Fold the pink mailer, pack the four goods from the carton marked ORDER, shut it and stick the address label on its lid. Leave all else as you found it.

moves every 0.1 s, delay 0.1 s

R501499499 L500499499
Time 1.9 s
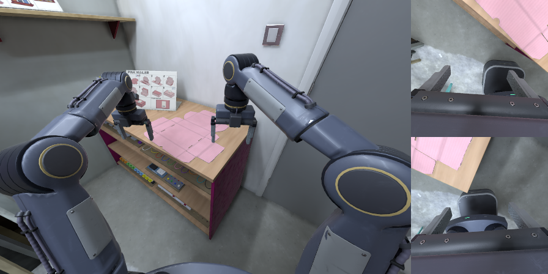C537 R524578344500600500600500494110e561543279 L429593366500600500600500494110e431548289

R501498499 L500498499
R500495499e500496501 L501495499e500496501
R500490499e500490500 L501490499e500490501
R501485499e500485500 L500485499e500485501
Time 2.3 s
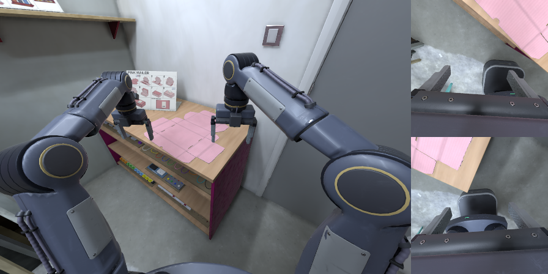C537 R524578344500600500600500494110e561543279 L429592366500600500600500494110e431548289

R501482499e500482500 L500481499e500482501
R500477499e499480501 L501477499e501480501
R500474499e498480502 L501474499e501480502
R500474499e498480502 L501473499e501480502
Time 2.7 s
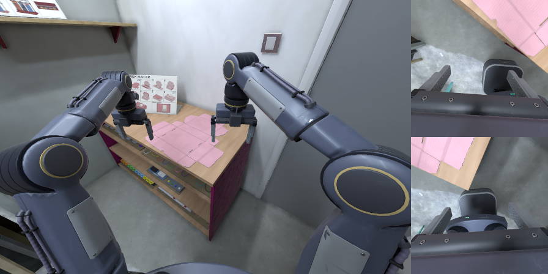C537 R524577344500600500600500494110e560543279 L429591366500600500600500494110e431548289

R501478499e500480501 L500477499e500480501
R501479499e500480500 L500479499e500480501
R501479499e500480500 L501479499e500480501
R500479498e500480501 L501479499e501480501
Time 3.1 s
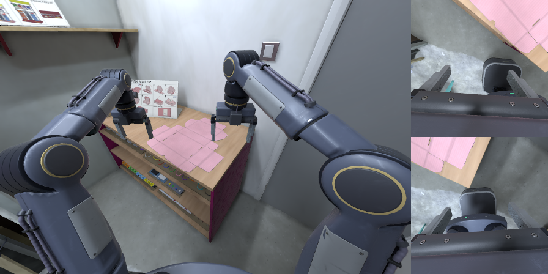C537 R524576344500600500600500494110e560543279 L429591366500600500600500494110e431548289

R501480499e500480500 L500480499e500480501
R501479499e500480500 L500479499e500480501
R500480499e500480501 L501479499e500480501
R500479499e500480501 L501479499e500480501
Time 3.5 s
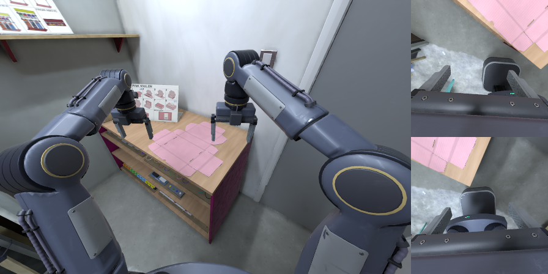C537 R524576344500600500600500494110e560543279 L429591366500600500600500494110e431548289

R501479499e500479500 L501479499e500479500
R501479499e500479500 L500479499e500479500
R501479498e500480500 L500478498e500480501
R500478499e500480501 L500478499e501480501
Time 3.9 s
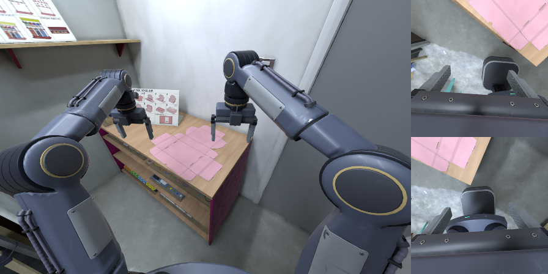C537 R524577344500600500600500494110e560544279 L429591366500600500600500494110e431549289

R500479499e500480501 L501479499e501480501
R501480499e500480500 L501479499e500480501
R501478498e500479500 L501478499e500480501
R501478498e500479501 L501478499e500479501
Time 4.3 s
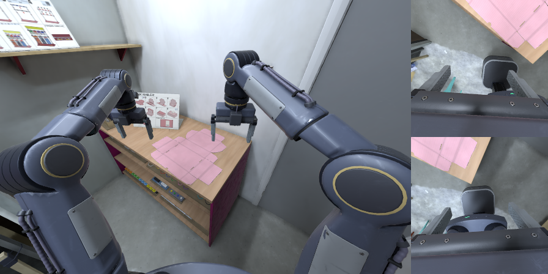C537 R524576344500600500600500494110e560543279 L429591366500600500600500494110e431548289

R501478499e500479501 L501478499e500479501
R501478499e499479501 L500478499e500479501
R500479499e499480501 L500479498e500480501
R500481499e500480500 L501480498e500479500
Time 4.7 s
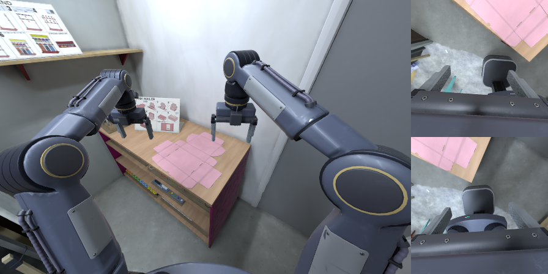C537 R524576344500600500600500494110e560544279 L429591366500600500600500494110e431549289

R501485499e502479499 L501484499e500479500
R501490498e502485499 L501490499e500485500
R500494499e500493500 L500494499e500493501
Re499500501
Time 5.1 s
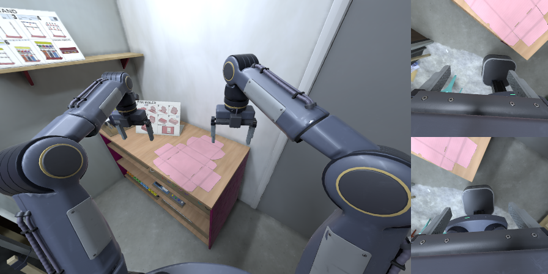C537 R524578344500600500600500494110e561543279 L429593366500600500600500494110e431548289

hold
R501499498
hold
hold
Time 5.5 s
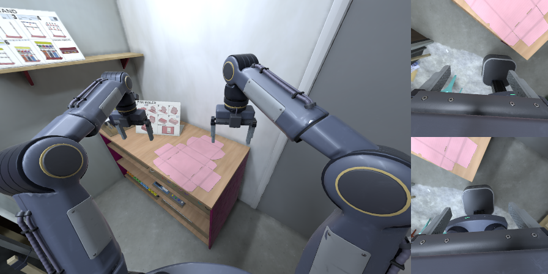C537 R524578344500600500600500494110e561543278 L429593366500600500600500494110e431548289

B501502499
B503508495
B506516489
B509524484
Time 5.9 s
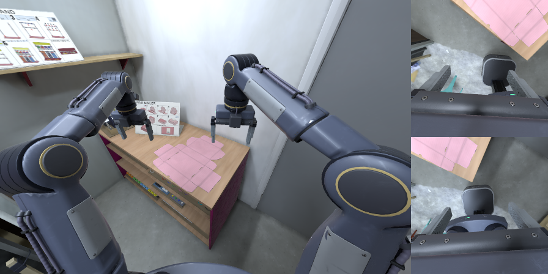C537 R523578344500600500600500494110e560543279 L428593366500600500600500494110e430548289

B512531480
B514538475
B517545470
B519550467
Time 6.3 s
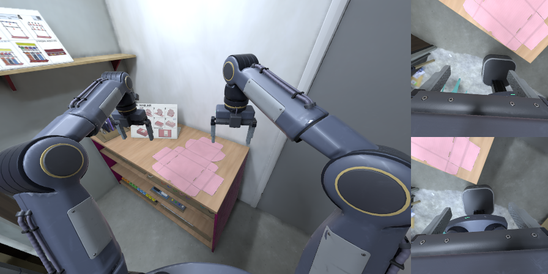C537 R523578344500600500600500494110e560543279 L428592366500600500600500494110e430548289

B521553465
B523559461
B525562458
B525563458
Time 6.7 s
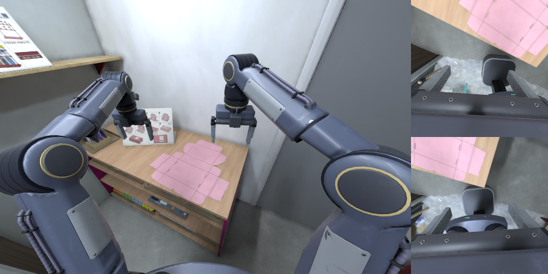C537 R524578344500600500600500494110e563543278 L429593366500600500600500494110e433548287

B526565457
B525564458
B526565457
B525563458
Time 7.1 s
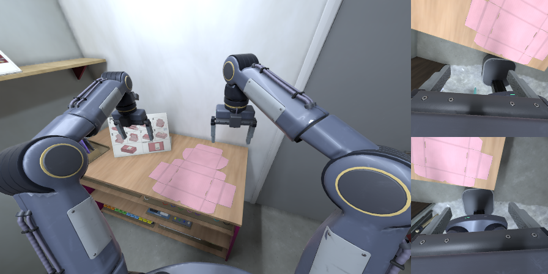C537 R524578344500600500600500494110e561543279 L429593366500600500600500494110e431548289

B524559460
B523557462
B521553465
B519548468
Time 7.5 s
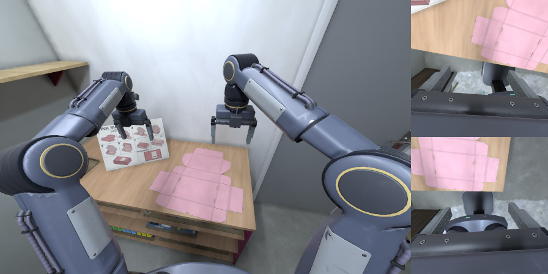C537 R524578344500600500600500494110e563543278 L429593366500600500600500494110e433548287

B516541473
B513535477
B510528482
B507520486
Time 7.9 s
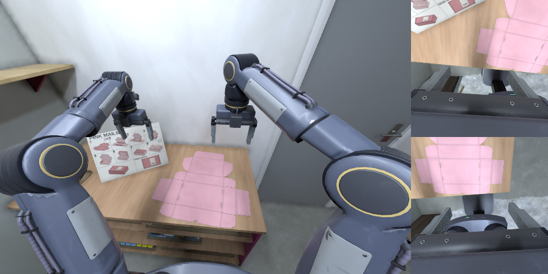C537 R524578343500600500600500494110e562543278 L429593366500600500600500494110e432548288

L502499498 B505513491
hold
hold
hold
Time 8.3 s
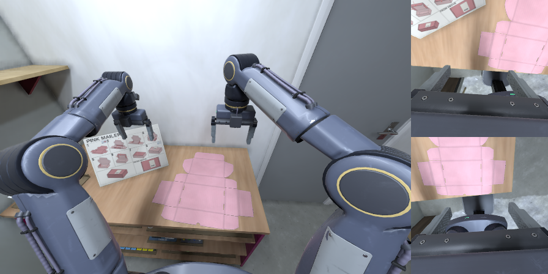C537 R524578343500600500600500494110e561543278 L429593366500600500600500494110e431548288

hold
hold
hold
hold
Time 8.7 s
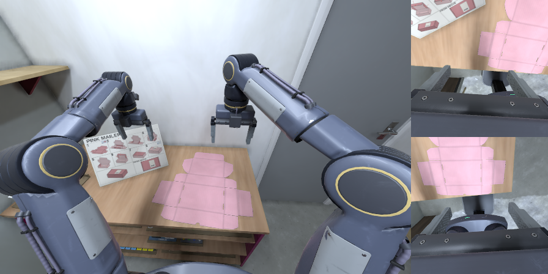C537 R524578344500600500600500494110e561543278 L429593366500600500600500494110e431548289

hold
R503510496500500500460 L503508495500500500460
R505523494500500501460 L505519491500501499460
R507537491500501501460 L508531487500501499460
R509548488501502501460 L511540483500501499500
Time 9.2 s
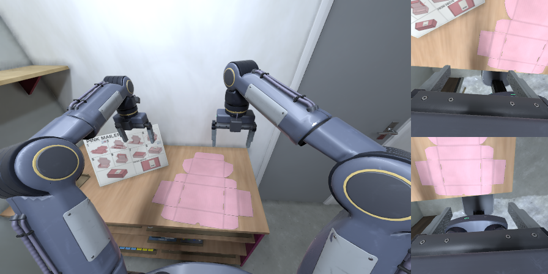C537 R525585342499600500600501494094e565542275 L430599364501600500600499493110e430546285

R511553487501501502460 L512545482500501499460
R511554487500501502467 L511545481500501498460
R510553488500501502500 L511544482500501498460
R510553487500501502500 L511545482
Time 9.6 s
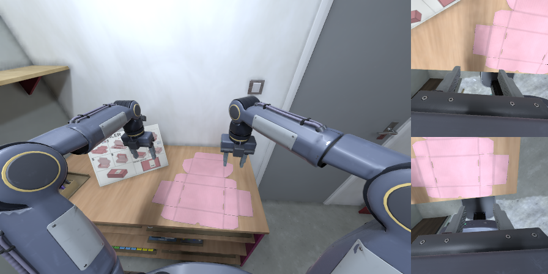C537 R528606338498600500600502492044e570541270 L434616357503600499600497492065e428545280

R510552487 L511544482500501499500
R510554487501502501500 L511545482500502498500
R510554488501502502500 L511545482
R510553488 L511545482500501499500
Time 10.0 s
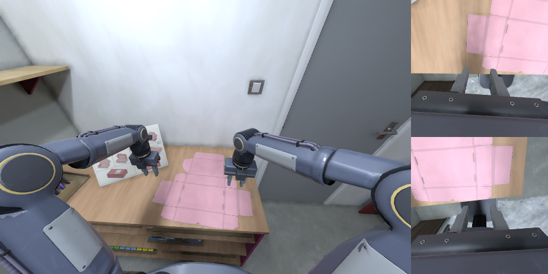C537 R533633332495600501599505489039e572542271 L440639349505600499599495489040e428545280

R510553487500501501500 L512545482500501498500
R510554487500501502500 L511546481500501498500
R510554488501501502500 L511545481500501499500
R509553488501501501500 L511544483500501499500
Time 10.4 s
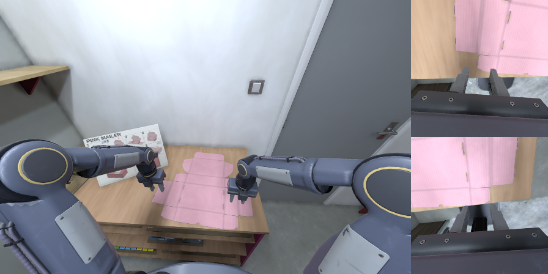C537 R538657327493600501599507488039e571545280 L445660341507600499599493488040e428548287

R507548491500501501500 L509542487
R503543494500501501500 L507539490500501499500
R500533497 L505530494
R499521498 L503520497
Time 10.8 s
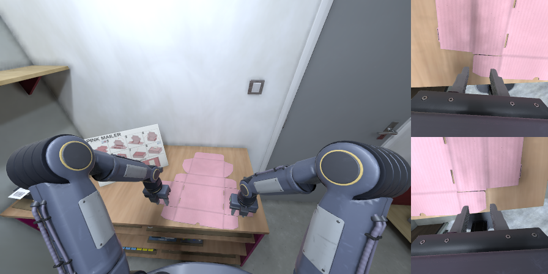C537 R540678324491600501599509487039e567552293 L448678336508600498599491487040e429554298

R499508499 L501509499
hold
hold
hold
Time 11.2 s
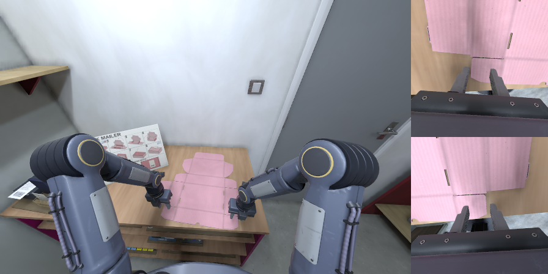C537 R539682324491600501599509487039e566553295 L449682336509600498599491487040e430555300

hold
L501499499
hold
R501499499 L501498499
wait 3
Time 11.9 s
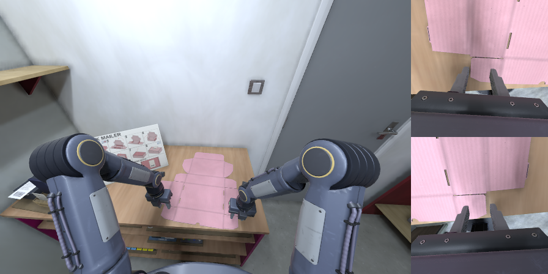C537 R540682324491600501599509487039e566553295 L449681336509600498599491486040e430555300

R500504499 L499505498
R499509498 L498510497501500500500
R499513499 L499513498
R500515499 L500514499
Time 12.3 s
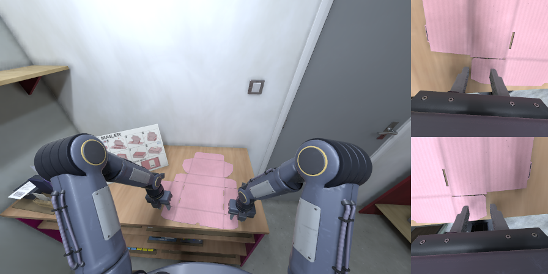C537 R539684323491600501599509487039e565554297 L449684336509600499599491486040e430556302

R500513499 L501513499
R500509499 L501509499
hold
R500502499 L500502499
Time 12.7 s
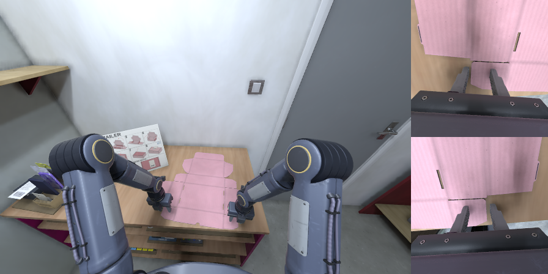C537 R539689324492600501599509487039e562557302 L449689336508600499599492486040e431559306

hold
hold
R498501500 L502501499
R496500500 L505500499
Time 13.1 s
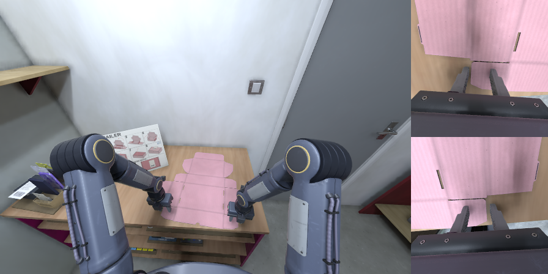C537 R539689324492600501599508487040e562557302 L449689336508600499599492486040e431559306

R494500500 L507500499
R493500500 L507500498
L505499498
R497498499 L504498498
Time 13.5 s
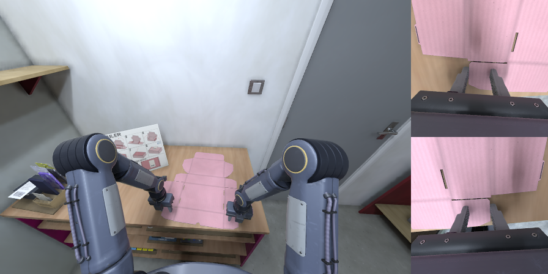C537 R538689324493600501599508486040e560557302 L450689335507600499599493487040e433559306

R497494499501500502500 L504494498500500498500
R496489500501500503500 L504489498500500497500
R495485500501500504500 L506485498499500496500
R494484500501500504500 L507484499
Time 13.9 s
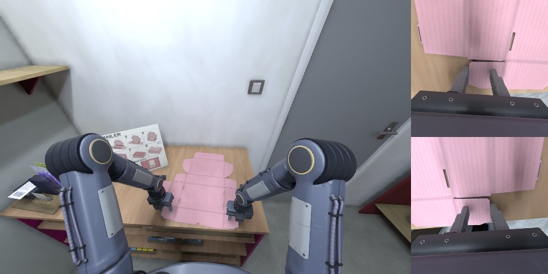C537 R537685324490600501599510486040e564555299 L451685335510600499599490487040e431557303

R492484501501500504500 L509484498500500497500
R492487501 L509487498500500496500
R497495500501499503500 L503496499
R503506499 L497506500
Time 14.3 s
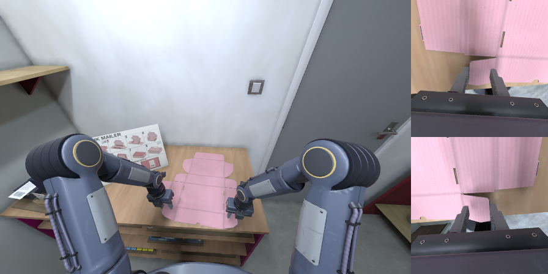C537 R536680324488599502598512486040e566553295 L452680335512599499598488487040e429555299

R507514499 L494513500
R508516498 L493516500
R505514498 L495515500
R500510499 L500510499
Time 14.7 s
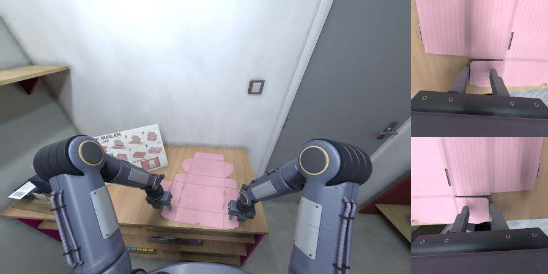C537 R538687323486599502598514487039e568557300 L449687335514599498598486487040e427559304

R496505500 L505504498
R493499500 L508499498
R492492500 L508492498
R489485501 L511486497
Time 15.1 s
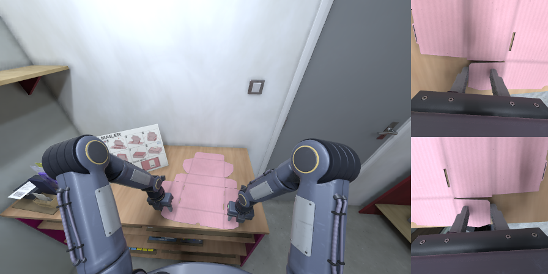C537 R537687324487599502598513487040e565557300 L451687335513599499598487487040e429559304

R486482502 L515482497
R483481502 L518481496
R478481503501500502500 L522482496
R475484503 L525485495
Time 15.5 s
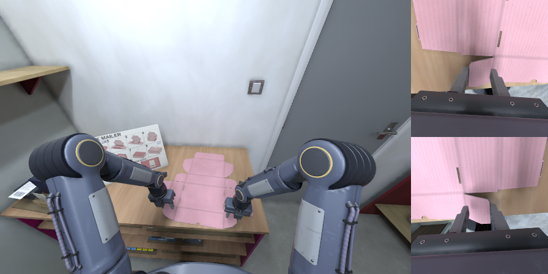C537 R532679325488599502598512486040e564552295 L455678335512599499598488487040e431553299

R472488504501500503500 L528489495499500497500
R473490503500500503500 L527490495499500496500
R473494503501500504500 L527494495500500496500
R474500502501500505500 L526500495500500495500
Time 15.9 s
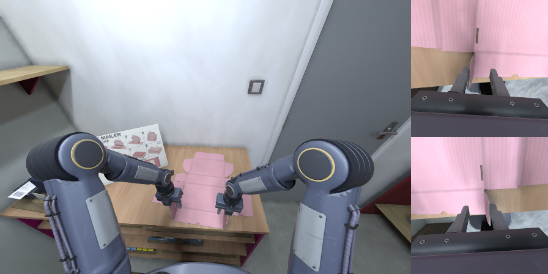C537 R520675326484599502598516487039e560551294 L467675333516599498598484487040e435552297

R477507502501500505500 L525507496499500495500
R480512502501500505500 L521512496499500495500
R484515502501500505500 L517515497500500495500
R488517501501500505500 L512517497500500495500
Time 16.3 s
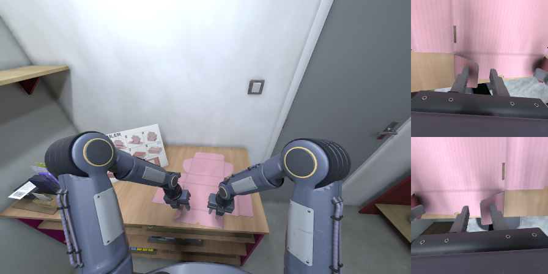C537 R511679327477597503596523487039e557555300 L477679332523597497596477487040e436555303

R492515500500500504500 L507516498500500496500
R496513500500500503500 L504513499500500497500
R499509499 L502508499
R499506499 L502505499
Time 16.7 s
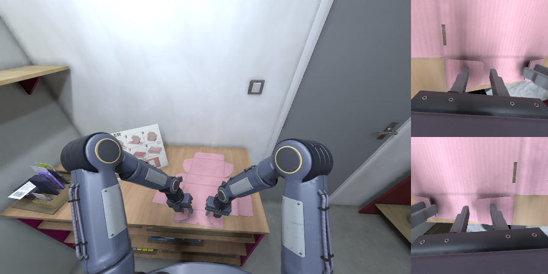C537 R509685328473596504595527487039e556560305 L479685331527596497595472487040e435560308

hold
hold
R502492499 L499492500500500501500
R504482499500500498500 L497482500500500502500
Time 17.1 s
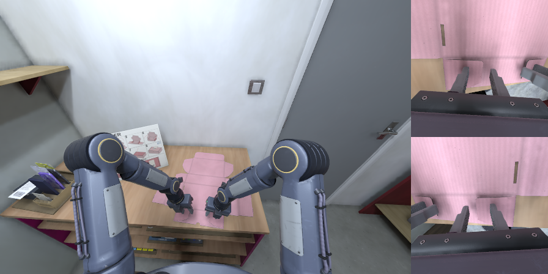C537 R509685328473596504595527487039e556560305 L479685331527596497595473487040e436560308

R507471499500500496500 L495471501501500503500
R509465502500500496500 L493466504501500504500
R515468511499500496500e517488482 L490468514500500505500
R521475520499500496500 L488475525500500505500
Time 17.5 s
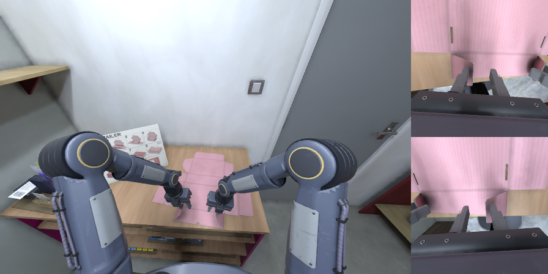C537 R514671330479598503597521487039e561552295 L475671335521598498597479487040e436551298

R526485530499500496500 L485485536500500504500
R530491537500500496500 L482491544501500503500
R531496540500500497500 L482496546501500503500
R530499539500500498500 L483499546501500503500
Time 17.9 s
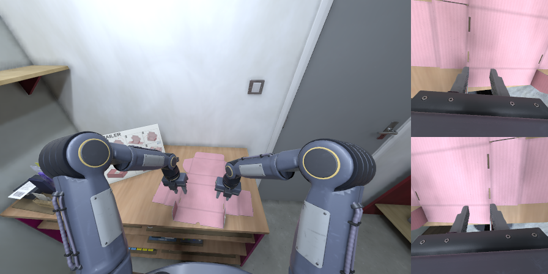C537 R524666343484599502598516487039e565553295 L469667350517599498598483487040e436553300

R530504540500500498500 L483503547
R528507540 L484507546500500501500
R528511541 L485511547
R527514540 L486514546
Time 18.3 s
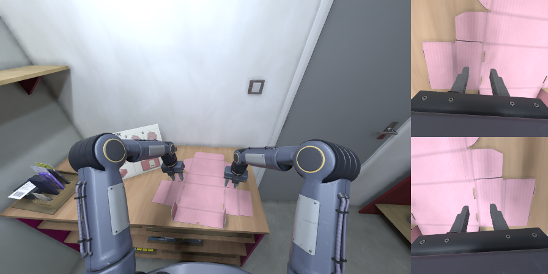C537 R538670363486599502598514487039e570563305 L461670374514599498598486487040e436565314

R523517534500500498500 L488517539501500502500
R519520526500500497500 L490520530502500503500
R511522514500500497500 L493522517502500503500
R505520504500500496500 L496519505501500503500
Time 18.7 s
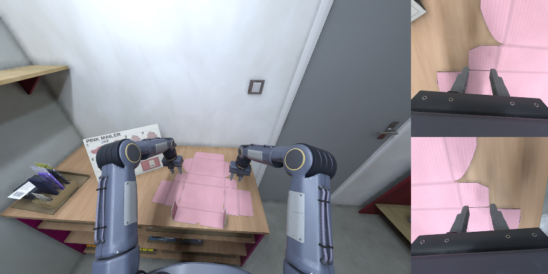C537 R546678375489599501598511487039e570573313 L456678387511599498599489487040e438577322

R501511499 L499510500501500503500
L500503499
hold
R500499499
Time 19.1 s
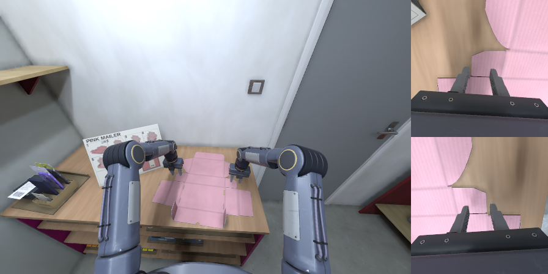C537 R546682375491600501599509487039e569574315 L456681387508600499599492487040e439578324

R500500499 L501500499
R500507500 L501507500
R500514501 L501514500
R500516501 L501515500
R500513500501500500500 L501513499500500499500
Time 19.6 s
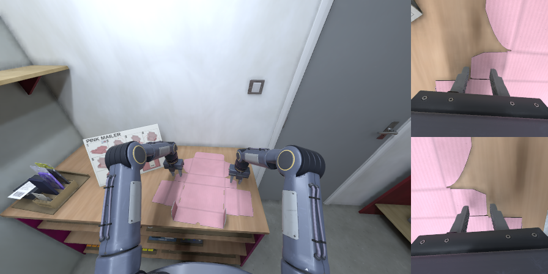C537 R546686375491600501599509487039e569577317 L456686387508600499599492487040e440581325

R498507499 L502508499
R496503499 L503503499
R495500500 L505500499
R496500500 L506500498
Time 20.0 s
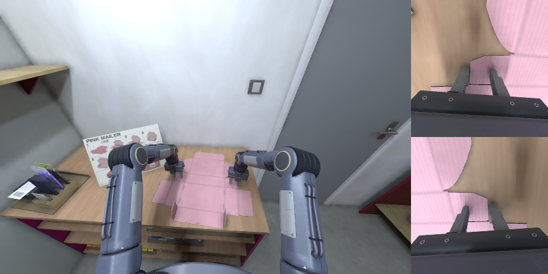C537 R545689376491600502599509487039e568579318 L457689388509600499599491487040e440583326

R497499499 L505499498500500500500
R497498499
R497494499500500502500 L504494498500500498500
R496489500501500503500 L505489498500500497500
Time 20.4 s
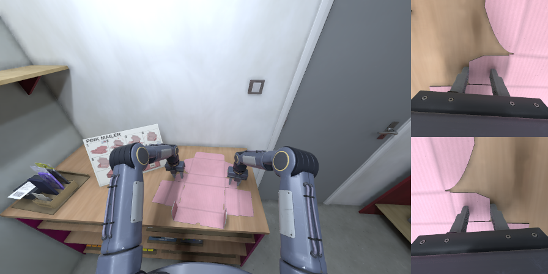C537 R545688375492600501599508487040e568578317 L457689387508600499599492487040e440582326

R495485500501500503500 L506485498499500497500
R493483500501500503500 L507483498499501497500
R491484500500500504500 L508483498500501496500
R491486500 L509486498500500496500
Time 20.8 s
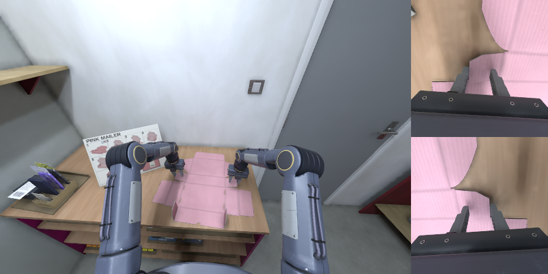C537 R544683376489599502598511486040e569575315 L458682387511599499598489486040e439579324

R497495499 L504496498
R503506498501500502500 L497506499
R507514498 L493514500
R508516498500500501500 L492516500
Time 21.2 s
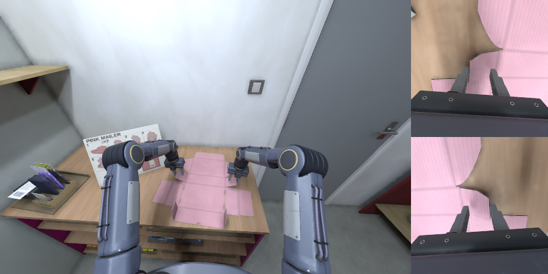C537 R544682376486599502598514486039e571576315 L458682387514599498598486487040e438580325

R504514498 L496514500
R500510499 L500510499
R496504499 L505504498
R494500499 L507500497
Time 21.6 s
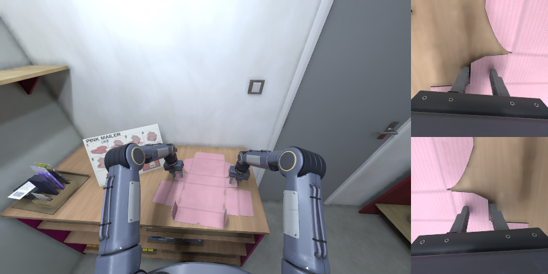C537 R545688375486599502598514486039e571579317 L457688387514599498598486487040e437583326

R497498497500499500500 L506498493500499500500
R499498494 L507498489
L507498491
L505499495
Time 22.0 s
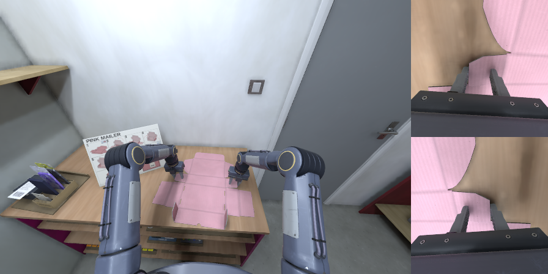C537 R545688374487599502598513487040e571578316 L458688385513599499598487488040e438581325

hold
R497499499501499501500
hold
hold
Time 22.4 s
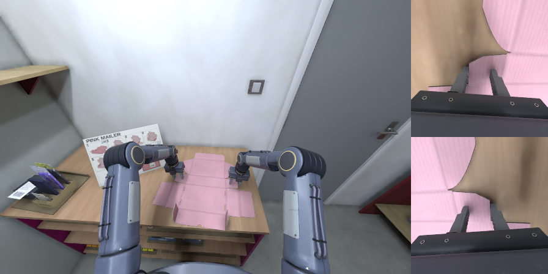C537 R545688374487599502598513488040e571577316 L459688385513599499598487488040e438581325

R501500492500498501500 L508499486500498499500
R505500484500497501500 L512499473500496499500
R507499480500496501500 L514499467500496499500
R506499481500496501500 L513499469499496499500
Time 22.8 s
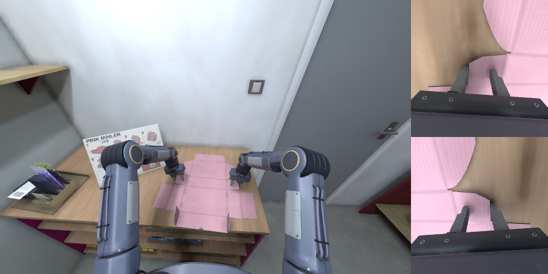C537 R548688370487599502599513491040e574575314 L461688378513599500599487492040e438575321

R504499486500497501500 L511499475499497499500
R501498490500498501500 L509499482
R496493495 L510494490
R491487498500499501500 L512487496
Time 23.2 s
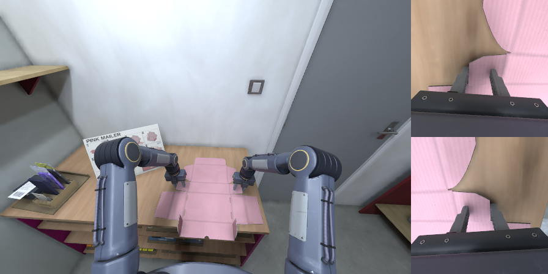C537 R551687365487599501599513495040e575572312 L463687369513599500599487495040e439570319

R486482499 L515482498500500499500
R482481500 L518481497
R478482500 L522482497
R474484500 L526485497e505495497
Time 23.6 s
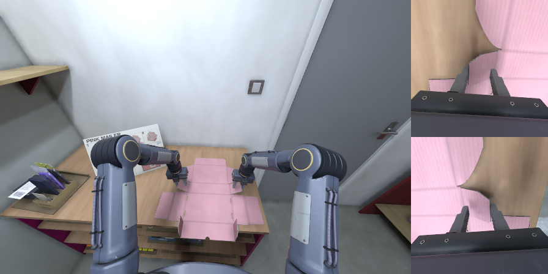C537 R548681365488599501599512495040e574569310 L467680369512599500599488496040e441567316

R470488500500500503500e494498500 L528488497499500497500
R472490500500500503500 L526490497500500497500
R474494500501500504500 L527494497500500496500
R474499501501500505500 L526500498500500495500
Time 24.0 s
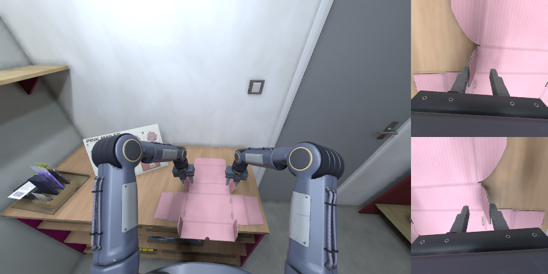C537 R535675365484599501599516495039e570567309 L479675368515599500599485495040e445565315

R476507501500500505500 L524507498500500495500
R478512501500500505500 L521512498500500495500
R483516500501500505500 L517515498500500495500
R488517499501500505500 L512517499500500495500
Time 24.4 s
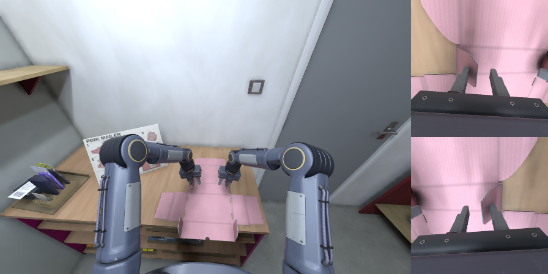C537 R525678366477597501597523495039e568571313 L489678368523597499597477495040e447568318

R493516499500500504500 L508516499500500496500
R496512499500500502500 L504512499500500497500
R498508499 L502508499
R499505499 L501505499
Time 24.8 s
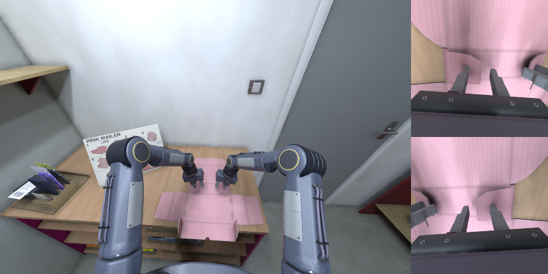C537 R522685366473596502596527495039e568575315 L492685367528596499596472496040e446573321

hold
R500501499500500501500 L500501499
hold
R500500499500500500500
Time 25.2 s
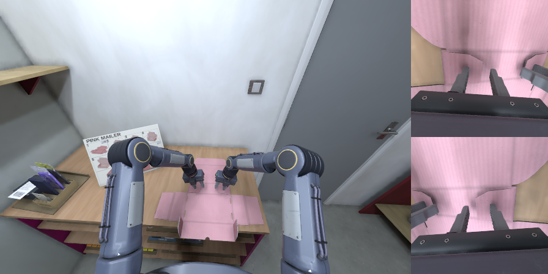C537 R522686366472596502596528496039e568576316 L492685368528596499596472496040e446573322

R501499499 L499499499
R502493499498499498500 L498490499500500501500
R504484498496498496500 L496479499500500502500
R506472497493498494500 L494467498502500503500
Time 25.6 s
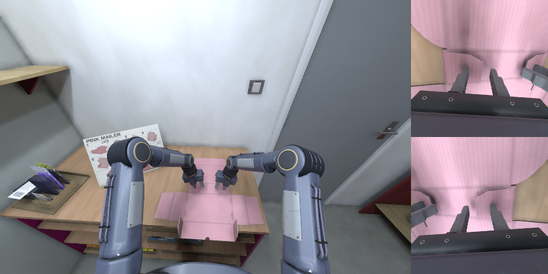C537 R523684366474597499597526496039e567574315 L492683367527596499596473496040e446570319

R508466496490497493500 L492461498505499503500
R510469497488497493500 L491467497511497500500
R512478498487497493500 L490479497516495495500
R513487499485498494500 L490487497520494492500
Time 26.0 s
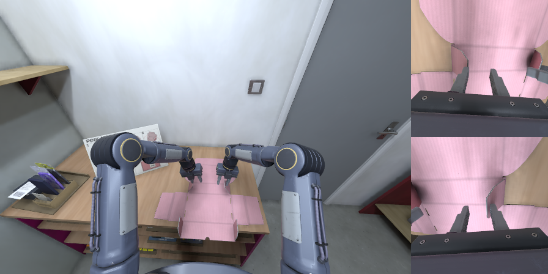C537 R526672365483598486599516497039e565572314 L489670367524597508597476496040e445561312

R514494499484499495500 L490490496522494491500
R516498500483500495500 L489491493524493492500
R516499500483500496500 L489492491524493493500
R515501500484500496500 L488494489524492495500
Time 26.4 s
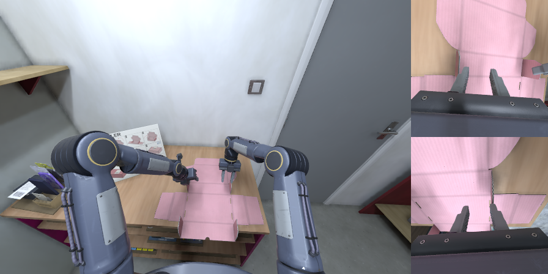C537 R533668366492592461600506496039e560584322 L483665365533583544594465495040e437553299

R514504500486499496500 L485495487524491497500
R510511499490499497500 L484495484524491499500
R506518498494500498500 L484497484521491501500
R503522499 L488497488516492501500
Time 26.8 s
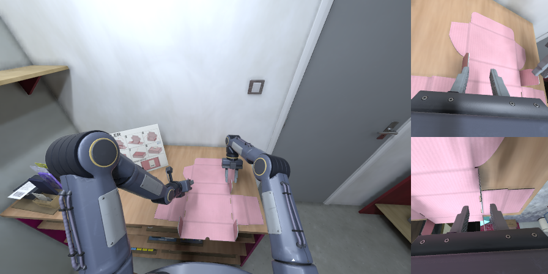C537 R538671366497584445600501496039e557595326 L478663359530564571593463494040e441552300

R501524499499500500500 L492498492511495501500
R500519499 L496498496
R500512499 L499499498502499500500
hold
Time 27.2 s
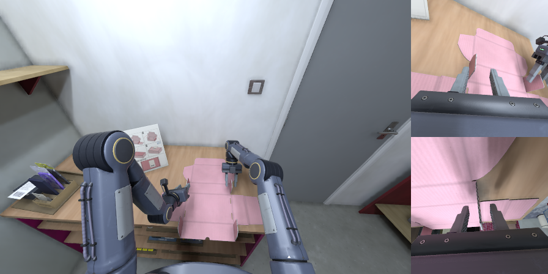C537 R538681366497582443600500496039e556603328 L474663355523552583594466495040e445556306

hold
hold
R500500499500500500460
hold
hold
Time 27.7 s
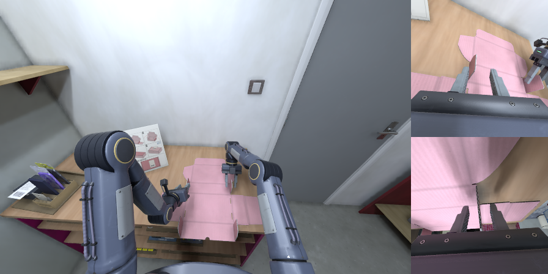C537 R538682366497582443600500496038e556604329 L474663356522551583594466496040e445556306

hold
hold
hold
R501498499502500501500
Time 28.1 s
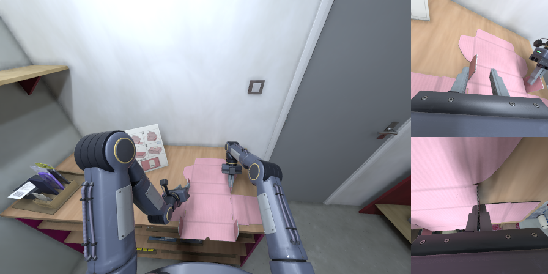C537 R538682366497582443600500496002e556604329 L474663356522551583594466496040e445556306

R501497499506500503500
R502495499510499505500
R502494500513499507500 L500499499
R503493503516498509500
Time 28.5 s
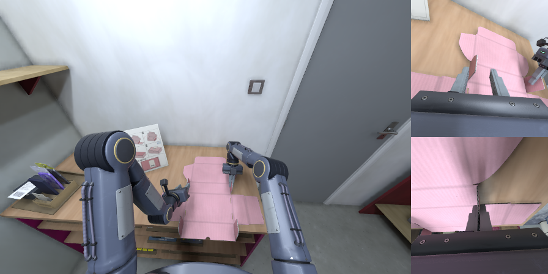C537 R539681366494586449600505496002e559597327 L474663356522551583594466496040e445556306

R503494507517498510500
R504495513517497510500
R503496518518497509500
R504497522518497509500
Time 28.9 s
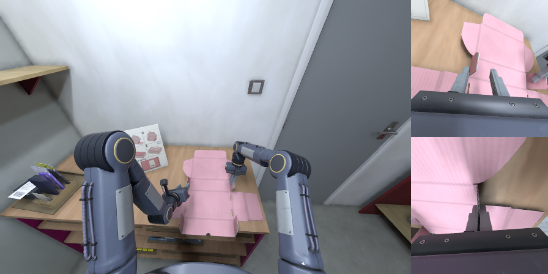C537 R540679370481594472598521504002e571584320 L474663356522551583594466496040e445556306

R504498524518496508500
R504499525518495508500
R504499527518494508500
R504499527518495507500
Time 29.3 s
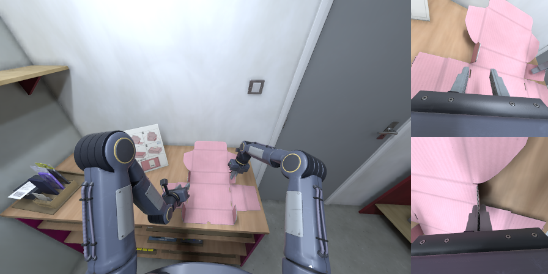C537 R542678381469595493594531517002e578585318 L474663356522551583594466496040e445556306

R503499528518496505500
R502498528519497503500
R502499527519499501500
R502499523516500500500 L499503499
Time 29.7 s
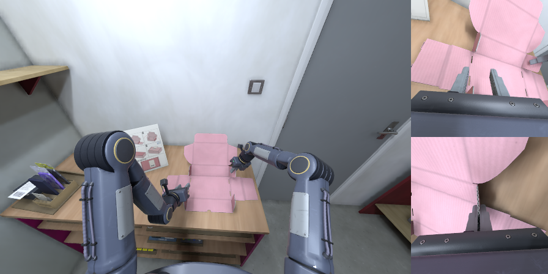C537 R543678392463592512590532529002e582586318 L474663356522551583594466496040e445556306

R501499515511500500500 L499509499
R500500509507500500500 L499517500
L499525500
L498529499
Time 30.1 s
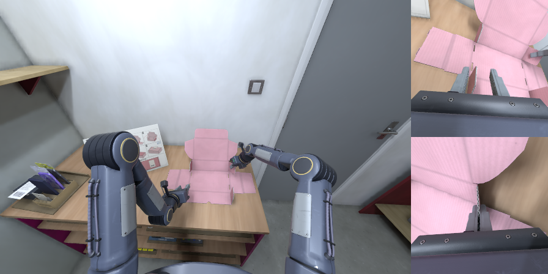C537 R543678399463589527590527534002e584587317 L473668356522551583594466496040e447564314

L498528499
L499524499
L499517499
L499509499499500500500
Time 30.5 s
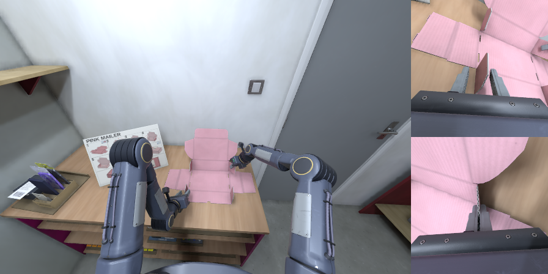C537 R543678399463589527590527534002e584587317 L473679356522551583594466496040e448574322

hold
hold
hold
hold
hold
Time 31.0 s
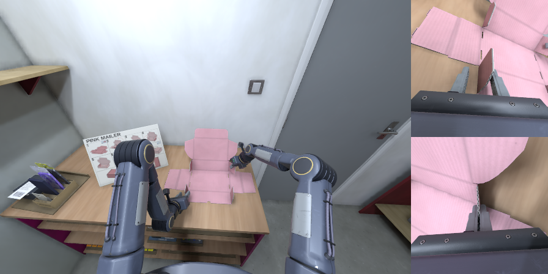C537 R543678399463589527590527534002e584587317 L473682356522552583594466496040e448576323

R499500499
hold
hold
hold
L500499499500500500460
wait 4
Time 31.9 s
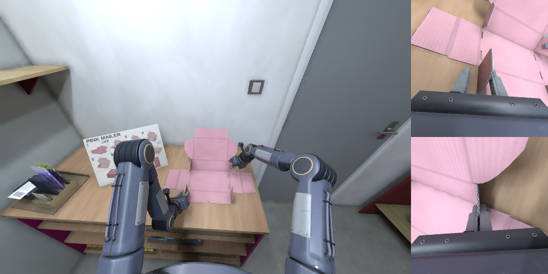C537 R543678399463589527590527534002e584587317 L473681356522552583594466496021e448576323

hold
hold
hold
L500499500498500500500
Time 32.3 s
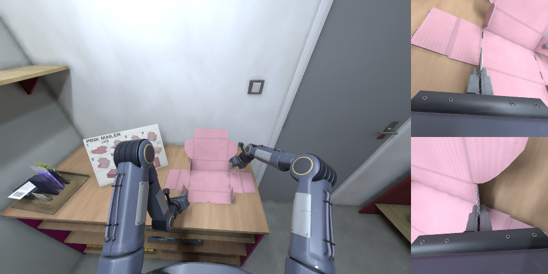C537 R543678399463589527590527534002e584587317 L473681356522552583594466496002e448576323

L500497502494500500500
L501495504488500501500
L501493506483500502500
L502492507479500502500
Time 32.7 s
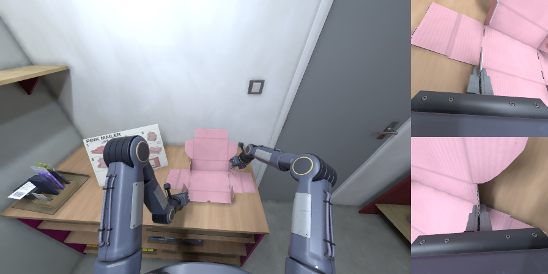C537 R543678399463589528590527534002e584587317 L473680358522565573595468501002e446564315

R499498499501499500500 L502493507478500503500
L502494507479501504500
L502495507478502505500
L503496508478502506500
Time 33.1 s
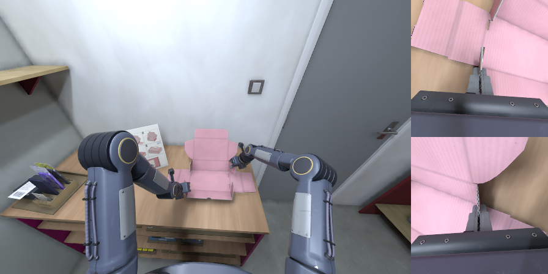C537 R544678399464589529590526534002e584586317 L473678361519584551596474508002e447556306

L503498508478503506500
L503499508479504506500
L503499508479504506500
L503500508479505506500
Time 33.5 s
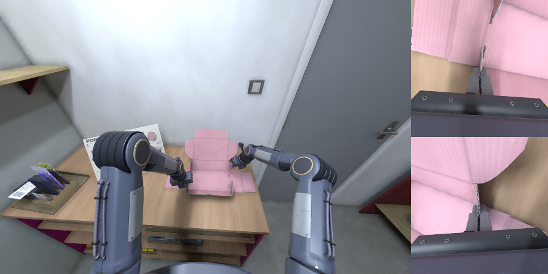C537 R544678399464589529590526534002e584586317 L474676365511598516599487509002e456557308

L503501508479505505500e508524525
R498498498502500500500 L503502507479505504500
R497499496506502499500 L502503507479505504500
R497499494511505497500 L502504508479505504500
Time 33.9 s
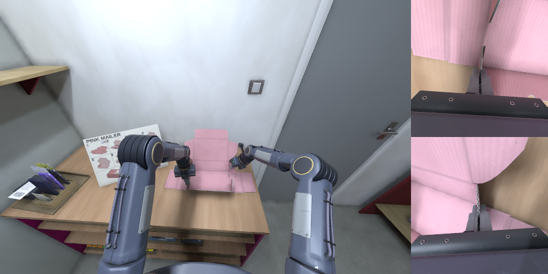C537 R543678399465588533591524533002e584584316 L475677368504599484600497502002e460569318

R498500492516507496500 L502505507479504503500
R497501491518509495500 L502506507479502502500
R496502492517510495500 L501507506480500501500
R495503492516512496500 L500506505482500500500
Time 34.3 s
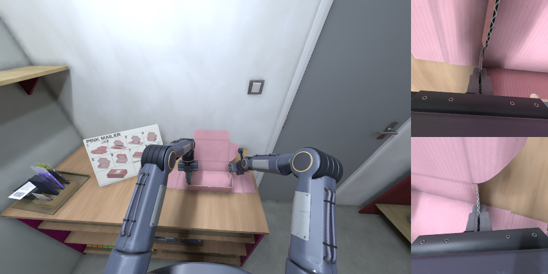C537 R542679396478578559597510524002e573574313 L476679372499589454600500498002e464591330

R494505493515514497500 L500504502488499500500
R494505493514515497500 L500502500493499500500
R494506494513514498500
R496506495511511498500 L500501498499500500500
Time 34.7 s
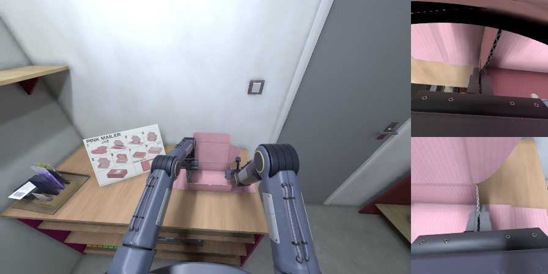C537 R541680393497563578600501503002e543572314 L476680373499583444600500499002e465603334

R497505496508508499500
R498504497505504499500
hold
hold
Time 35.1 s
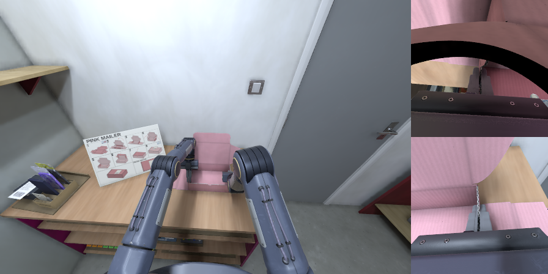C537 R540680393504558582600500495002e534574314 L476681373499583444600500499002e465603334

L501499498499500500512
R499504498502500500500
hold
hold
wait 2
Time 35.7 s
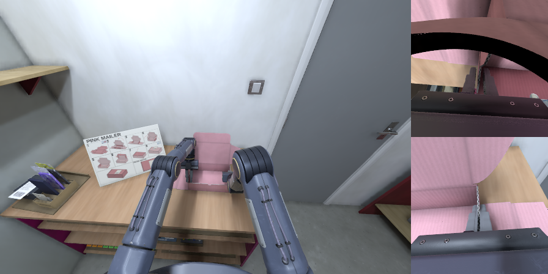C537 R540680393505558581600500494002e534574314 L477680373499583444600500498014e465603334

R499504499 L499498499
L499491502503500500500
L499482505506500500500
L497473508510500499500
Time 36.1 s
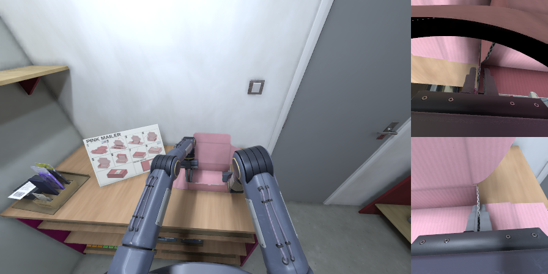C537 R541680392504558581600501494002e534574314 L476678374499584446600500499014e465602334

L492469510513500498500
L480474511513499497500
L468484511512499495500
L457492511512499494500
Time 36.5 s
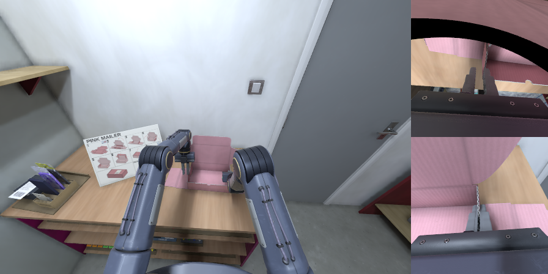C537 R540680392504558581600500495002e534574314 L468667379504593464600495499014e457583328

R500504500503500501500 L451496510512500493500
R500504500503500503500 L450500509512500493500
R500504500503500503500 L454505509511499493500
R501504500503500504500 L456514508512499492500
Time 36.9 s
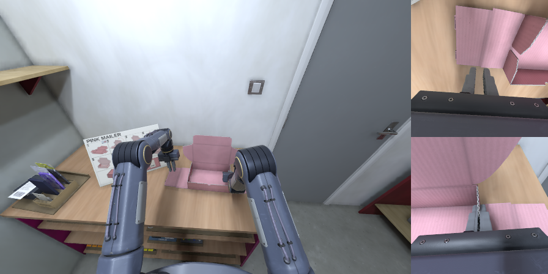C537 R541680392502558581600503495002e537574314 L447667384514597481599485498014e442577324

R501504500503500504500 L460523506513499492500
R501504500503500504500 L469529504512499493500
R501504500503501503500 L479531503509500494500
L491530501505500496500
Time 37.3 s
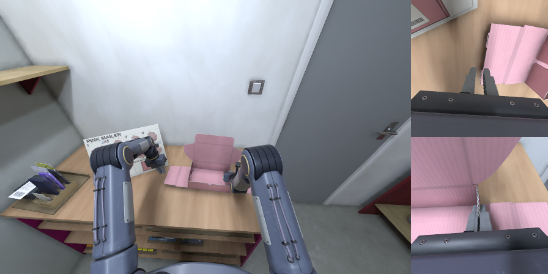C537 R541680392499558582600508495002e541574315 L433679386525597497597475496014e429580322

L502526500502500497500
L514513499500500493500
L521501498499500489500
L522486498500500489500
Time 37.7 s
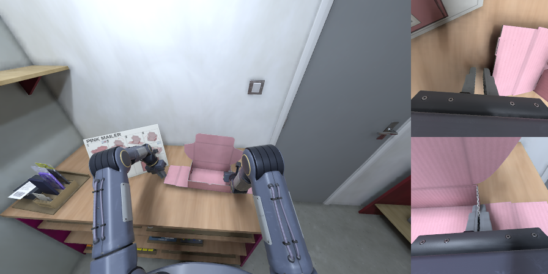C537 R541680392499558582600508495002e541574315 L437686386535594498594465495013e425586323

L524477498500500490500
R496504500503499500500 L528472497499500490500
R495504500503499500500 L531471497499500490500
R495504500503499499500 L529472498499500491500
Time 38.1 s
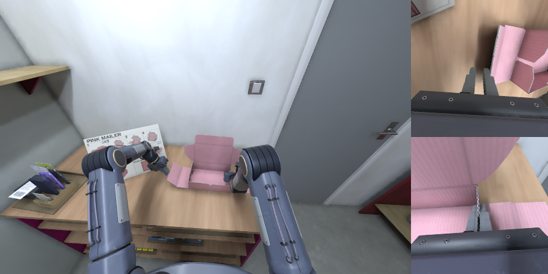C537 R542680392502558581600505495002e539574315 L445677386547588498588453496013e424583321

R496504500503500497500 L526474498499500491500
R497504500502500497500 L520480498500500493500
R497504500503499497500 L513487499500500495500
L506493499
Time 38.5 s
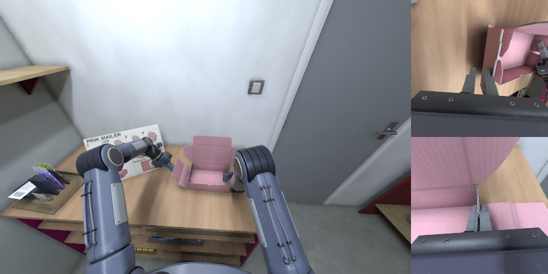C537 R541680392504558581600500495002e535574314 L455667385557582497582443496014e424579319

hold
hold
hold
L503499501500500500540
L504499502500500500540
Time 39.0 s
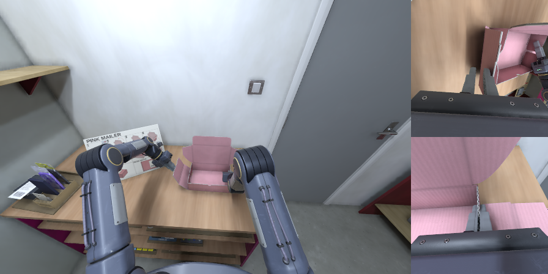C537 R541680392504558581600500495002e535574314 L455666385557582497582443496014e424579319

L505499502500500500540
L506499501500500500540
L507499502500500500540
L509499502500499500540
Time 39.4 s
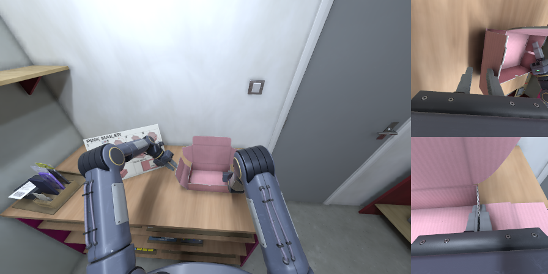C537 R541680392504558581600500495002e535574314 L457666386557582497582443496041e425579320

L511498502500499500529
L514497502
L518497503501500500500
L520497503501500501500
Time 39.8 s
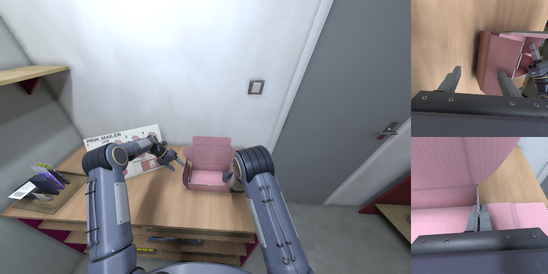C537 R541680392504558581600500495002e535574314 L462665387557582497582443496070e427579320

L518498504503500504500
L515499505506500507500
L512501504508499512500
L511501502507498515500e528482495
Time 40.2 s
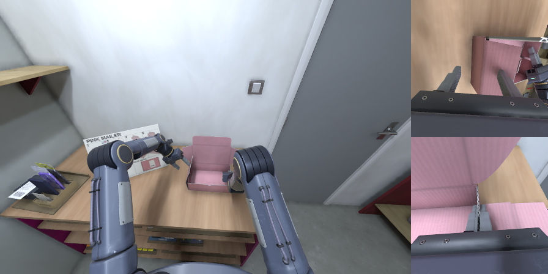C537 R541680392504558581600500495002e535574314 L470665390548588504588452492070e434574320

L511501500506498516500e533483494
L512501499505498518500
L511502498504498518500
L511504498505498518500
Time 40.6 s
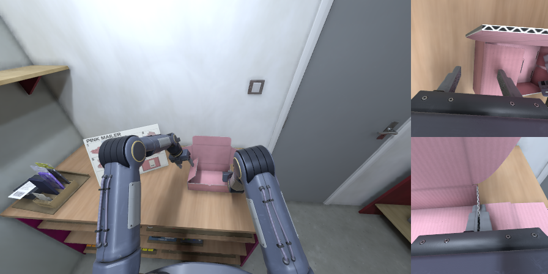C537 R541680392504558581600500495002e535574314 L474665390524596512597477492070e449567318

L512508498506497517500
L512513498507497514500
L511520498510498509500
L507525499513499505500
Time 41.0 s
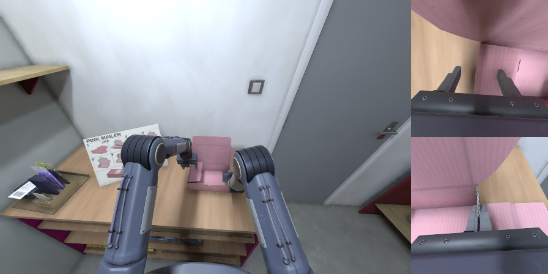C537 R540680393504558581600500495002e535574314 L478671390504597524600498495070e464565315

L501527499515499502500
L497526500516500500500
L496523500514500499500
L496519500510500500500
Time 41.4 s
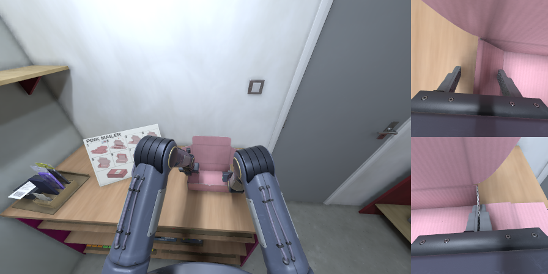C537 R540680393504558581600500495002e535574314 L478681390503589545600499495070e470567316

L497514499505500500500
L497511499503500500500
hold
L499502500500500501500
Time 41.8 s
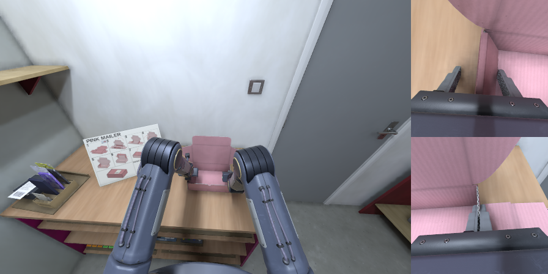C537 R540680392504558581600500495002e535574314 L478686390503586550600499495070e472570317

hold
hold
L499500499500500500460
L499500499500500500460
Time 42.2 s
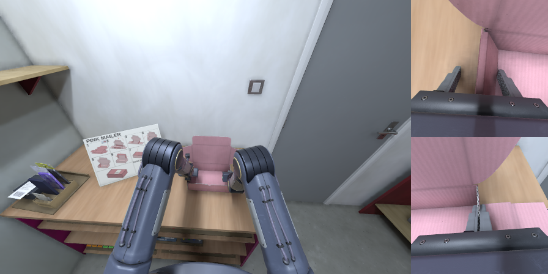C537 R540680392504558581600500495002e535574314 L478686390503586550600500495070e472570317

L499500499500500501460
hold
hold
L499499501500500500460
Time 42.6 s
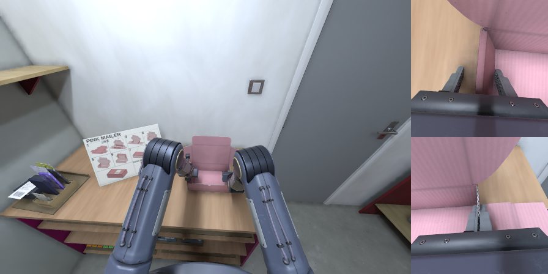C537 R540680392504558581600500495002e535574314 L478686390502587550600500495044e473570317

L498499500500500500462
R503504499
hold
hold
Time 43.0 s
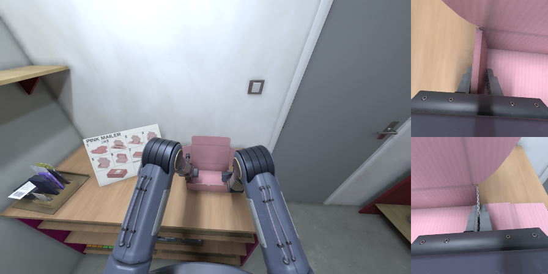C537 R540680392503558581600500496002e535574314 L477686390503587549600499495009e471570318

hold
hold
L502499500502499500497
hold
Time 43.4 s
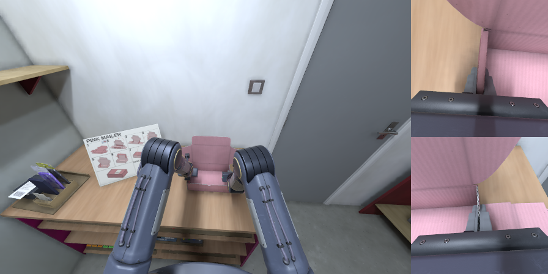C537 R540680392503558581600500496002e535574314 L477686390503587549600500495008e472570317

L502500500
L502504500
L502507500
L502508500
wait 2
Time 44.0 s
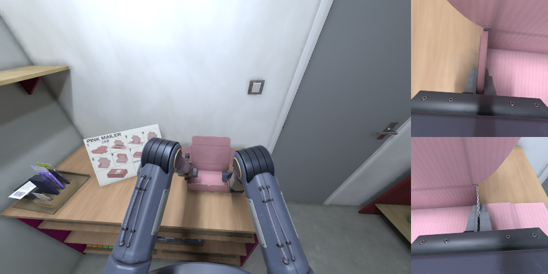C537 R540680393503558581600500496002e535574314 L477686391503587549600500495008e472570318

L500500500500500500500
hold
hold
hold
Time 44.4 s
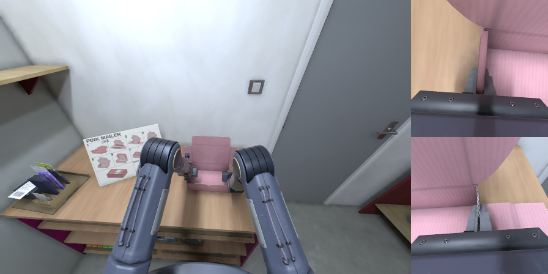C537 R540680392504558581600500495002e535574314 L477686390503587549600500494008e471570318

L500499499500500500500
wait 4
L500499499500500500504
hold
L501500499
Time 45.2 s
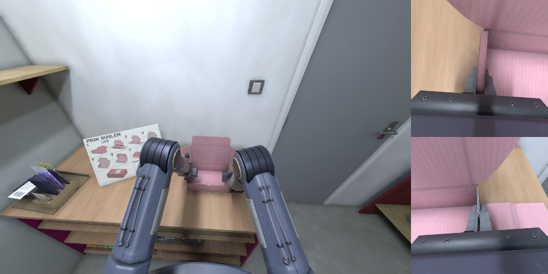C537 R540680392504558581600500496002e535574314 L477686390503587549600500494008e471570318

L502502499501499500500
L502502500502499500500
L501502500501499500497
L501501499
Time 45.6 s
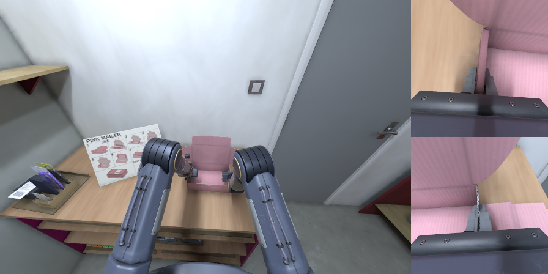C537 R540680392504558581600500495002e535574314 L477686390503587550600500495012e472570318

L501501499
hold
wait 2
R500499499500500500500
hold
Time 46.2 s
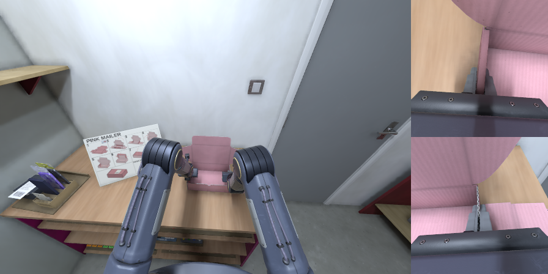C537 R540680392504559581600500495002e535574313 L477686390503587550600500495010e472570317

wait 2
R500500500501500500512 L501501499501500500495
L501501499501500500495
L501502499501500501495
hold
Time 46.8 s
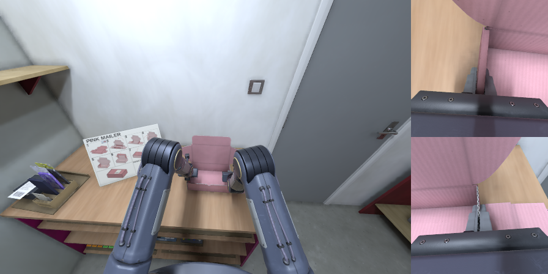C537 R540680392504559581600500495012e535574313 L477686390503587550600500495009e472570317

R500500499
L501502500
R500498497
R500494493498500500500
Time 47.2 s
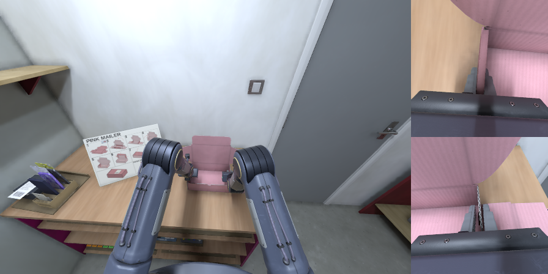C537 R540680392504558581600500495014e535573313 L477686390502587550600500495008e472570317

R501486489494500500500
R505477483489500501500
R512475481485499503500
R525481485482498505500
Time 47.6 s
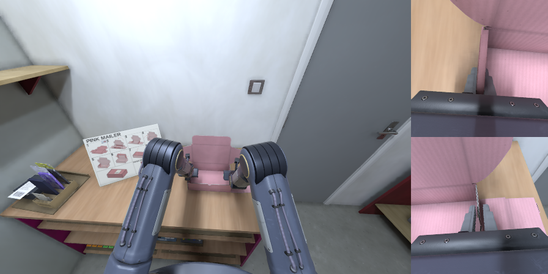C537 R542671386502570571600501496014e541562305 L478686390502587550600500495008e473570317

R538487491481498506500 L500502499501500499500
R547490494480498507500
R550493494480497507500 L500502499501500498500
R550496493479497507500 L500502499501500497500
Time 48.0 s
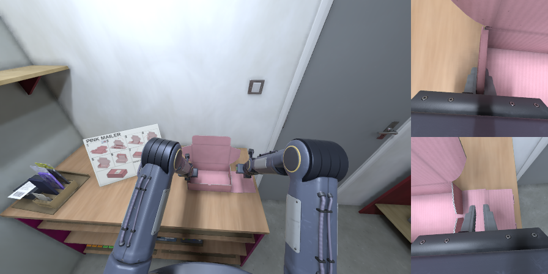C537 R561667383492588547599510498014e568558301 L477686390504587549600499495008e471570318

R545503493479497508500 L500502499501500497500
R541514492477497509500 L499502500501500496500
R535524491477497509500 L499502500501500496500
R526530492481497508500 L499502500500499496500
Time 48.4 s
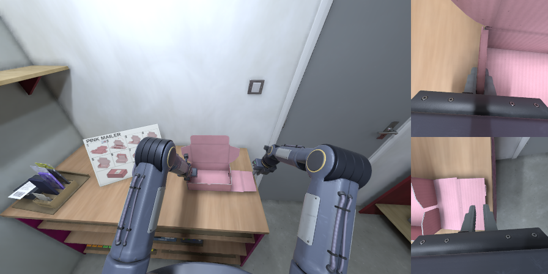C537 R580673380479597515598521497014e582570308 L477686390508587549600494495008e465570319

R517531494486498506500 L500502499500500497500
R506529496492499503500
R495523498497500504500
R485511500500500508500
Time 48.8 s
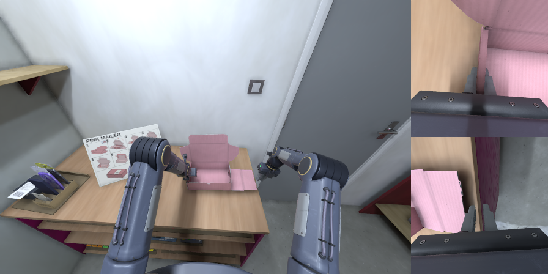C537 R583685378472596501596528495014e586584314 L477686390509587549600492495008e463570319

R479497501501500511500
R478484500501500511500
R476475500501500510500e499491496
R471471500501499510500 L503502499501500500500
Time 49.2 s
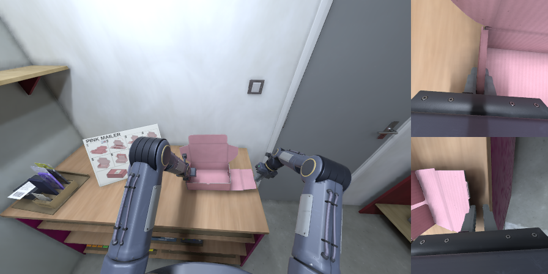C537 R577682379459591503591541495013e589585314 L476686390509587549600493495008e463570319

R470471501501499509500 L505502499501500501500
R472473501500500509500 L505502499501500501500
R474475500500500509500 L503502499501500502500
R481482499500500507500 L503502499500500502500
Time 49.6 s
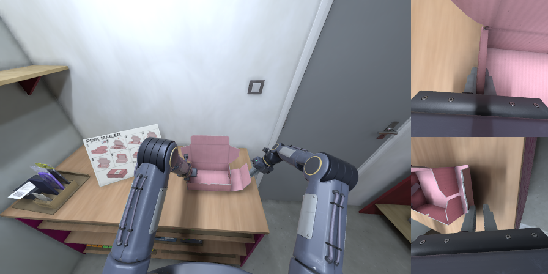C537 R564669379446584503584554496014e588579311 L477686390504587550600498495008e470570318

R489489499500500504500 L502502499501500502500
R495495500
hold
hold
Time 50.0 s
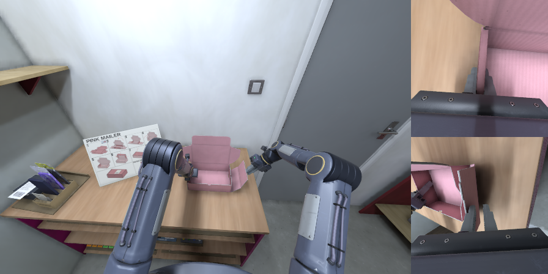C537 R562666380443582503582557496014e588578310 L477687390502587550600500495008e472570317

hold
R498499500501500500540
R496499501501500500540
R495499502500500500540
R494499503500500500540
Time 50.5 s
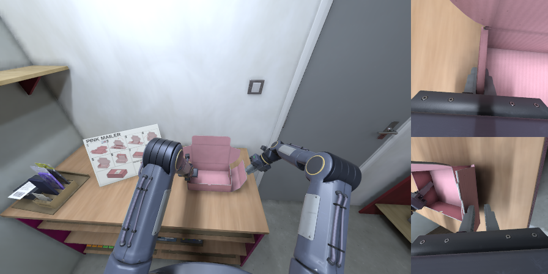C537 R561666380443582503582557496032e588578311 L477687390502587550600500496008e472570317

R494499503500500500538
R492499503
R489498503
R486498504
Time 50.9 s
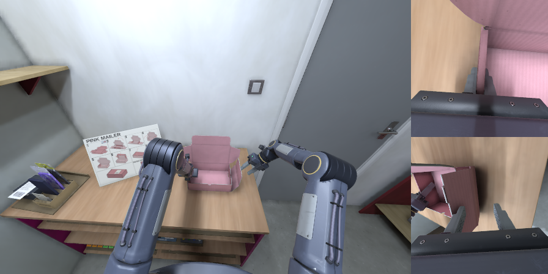C537 R557666382443582503582557496068e586579312 L477687390502587550600500496008e473570317

R483497504
R480497505501500499500
R482498505503500496500
R485499506505501492500
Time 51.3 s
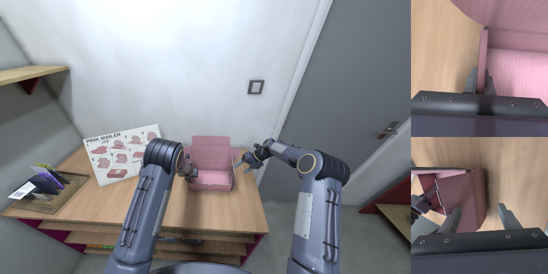C537 R550665384445583505583555497070e582577313 L477687390502587550600500496008e473570317

R488500505506501488500
R489501504505501484500
R490501502504502483500
R489501501503502482500
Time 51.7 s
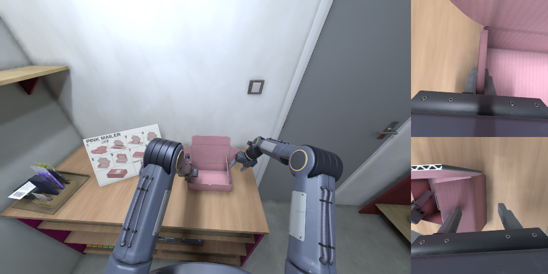C537 R546665386461591511592539500070e575572312 L477687390502587550600500496008e473570317

R489502499502502482500
R489504499502503482500
R488509499504503482500
R487513499507503484500
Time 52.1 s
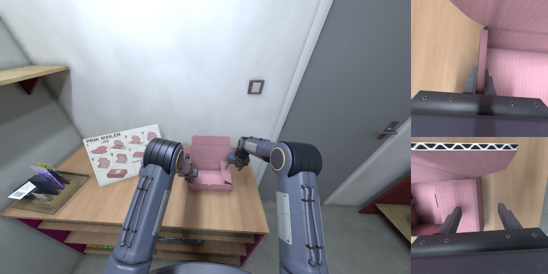C537 R541667386490598517599511497070e555567311 L477687390502587550600500496008e473570317

R489519499510502489500
R493525499512501494500
R500527500515501497500
R503526500516501498500
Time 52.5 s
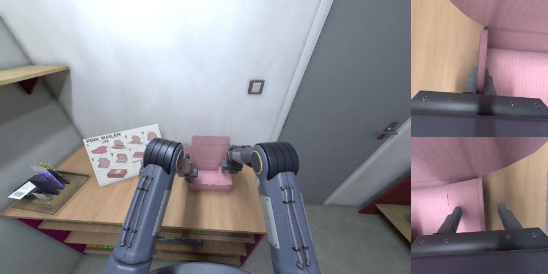C537 R538677387502594535600500495070e543567310 L477687390502587550600500496008e473570317

R504522499513500499500
R505519499509500499500
R504515500506500499500
R502511499
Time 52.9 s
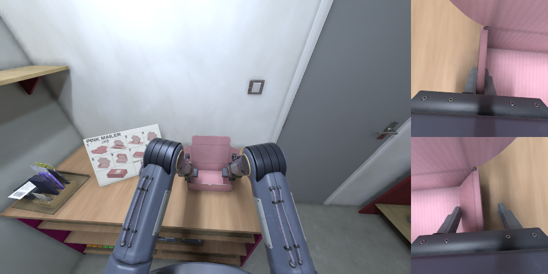C537 R539684387502587549600500495070e539570312 L477687390502586550600500496008e473570317

R502506499501500500500
hold
hold
hold
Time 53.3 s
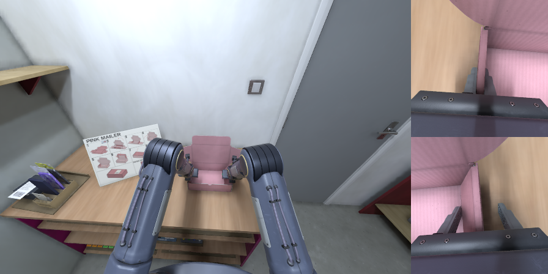C537 R540686387502587550600500495070e539571312 L478687390502586550600500495008e473570317

L500502499500500500500
hold
hold
R501499500
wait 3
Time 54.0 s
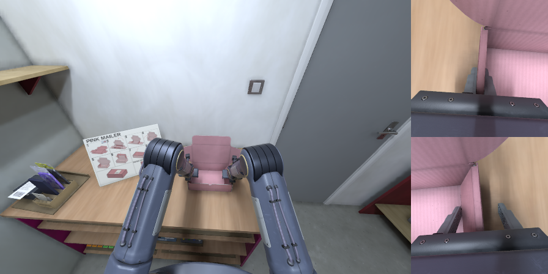C537 R540686387502587550600500495070e539571312 L478687390502586550600500496008e473570317

R500499499500500500460
R500499499500500500460
R501499499500500499460
hold
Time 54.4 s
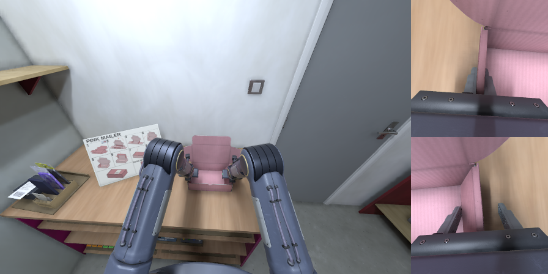C537 R540686387502587550600500495066e538571312 L478687390503586550600500495008e473570317

R500499500500500500460
R500499500501500500460
R503499499500501500469
L495502499
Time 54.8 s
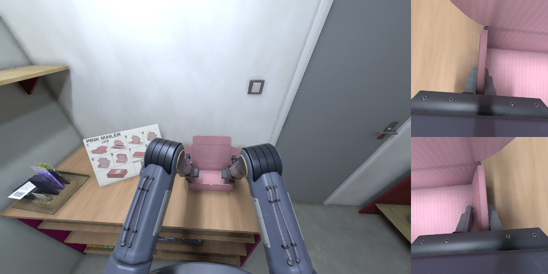C537 R539686387502587550600501495021e538571312 L478687390503586550600499495008e473570317

hold
hold
R499501500
R499506500502500500497
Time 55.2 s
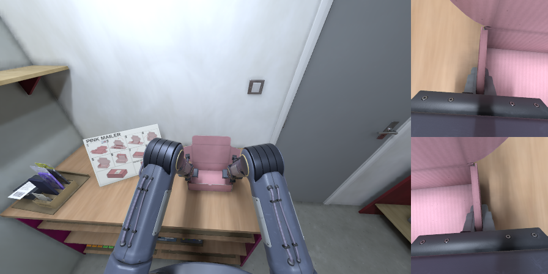C537 R540686387502587548600500495009e539571313 L478687390502586550600500495008e473570317

R500507500
R500508500
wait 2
R500500500500500500500
hold
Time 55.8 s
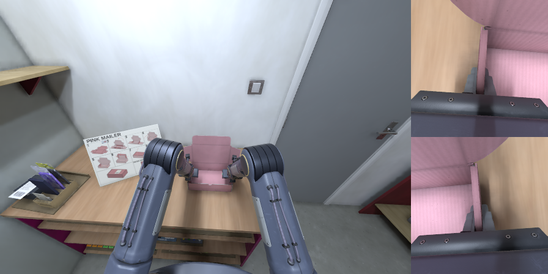C537 R540686388502587548600500495008e539571313 L478687391502586550600500495008e473571318

hold
hold
hold
R500499499500500500500
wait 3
R500499499500500500504
hold
hold
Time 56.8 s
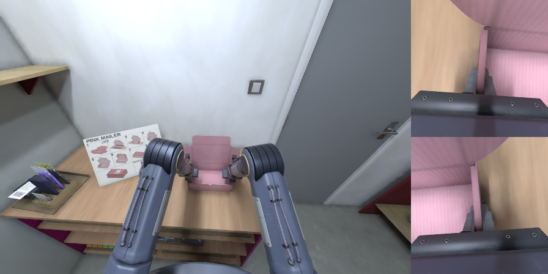C537 R540686387502587548600500495008e539571313 L478687390502586550600500495008e473570317

R500501499501500500500
R500502499502500500500
R499502499502500499497
hold
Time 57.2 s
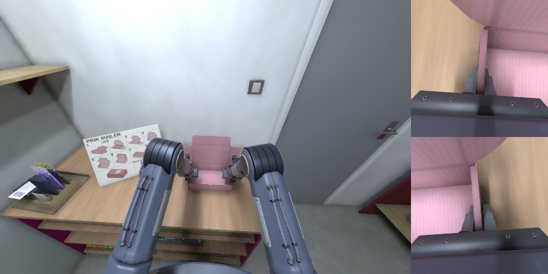C537 R540686387502587550600500495012e538571313 L478687390502586550600500495008e473570317

hold
hold
R500502499500500500497
hold
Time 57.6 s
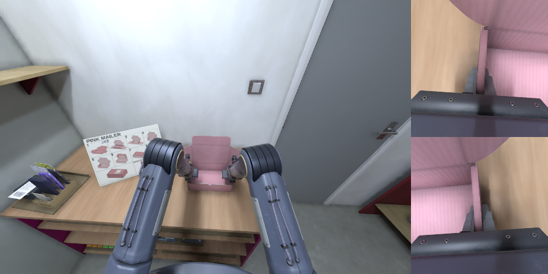C537 R540686387503587550600500495009e538571313 L477687390502586550600500495008e473570317

hold
B499502501
R500502499501500500504 B497510503
B493522506
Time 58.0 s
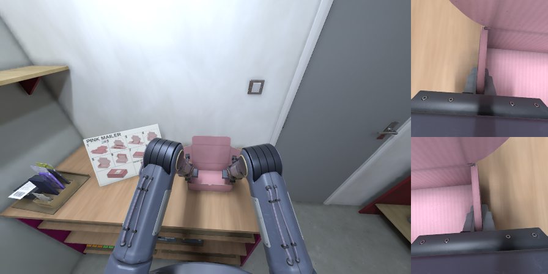C537 R540686387503587550600500495009e537571312 L477687390503586550600500495008e471570317

B488535510
B484544513
R498501499501500500504 B481553515
R499501499501500500497 B480558517
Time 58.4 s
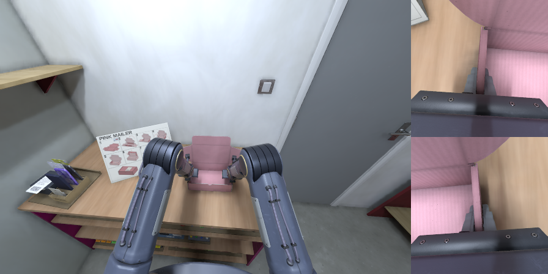C537 R539686387502587550600500495013e537571312 L477687390503586550600500495008e472570317

B479558517
B479558517
R500502498500500500497 B481554516
B484547514
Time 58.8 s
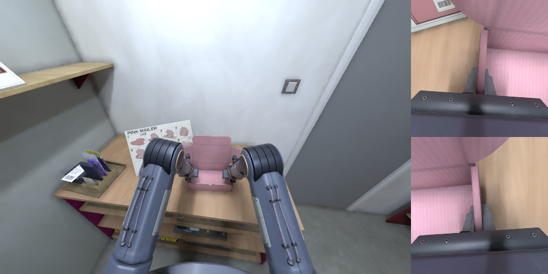C537 R540686387502587550600500495009e536571313 L478687390503586550600500495008e470570317

R502502500500500500495 B486539511
R501502499 B490528508
B495516505
hold
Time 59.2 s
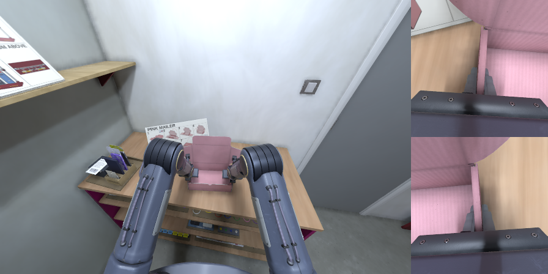C537 R541686387503587550600500495008e540571313 L478687391503586550600500495008e474571318

hold
hold
hold
R500499499 L500499499500500500500
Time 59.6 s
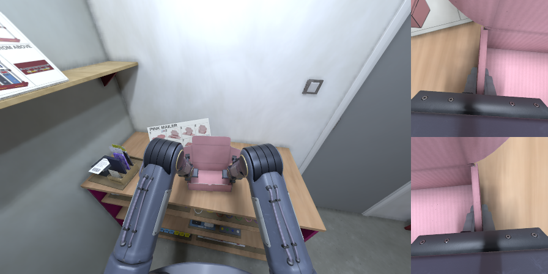C537 R540686387502587550600500495008e539571313 L477687390502586550600500495008e473570318

hold
hold
hold
R500499499500500500527 L500499499500500500540
L500499499500500500540
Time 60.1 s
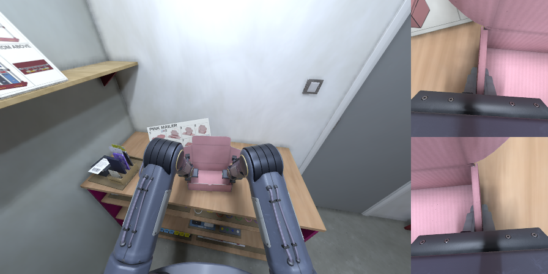C537 R540686387502587550600500495008e539571312 L477686390502586550600500495008e473570317

L500499499500500500540
L500500499500500500540
L500500499500500500540
L500500500500500500533
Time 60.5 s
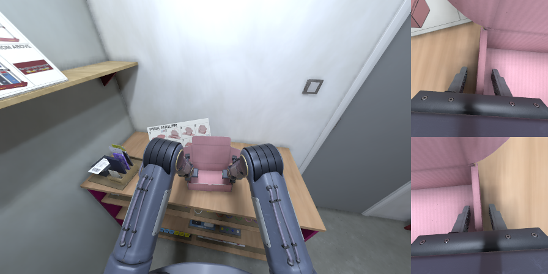C537 R540686387502587550600500495035e539571312 L477686390502587550600500495057e473570317

hold
L500500500501500500500
hold
hold
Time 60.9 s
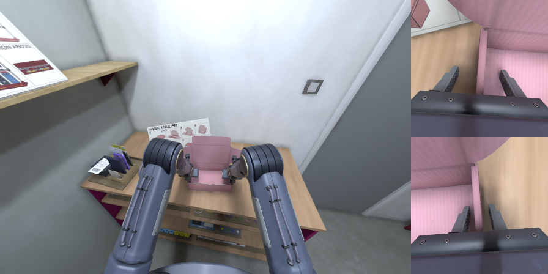C537 R540686387502587550600500495035e539571312 L477686390502586550600500495079e473570317

L500499499
R500492498 L500493497
R500482495 L499483495
R500469491500499500500 L498470491
R501458488500498500500 L496459488
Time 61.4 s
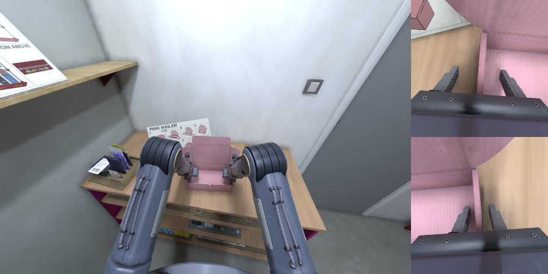C537 R540679385502587550600500496035e540565308 L477679388502586551600500495079e472565312

R504457488499494498500 L487461487502501500500
R509463490497488497500 L476471487505501499500
R514471492496482496500 L464482488506501499500
R520477494495477494500 L455490489507502499500
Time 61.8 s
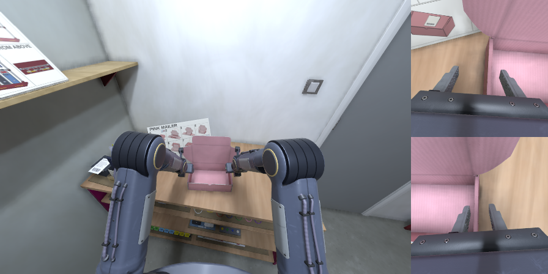C537 R543664381498588548600497509035e548556300 L470667384504584555600499494079e465556305

R521479494495475494500 L451494489509503499500
R522478494495474494500 L448495488509503498500
R522478493494474494500 L449495488509503498500
R522478493494474494500 L448495488509502499500
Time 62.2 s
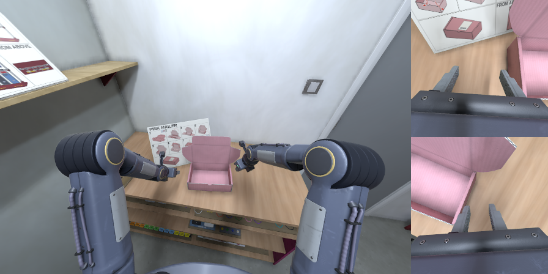C537 R553653379490592537586490550035e572554294 L445664378508575566599499489079e435553299

R521480493495475494500 L450496489509502499500
R522480493495474494500 L449496489509503498500
R522480493495475494500 L448497491509503498500e454512479
R522480493495476494500 L446497492509502499500
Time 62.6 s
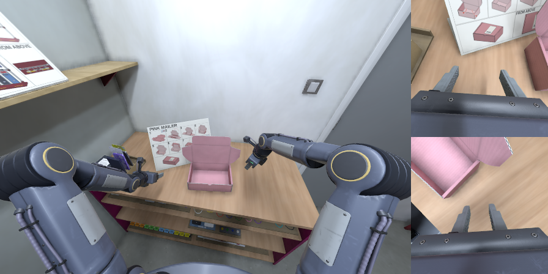C537 R562646376487596526563488577035e580554292 L426662374512566574599498485079e418555292

R517484494496480495500 L448498493509502499500
R512489496497486497500 L447499494509503498500
R506494498498493498500 L447500495509503498500
L446500495509503499500
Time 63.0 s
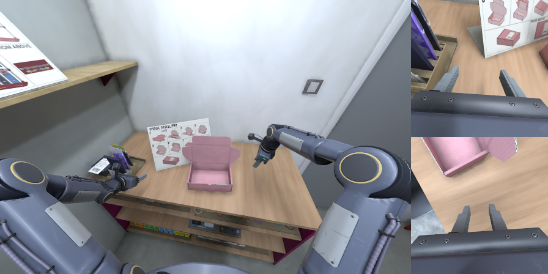C537 R569639374487598517540490591035e584555291 L400662372517554583598498481079e401563285

R501500499 L448499496509503499500
L448499496509502499500
L449499496510502499500
L453499496509502499500
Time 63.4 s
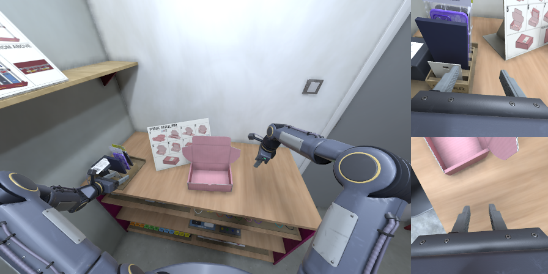C537 R569639374488598517540490591035e584555291 L377662370522542588597499477079e392572284

L461499496507502499500
L475498497505501499500
L487498498
L495498499501500500500
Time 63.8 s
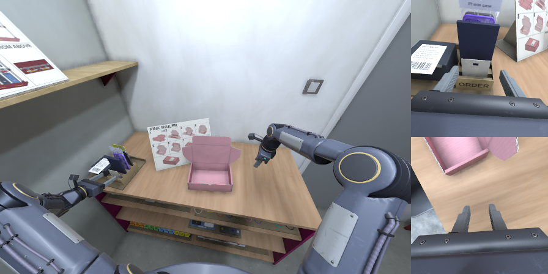C537 R569639374488598517540490591035e584555291 L365661369524535591597500474079e388579284

hold
hold
L501500501
L501502506
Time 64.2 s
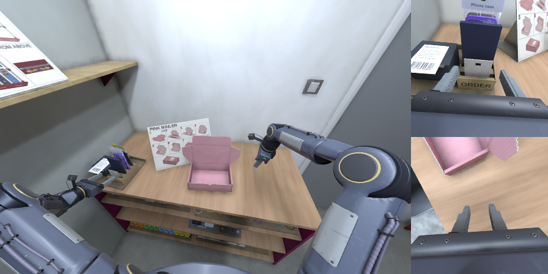C537 R569639374488598517540490591035e584555291 L364662369524534591597500474079e387580285

L502505512
L503506516
L505506517
L504504513
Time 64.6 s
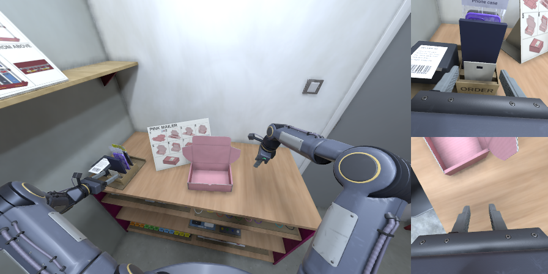C537 R569639374488598517540490591035e584555291 L365664376524534591597500474079e387584288

L503502507
L502500503
hold
hold
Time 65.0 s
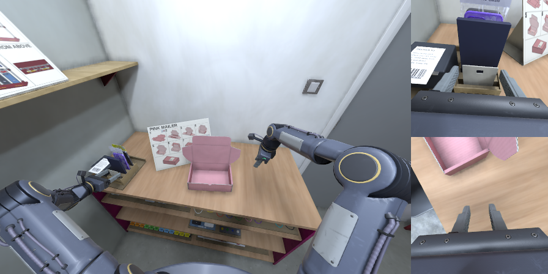C537 R569639374488598517540490591035e584555291 L366665378524534591597500474079e387585290

hold
hold
hold
L501498498
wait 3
L500499499500500500497
L501499499500500500496
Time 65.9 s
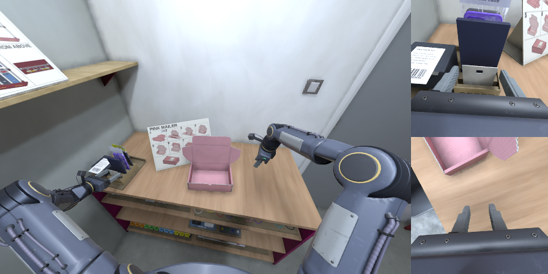C537 R569639374488598517540490591035e584555291 L366665378524534591597500474079e387584289

L501499499
L501498499501500500497
hold
L501499499500500500497
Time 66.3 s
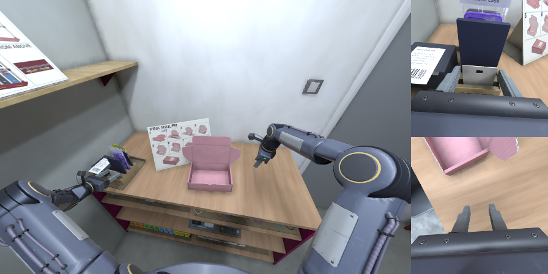C537 R569639374488598517540490591035e584555291 L366665378524534591597500474072e387585289

hold
L501499499500500500497
hold
L500499499500500500497
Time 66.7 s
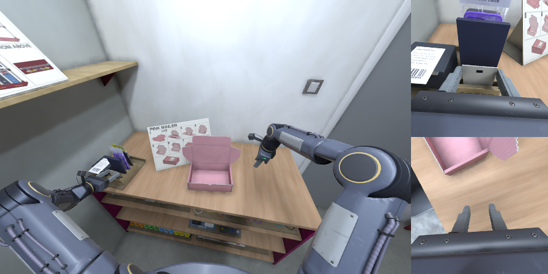C537 R569639374488598517540490591035e584555291 L366665378524534591597500474066e387585289

hold
hold
L501495499
L501487499
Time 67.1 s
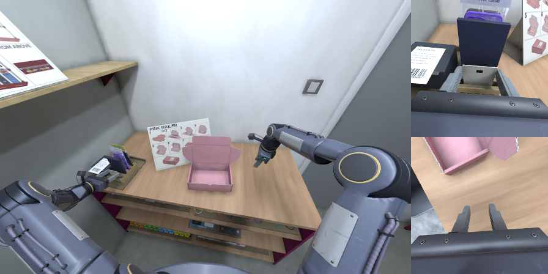C537 R569639374488598517540490591035e584555291 L366665378524534591597499474064e387584289

L501476499
L501467499
L504463499499499500500
L510466498498497498500
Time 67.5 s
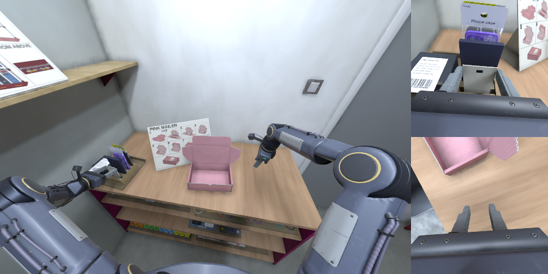C537 R569639374488598517540490591035e584555291 L366652378524535591597499475064e392575287

L522474497494494495500
L536485496490489492500
L549494494487485489500
L555500492484483487500
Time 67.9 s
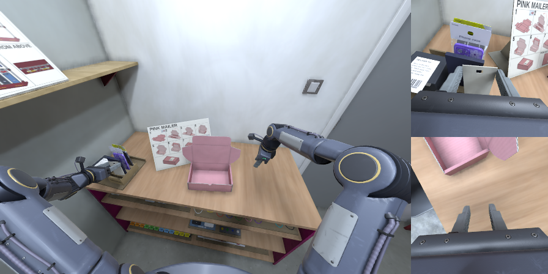C537 R569639374488598517540490591035e584555291 L380645377514545588599485492064e402561282

L558503492483482487500
L559504492483482487500
L560504491483482486500
L559504491483482487500
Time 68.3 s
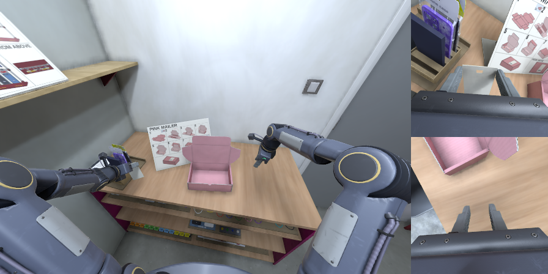C537 R569639374488598517540490591035e583555291 L403647374503562579593469520064e411552278

L561506492482482486500
L561507495482483486500
L560509498482483486500
L559509501482483487500
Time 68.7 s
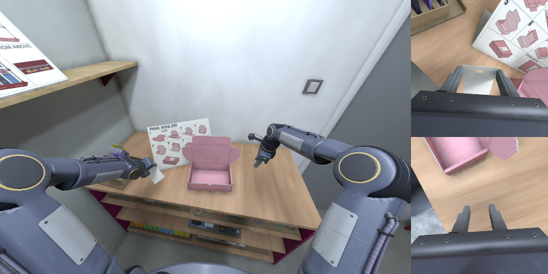C537 R569639374488598517540490591035e583555291 L432650372500582557572461557064e421548282

L560511504482484487500
L560512507482484486500
L559512509482484486500
L560511509482485486500
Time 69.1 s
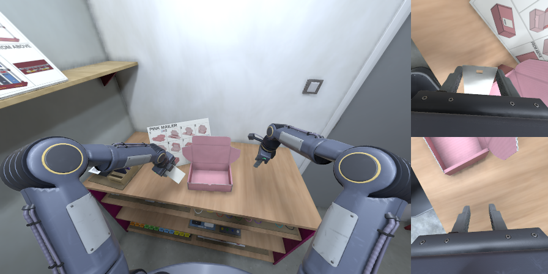C537 R569639374488598517540490591035e583555291 L459655375507594533547468582064e428554298

L560511509482485486500
L560511509482484486500
L559511510482485486500e519533538
L556510509483486486500e518534534
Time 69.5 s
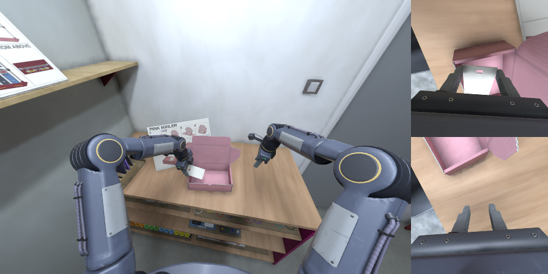C537 R569639374488598517540490591035e583555291 L482660379520597512523484596064e435562310

L546507507487488489500e517529526
L533504505491491492500
L517502503495495496500
hold
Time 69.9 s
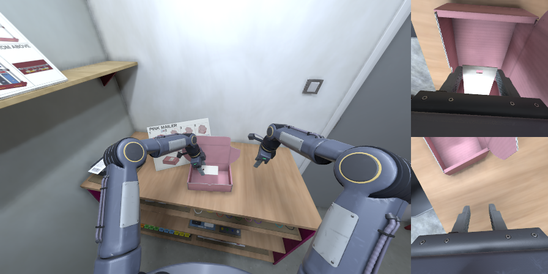C537 R569640374487598517540490591035e583555290 L500663382534594498506500600064e442575322

L500500499500500499500
L499499499501500499500
hold
hold
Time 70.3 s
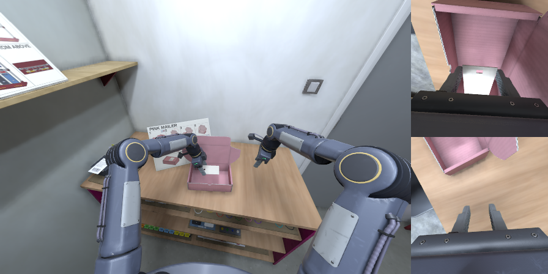C537 R569640374487598517540490591035e583555291 L500663383534594498506500600064e442575323

hold
hold
L498500500
hold
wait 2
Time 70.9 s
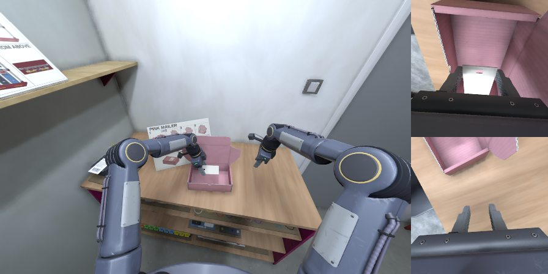C537 R569640374487598517540490591035e583555291 L500663383534594498506500600064e442576323

L500505499
L500513500
L499524500
L499531500
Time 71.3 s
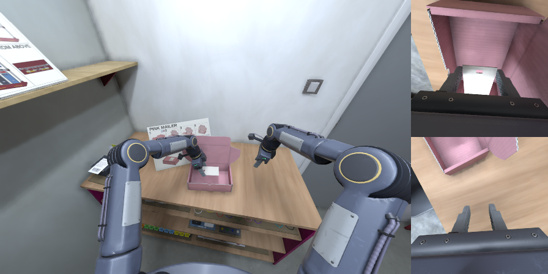C537 R569639374487598517540490591035e583555291 L500669383534594498506500600064e442579324

L500534500500499500500
L500532500
L500526500
L499520500
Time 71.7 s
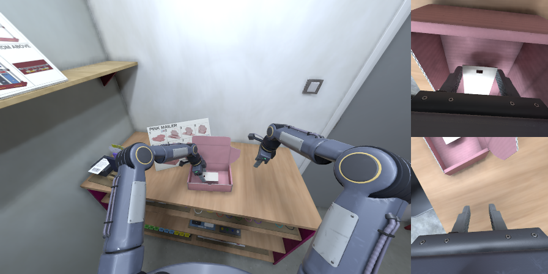C537 R569640374487598517540490591035e583555291 L500682383534594498505500600064e443584328

L499513500
L500509499
L500504499
hold
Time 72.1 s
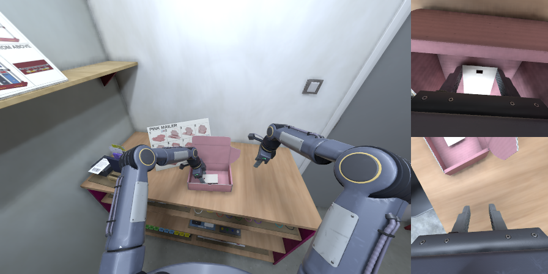C537 R569639374487598517540490591035e583555291 L500687384535594499505500600064e444588330

hold
hold
L500499499
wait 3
L500500499500500500534
hold
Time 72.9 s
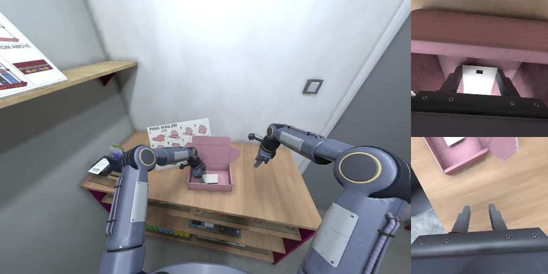C537 R569639374487598517540490591035e583555291 L500687384534594498505500600064e444588330

L500501499
hold
hold
hold
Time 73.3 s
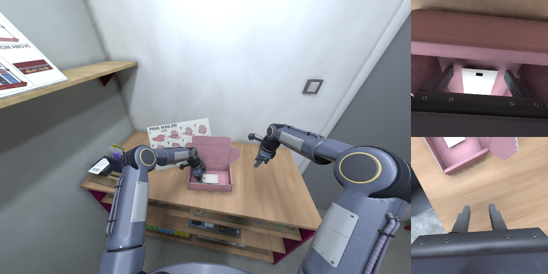C537 R569639374487598517540490591035e583555291 L500688384534594498505500600098e444589330

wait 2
L499494499
L499482499
L498468499501500501500
L495455498502502502500
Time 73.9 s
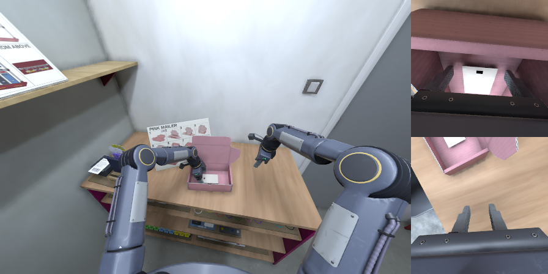C537 R569640374487598517540490591035e583555290 L500683383534594498505500600098e444584327

L485453496505505503500
L469462494510509507500
L454473492514512510500
L444480490517515512500e476469469
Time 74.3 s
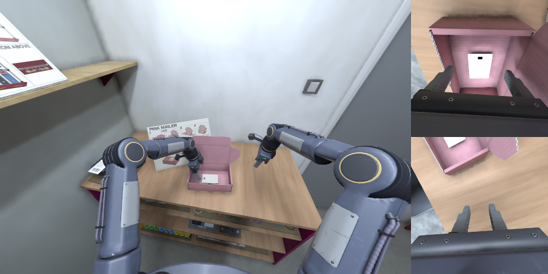C537 R569640374487598517540490591035e583555291 L492666382528596504513492599098e441572320

L440483489518517514500e475471466
L438483489519517515500
L438483489520517514500
L439484489519517514500
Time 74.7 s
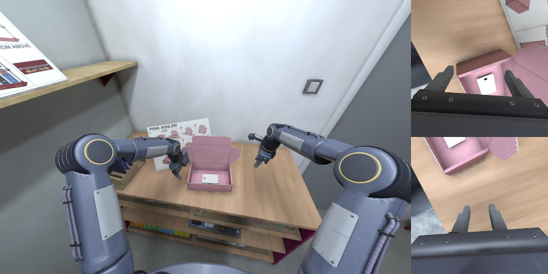C537 R569639374487598517540490591035e583555291 L464657377511595529543469585098e428555300

L439485491519517514500
L439487493519517514500
L440490494518517514500
L441494496518517514500
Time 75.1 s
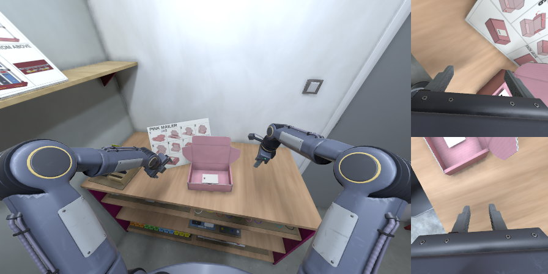C537 R569639374487598517540490591035e583555291 L437652374503584554570460559098e421549284

L441497499518517514500
L440500502517517514500
L440503504517516513500
L438505503517516513500
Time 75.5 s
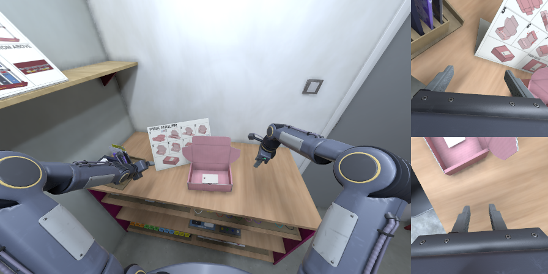C537 R569639374487598517540490591035e583555291 L414651374503570571588464531098e414551280

L439505503517517513500
L441505503517517513500
L442505503517517513500
L445504502516516513500
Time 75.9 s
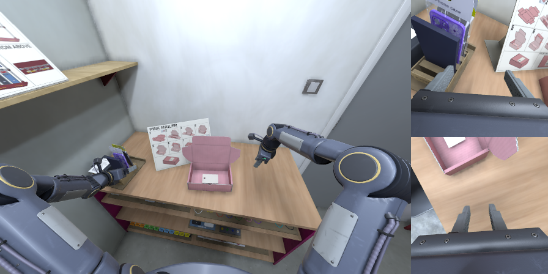C537 R569639374487598517540490591035e584555291 L388654376511551585598479500098e401561282

L451504501515514511500
L466503500511510508500
L482501499506505505500
L493498499503502502500
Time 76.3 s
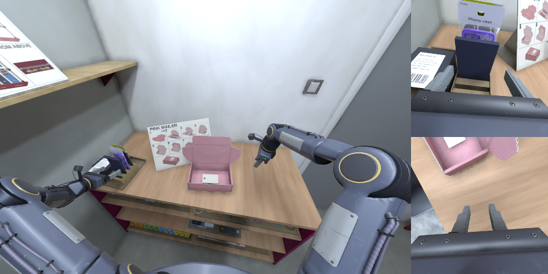C537 R569639374488598517540490591035e584555291 L366656376523535591597499475098e389578285

hold
hold
hold
hold
L502499500
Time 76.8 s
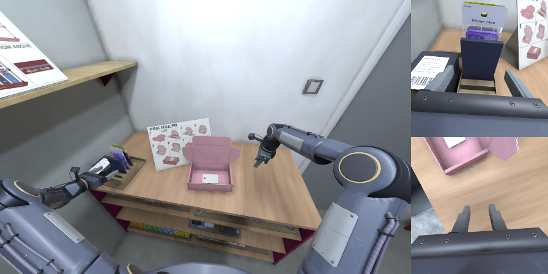C537 R569639374488598517540490591035e584555291 L365656376524534591597500474098e389578285

L503498500
hold
hold
hold
L501500502
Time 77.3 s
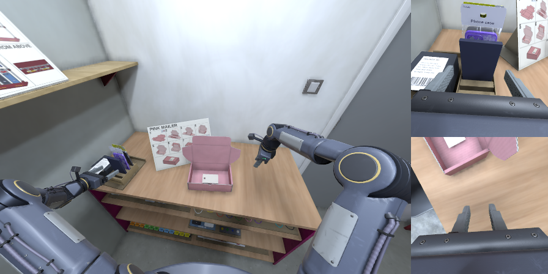C537 R569639374488598517540490591035e584555291 L366656376524534591597500475098e389578285

L502501506
L504503512
L506505516
L506506516500501500500
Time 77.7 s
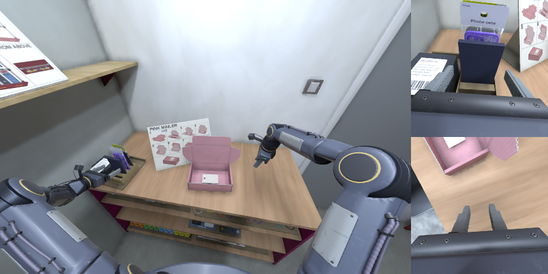C537 R569639374488598517540490591035e584555291 L367657380524534591597500474098e389579287

L504504513
L503503509
L502501505
L502500502
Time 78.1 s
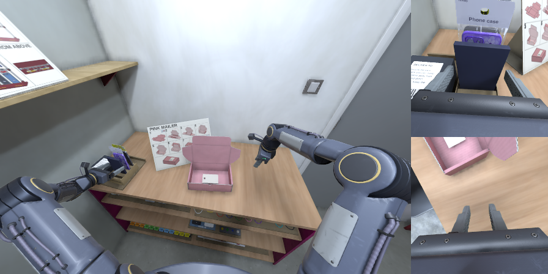C537 R569639374488598517540490591035e584555291 L368660386525534591596500474098e389583291

hold
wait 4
L500499498
hold
hold
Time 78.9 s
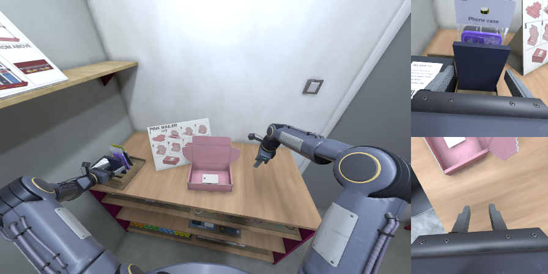C537 R569639374488598517540490591035e584555291 L368660386525534591596500474098e389583291

hold
L501499499500500500497
L501499499500500500496
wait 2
L501498499500500501497
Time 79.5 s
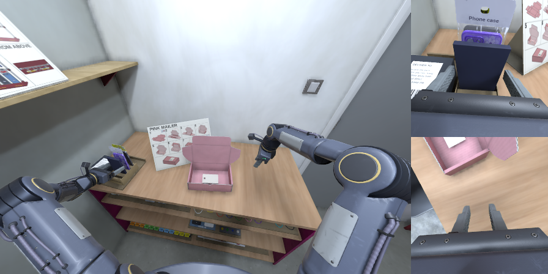C537 R569639374488598517540490591035e584555291 L368660386525534591596500474094e389583291

hold
L501499499500500500497
hold
L500499499500500500497
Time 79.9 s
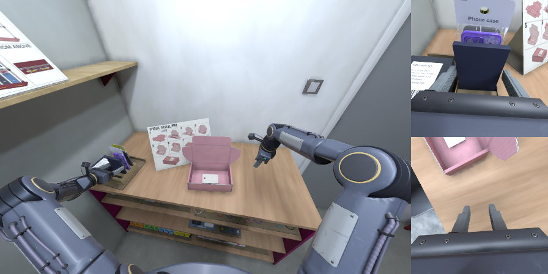C537 R569639374488598517540490591035e584555291 L368660386525535591596500474088e389583291

hold
L501498499500500500497
hold
hold
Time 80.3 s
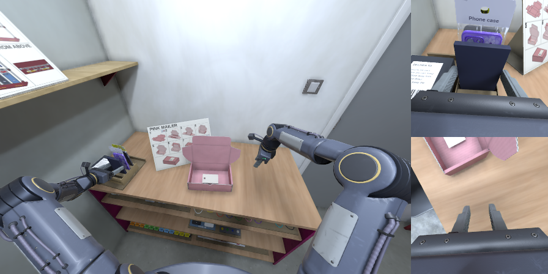C537 R569639374488598517540490591035e584555291 L368660386525535590596500474083e389583291

L501499499501500500497
hold
hold
L501494499
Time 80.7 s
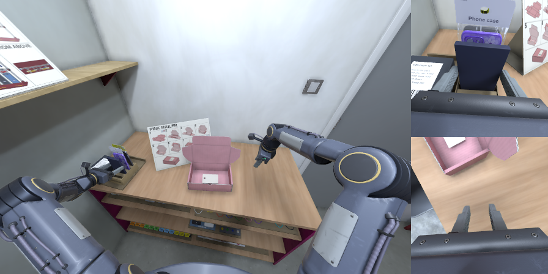C537 R569639374488598517540490591035e584555291 L368660386525534591596500474081e389583291

L501487499
L501476499
L501466499
L504462498499499499500
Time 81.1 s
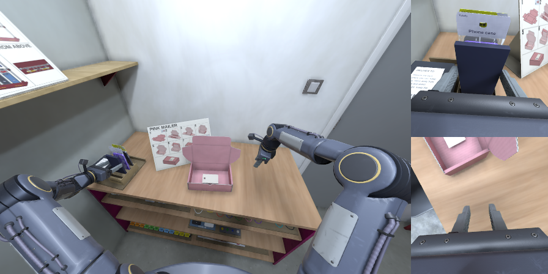C537 R569639374488598517540490591035e584555291 L368650386525534591597500474081e392577289

L510467497498498498500
L522475496495495494500
L538486494491491490500
L549496492488487487500
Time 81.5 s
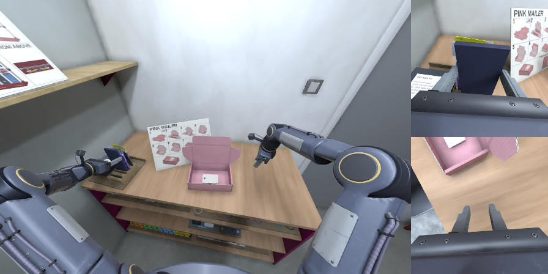C537 R569639374488598517540490591035e584555291 L378640385520539590598489482081e400564285

L555502490487485485500
L559505489486485484500
L561505488485485483500
L559505489485485484500
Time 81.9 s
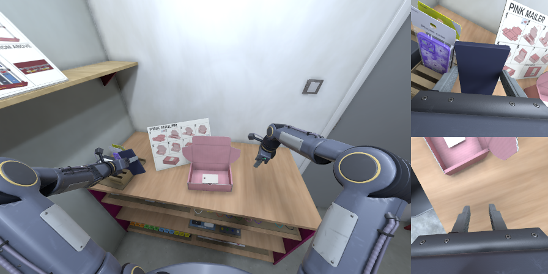C537 R569639374488598517540490591035e584555291 L402642381511554583593465510081e410553280

L561506489485485484500
L560507490485485484500
L559508493484485485500
L561511496482485485500
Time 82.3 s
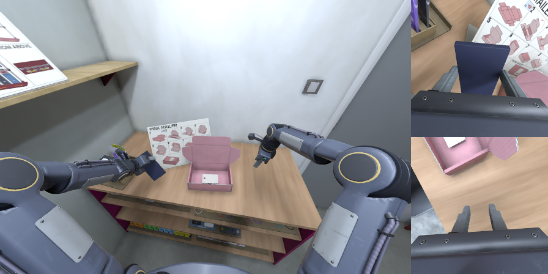C537 R569639374488598517540490591035e583555291 L428645377508570571577450540081e418549280

L561513498481484486500
L560514501479484486500
L560515503478485487500
L560515504478485487500
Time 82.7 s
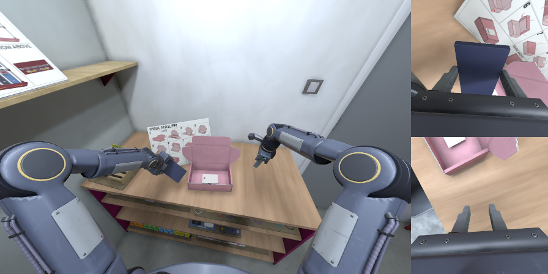C537 R569640374488598517540490591035e583555291 L455652378510587549553454572081e423553293

L560514505478485487500
L559514505478485487500
L559514505478485487500
L559514505478485487500
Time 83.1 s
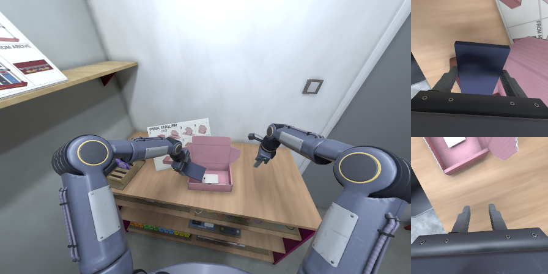C537 R569640374488598517540490591035e583555291 L477657380518595524529471591081e429560306

L558513505479486488500
L547510504483489490500
L532505503488492493500
L517502502494495496500
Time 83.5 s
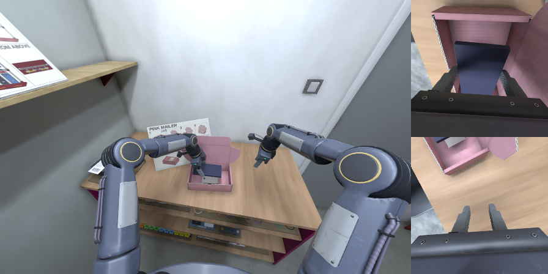C537 R569640374487598517540490591035e583555290 L501663383533595499507498600081e442576323

L506500500
L500500499500500499500
hold
hold
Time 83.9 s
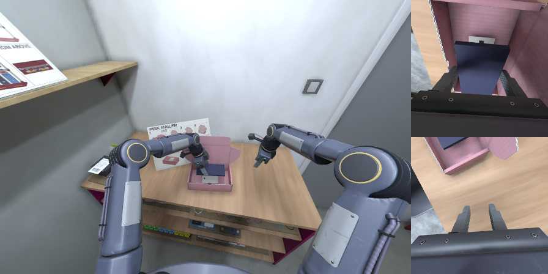C537 R569639374487598517540490591035e583555291 L503663383534594498505500600081e443578324

hold
hold
L498499500
hold
hold
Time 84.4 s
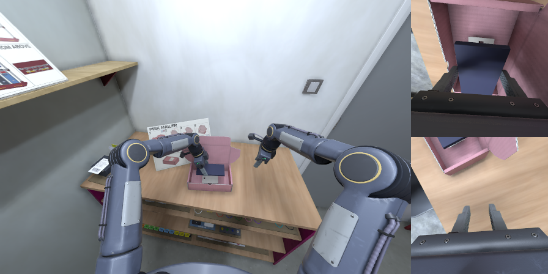C537 R569640374487598517540490591035e583555291 L503663384534594498505500600081e442578324

hold
L500505499e498506503
L500512499
L499521499
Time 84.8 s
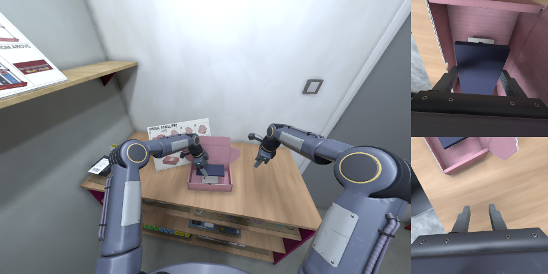C537 R569640374487598517540490591035e583555291 L503666384534594498505500600081e442579325

L499528498
L499531499
L500529499
L500523499
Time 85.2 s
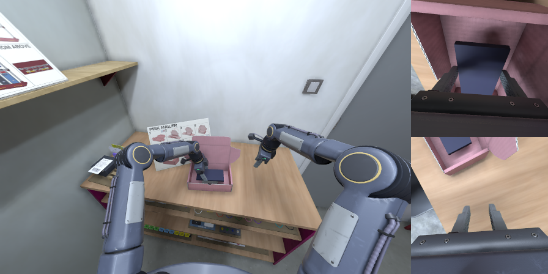C537 R569640374487598517540490591035e583555291 L503679383534594498505500600081e443586328

L500518499
L499512499
L499507499
hold
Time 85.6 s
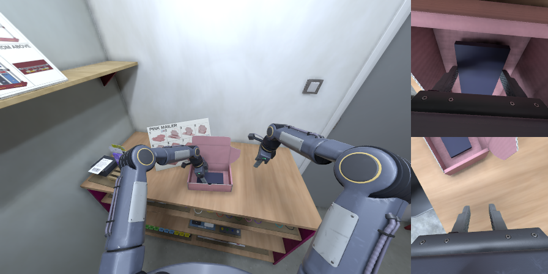C537 R569639374487598517540490591035e583555291 L503684384535594498505500600081e443589330

hold
hold
hold
L500499499500500500500
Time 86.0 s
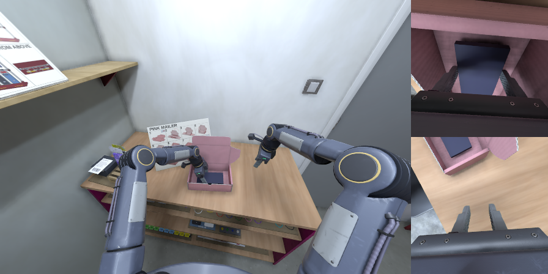C537 R569640374487598517540490591035e583555291 L503684384535594498505500600081e443589330

hold
hold
hold
L499499499500500500523
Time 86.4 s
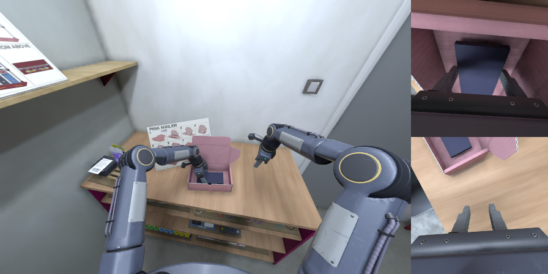C537 R569639374487598517540490591035e583555291 L503684384535594498505500600081e443589329

L499501499
L500503499500500501500
hold
hold
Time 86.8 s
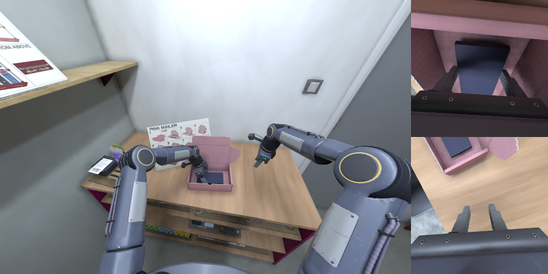C537 R569640374487598517540490591035e583555291 L503685384534594498505500600094e444589330

hold
hold
hold
L499498499
L499489499
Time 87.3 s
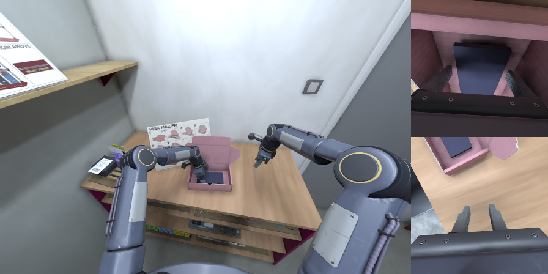C537 R569639374487598517540490591035e583555291 L503685384534594498505500600104e444589330

L499476499
L497462498501500501500
L491452498503502502500
L477455497508506505500
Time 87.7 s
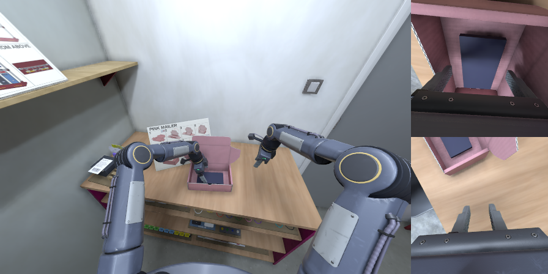C537 R569640374487598517540490591035e583555290 L501670383533594500506498600104e442579325

L461466495513511509500
L448478494516514512500e476469472
L441483494519516513500
L436484494520517514500
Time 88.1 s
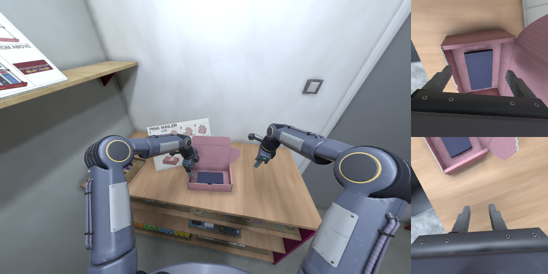C537 R569640374487598517540490591035e583555291 L483660381521597515524481595104e436568316

L438484494520517514500
L439483494520517515500
L439483494520517515500
L438485496520517514500
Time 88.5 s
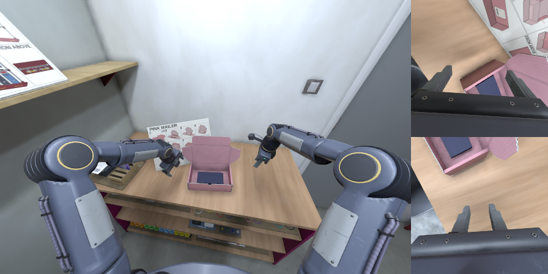C537 R569640374487598517540490591035e583555291 L453652379506590544557461572104e425553294

L439488497519517514500e482491469
L439491500519517514500
L440495502518517514500
L441498504517517514500
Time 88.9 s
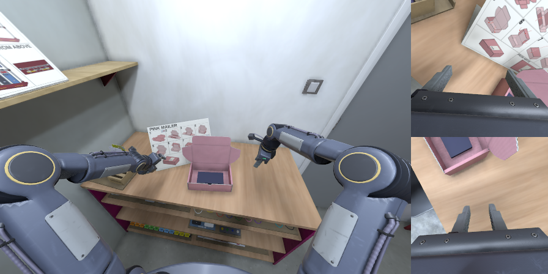C537 R569640374487598517540490591035e584555291 L426648379503574567581459542104e418551283

L441500506516516513500
L439502507516516513500
L439503508517517514500
L439503508517517514500
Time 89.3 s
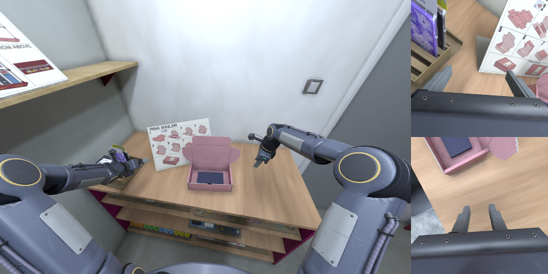C537 R569640374487598517540490591035e584555291 L400650382508557582595472510104e407557283

L442502508517517513500
L443503507517516513500
L447503505515515513500
L459502503512512510500
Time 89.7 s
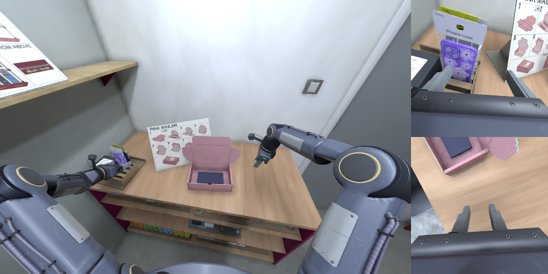C537 R569640374488598517540490591035e584555291 L375651385520540590598493481104e395572288

L475501502508508506500
L488499501
L497498499502500501500
L501498499
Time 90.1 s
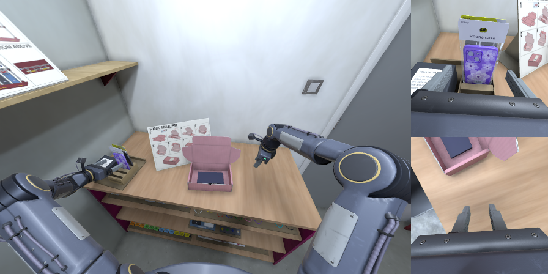C537 R569640374488598517540490591035e584555291 L367652385525534591596500474104e391578289

hold
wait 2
L502498500
hold
L502498500
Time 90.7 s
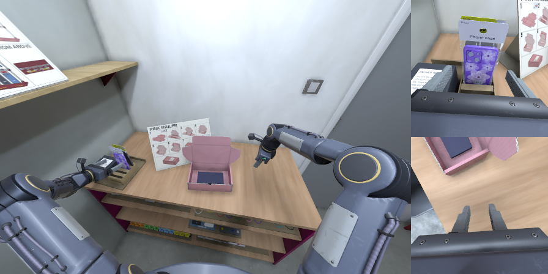C537 R569640374488598517540490591035e584555291 L368652386524534591597500474104e391578289

hold
hold
L502500502
L503502506
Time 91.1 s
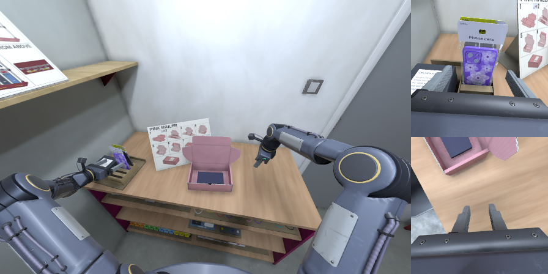C537 R569640374488598517540490591035e584555291 L368652386524534591597500474104e391578289

L504504512
L505505516
L506505516
L505504514
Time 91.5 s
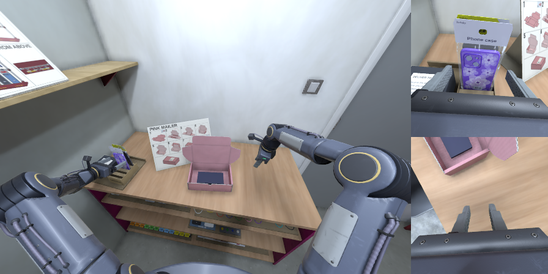C537 R569640374488598517540490591035e584555291 L370655393525534591597500474104e392581294

L504503510
L503501506
hold
hold
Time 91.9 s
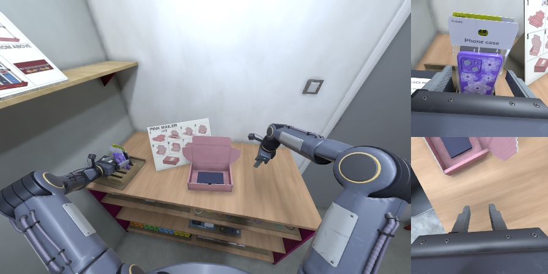C537 R569640374488598517540490591035e584555291 L371656396524534591597500474104e392583296

L501499499
hold
L501499499500500500497
L500499499500500500496
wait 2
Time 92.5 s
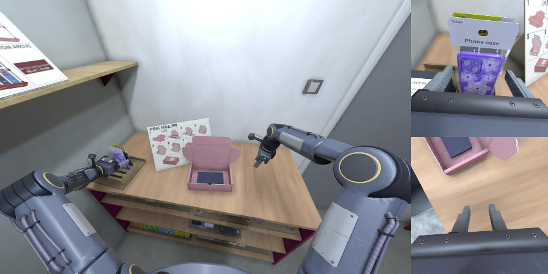C537 R569640374488598517540490591035e584555291 L371656396524534591597500474100e392583296

L501499499500500500497
hold
L501499499500500500497
hold
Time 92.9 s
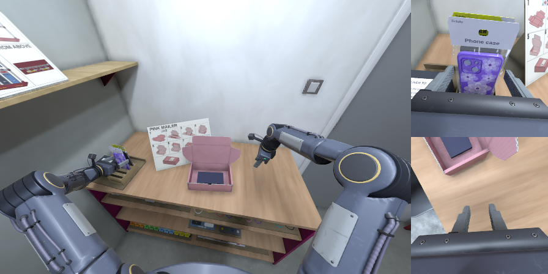C537 R569640374488598517540490591035e584555291 L371656396524534591597500474094e392583296

L501498499500500501497
hold
L501499499500500500497
hold
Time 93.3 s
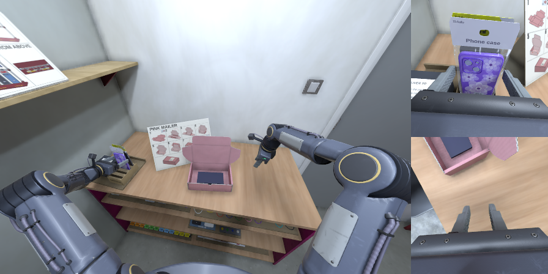C537 R569640374488598517540490591035e584555291 L371656396524534591597500474089e392583296

L500498498
L500491499
L501482499
L501470499
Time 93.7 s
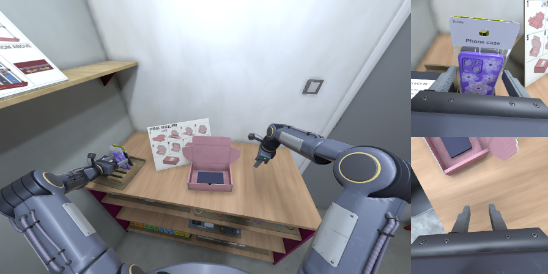C537 R569640374488598517540490591035e584555291 L371652396524534591597500474089e393581295

L502464498
L508464498499498498500
L515470496497496496500e513475488
L530482492493493492500e516472486
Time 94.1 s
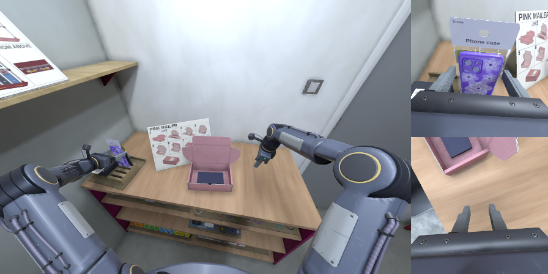C537 R569640374488598517540490591035e584555291 L374638395522536591597497477089e398570291

L543493489490490488500
L552501487488487485500
L557505485487485483500
L560507484486485483500
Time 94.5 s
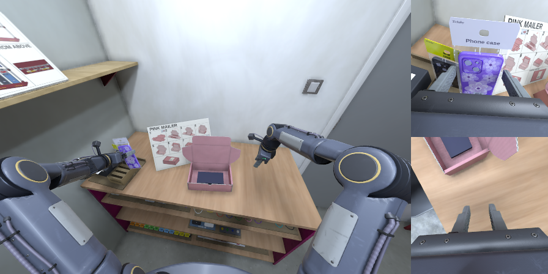C537 R569639374488598517540490591035e584555291 L392638391516545588597476495089e405561286

L560507484486486483500
L560507485486486483500
L560508485485485483500
L559509487484485485500
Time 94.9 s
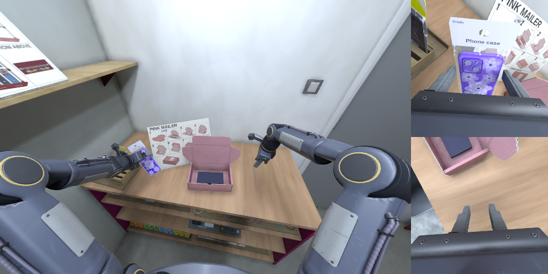C537 R569639374488598517540490591035e583555291 L421641384510562578583452527089e415551281

L560511490484485485500e516496510
L559514492482485485500e515501518
L559516495480485486500e511507525
L559516498479486487500
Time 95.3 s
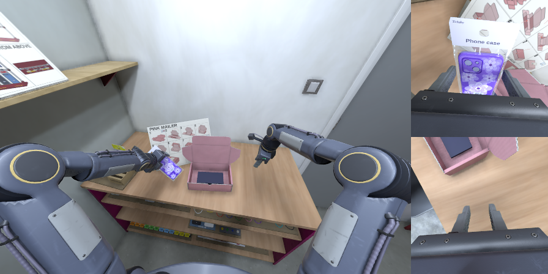C537 R569640374488598517540490591035e583555291 L446647382509579561562448559089e422551288

L560517499477485487500
L561517500476485487500
L561517500476485487500
L561517500476485487500e521530543
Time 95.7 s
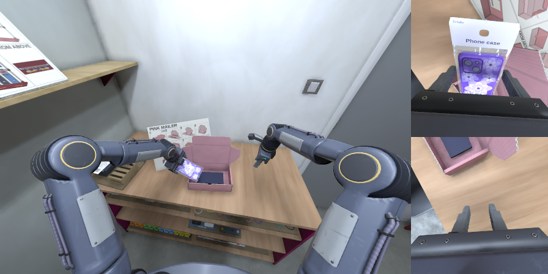C537 R569640374488598517540490591035e583555291 L470654382514592536539461583089e427557301

L560516501477485487500e522534541
L557515501478486488500e524536537
L553513501480487489500
L540509500485490491500
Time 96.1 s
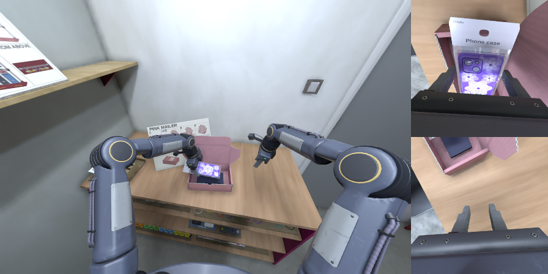C537 R569639374488598517540490591035e583555291 L498662383529596505511492599089e440574321

L525505500491494494500
L511501500496497497500
hold
L499499499
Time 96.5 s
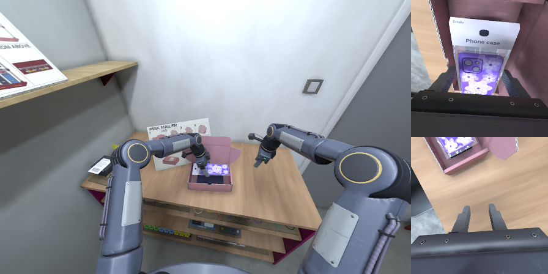C537 R569639374487598517540490591035e583555290 L505663383534594498505500600089e443579325

hold
hold
hold
L498500499
L497500499
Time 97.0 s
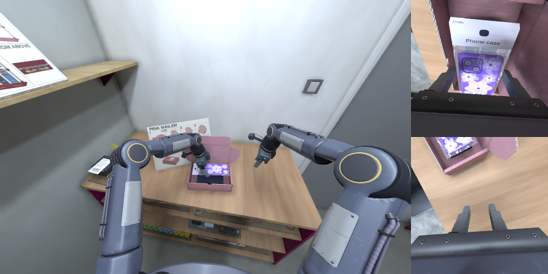C537 R569639374487598517540490591035e583555291 L505663383534594498505500600089e443578324

hold
hold
hold
L500508499
L500517499
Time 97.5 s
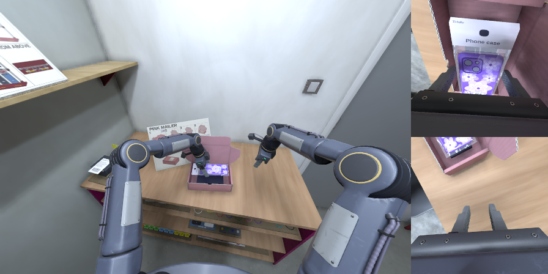C537 R569639374487598517540490591035e583555291 L505664383534594498505500600089e443579325

L500528500
L501534500
L500533499
L499526499
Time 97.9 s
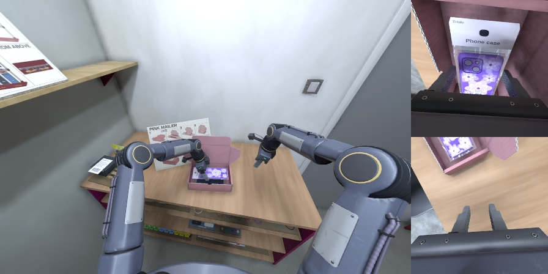C537 R569639374487598517540490591035e583555291 L505676383534594498505500600089e444586328

L499518499
L500510499
L500505499
L499505499500500500500e498507503
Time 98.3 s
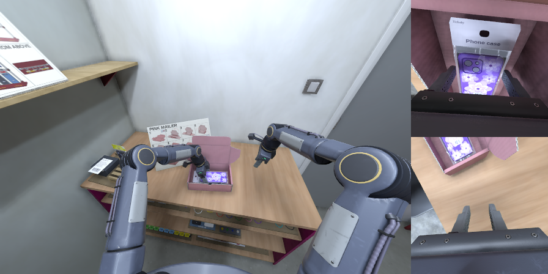C537 R569639374487598517540490591035e583555291 L505682384534594498505500600089e444588330

hold
hold
hold
L500499499500500500500
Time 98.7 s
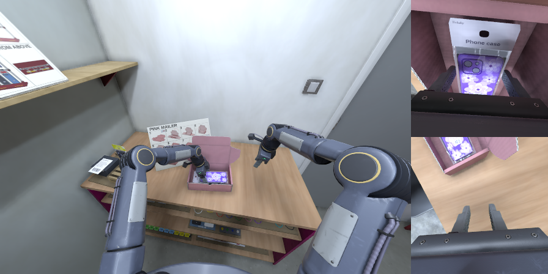C537 R569640374487598517540490591035e583555291 L505683384535594498505500600089e443589330

hold
hold
hold
L500500499500500500511
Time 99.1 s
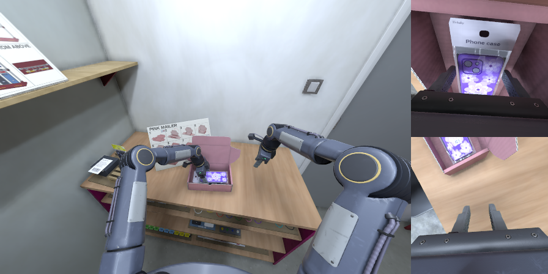C537 R569639374487598517540490591035e583555291 L505683383535594498505500600089e443589330

L500501499
L499503499
hold
L499500499500500501500
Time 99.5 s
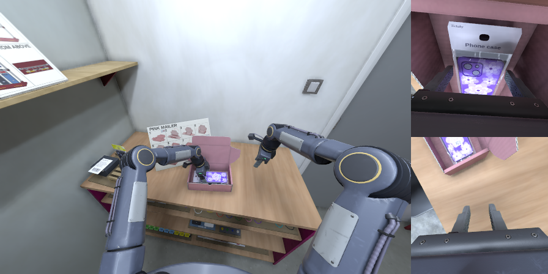C537 R569640374487598517540490591035e583555291 L505684383535594498505500600100e443590330

hold
L500498499500500500500
L500489499
L500476499
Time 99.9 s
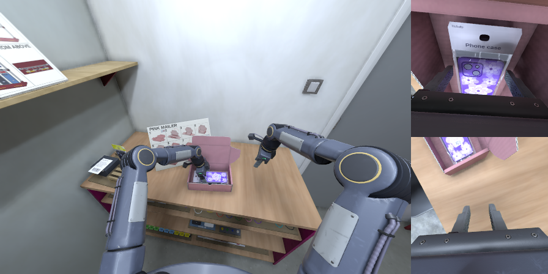C537 R569640374487598517540490591035e583555290 L505682383534594498505500600100e444588329

L497461499
L491450498500500501500
L477452497501501504500
L462461496502502506500e483476482
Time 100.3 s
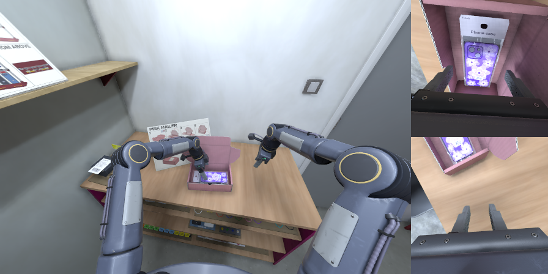C537 R569640374487598517540490591035e583555291 L500664383532595499506500600100e441577323

R499499499 L449470495502502508500e478478481
L442475494502502509500e479479480
L441476494503502510500e481480478
L439476494503502510500
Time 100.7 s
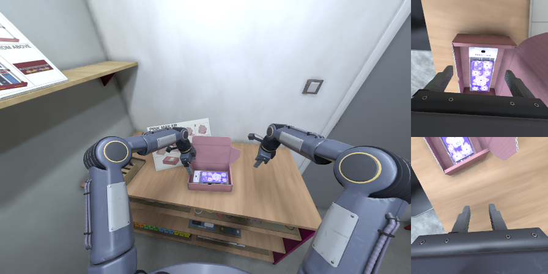C537 R569640374487598517540490591035e583555291 L476652381519598502509496600100e432567314

L440476494503502510500
L439476494502502510500
L439477496502502510500
L441480500503502510500
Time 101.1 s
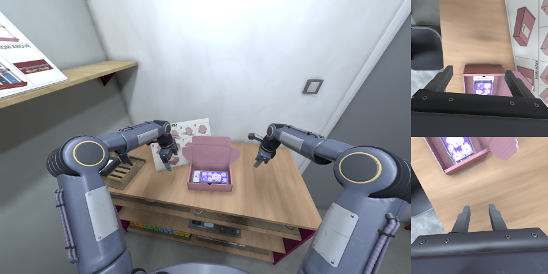C537 R569639374487598517540490591035e583555291 L450641379505600505513494599100e425560304

L440482504503502510500
L439484508503502510500e489501495
L438487513503502510500e489505501
L439490516503502510500e492509506
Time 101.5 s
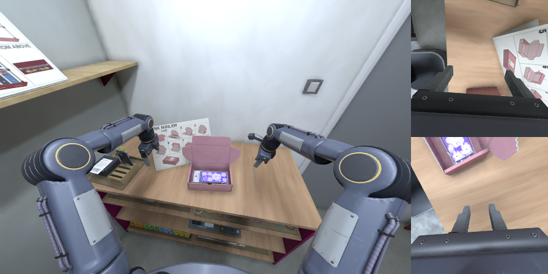C537 R569639374487598517540490591035e583555291 L423635382490599510517492598100e421559300

L441492519503502510500e494512510
L440492521503502511500e493515513
L441492521503502511500e493518515
L440492521504502510500
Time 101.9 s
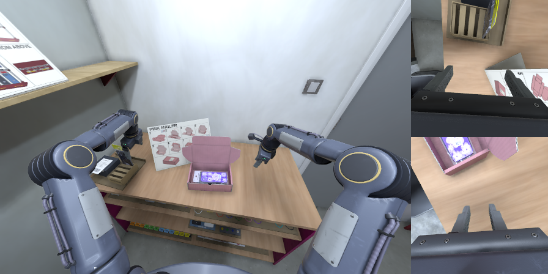C537 R569640374488598517540490591035e583555291 L400632390478597514521491597100e418564303

L441492520504502510500
L445492519503502510500
L457494515502501508500
L473496510502501505500
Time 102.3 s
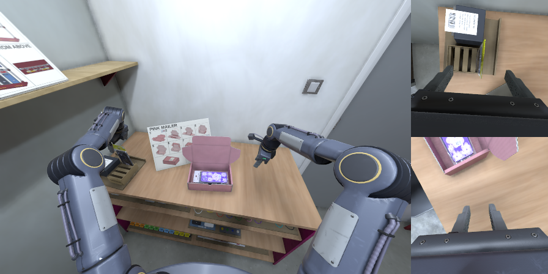C537 R569639374488598517540490591035e584555291 L375629398465592518525490596100e416573311

L487497505502500503500
L496498501
hold
hold
hold
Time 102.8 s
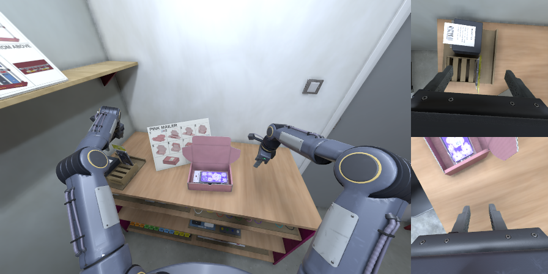C537 R569639374488598517540490591035e584555291 L370628401462590520525490596100e415578314

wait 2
L502499498
hold
L502498499
hold
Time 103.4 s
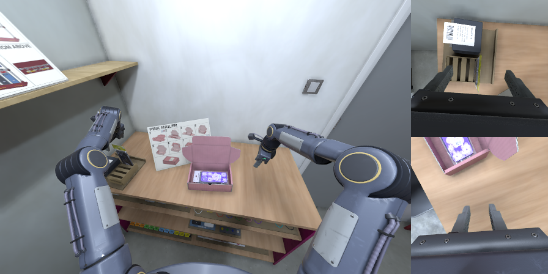C537 R569639374488598517540490591035e584555291 L370628401462590520525490596100e415577313

hold
L500503498500500500460
L501507498500500500460
L501511498500500500460
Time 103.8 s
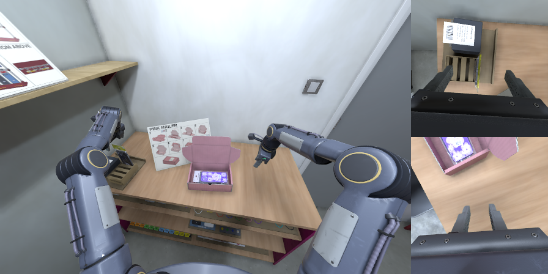C537 R569639374488598517540490591035e584555291 L370629401462590520525490596100e415577313

L501514498
L501515498500501500460
L501513499500501500460
L501509499500500500465
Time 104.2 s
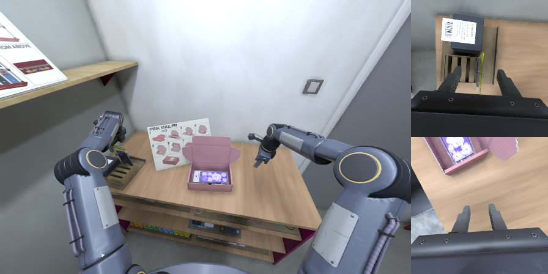C537 R569639374488598517540490591035e584555291 L371636400462590520526490596060e414578313

L501506499
L501503498
hold
hold
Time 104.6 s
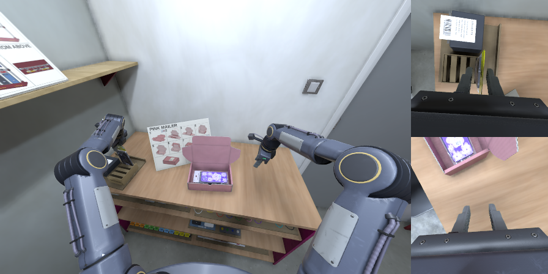C537 R569639374488598517540490591035e584555291 L371638400462590520526490596026e414578313

hold
hold
hold
L501499499500500500474
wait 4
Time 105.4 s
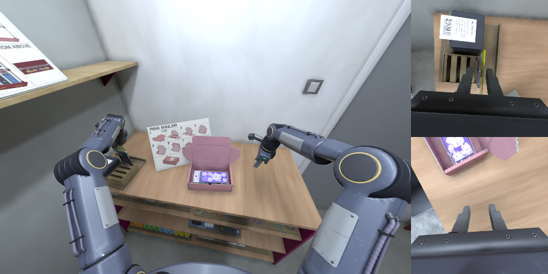C537 R569639374488598517540490591035e584555291 L371638400462590519526490596010e414578313

hold
hold
hold
L500495499
L500487498
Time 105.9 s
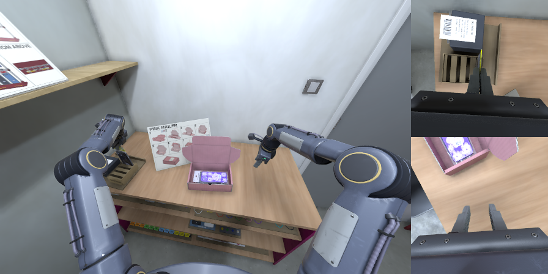C537 R569639374488598517540490591035e584555291 L371638400462590519526490596001e414578313

L501478497501500500500
L502470497
L505467495500501501500
L512471492500503501500
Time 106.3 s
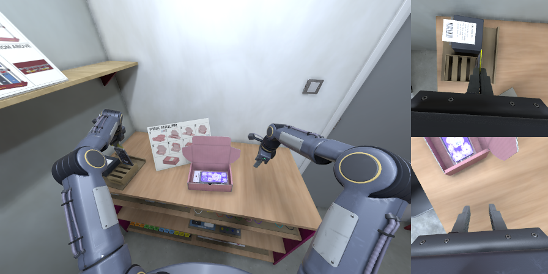C537 R569639374488598517540490591035e584555291 L371628400462590520526489596001e416574312

L522476489500505500500
L532482486500507500500
L542488484499510501500e505472475
L550493481499512501500e505473473
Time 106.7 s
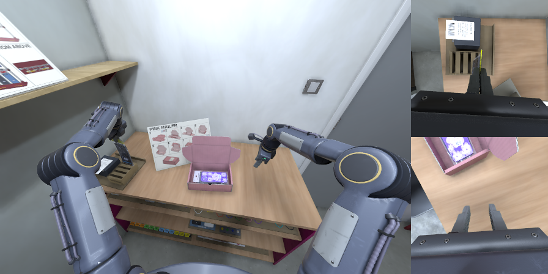C537 R569639374488598517540490591035e584555291 L380620396463590523533490594001e418566305

L554495480499513501500e507476474
L557496480499514500500
L555497482499513500500
L556498484499513501500
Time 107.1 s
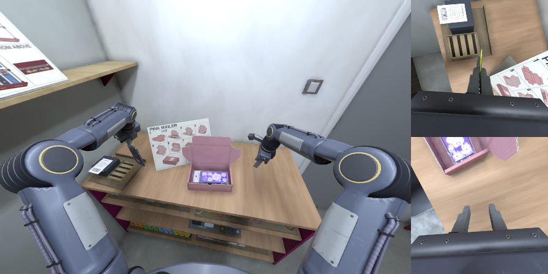C537 R569640374488598517540490591035e583555291 L403617388466590529551492586001e420555293

L557498486499514501500
L557498489499514500500
L558499492499514500500
L558500495499514501500
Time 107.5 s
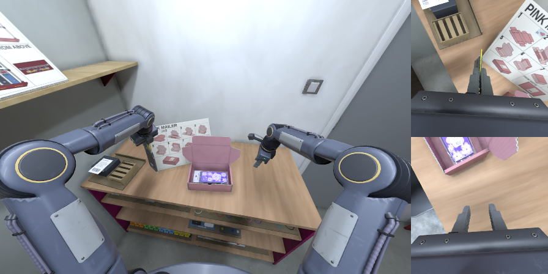C537 R569640374488598517540490591035e583555291 L428617383471589534567493574001e425550288

L559500496499514501500
L559500496499514501500e511503512
L559501497499514500500
L557501498500513500500
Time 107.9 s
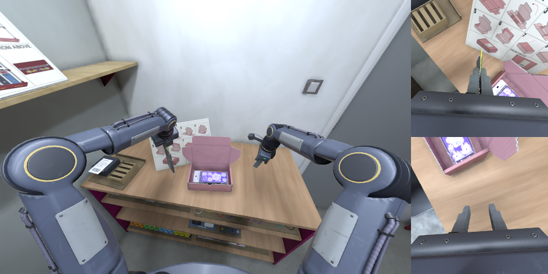C537 R569640374488598517540490591035e583555291 L453617381478590539582496558001e430549291

L558500498500514501500
L558500498499514501500
L557500499499513500500
L554500500500513500500
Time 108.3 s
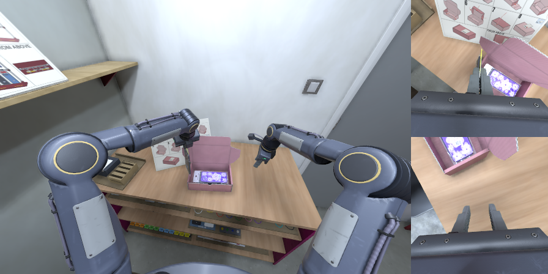C537 R569640374488598517540490591035e583555291 L482617381486590541593497538001e440552299

L555500501500513501500
L553500501499513501500e527513520
L554500501499513500500e528515520
L555500501500513500500e531516518
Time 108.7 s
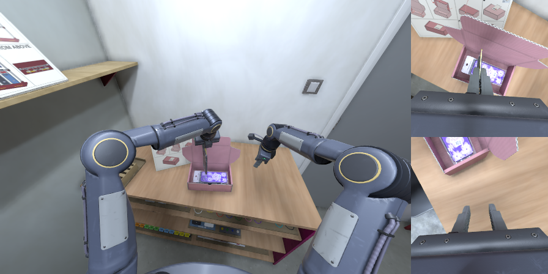C537 R568640374487598517540490591035e583555291 L503618382492590542598499521001e449555305

L552500501500513501500
L551500501500513501500
L542500500500510500500
L528500500500506500500
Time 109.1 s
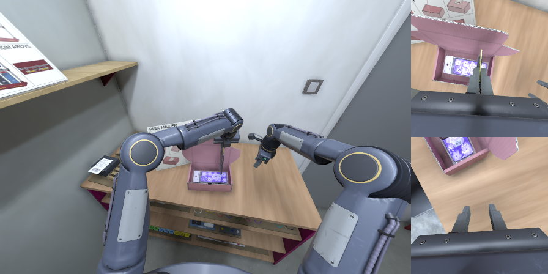C537 R568639374487598517540490591035e583555291 L529618383500591542600500500001e466563312

L515499500500504500500
hold
hold
hold
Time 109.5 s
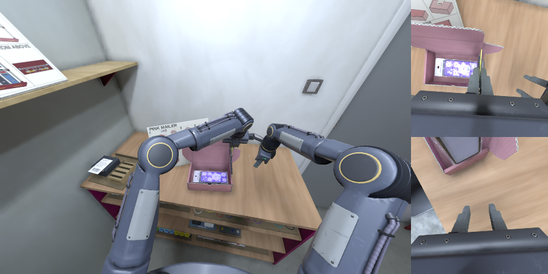C537 R568639374487598517540490591035e583555291 L535618383502591542600501495001e470565313

hold
hold
L497499499
hold
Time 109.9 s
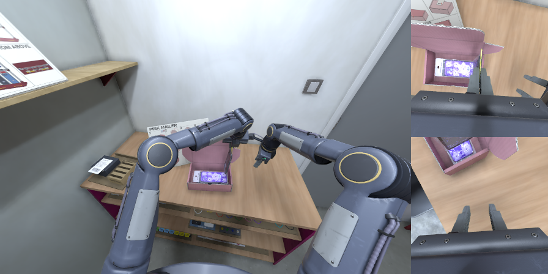C537 R568639374487598517540490591035e583555291 L535618383502591542600501495001e469565313

hold
hold
L498505499500500499500
L497512499
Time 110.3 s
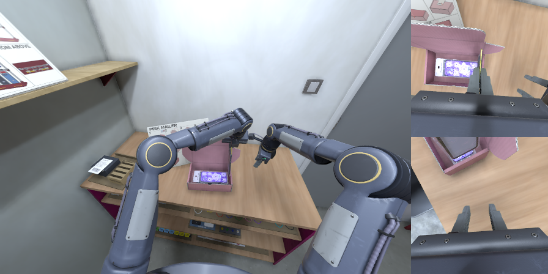C537 R568639374487598517540490591035e583555291 L534618383502591542600500495001e469564313

L496518499500500498500
L494523500500500497500
L490521500500500494500
L485517500500500491500
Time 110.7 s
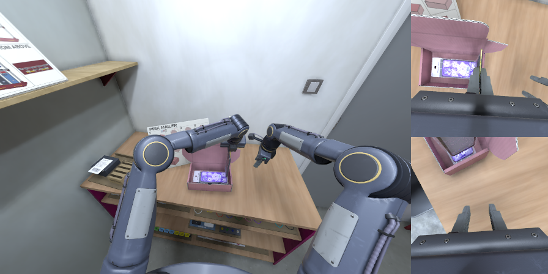C537 R568639374487598517540490591035e583555291 L532627384505591542600497495001e464565315

L478511500500500487500e460498502
L473507500499500484500
L470507501498500482500
L471509501499500481500
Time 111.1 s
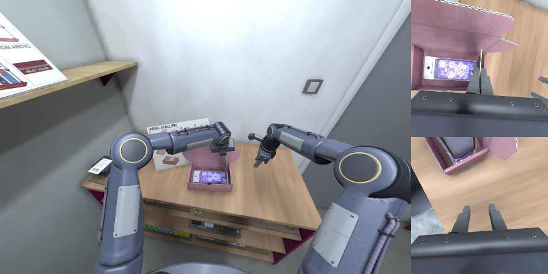C537 R568639374487598517540490591035e583555291 L523632384524588541597476495001e445563314

L471511501499501481500
L472513500498501481500
L472515501498500480500
L474517500499500481500
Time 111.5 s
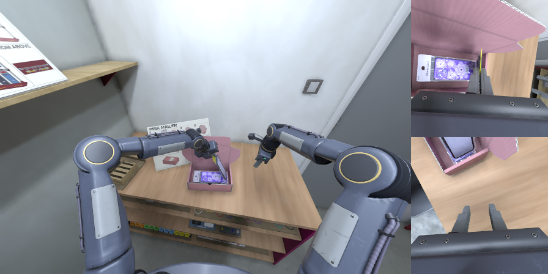C537 R569639374487598517540490591035e583555291 L512637385546580540588452495001e429566312

L475520501499500483500
L475522501499500486500
L477525501500500492500
L479529500500500496500e477531501
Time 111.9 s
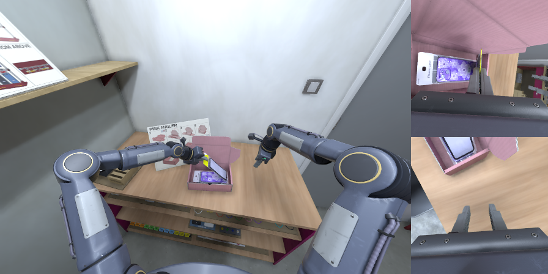C537 R569639374487598517540490591035e583555291 L501646385564566539573432496001e409581312

L484528499e484527502
L487527500e489523503
L490525500e493519503
L492523500e495517503
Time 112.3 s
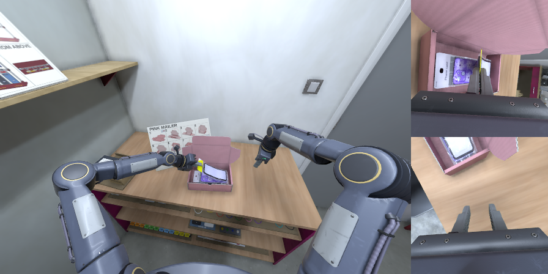C537 R569640374487598517540490591035e583555291 L493660386567564539570429496001e401594313

L494517499e497512502
L496510499e498508501
Le499505501
hold
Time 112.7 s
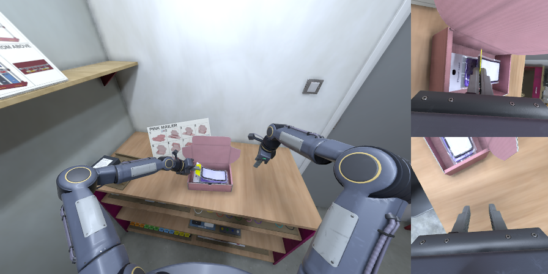C537 R569639374488598517540490591035e583555291 L491666386567564539570429496001e399598313

L500499499
hold
hold
hold
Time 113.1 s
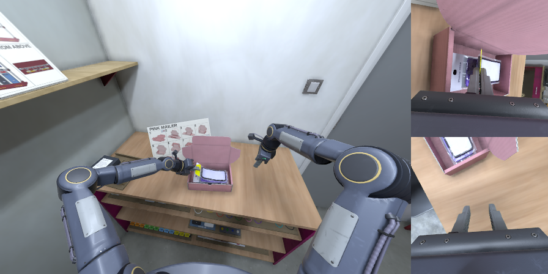C537 R569639374488598517540490591035e583555291 L491666386567564539570429496001e399598313

L501499499
hold
L501499499
hold
hold
L500499499500500500525
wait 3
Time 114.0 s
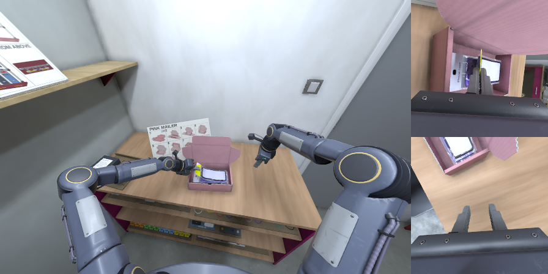C537 R569639374488598517540490591035e583555291 L491666386567564539570429496001e400598313

hold
hold
hold
hold
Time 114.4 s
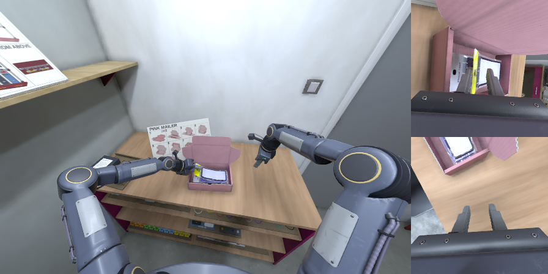C537 R569639374488598517540490591035e583555291 L491666386567564539570429496026e400598313

R499498500500499500500 L500498499
R495491506502497502500 L496494496
R490482514504496504500 L490490493500500501500
R483471524506493506500 L485489491500500504500
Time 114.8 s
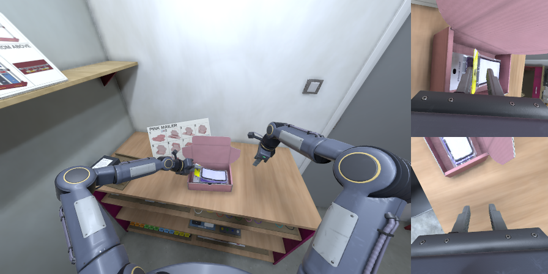C537 R567636377484597519537488592035e583556291 L489664384566564539571429496026e398596311

R476462533507490508500 L484490491500500509500
R475460535507490508500 L487497493500501517500
R473461534507490509500 L491502496500501524500
R469468528506490509500 L492504498500501527500e546457506
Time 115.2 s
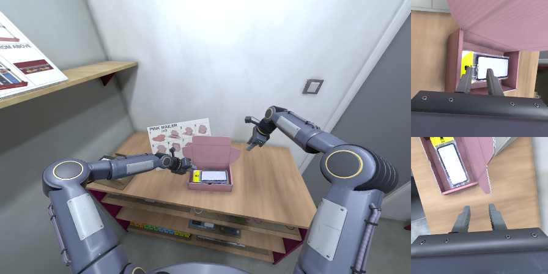C537 R556619392469592525525483595035e582561300 L483663382550578538585448496026e407579309

R464475523504490508500 L491504498500500527500
R459485516502490506500 L490505498500500526500
R454493511500490506500 L490505498500501526500
R458502507499492505500 L492510499500500521500
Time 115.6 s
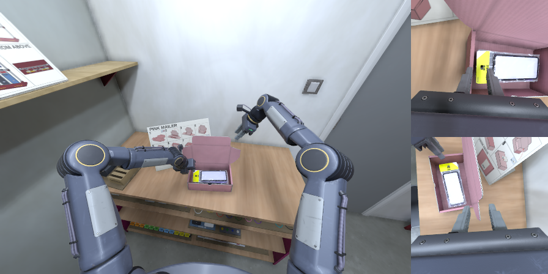C537 R538612400456587521512482598035e573570310 L479665381516591537599485495026e426567311

R466509504499494504500 L494516499500500515500
R475515503499495503500 L497522498500500509500
R486520502 L499524499
R494524501500499501500 L500520499
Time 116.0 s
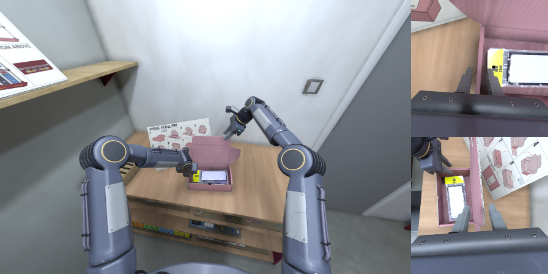C537 R527617402451586516505484599035e569574315 L477673381502593537600500495026e434568315

R499524500 L500512498
R500518500 L501505498
R500510499
R500504499 L500500499
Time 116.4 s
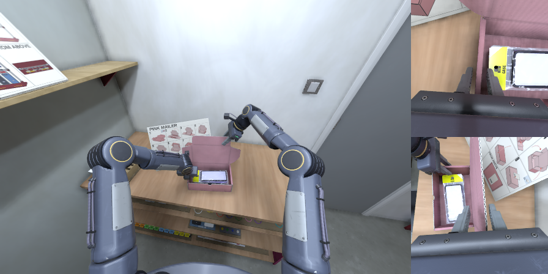C537 R526627403451585516505484599035e570577316 L477678381502593537600500495026e436570317

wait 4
R500499498
hold
R500499498
hold
hold
R500499498500500500464 L500499499500500500480
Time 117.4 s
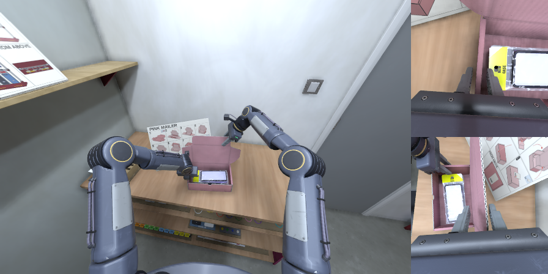C537 R526627403451586516505484599035e570577316 L477678381502593537600500495026e436570317

hold
hold
hold
hold
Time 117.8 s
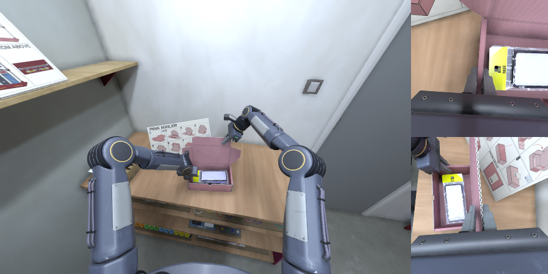C537 R526627402451586516505485599002e571576316 L477678381502593537600500495009e436570317

hold
R500499500502500500500 L500499499500501500497
R500500499507500500500 L500499498e497503501
R500501497513500499500 Le498502501
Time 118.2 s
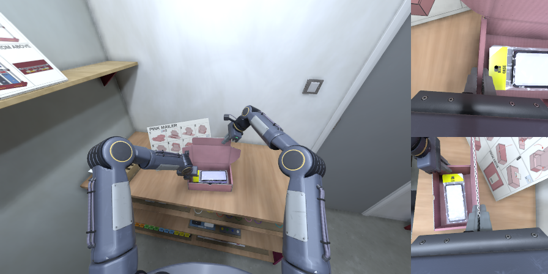C537 R526627402451585518505482598002e572575314 L477678381502593537600500495008e435571317

R500502496521500499500 L500499497
R501504495527501498500 L500499496
R501505496529501498500 L500499495
R501507498531501498500 L500499495
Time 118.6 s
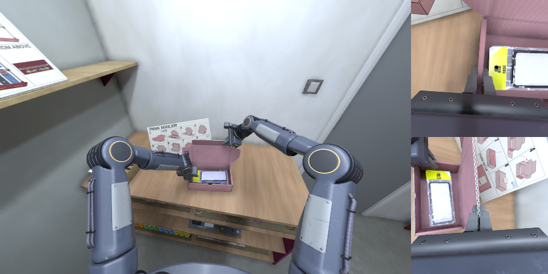C537 R526628401452574547504448585002e582564302 L477678381502593537600499495008e435570318

R501508500530501498500 L500499496
R501509501530501498500 L500499496500501501500
R501509503528501498500 L500499496
R501510504527501498500 L500499496
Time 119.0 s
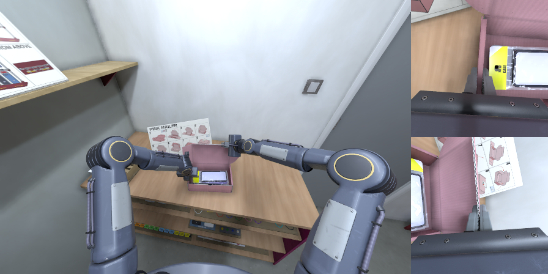C537 R526630401453550573503418558002e588564298 L477678380502593537600500495008e436570317

R501510504527501498500 L499499496
R501509504524501498500
R501508503517501499500 L500499497
R502505502510501499500e504518510
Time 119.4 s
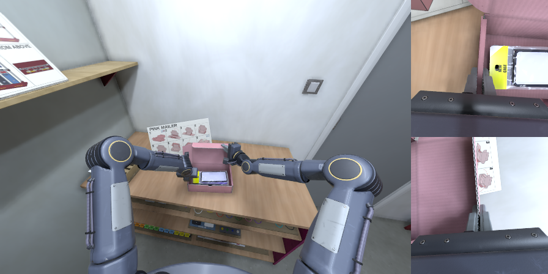C537 R526634403454519587501402521002e594574304 L477678379502593537600500495008e436569317

R502503500
R501501498497501500500
R501497491487501500500
R500493483478501501500 L499499498
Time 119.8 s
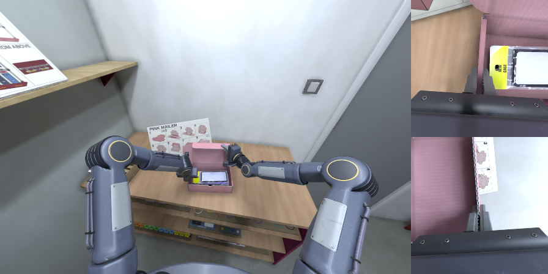C537 R526633402453517587501402520002e596578305 L477678379502593537600500496008e436569317

R500491477473501501500
R500491477474501501500
R500494486484501501500
R500497495
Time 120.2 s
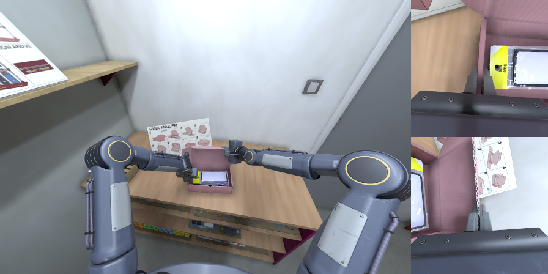C537 R526630393454548574503417556002e590560294 L477678378502593537600500494008e436569317

R500498499
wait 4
R499497500 L499500499
hold
hold
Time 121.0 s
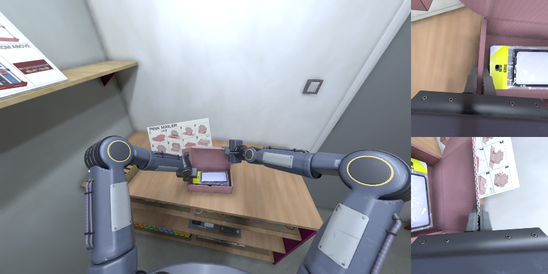C537 R525629393454549574503417556002e589560293 L477678379502593538600500494008e435569316

R501498499501500500500 L500500498500500500500
hold
R500498499501500500534 L499500499500500501527
L499500499
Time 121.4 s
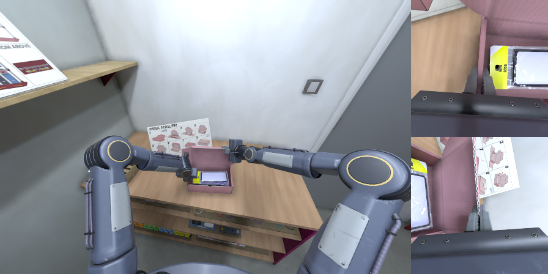C537 R525629393454549574503417556002e589560293 L477678378502592538600500494008e436569316

hold
L499500499499500500500
L500499499
hold
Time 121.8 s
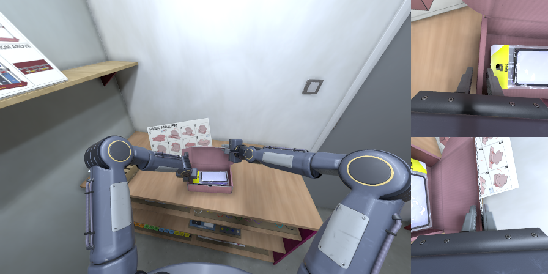C537 R526629393454548574503417556026e589560293 L477678378502593538600500494035e435569316

hold
hold
R503498496499500500500 L500494499
R510494492496500500500 L499486498
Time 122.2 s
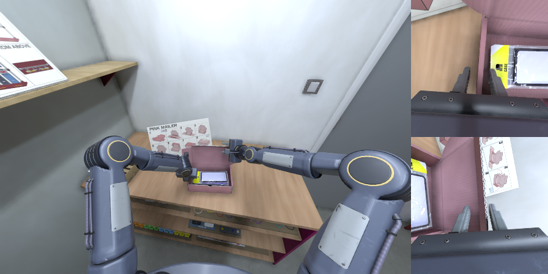C537 R526629393454548574503417556036e590560293 L477677378502593537600500494035e435568316

R520491489493500501500 L496477498500503500500
R530490489489501503500 L492470500500507500500
R536495492484501506500 L486471505499513499500
R540502498479502509500e519512498 L479476512498521499500e460510491
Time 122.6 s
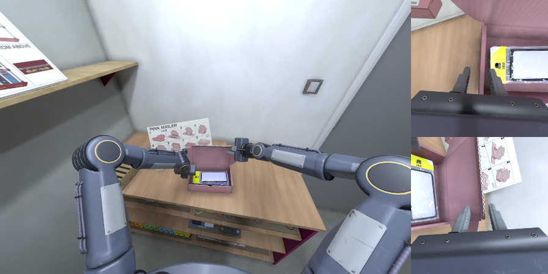C537 R536626389453557568506425566036e597560286 L474667379505593537599500487035e427565310

R541508504477502511500 L475481516498526499500
R538509506477502512500 L474483516499527498500
R534512506477502513500 L477482515500527497500
R527516507478500514500 L478482516502527496500
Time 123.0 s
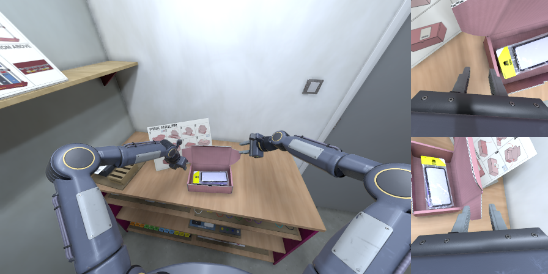C537 R553629391444568548519454587036e603569291 L464659385520593530588497452035e411573307

R517522508480499516500 L483484515503525495500
R508525509483499517500 L488485515505524493500
R499524509486498516500 L494486514507523490500
R490520507490498512500 L498488514509521488500
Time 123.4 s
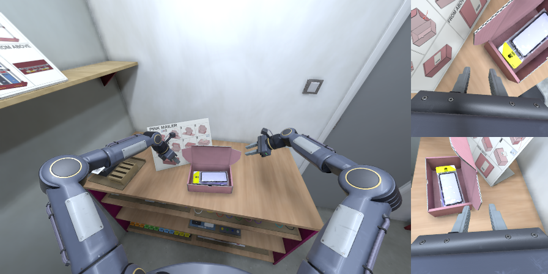C537 R559639396428563528525486596036e605587304 L457652392539589524563493423035e401585308

R482515505494499507500 L501489513510520486500e486538508
R477510503 L503488512511519485500e490540510
R479506502 L504489512511519485500
R485504500 L505489511511519485500
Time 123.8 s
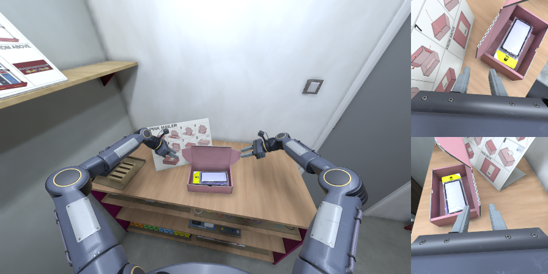C537 R551645398422558521524496597036e602592309 L458647398564574521536495407035e397601312

R492502500 L509492509509516487500
L514496506507511490500
L520500503505507494500
L524504500
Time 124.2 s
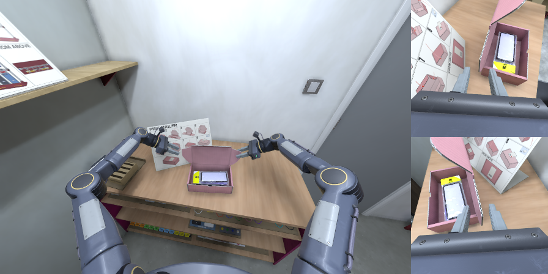C537 R548646398422559522524496597036e602592309 L461644402578560514517502401035e400610316

R500499498500500501500 L522506499
L517504499500500500500
R500499499 L509501499
hold
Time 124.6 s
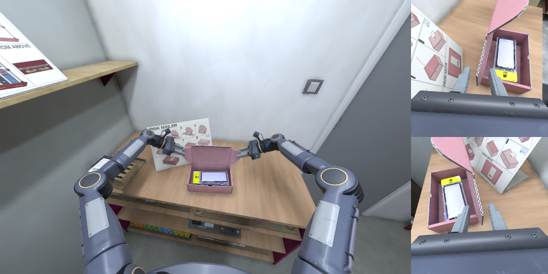C537 R548646398421558522524496597036e602593309 L471646402580558513513504401035e403612319

hold
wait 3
R501500498
hold
hold
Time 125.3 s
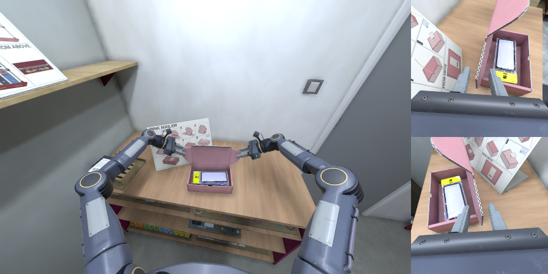C537 R549646398421558522524496597036e602593309 L471646402580558513514504401035e403611319

hold
R500499497496499500474 L502500496496502500474
R500499495493497500500 L503500494493503500500
R500500496495497500500 L502499496495503500500
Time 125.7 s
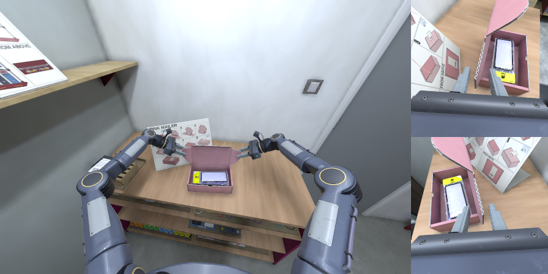C537 R549646397421559517522501598026e600593311 L472647401581559508511498401035e405612320

R500500498498499500500 L500499498
hold
hold
hold
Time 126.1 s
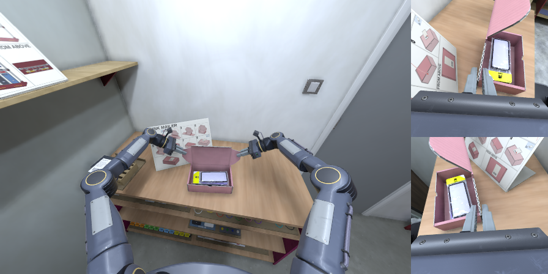C537 R549647397421559515521503598009e600594311 L472647401581559506510497401009e406612321

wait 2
R499499497501506500497 L501499497501494500497
R498499495501512501500 L502499495501487499500
R497498492502518501500 L502498492502481497500e470494474
R496498491502524501500 L503498491503476496508e469490470
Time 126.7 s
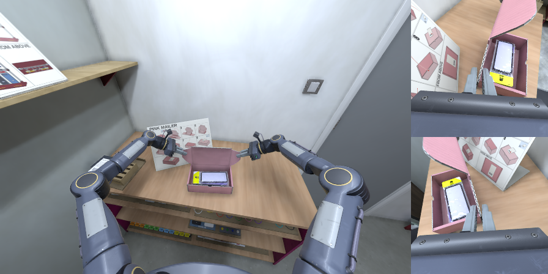C537 R548647396424558529537502593009e604587305 L472647399579557521527498404003e397609314

R495498491502526501500 L503499491503474497497e476482472
R495499492502527501497 L504499492502473497500e488469478
R495499493501527501500 L506499493502473497500
R494499494501527501500 L508499492501474498497
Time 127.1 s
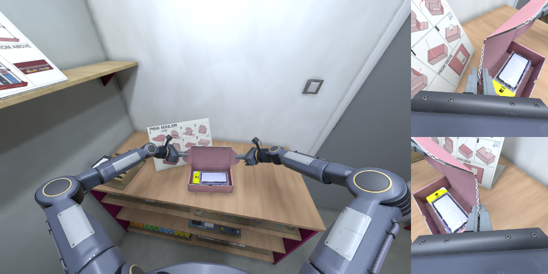C537 R546647392441557558570500571002e607576294 L474647396566553553563499422003e392595303

R494498496501524501500 L507499493501476499500
R494499496500522501500 L508499495501478499500
R494499497500521502508 L508499496500479499500e565443504
R493500497500521502500 L507499497500479500500e563459504
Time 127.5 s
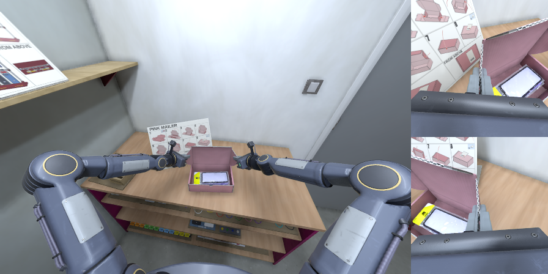C537 R543646391466556575591500542002e598567294 L477647394545551573585499448002e414566303

R492499497501522501500 L507499497501478500500e560471503
R491499497501522501500e474495513 L507500496501477500500e558481504
R491500496502524501500 L508500495502475499500
R492502494503524501508 L509502493503476499500
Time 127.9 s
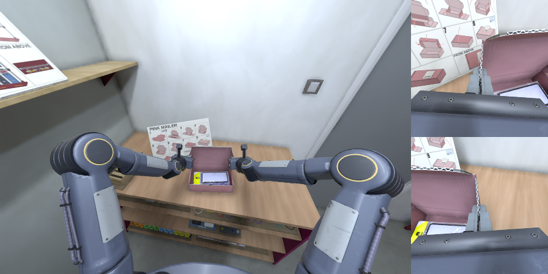C537 R540646389490555583599500512002e589563297 L479646393519550584597500478002e434557304

R493505491505521501500 L508505491504479499500
R495508486508514501500 L505509485508486498500
R497513481511508501500 L503514480510493498500
R499519478509502500500 L501520478507499498500
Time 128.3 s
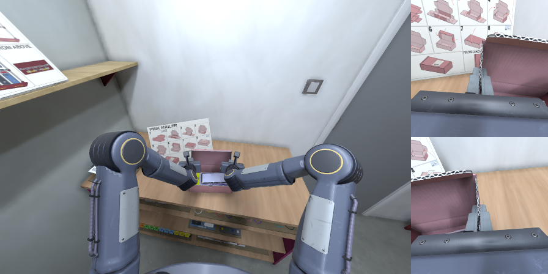C537 R537649384513541590599503484003e578568308 L481649387496537593600498506002e453559310

R500523479506496499508 L499524478502504499500
R503523482503492496500 L497525482499509503500
R504519488501490494500 L496522489498511505500
R503513493499493495500 L497516494497508504500
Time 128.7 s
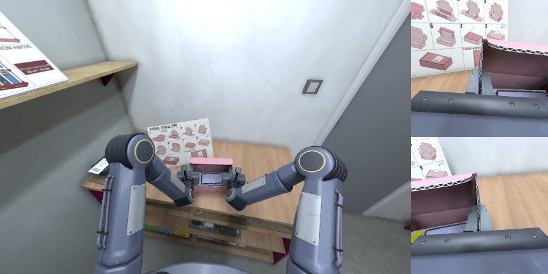C537 R538656377505531595600501495003e580574312 L480655380505529596600501495003e452565316

hold
hold
hold
R500500500500500500500 L501507500
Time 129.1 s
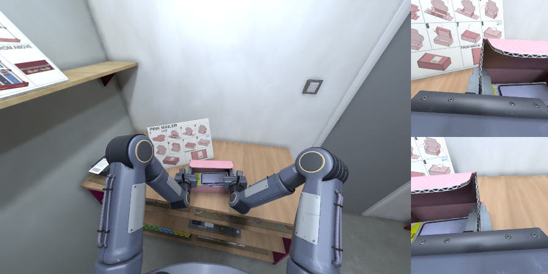C537 R538657377503531595600499497003e581575312 L479656380507528596600503492002e451565317

hold
R500499500
hold
R500499499500500500540
R500501500499500499540
R500502500498500499540
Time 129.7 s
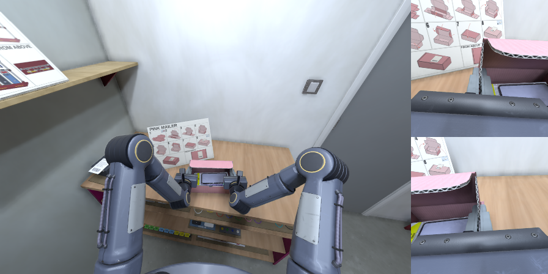C537 R538657376503531595600499498002e581575312 L479656379507529595600502492002e451565316

R500503500498500499540
R500502500499501499540
R499500499500501500535
R499499499500500500500
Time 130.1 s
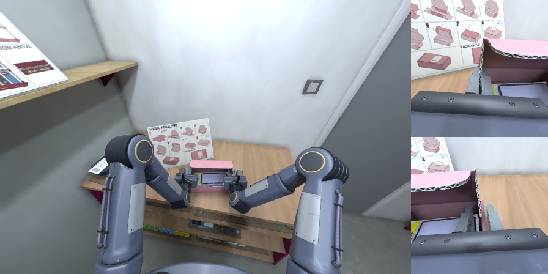C537 R539658377503532595600498497041e580575312 L479656379507529595600502492002e451565316

hold
hold
hold
hold
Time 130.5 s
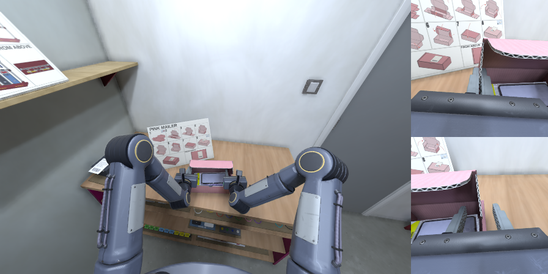C537 R538658376503532595600498497055e580575312 L479656379507529595600503492002e451565316

R499497491
R499493482
R498488479497495498500
R497484483494488495500
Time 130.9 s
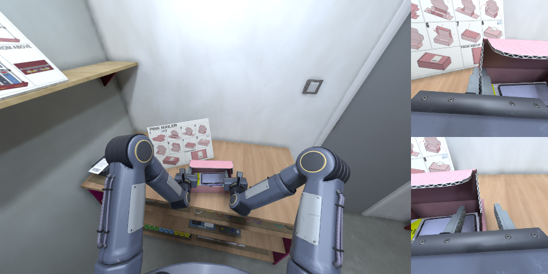C537 R538657373503532595600498497055e580573311 L479656379507529595600503492002e451565316

R497482489491483493500
R498482494489479492500
R498481496488477491500
R498482496487477491500
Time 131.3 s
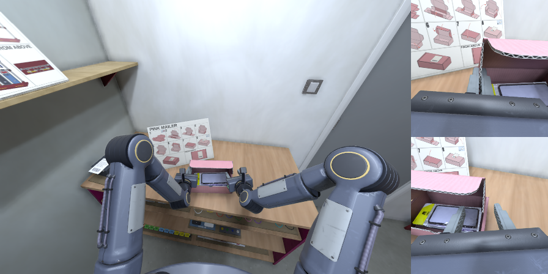C537 R537648368482546587596488526055e587556290 L479656380507529595600503492002e451565316

R497481495487477491500
R498482495487477491500
R496483496488478490500
R492484497488479489500
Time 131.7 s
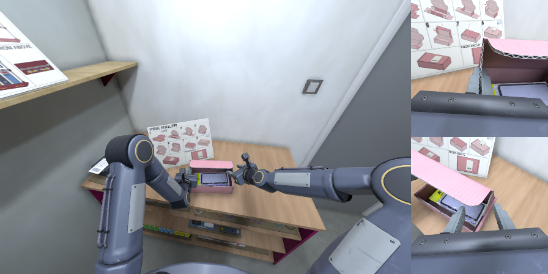C537 R537640366463565567579484559055e587549277 L479656380507529595600503492002e451565316

R486486500488480487500
R482488502489481484500
R477490505490482482500
R474492508491484481500
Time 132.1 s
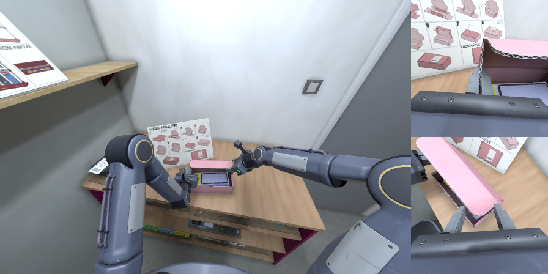C537 R531634367463582543554481582055e578547281 L479656380507529595600503492002e451565316

R470493510492485479500
R469493511493485479500
R468492512493484479500
R470493512493485479500
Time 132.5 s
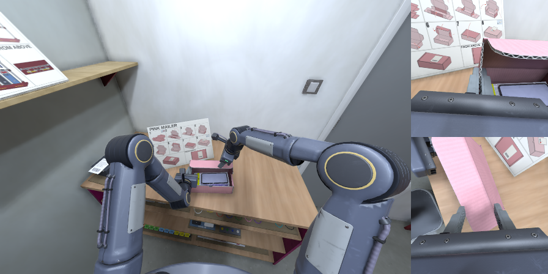C537 R518631372483595526526479594055e561551293 L479656379507529595600503492002e451565316

R477500510495488483500
R485509508496492489500
R492514506498496495500
R498514503
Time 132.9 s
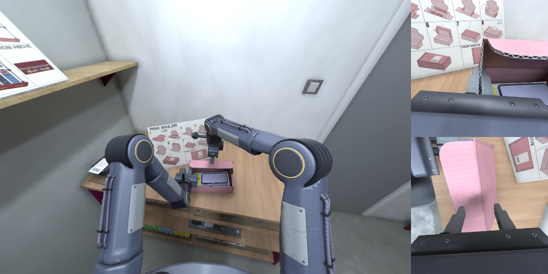C537 R509633376501599517506483598055e549557302 L479656379507529595600502492002e452565316

R500509501500500500500
hold
R500500500
hold
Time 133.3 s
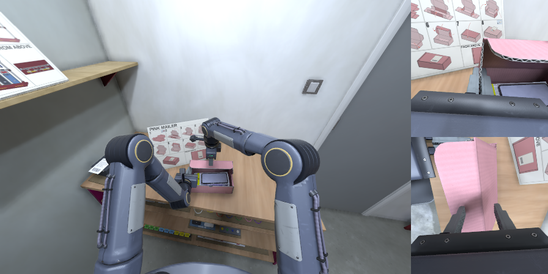C537 R509636377501599517506483598055e549558303 L479656379507529595600502492002e451565316

hold
hold
R500500499 L500499499500500500500
hold
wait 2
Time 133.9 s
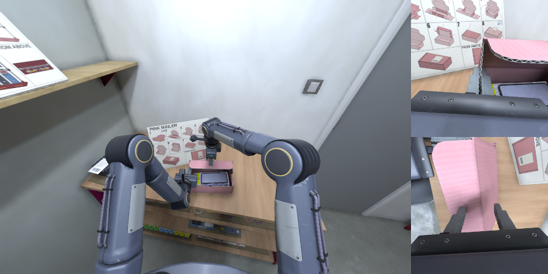C537 R509636377501599517506483598055e549558302 L479656379507529595600503492002e452565315

hold
L502502500499500500540
L502505500497500500540
L502506499497500500540
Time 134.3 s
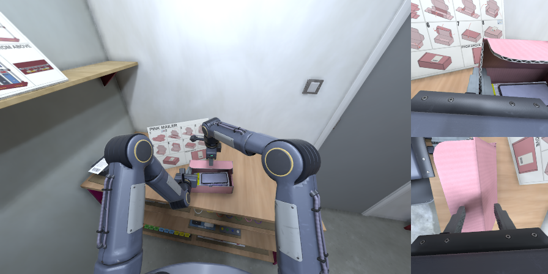C537 R509636377501599517506483598055e549558303 L479656379507530595600502492002e452565316

L501506499497500500540
L501501500498500500540
L500499499499500500527
hold
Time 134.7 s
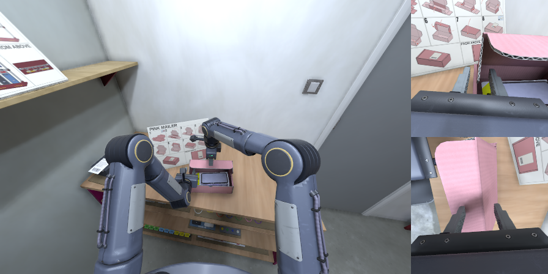C537 R509636377501599517506483598055e549558303 L480658379507533594600502492050e452565315

hold
L500497494
L499494484
L497494481498503502500
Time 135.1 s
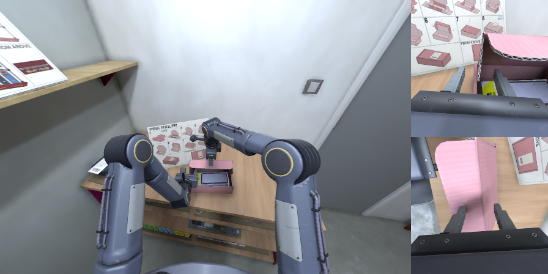C537 R509636377501599517506483598055e549558302 L479657377507533594600502492055e451563314

L494496485493507506500
L490500492489510510500
L488502500485513512500
L487504504483515513500
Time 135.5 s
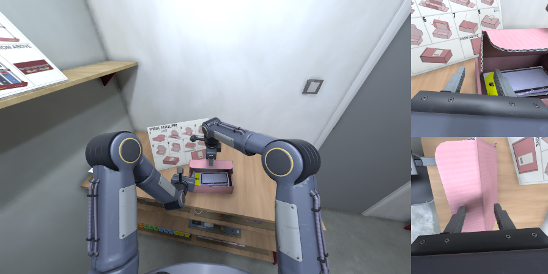C537 R509636377501599517506483598055e549558303 L476657372513546588597511479055e444555305

L486505504483516514500
L485505504482516514500
L487505503483516513500
L489505503484517513500
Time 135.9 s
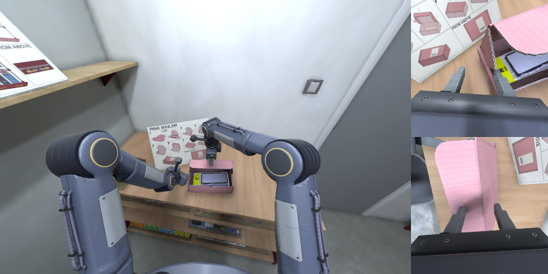C537 R509636377501599517506483598055e549558303 L470659375520570569586521453055e439551298

L491505503485518511500
L495504504486520509500
L498504504488521507500
L503504504490522505500
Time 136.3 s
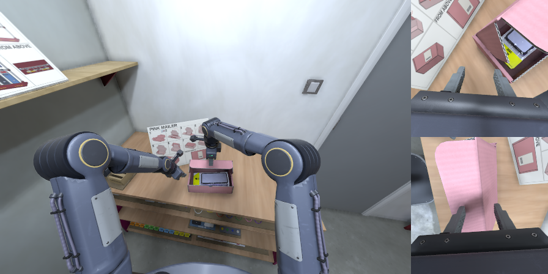C537 R509636377501599517506483598055e549558303 L467661377525586545565520426055e432555300

L507504505491524503500
R500501498 L509504505492525501500
R500504496 L509504505492526500500
R500506494 L509505505493525500500
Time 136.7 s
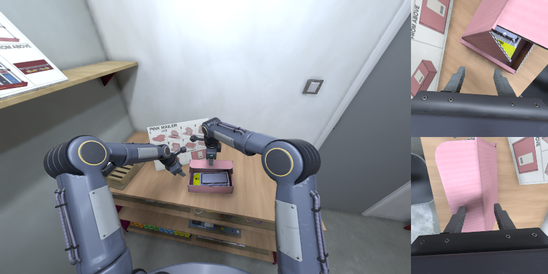C537 R509636376501599517506483598055e549558302 L469663380534591523533511406055e426564309

R501507492 L509505504493523501500
R501508492 L509507503494519501500
R501509492501500500500 L509509502496515500500
R500509492 L508512500498509500500
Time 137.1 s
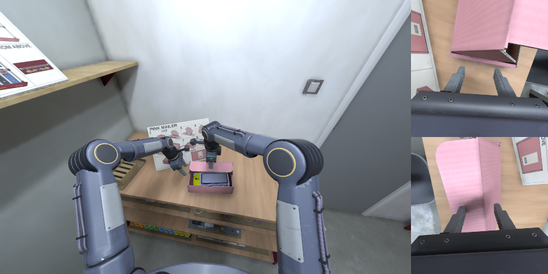C537 R509639374501599517506483598055e550557302 L472665382537593503503502400055e426572316

R500508491 L508513499499504500500
R500507492 L508512499
R500506494 L506510499
R501504496 L504507499
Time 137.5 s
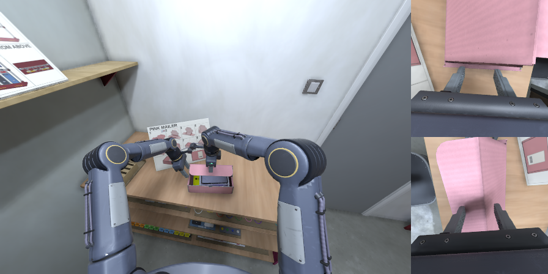C537 R509643371501598518506482598055e550556300 L476671382537593498495500400055e428578320

hold
hold
hold
R501505500 L502506498
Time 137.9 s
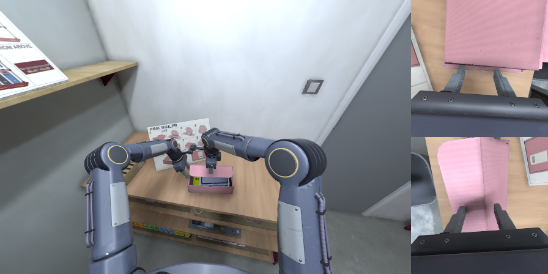C537 R509644371501598518506482598055e550556301 L476672383538593498495500400055e428578321

R501510500500499500500 L502507498
R502516502 L502509498
R502519504501499500500 L501510499
R503520507504499499500
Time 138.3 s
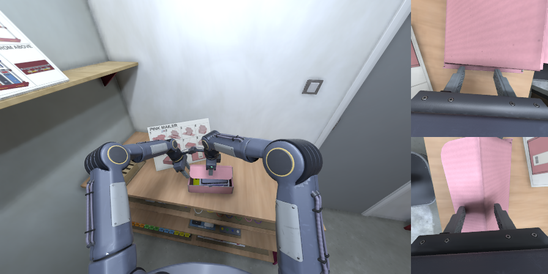C537 R509650372500598518505482598055e550559304 L476672383538592499495501400055e428579321

R503520509506499499500
R503520506510500499500
R503518502514500499500
R502516497516500499500 L501511498
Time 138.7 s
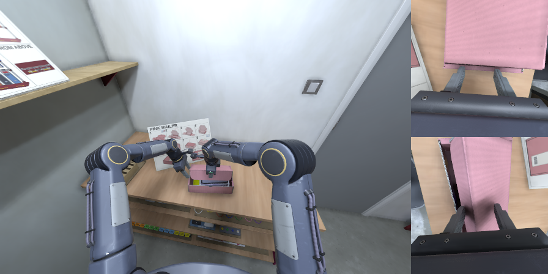C537 R509658374501595531504469595055e546558303 L476672383539592499495501400055e428579322

R502516494517500499500
R502515493516500498500
R502513492514500499500
R501510494510500499500
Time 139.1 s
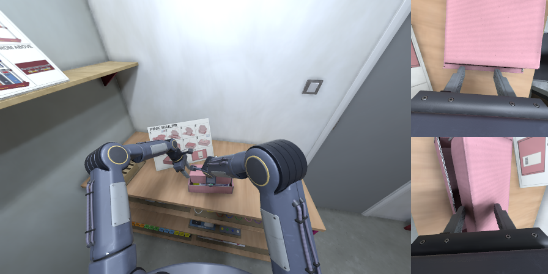C537 R509664370502586551503449586055e532555295 L476672383539592499495501400055e428579322

R501505497506500499500
hold
R501501500502500500500
hold
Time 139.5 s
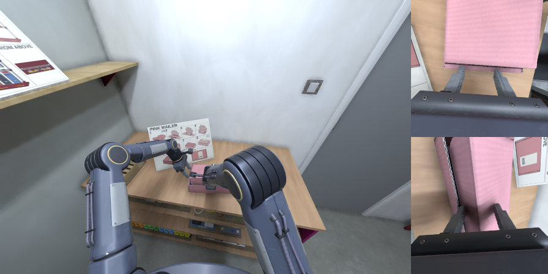C537 R509665369502583556503444583055e524555291 L476672383539592499495501400055e428579322

hold
R501501499496500500507 L501510498499500502475
R501503497491500500500
R501504495486500501500
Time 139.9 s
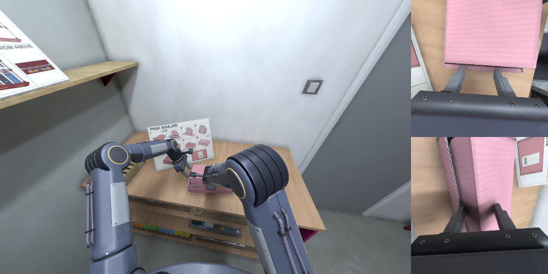C537 R509666368502586551503449586055e530555294 L476672383538592499495500400055e428579322

R501506493484500501500 L500509498
R501509494487500501500 L499500496
R500512496493500500500 L493488492500500502500
R499514497497500500500 L484472491503499502500e496475482
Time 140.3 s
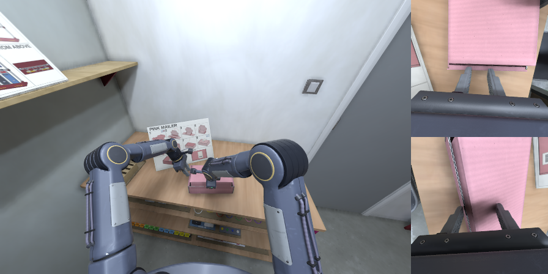C537 R509669366502593536504464593062e540557300 L475671382538593498495500400030e428578320

R499513497 L473463490506498503500e491468472
R500511498 L459474491512496506500
R500508498 L446488492518494508500
R500497499 L441495492522493509500
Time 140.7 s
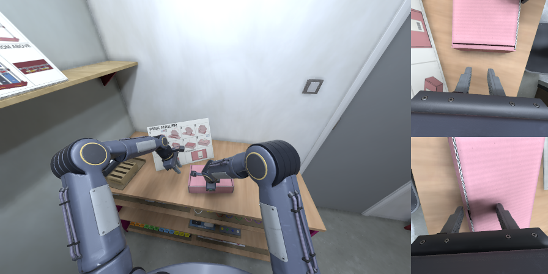C537 R509674365502594535504465594062e539560303 L461659379531594513499514401030e424566309

R500485499 L439497492523493510500
R502475503499500501500 L439496492522493510500
R503473507498500501500 L441496492522493510500
R507476517496499502500 L440496492522493510500
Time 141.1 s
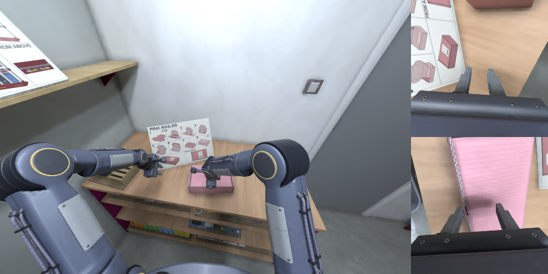C537 R509667366501594534504466594062e542558302 L435658376515587546505546412030e417556292

R509481526493499502500 L441496492522493509500
R512484534492500503500 L441497494521494507500
R512486537492499503500 L439499495520495507500
R512487536492499503500 L440501496519497505500
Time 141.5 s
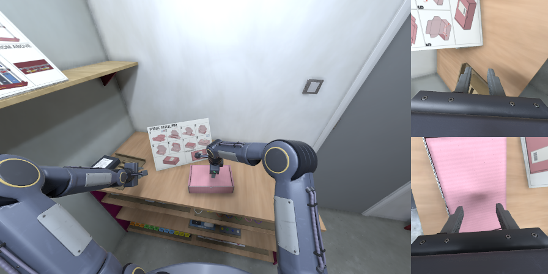C537 R513659379498597524504476597062e552562307 L408657372499569572505572431030e410554282

R512488534492500503500 L442503497519498504500
R509490525494500502500 L442506499517499503500
R506494515497500502500 L443508500516501502500
R503497506499500501500 L444508500516502501500
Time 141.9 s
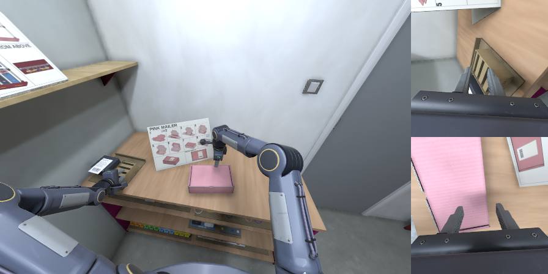C537 R517654392494599513504487599062e554573316 L382659372494547588502588453030e395565276

L443509499516502501500
L443510500516502501500
L445509500515502501500
L446508500514501501500
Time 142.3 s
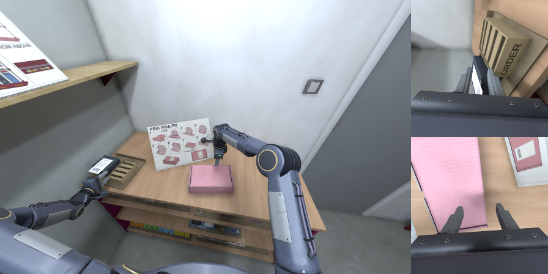C537 R518654393494599512504488599062e554575317 L354664372497523597499597477030e379588273

L451507500513501501500
R501499499 L464506499510501501500
L478503499507500501500
L490500499e496515499
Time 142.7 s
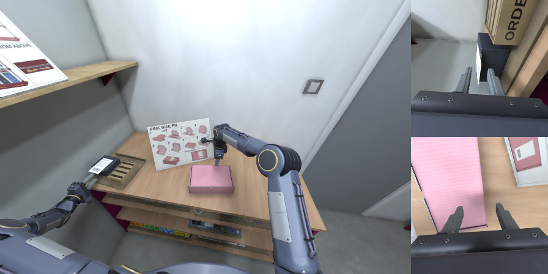C537 R518654393494599513504488599062e555575317 L338667372499508600498600492030e374604274

L498499499501500500500
hold
hold
hold
hold
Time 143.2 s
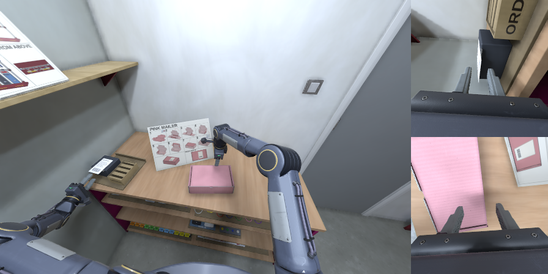C537 R518654393494599513504488599062e554575317 L337668372499507600498600493030e374606274

L501498500
L502497500
hold
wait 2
R501499499500500500466 L500499504
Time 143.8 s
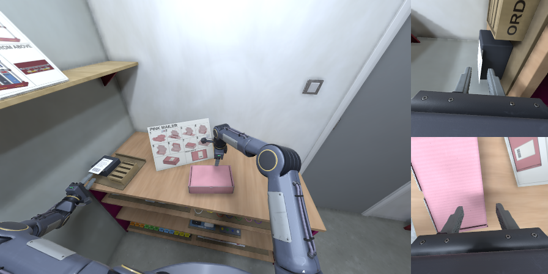C537 R518654393494599513504488599062e554575317 L338667372499507600498600493030e374606274

L500500509
L500500515
L499500518
L499499515
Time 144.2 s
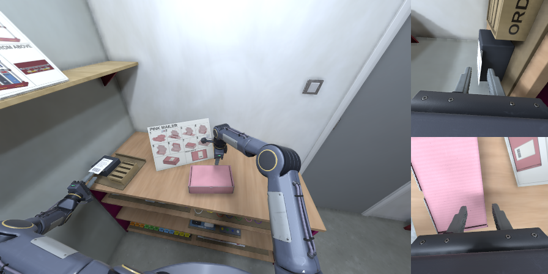C537 R518654393494599512504488599033e554575317 L337668378499507600498600493030e375609278

L500499509
hold
L501499500
hold
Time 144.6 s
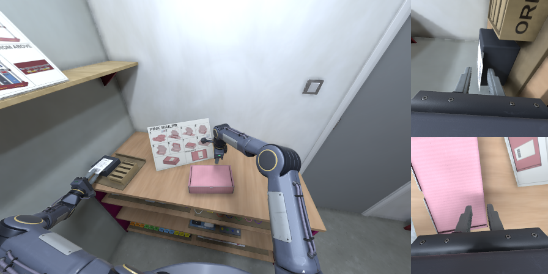C537 R518654393494599512504488599028e554575317 L336668381499507600498600493030e375610280

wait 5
R502500499
hold
R501499499
hold
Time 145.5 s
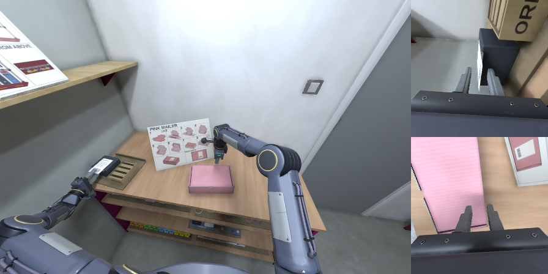C537 R518654393494599512504488599028e554575317 L336668381499507600498600493030e375610280

L501498499500500500470
hold
hold
hold
hold
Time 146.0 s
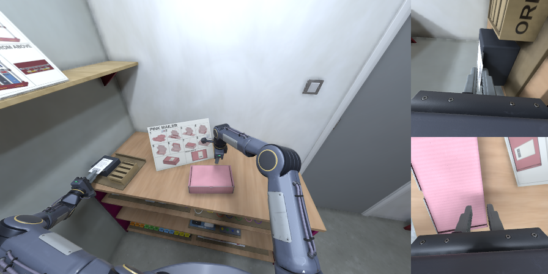C537 R518654393494599512504488599028e554575317 L337668381499507600498600493000e375610280

hold
L501495498
L501489497
L502481496
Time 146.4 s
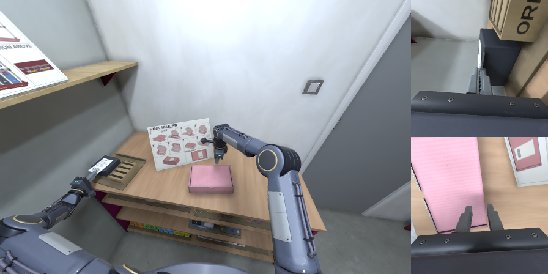C537 R518654393494599512504488599028e554575317 L337666381499507600498600493000e375608279

L505475495
L512475495499500500500
L523480495498499500500
L535487496497499500500e506472490
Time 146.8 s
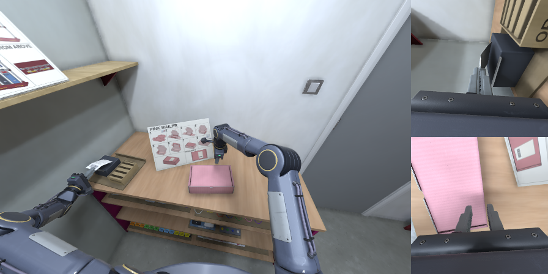C537 R518654393494599512504488599028e554575317 L340658379498508600498600492000e376600277

L547492497496499499500e507473491
L553496498495499499500
L555498499495498500500
L557498499495499500500
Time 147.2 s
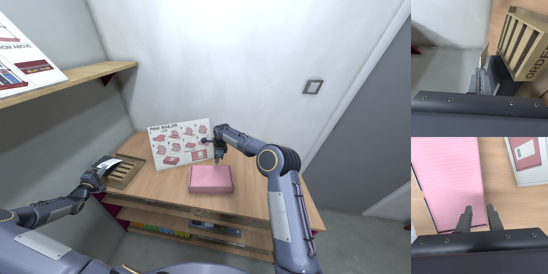C537 R518654393494599512504488599028e554575317 L363655379495515599499599485000e381585274

L556498498495499499500
L557498498495499499500
L556498498495498499500
L555498498495498499500e515486514
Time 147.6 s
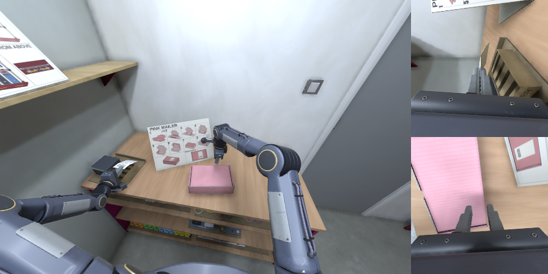C537 R518654393494599512504488599028e554575317 L387655378493523597501597477000e387576278

L556498498495499500500
L555498498496499500500
L554498498496498499500
L555499497496498499500
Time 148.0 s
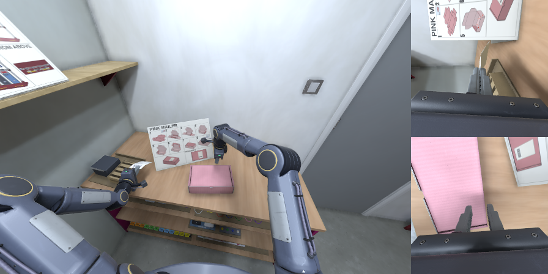C537 R518654393494599512504488599028e554575317 L412654378491530595503596471000e395570286

L554499496497498500500e519498525
L555499496498498500500e518504528
L554500495499498501500e520508532
L553500495500497501500e523512535
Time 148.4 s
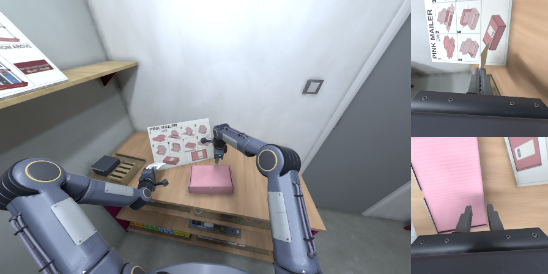C537 R518654393494599512504488599028e554575317 L435654377488533594503594467000e403571298

L554501494501497501500
L553501494502497502500
L552501494502498502500e535520538
L553501494502498501500e538521535
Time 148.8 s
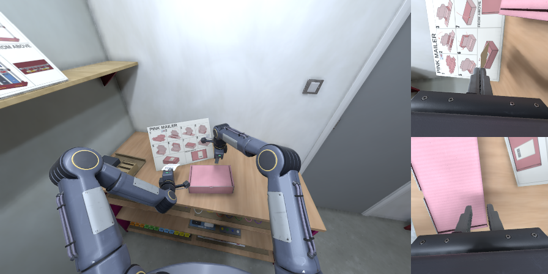C537 R518654393494599512504488599028e554575317 L456655375484531594502595469000e413576311

L553501494502497501500e543523533
L555501494502497502500e548523530
L554501494502497502500e551520524
L553501493502497501500e551520519
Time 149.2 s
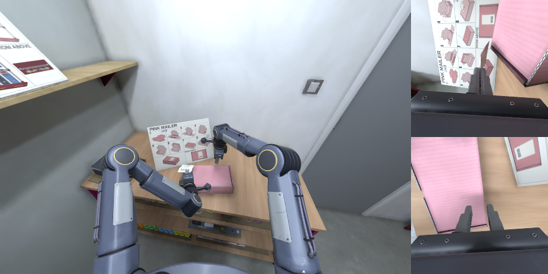C537 R518654393494599512504488599028e554575317 L481656372479528594501596472000e437587328

L553501493502498501500
L550501494502498501500e559506504
L551501494502498501500e567493494
L543500495502498501500e559490489
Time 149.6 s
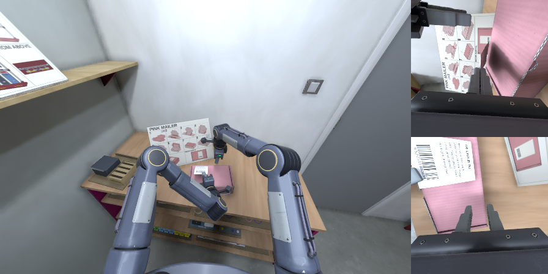C537 R517654393494599512504488599028e554575317 L504657370475525594500597475000e463590330

L529500496501498501500e538495491
L515500498
L505499499
L501499499
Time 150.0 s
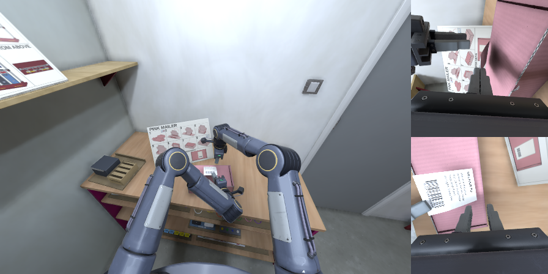C537 R517654393494599512504488599028e553575317 L512657369473524593500597476000e474589328

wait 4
L499500499
hold
L499500499
hold
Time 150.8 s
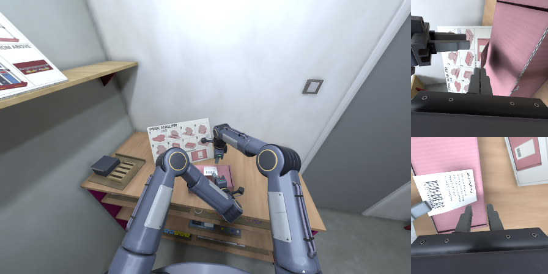C537 R517654393494599512504488599028e553575317 L512657369473524593500597476000e473589328

hold
R496504499500499500500 L500502499
R491510499500498500500 L500506499
R485517498500498500500 L499512499
R482521498500497500500 L499515499
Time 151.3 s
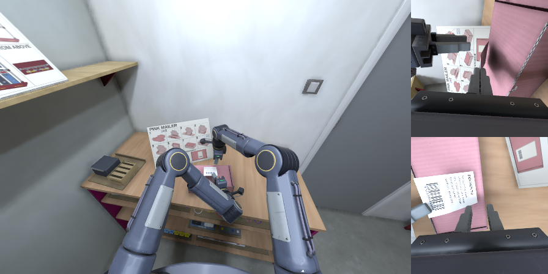C537 R515657393493599512502488599028e551577318 L512659369473524593500597475000e474591328

R486523499 L500515499
R493523499 L500513499
R497521499 L500511499
R499516499 L500506499
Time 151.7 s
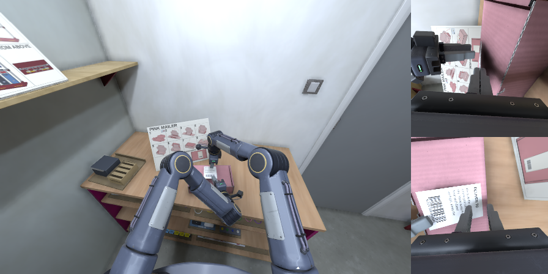C537 R510668393493599512500488599028e549582321 L512666369473524593500597476000e477595329

R500511499 L500502499
R501507498
hold
hold
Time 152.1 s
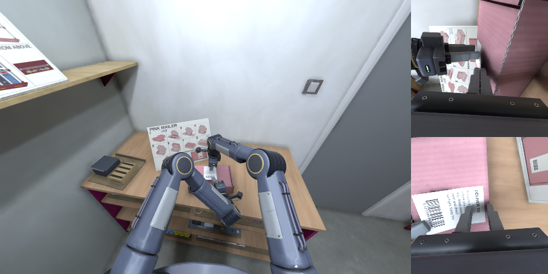C537 R510671393493599512500488599028e548583322 L512667370473523593500597476000e477596330

L500500499500500500514
L500499499
hold
hold
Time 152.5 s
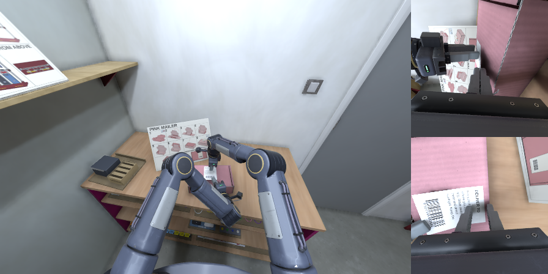C537 R510671393493599512500488599028e548584322 L512667370473524593500597476011e477596330

hold
hold
L500498498
L501497495
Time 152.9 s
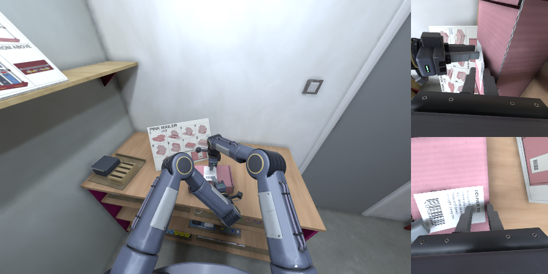C537 R510671393493599512500488599028e548584322 L512667370473524593500597476014e477596329

L501496491e506495496
R501501498 L498493488e505487494
R501494497 L492489486498501499500e496482495
R501486493499499500500 L477485491496502497500
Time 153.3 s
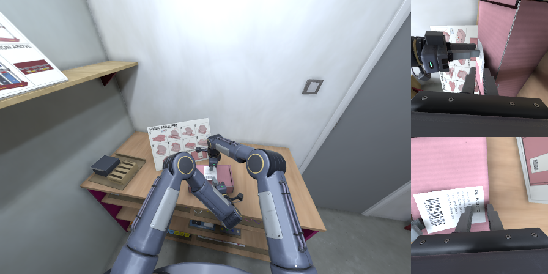C537 R510670393493599512500488599028e548583322 L512665366473524593500597475014e479593328

R499479487498499500500 L463482497494503495500
R498484476494500500500 L456481500493503494500
R499492467491500500500 L455482502492503494500e437468488
R501498465491500500500 L454482505492504493500
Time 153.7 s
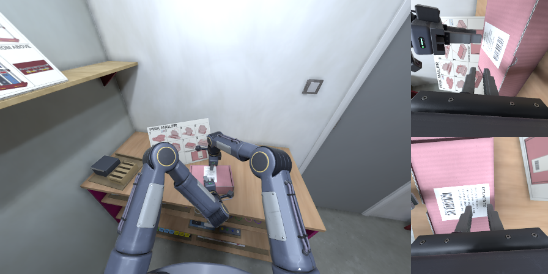C537 R510664385493600505499495600028e551577318 L496658364480535592506594466014e454576324

R500504470492500500500 L454483506492504493500
R500511480494500500500 L454483508492504494500
R501517491 L455484510491504494500e444470453
R501517497 L458485509491504493500
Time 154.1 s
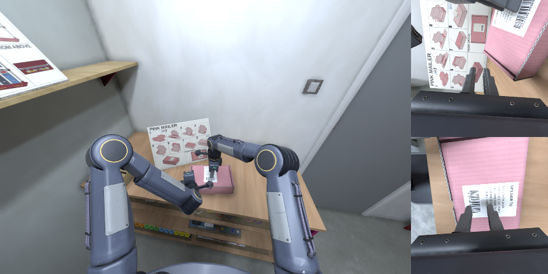C537 R510666375493600496499504600028e553575317 L478651367489546588512589455014e434564312

R500513498 L462485508492504493500
R500508498503500500500 L472489505495503495500
R501506499506500500500 L484494503497502498500
R501506499507500500500 L493497502498501499500
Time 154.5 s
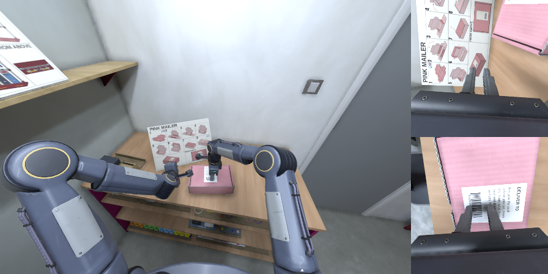C537 R510671375493600499499501600028e553575318 L461645371498556583517582445014e419554291

R501505499508500500500
R501505499508500500500
R501505498507500501500
hold
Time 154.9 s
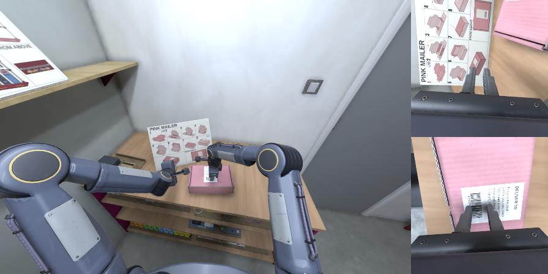C537 R510671375493599509499491600028e553572315 L460645372499557582518581444014e419554290

hold
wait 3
L501499499
L502499499
hold
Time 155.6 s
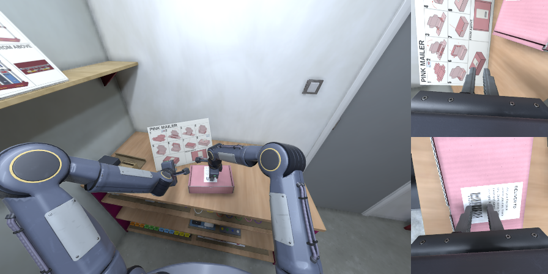C537 R510671375493599512499488599028e553570314 L460645371499557582518581444014e419554290

hold
hold
R501500499501500500540 L500499499500500500540
R501492499501500500540 L500499499500500500540
R504479498501500500540 L500499499500500500540
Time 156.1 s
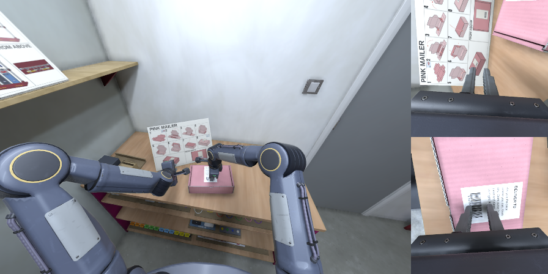C537 R510671374493599512499488599031e553570314 L460645371499557582518581444014e419553290

R509470496500501500540 L501499499500500500540
R521472493500504501527 L501499499500500500540
R533478491500506503500 L501499499500500500540
R542481490501507503500 L501499499500500500537
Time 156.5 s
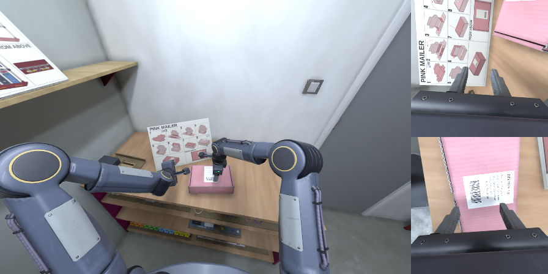C537 R519659372491599513505488599079e561562307 L460645371499558582518580443057e419553290

R546483489501508503500
R546484488500508503500
R547484488500508503500
R544485488500508503500
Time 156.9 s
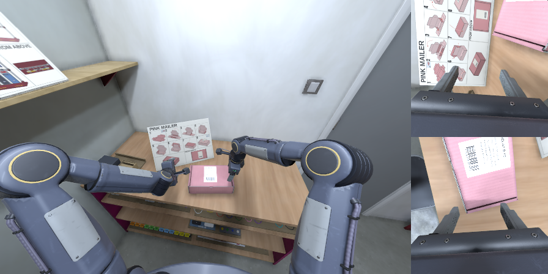C537 R536653368489598515516487598079e571557299 L460644371499558582518580443080e419553290

R541486489500507503500
R530489491500505502500
R519493495500503501500
R508497497
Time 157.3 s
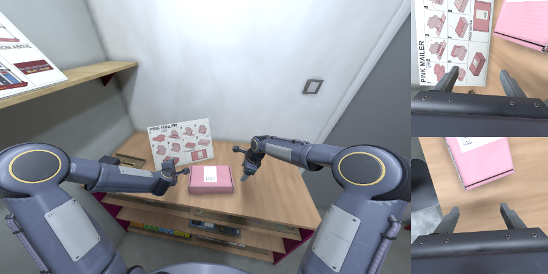C537 R552647365486598516525488596079e581553289 L460644371499558582518580443080e419553290

R502499499500501500500
R500500499
hold
hold
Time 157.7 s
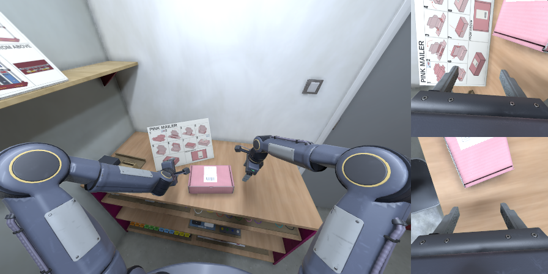C537 R553647364486598516526488596079e581553288 L460645371499558582518580443080e419553290

hold
hold
hold
hold
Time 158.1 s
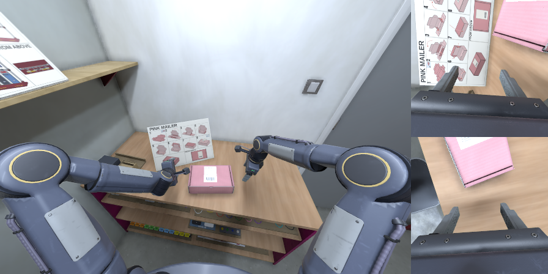C537 R553647364486598516526488596079e581553289 L460645371499558582518580443080e419553290

done
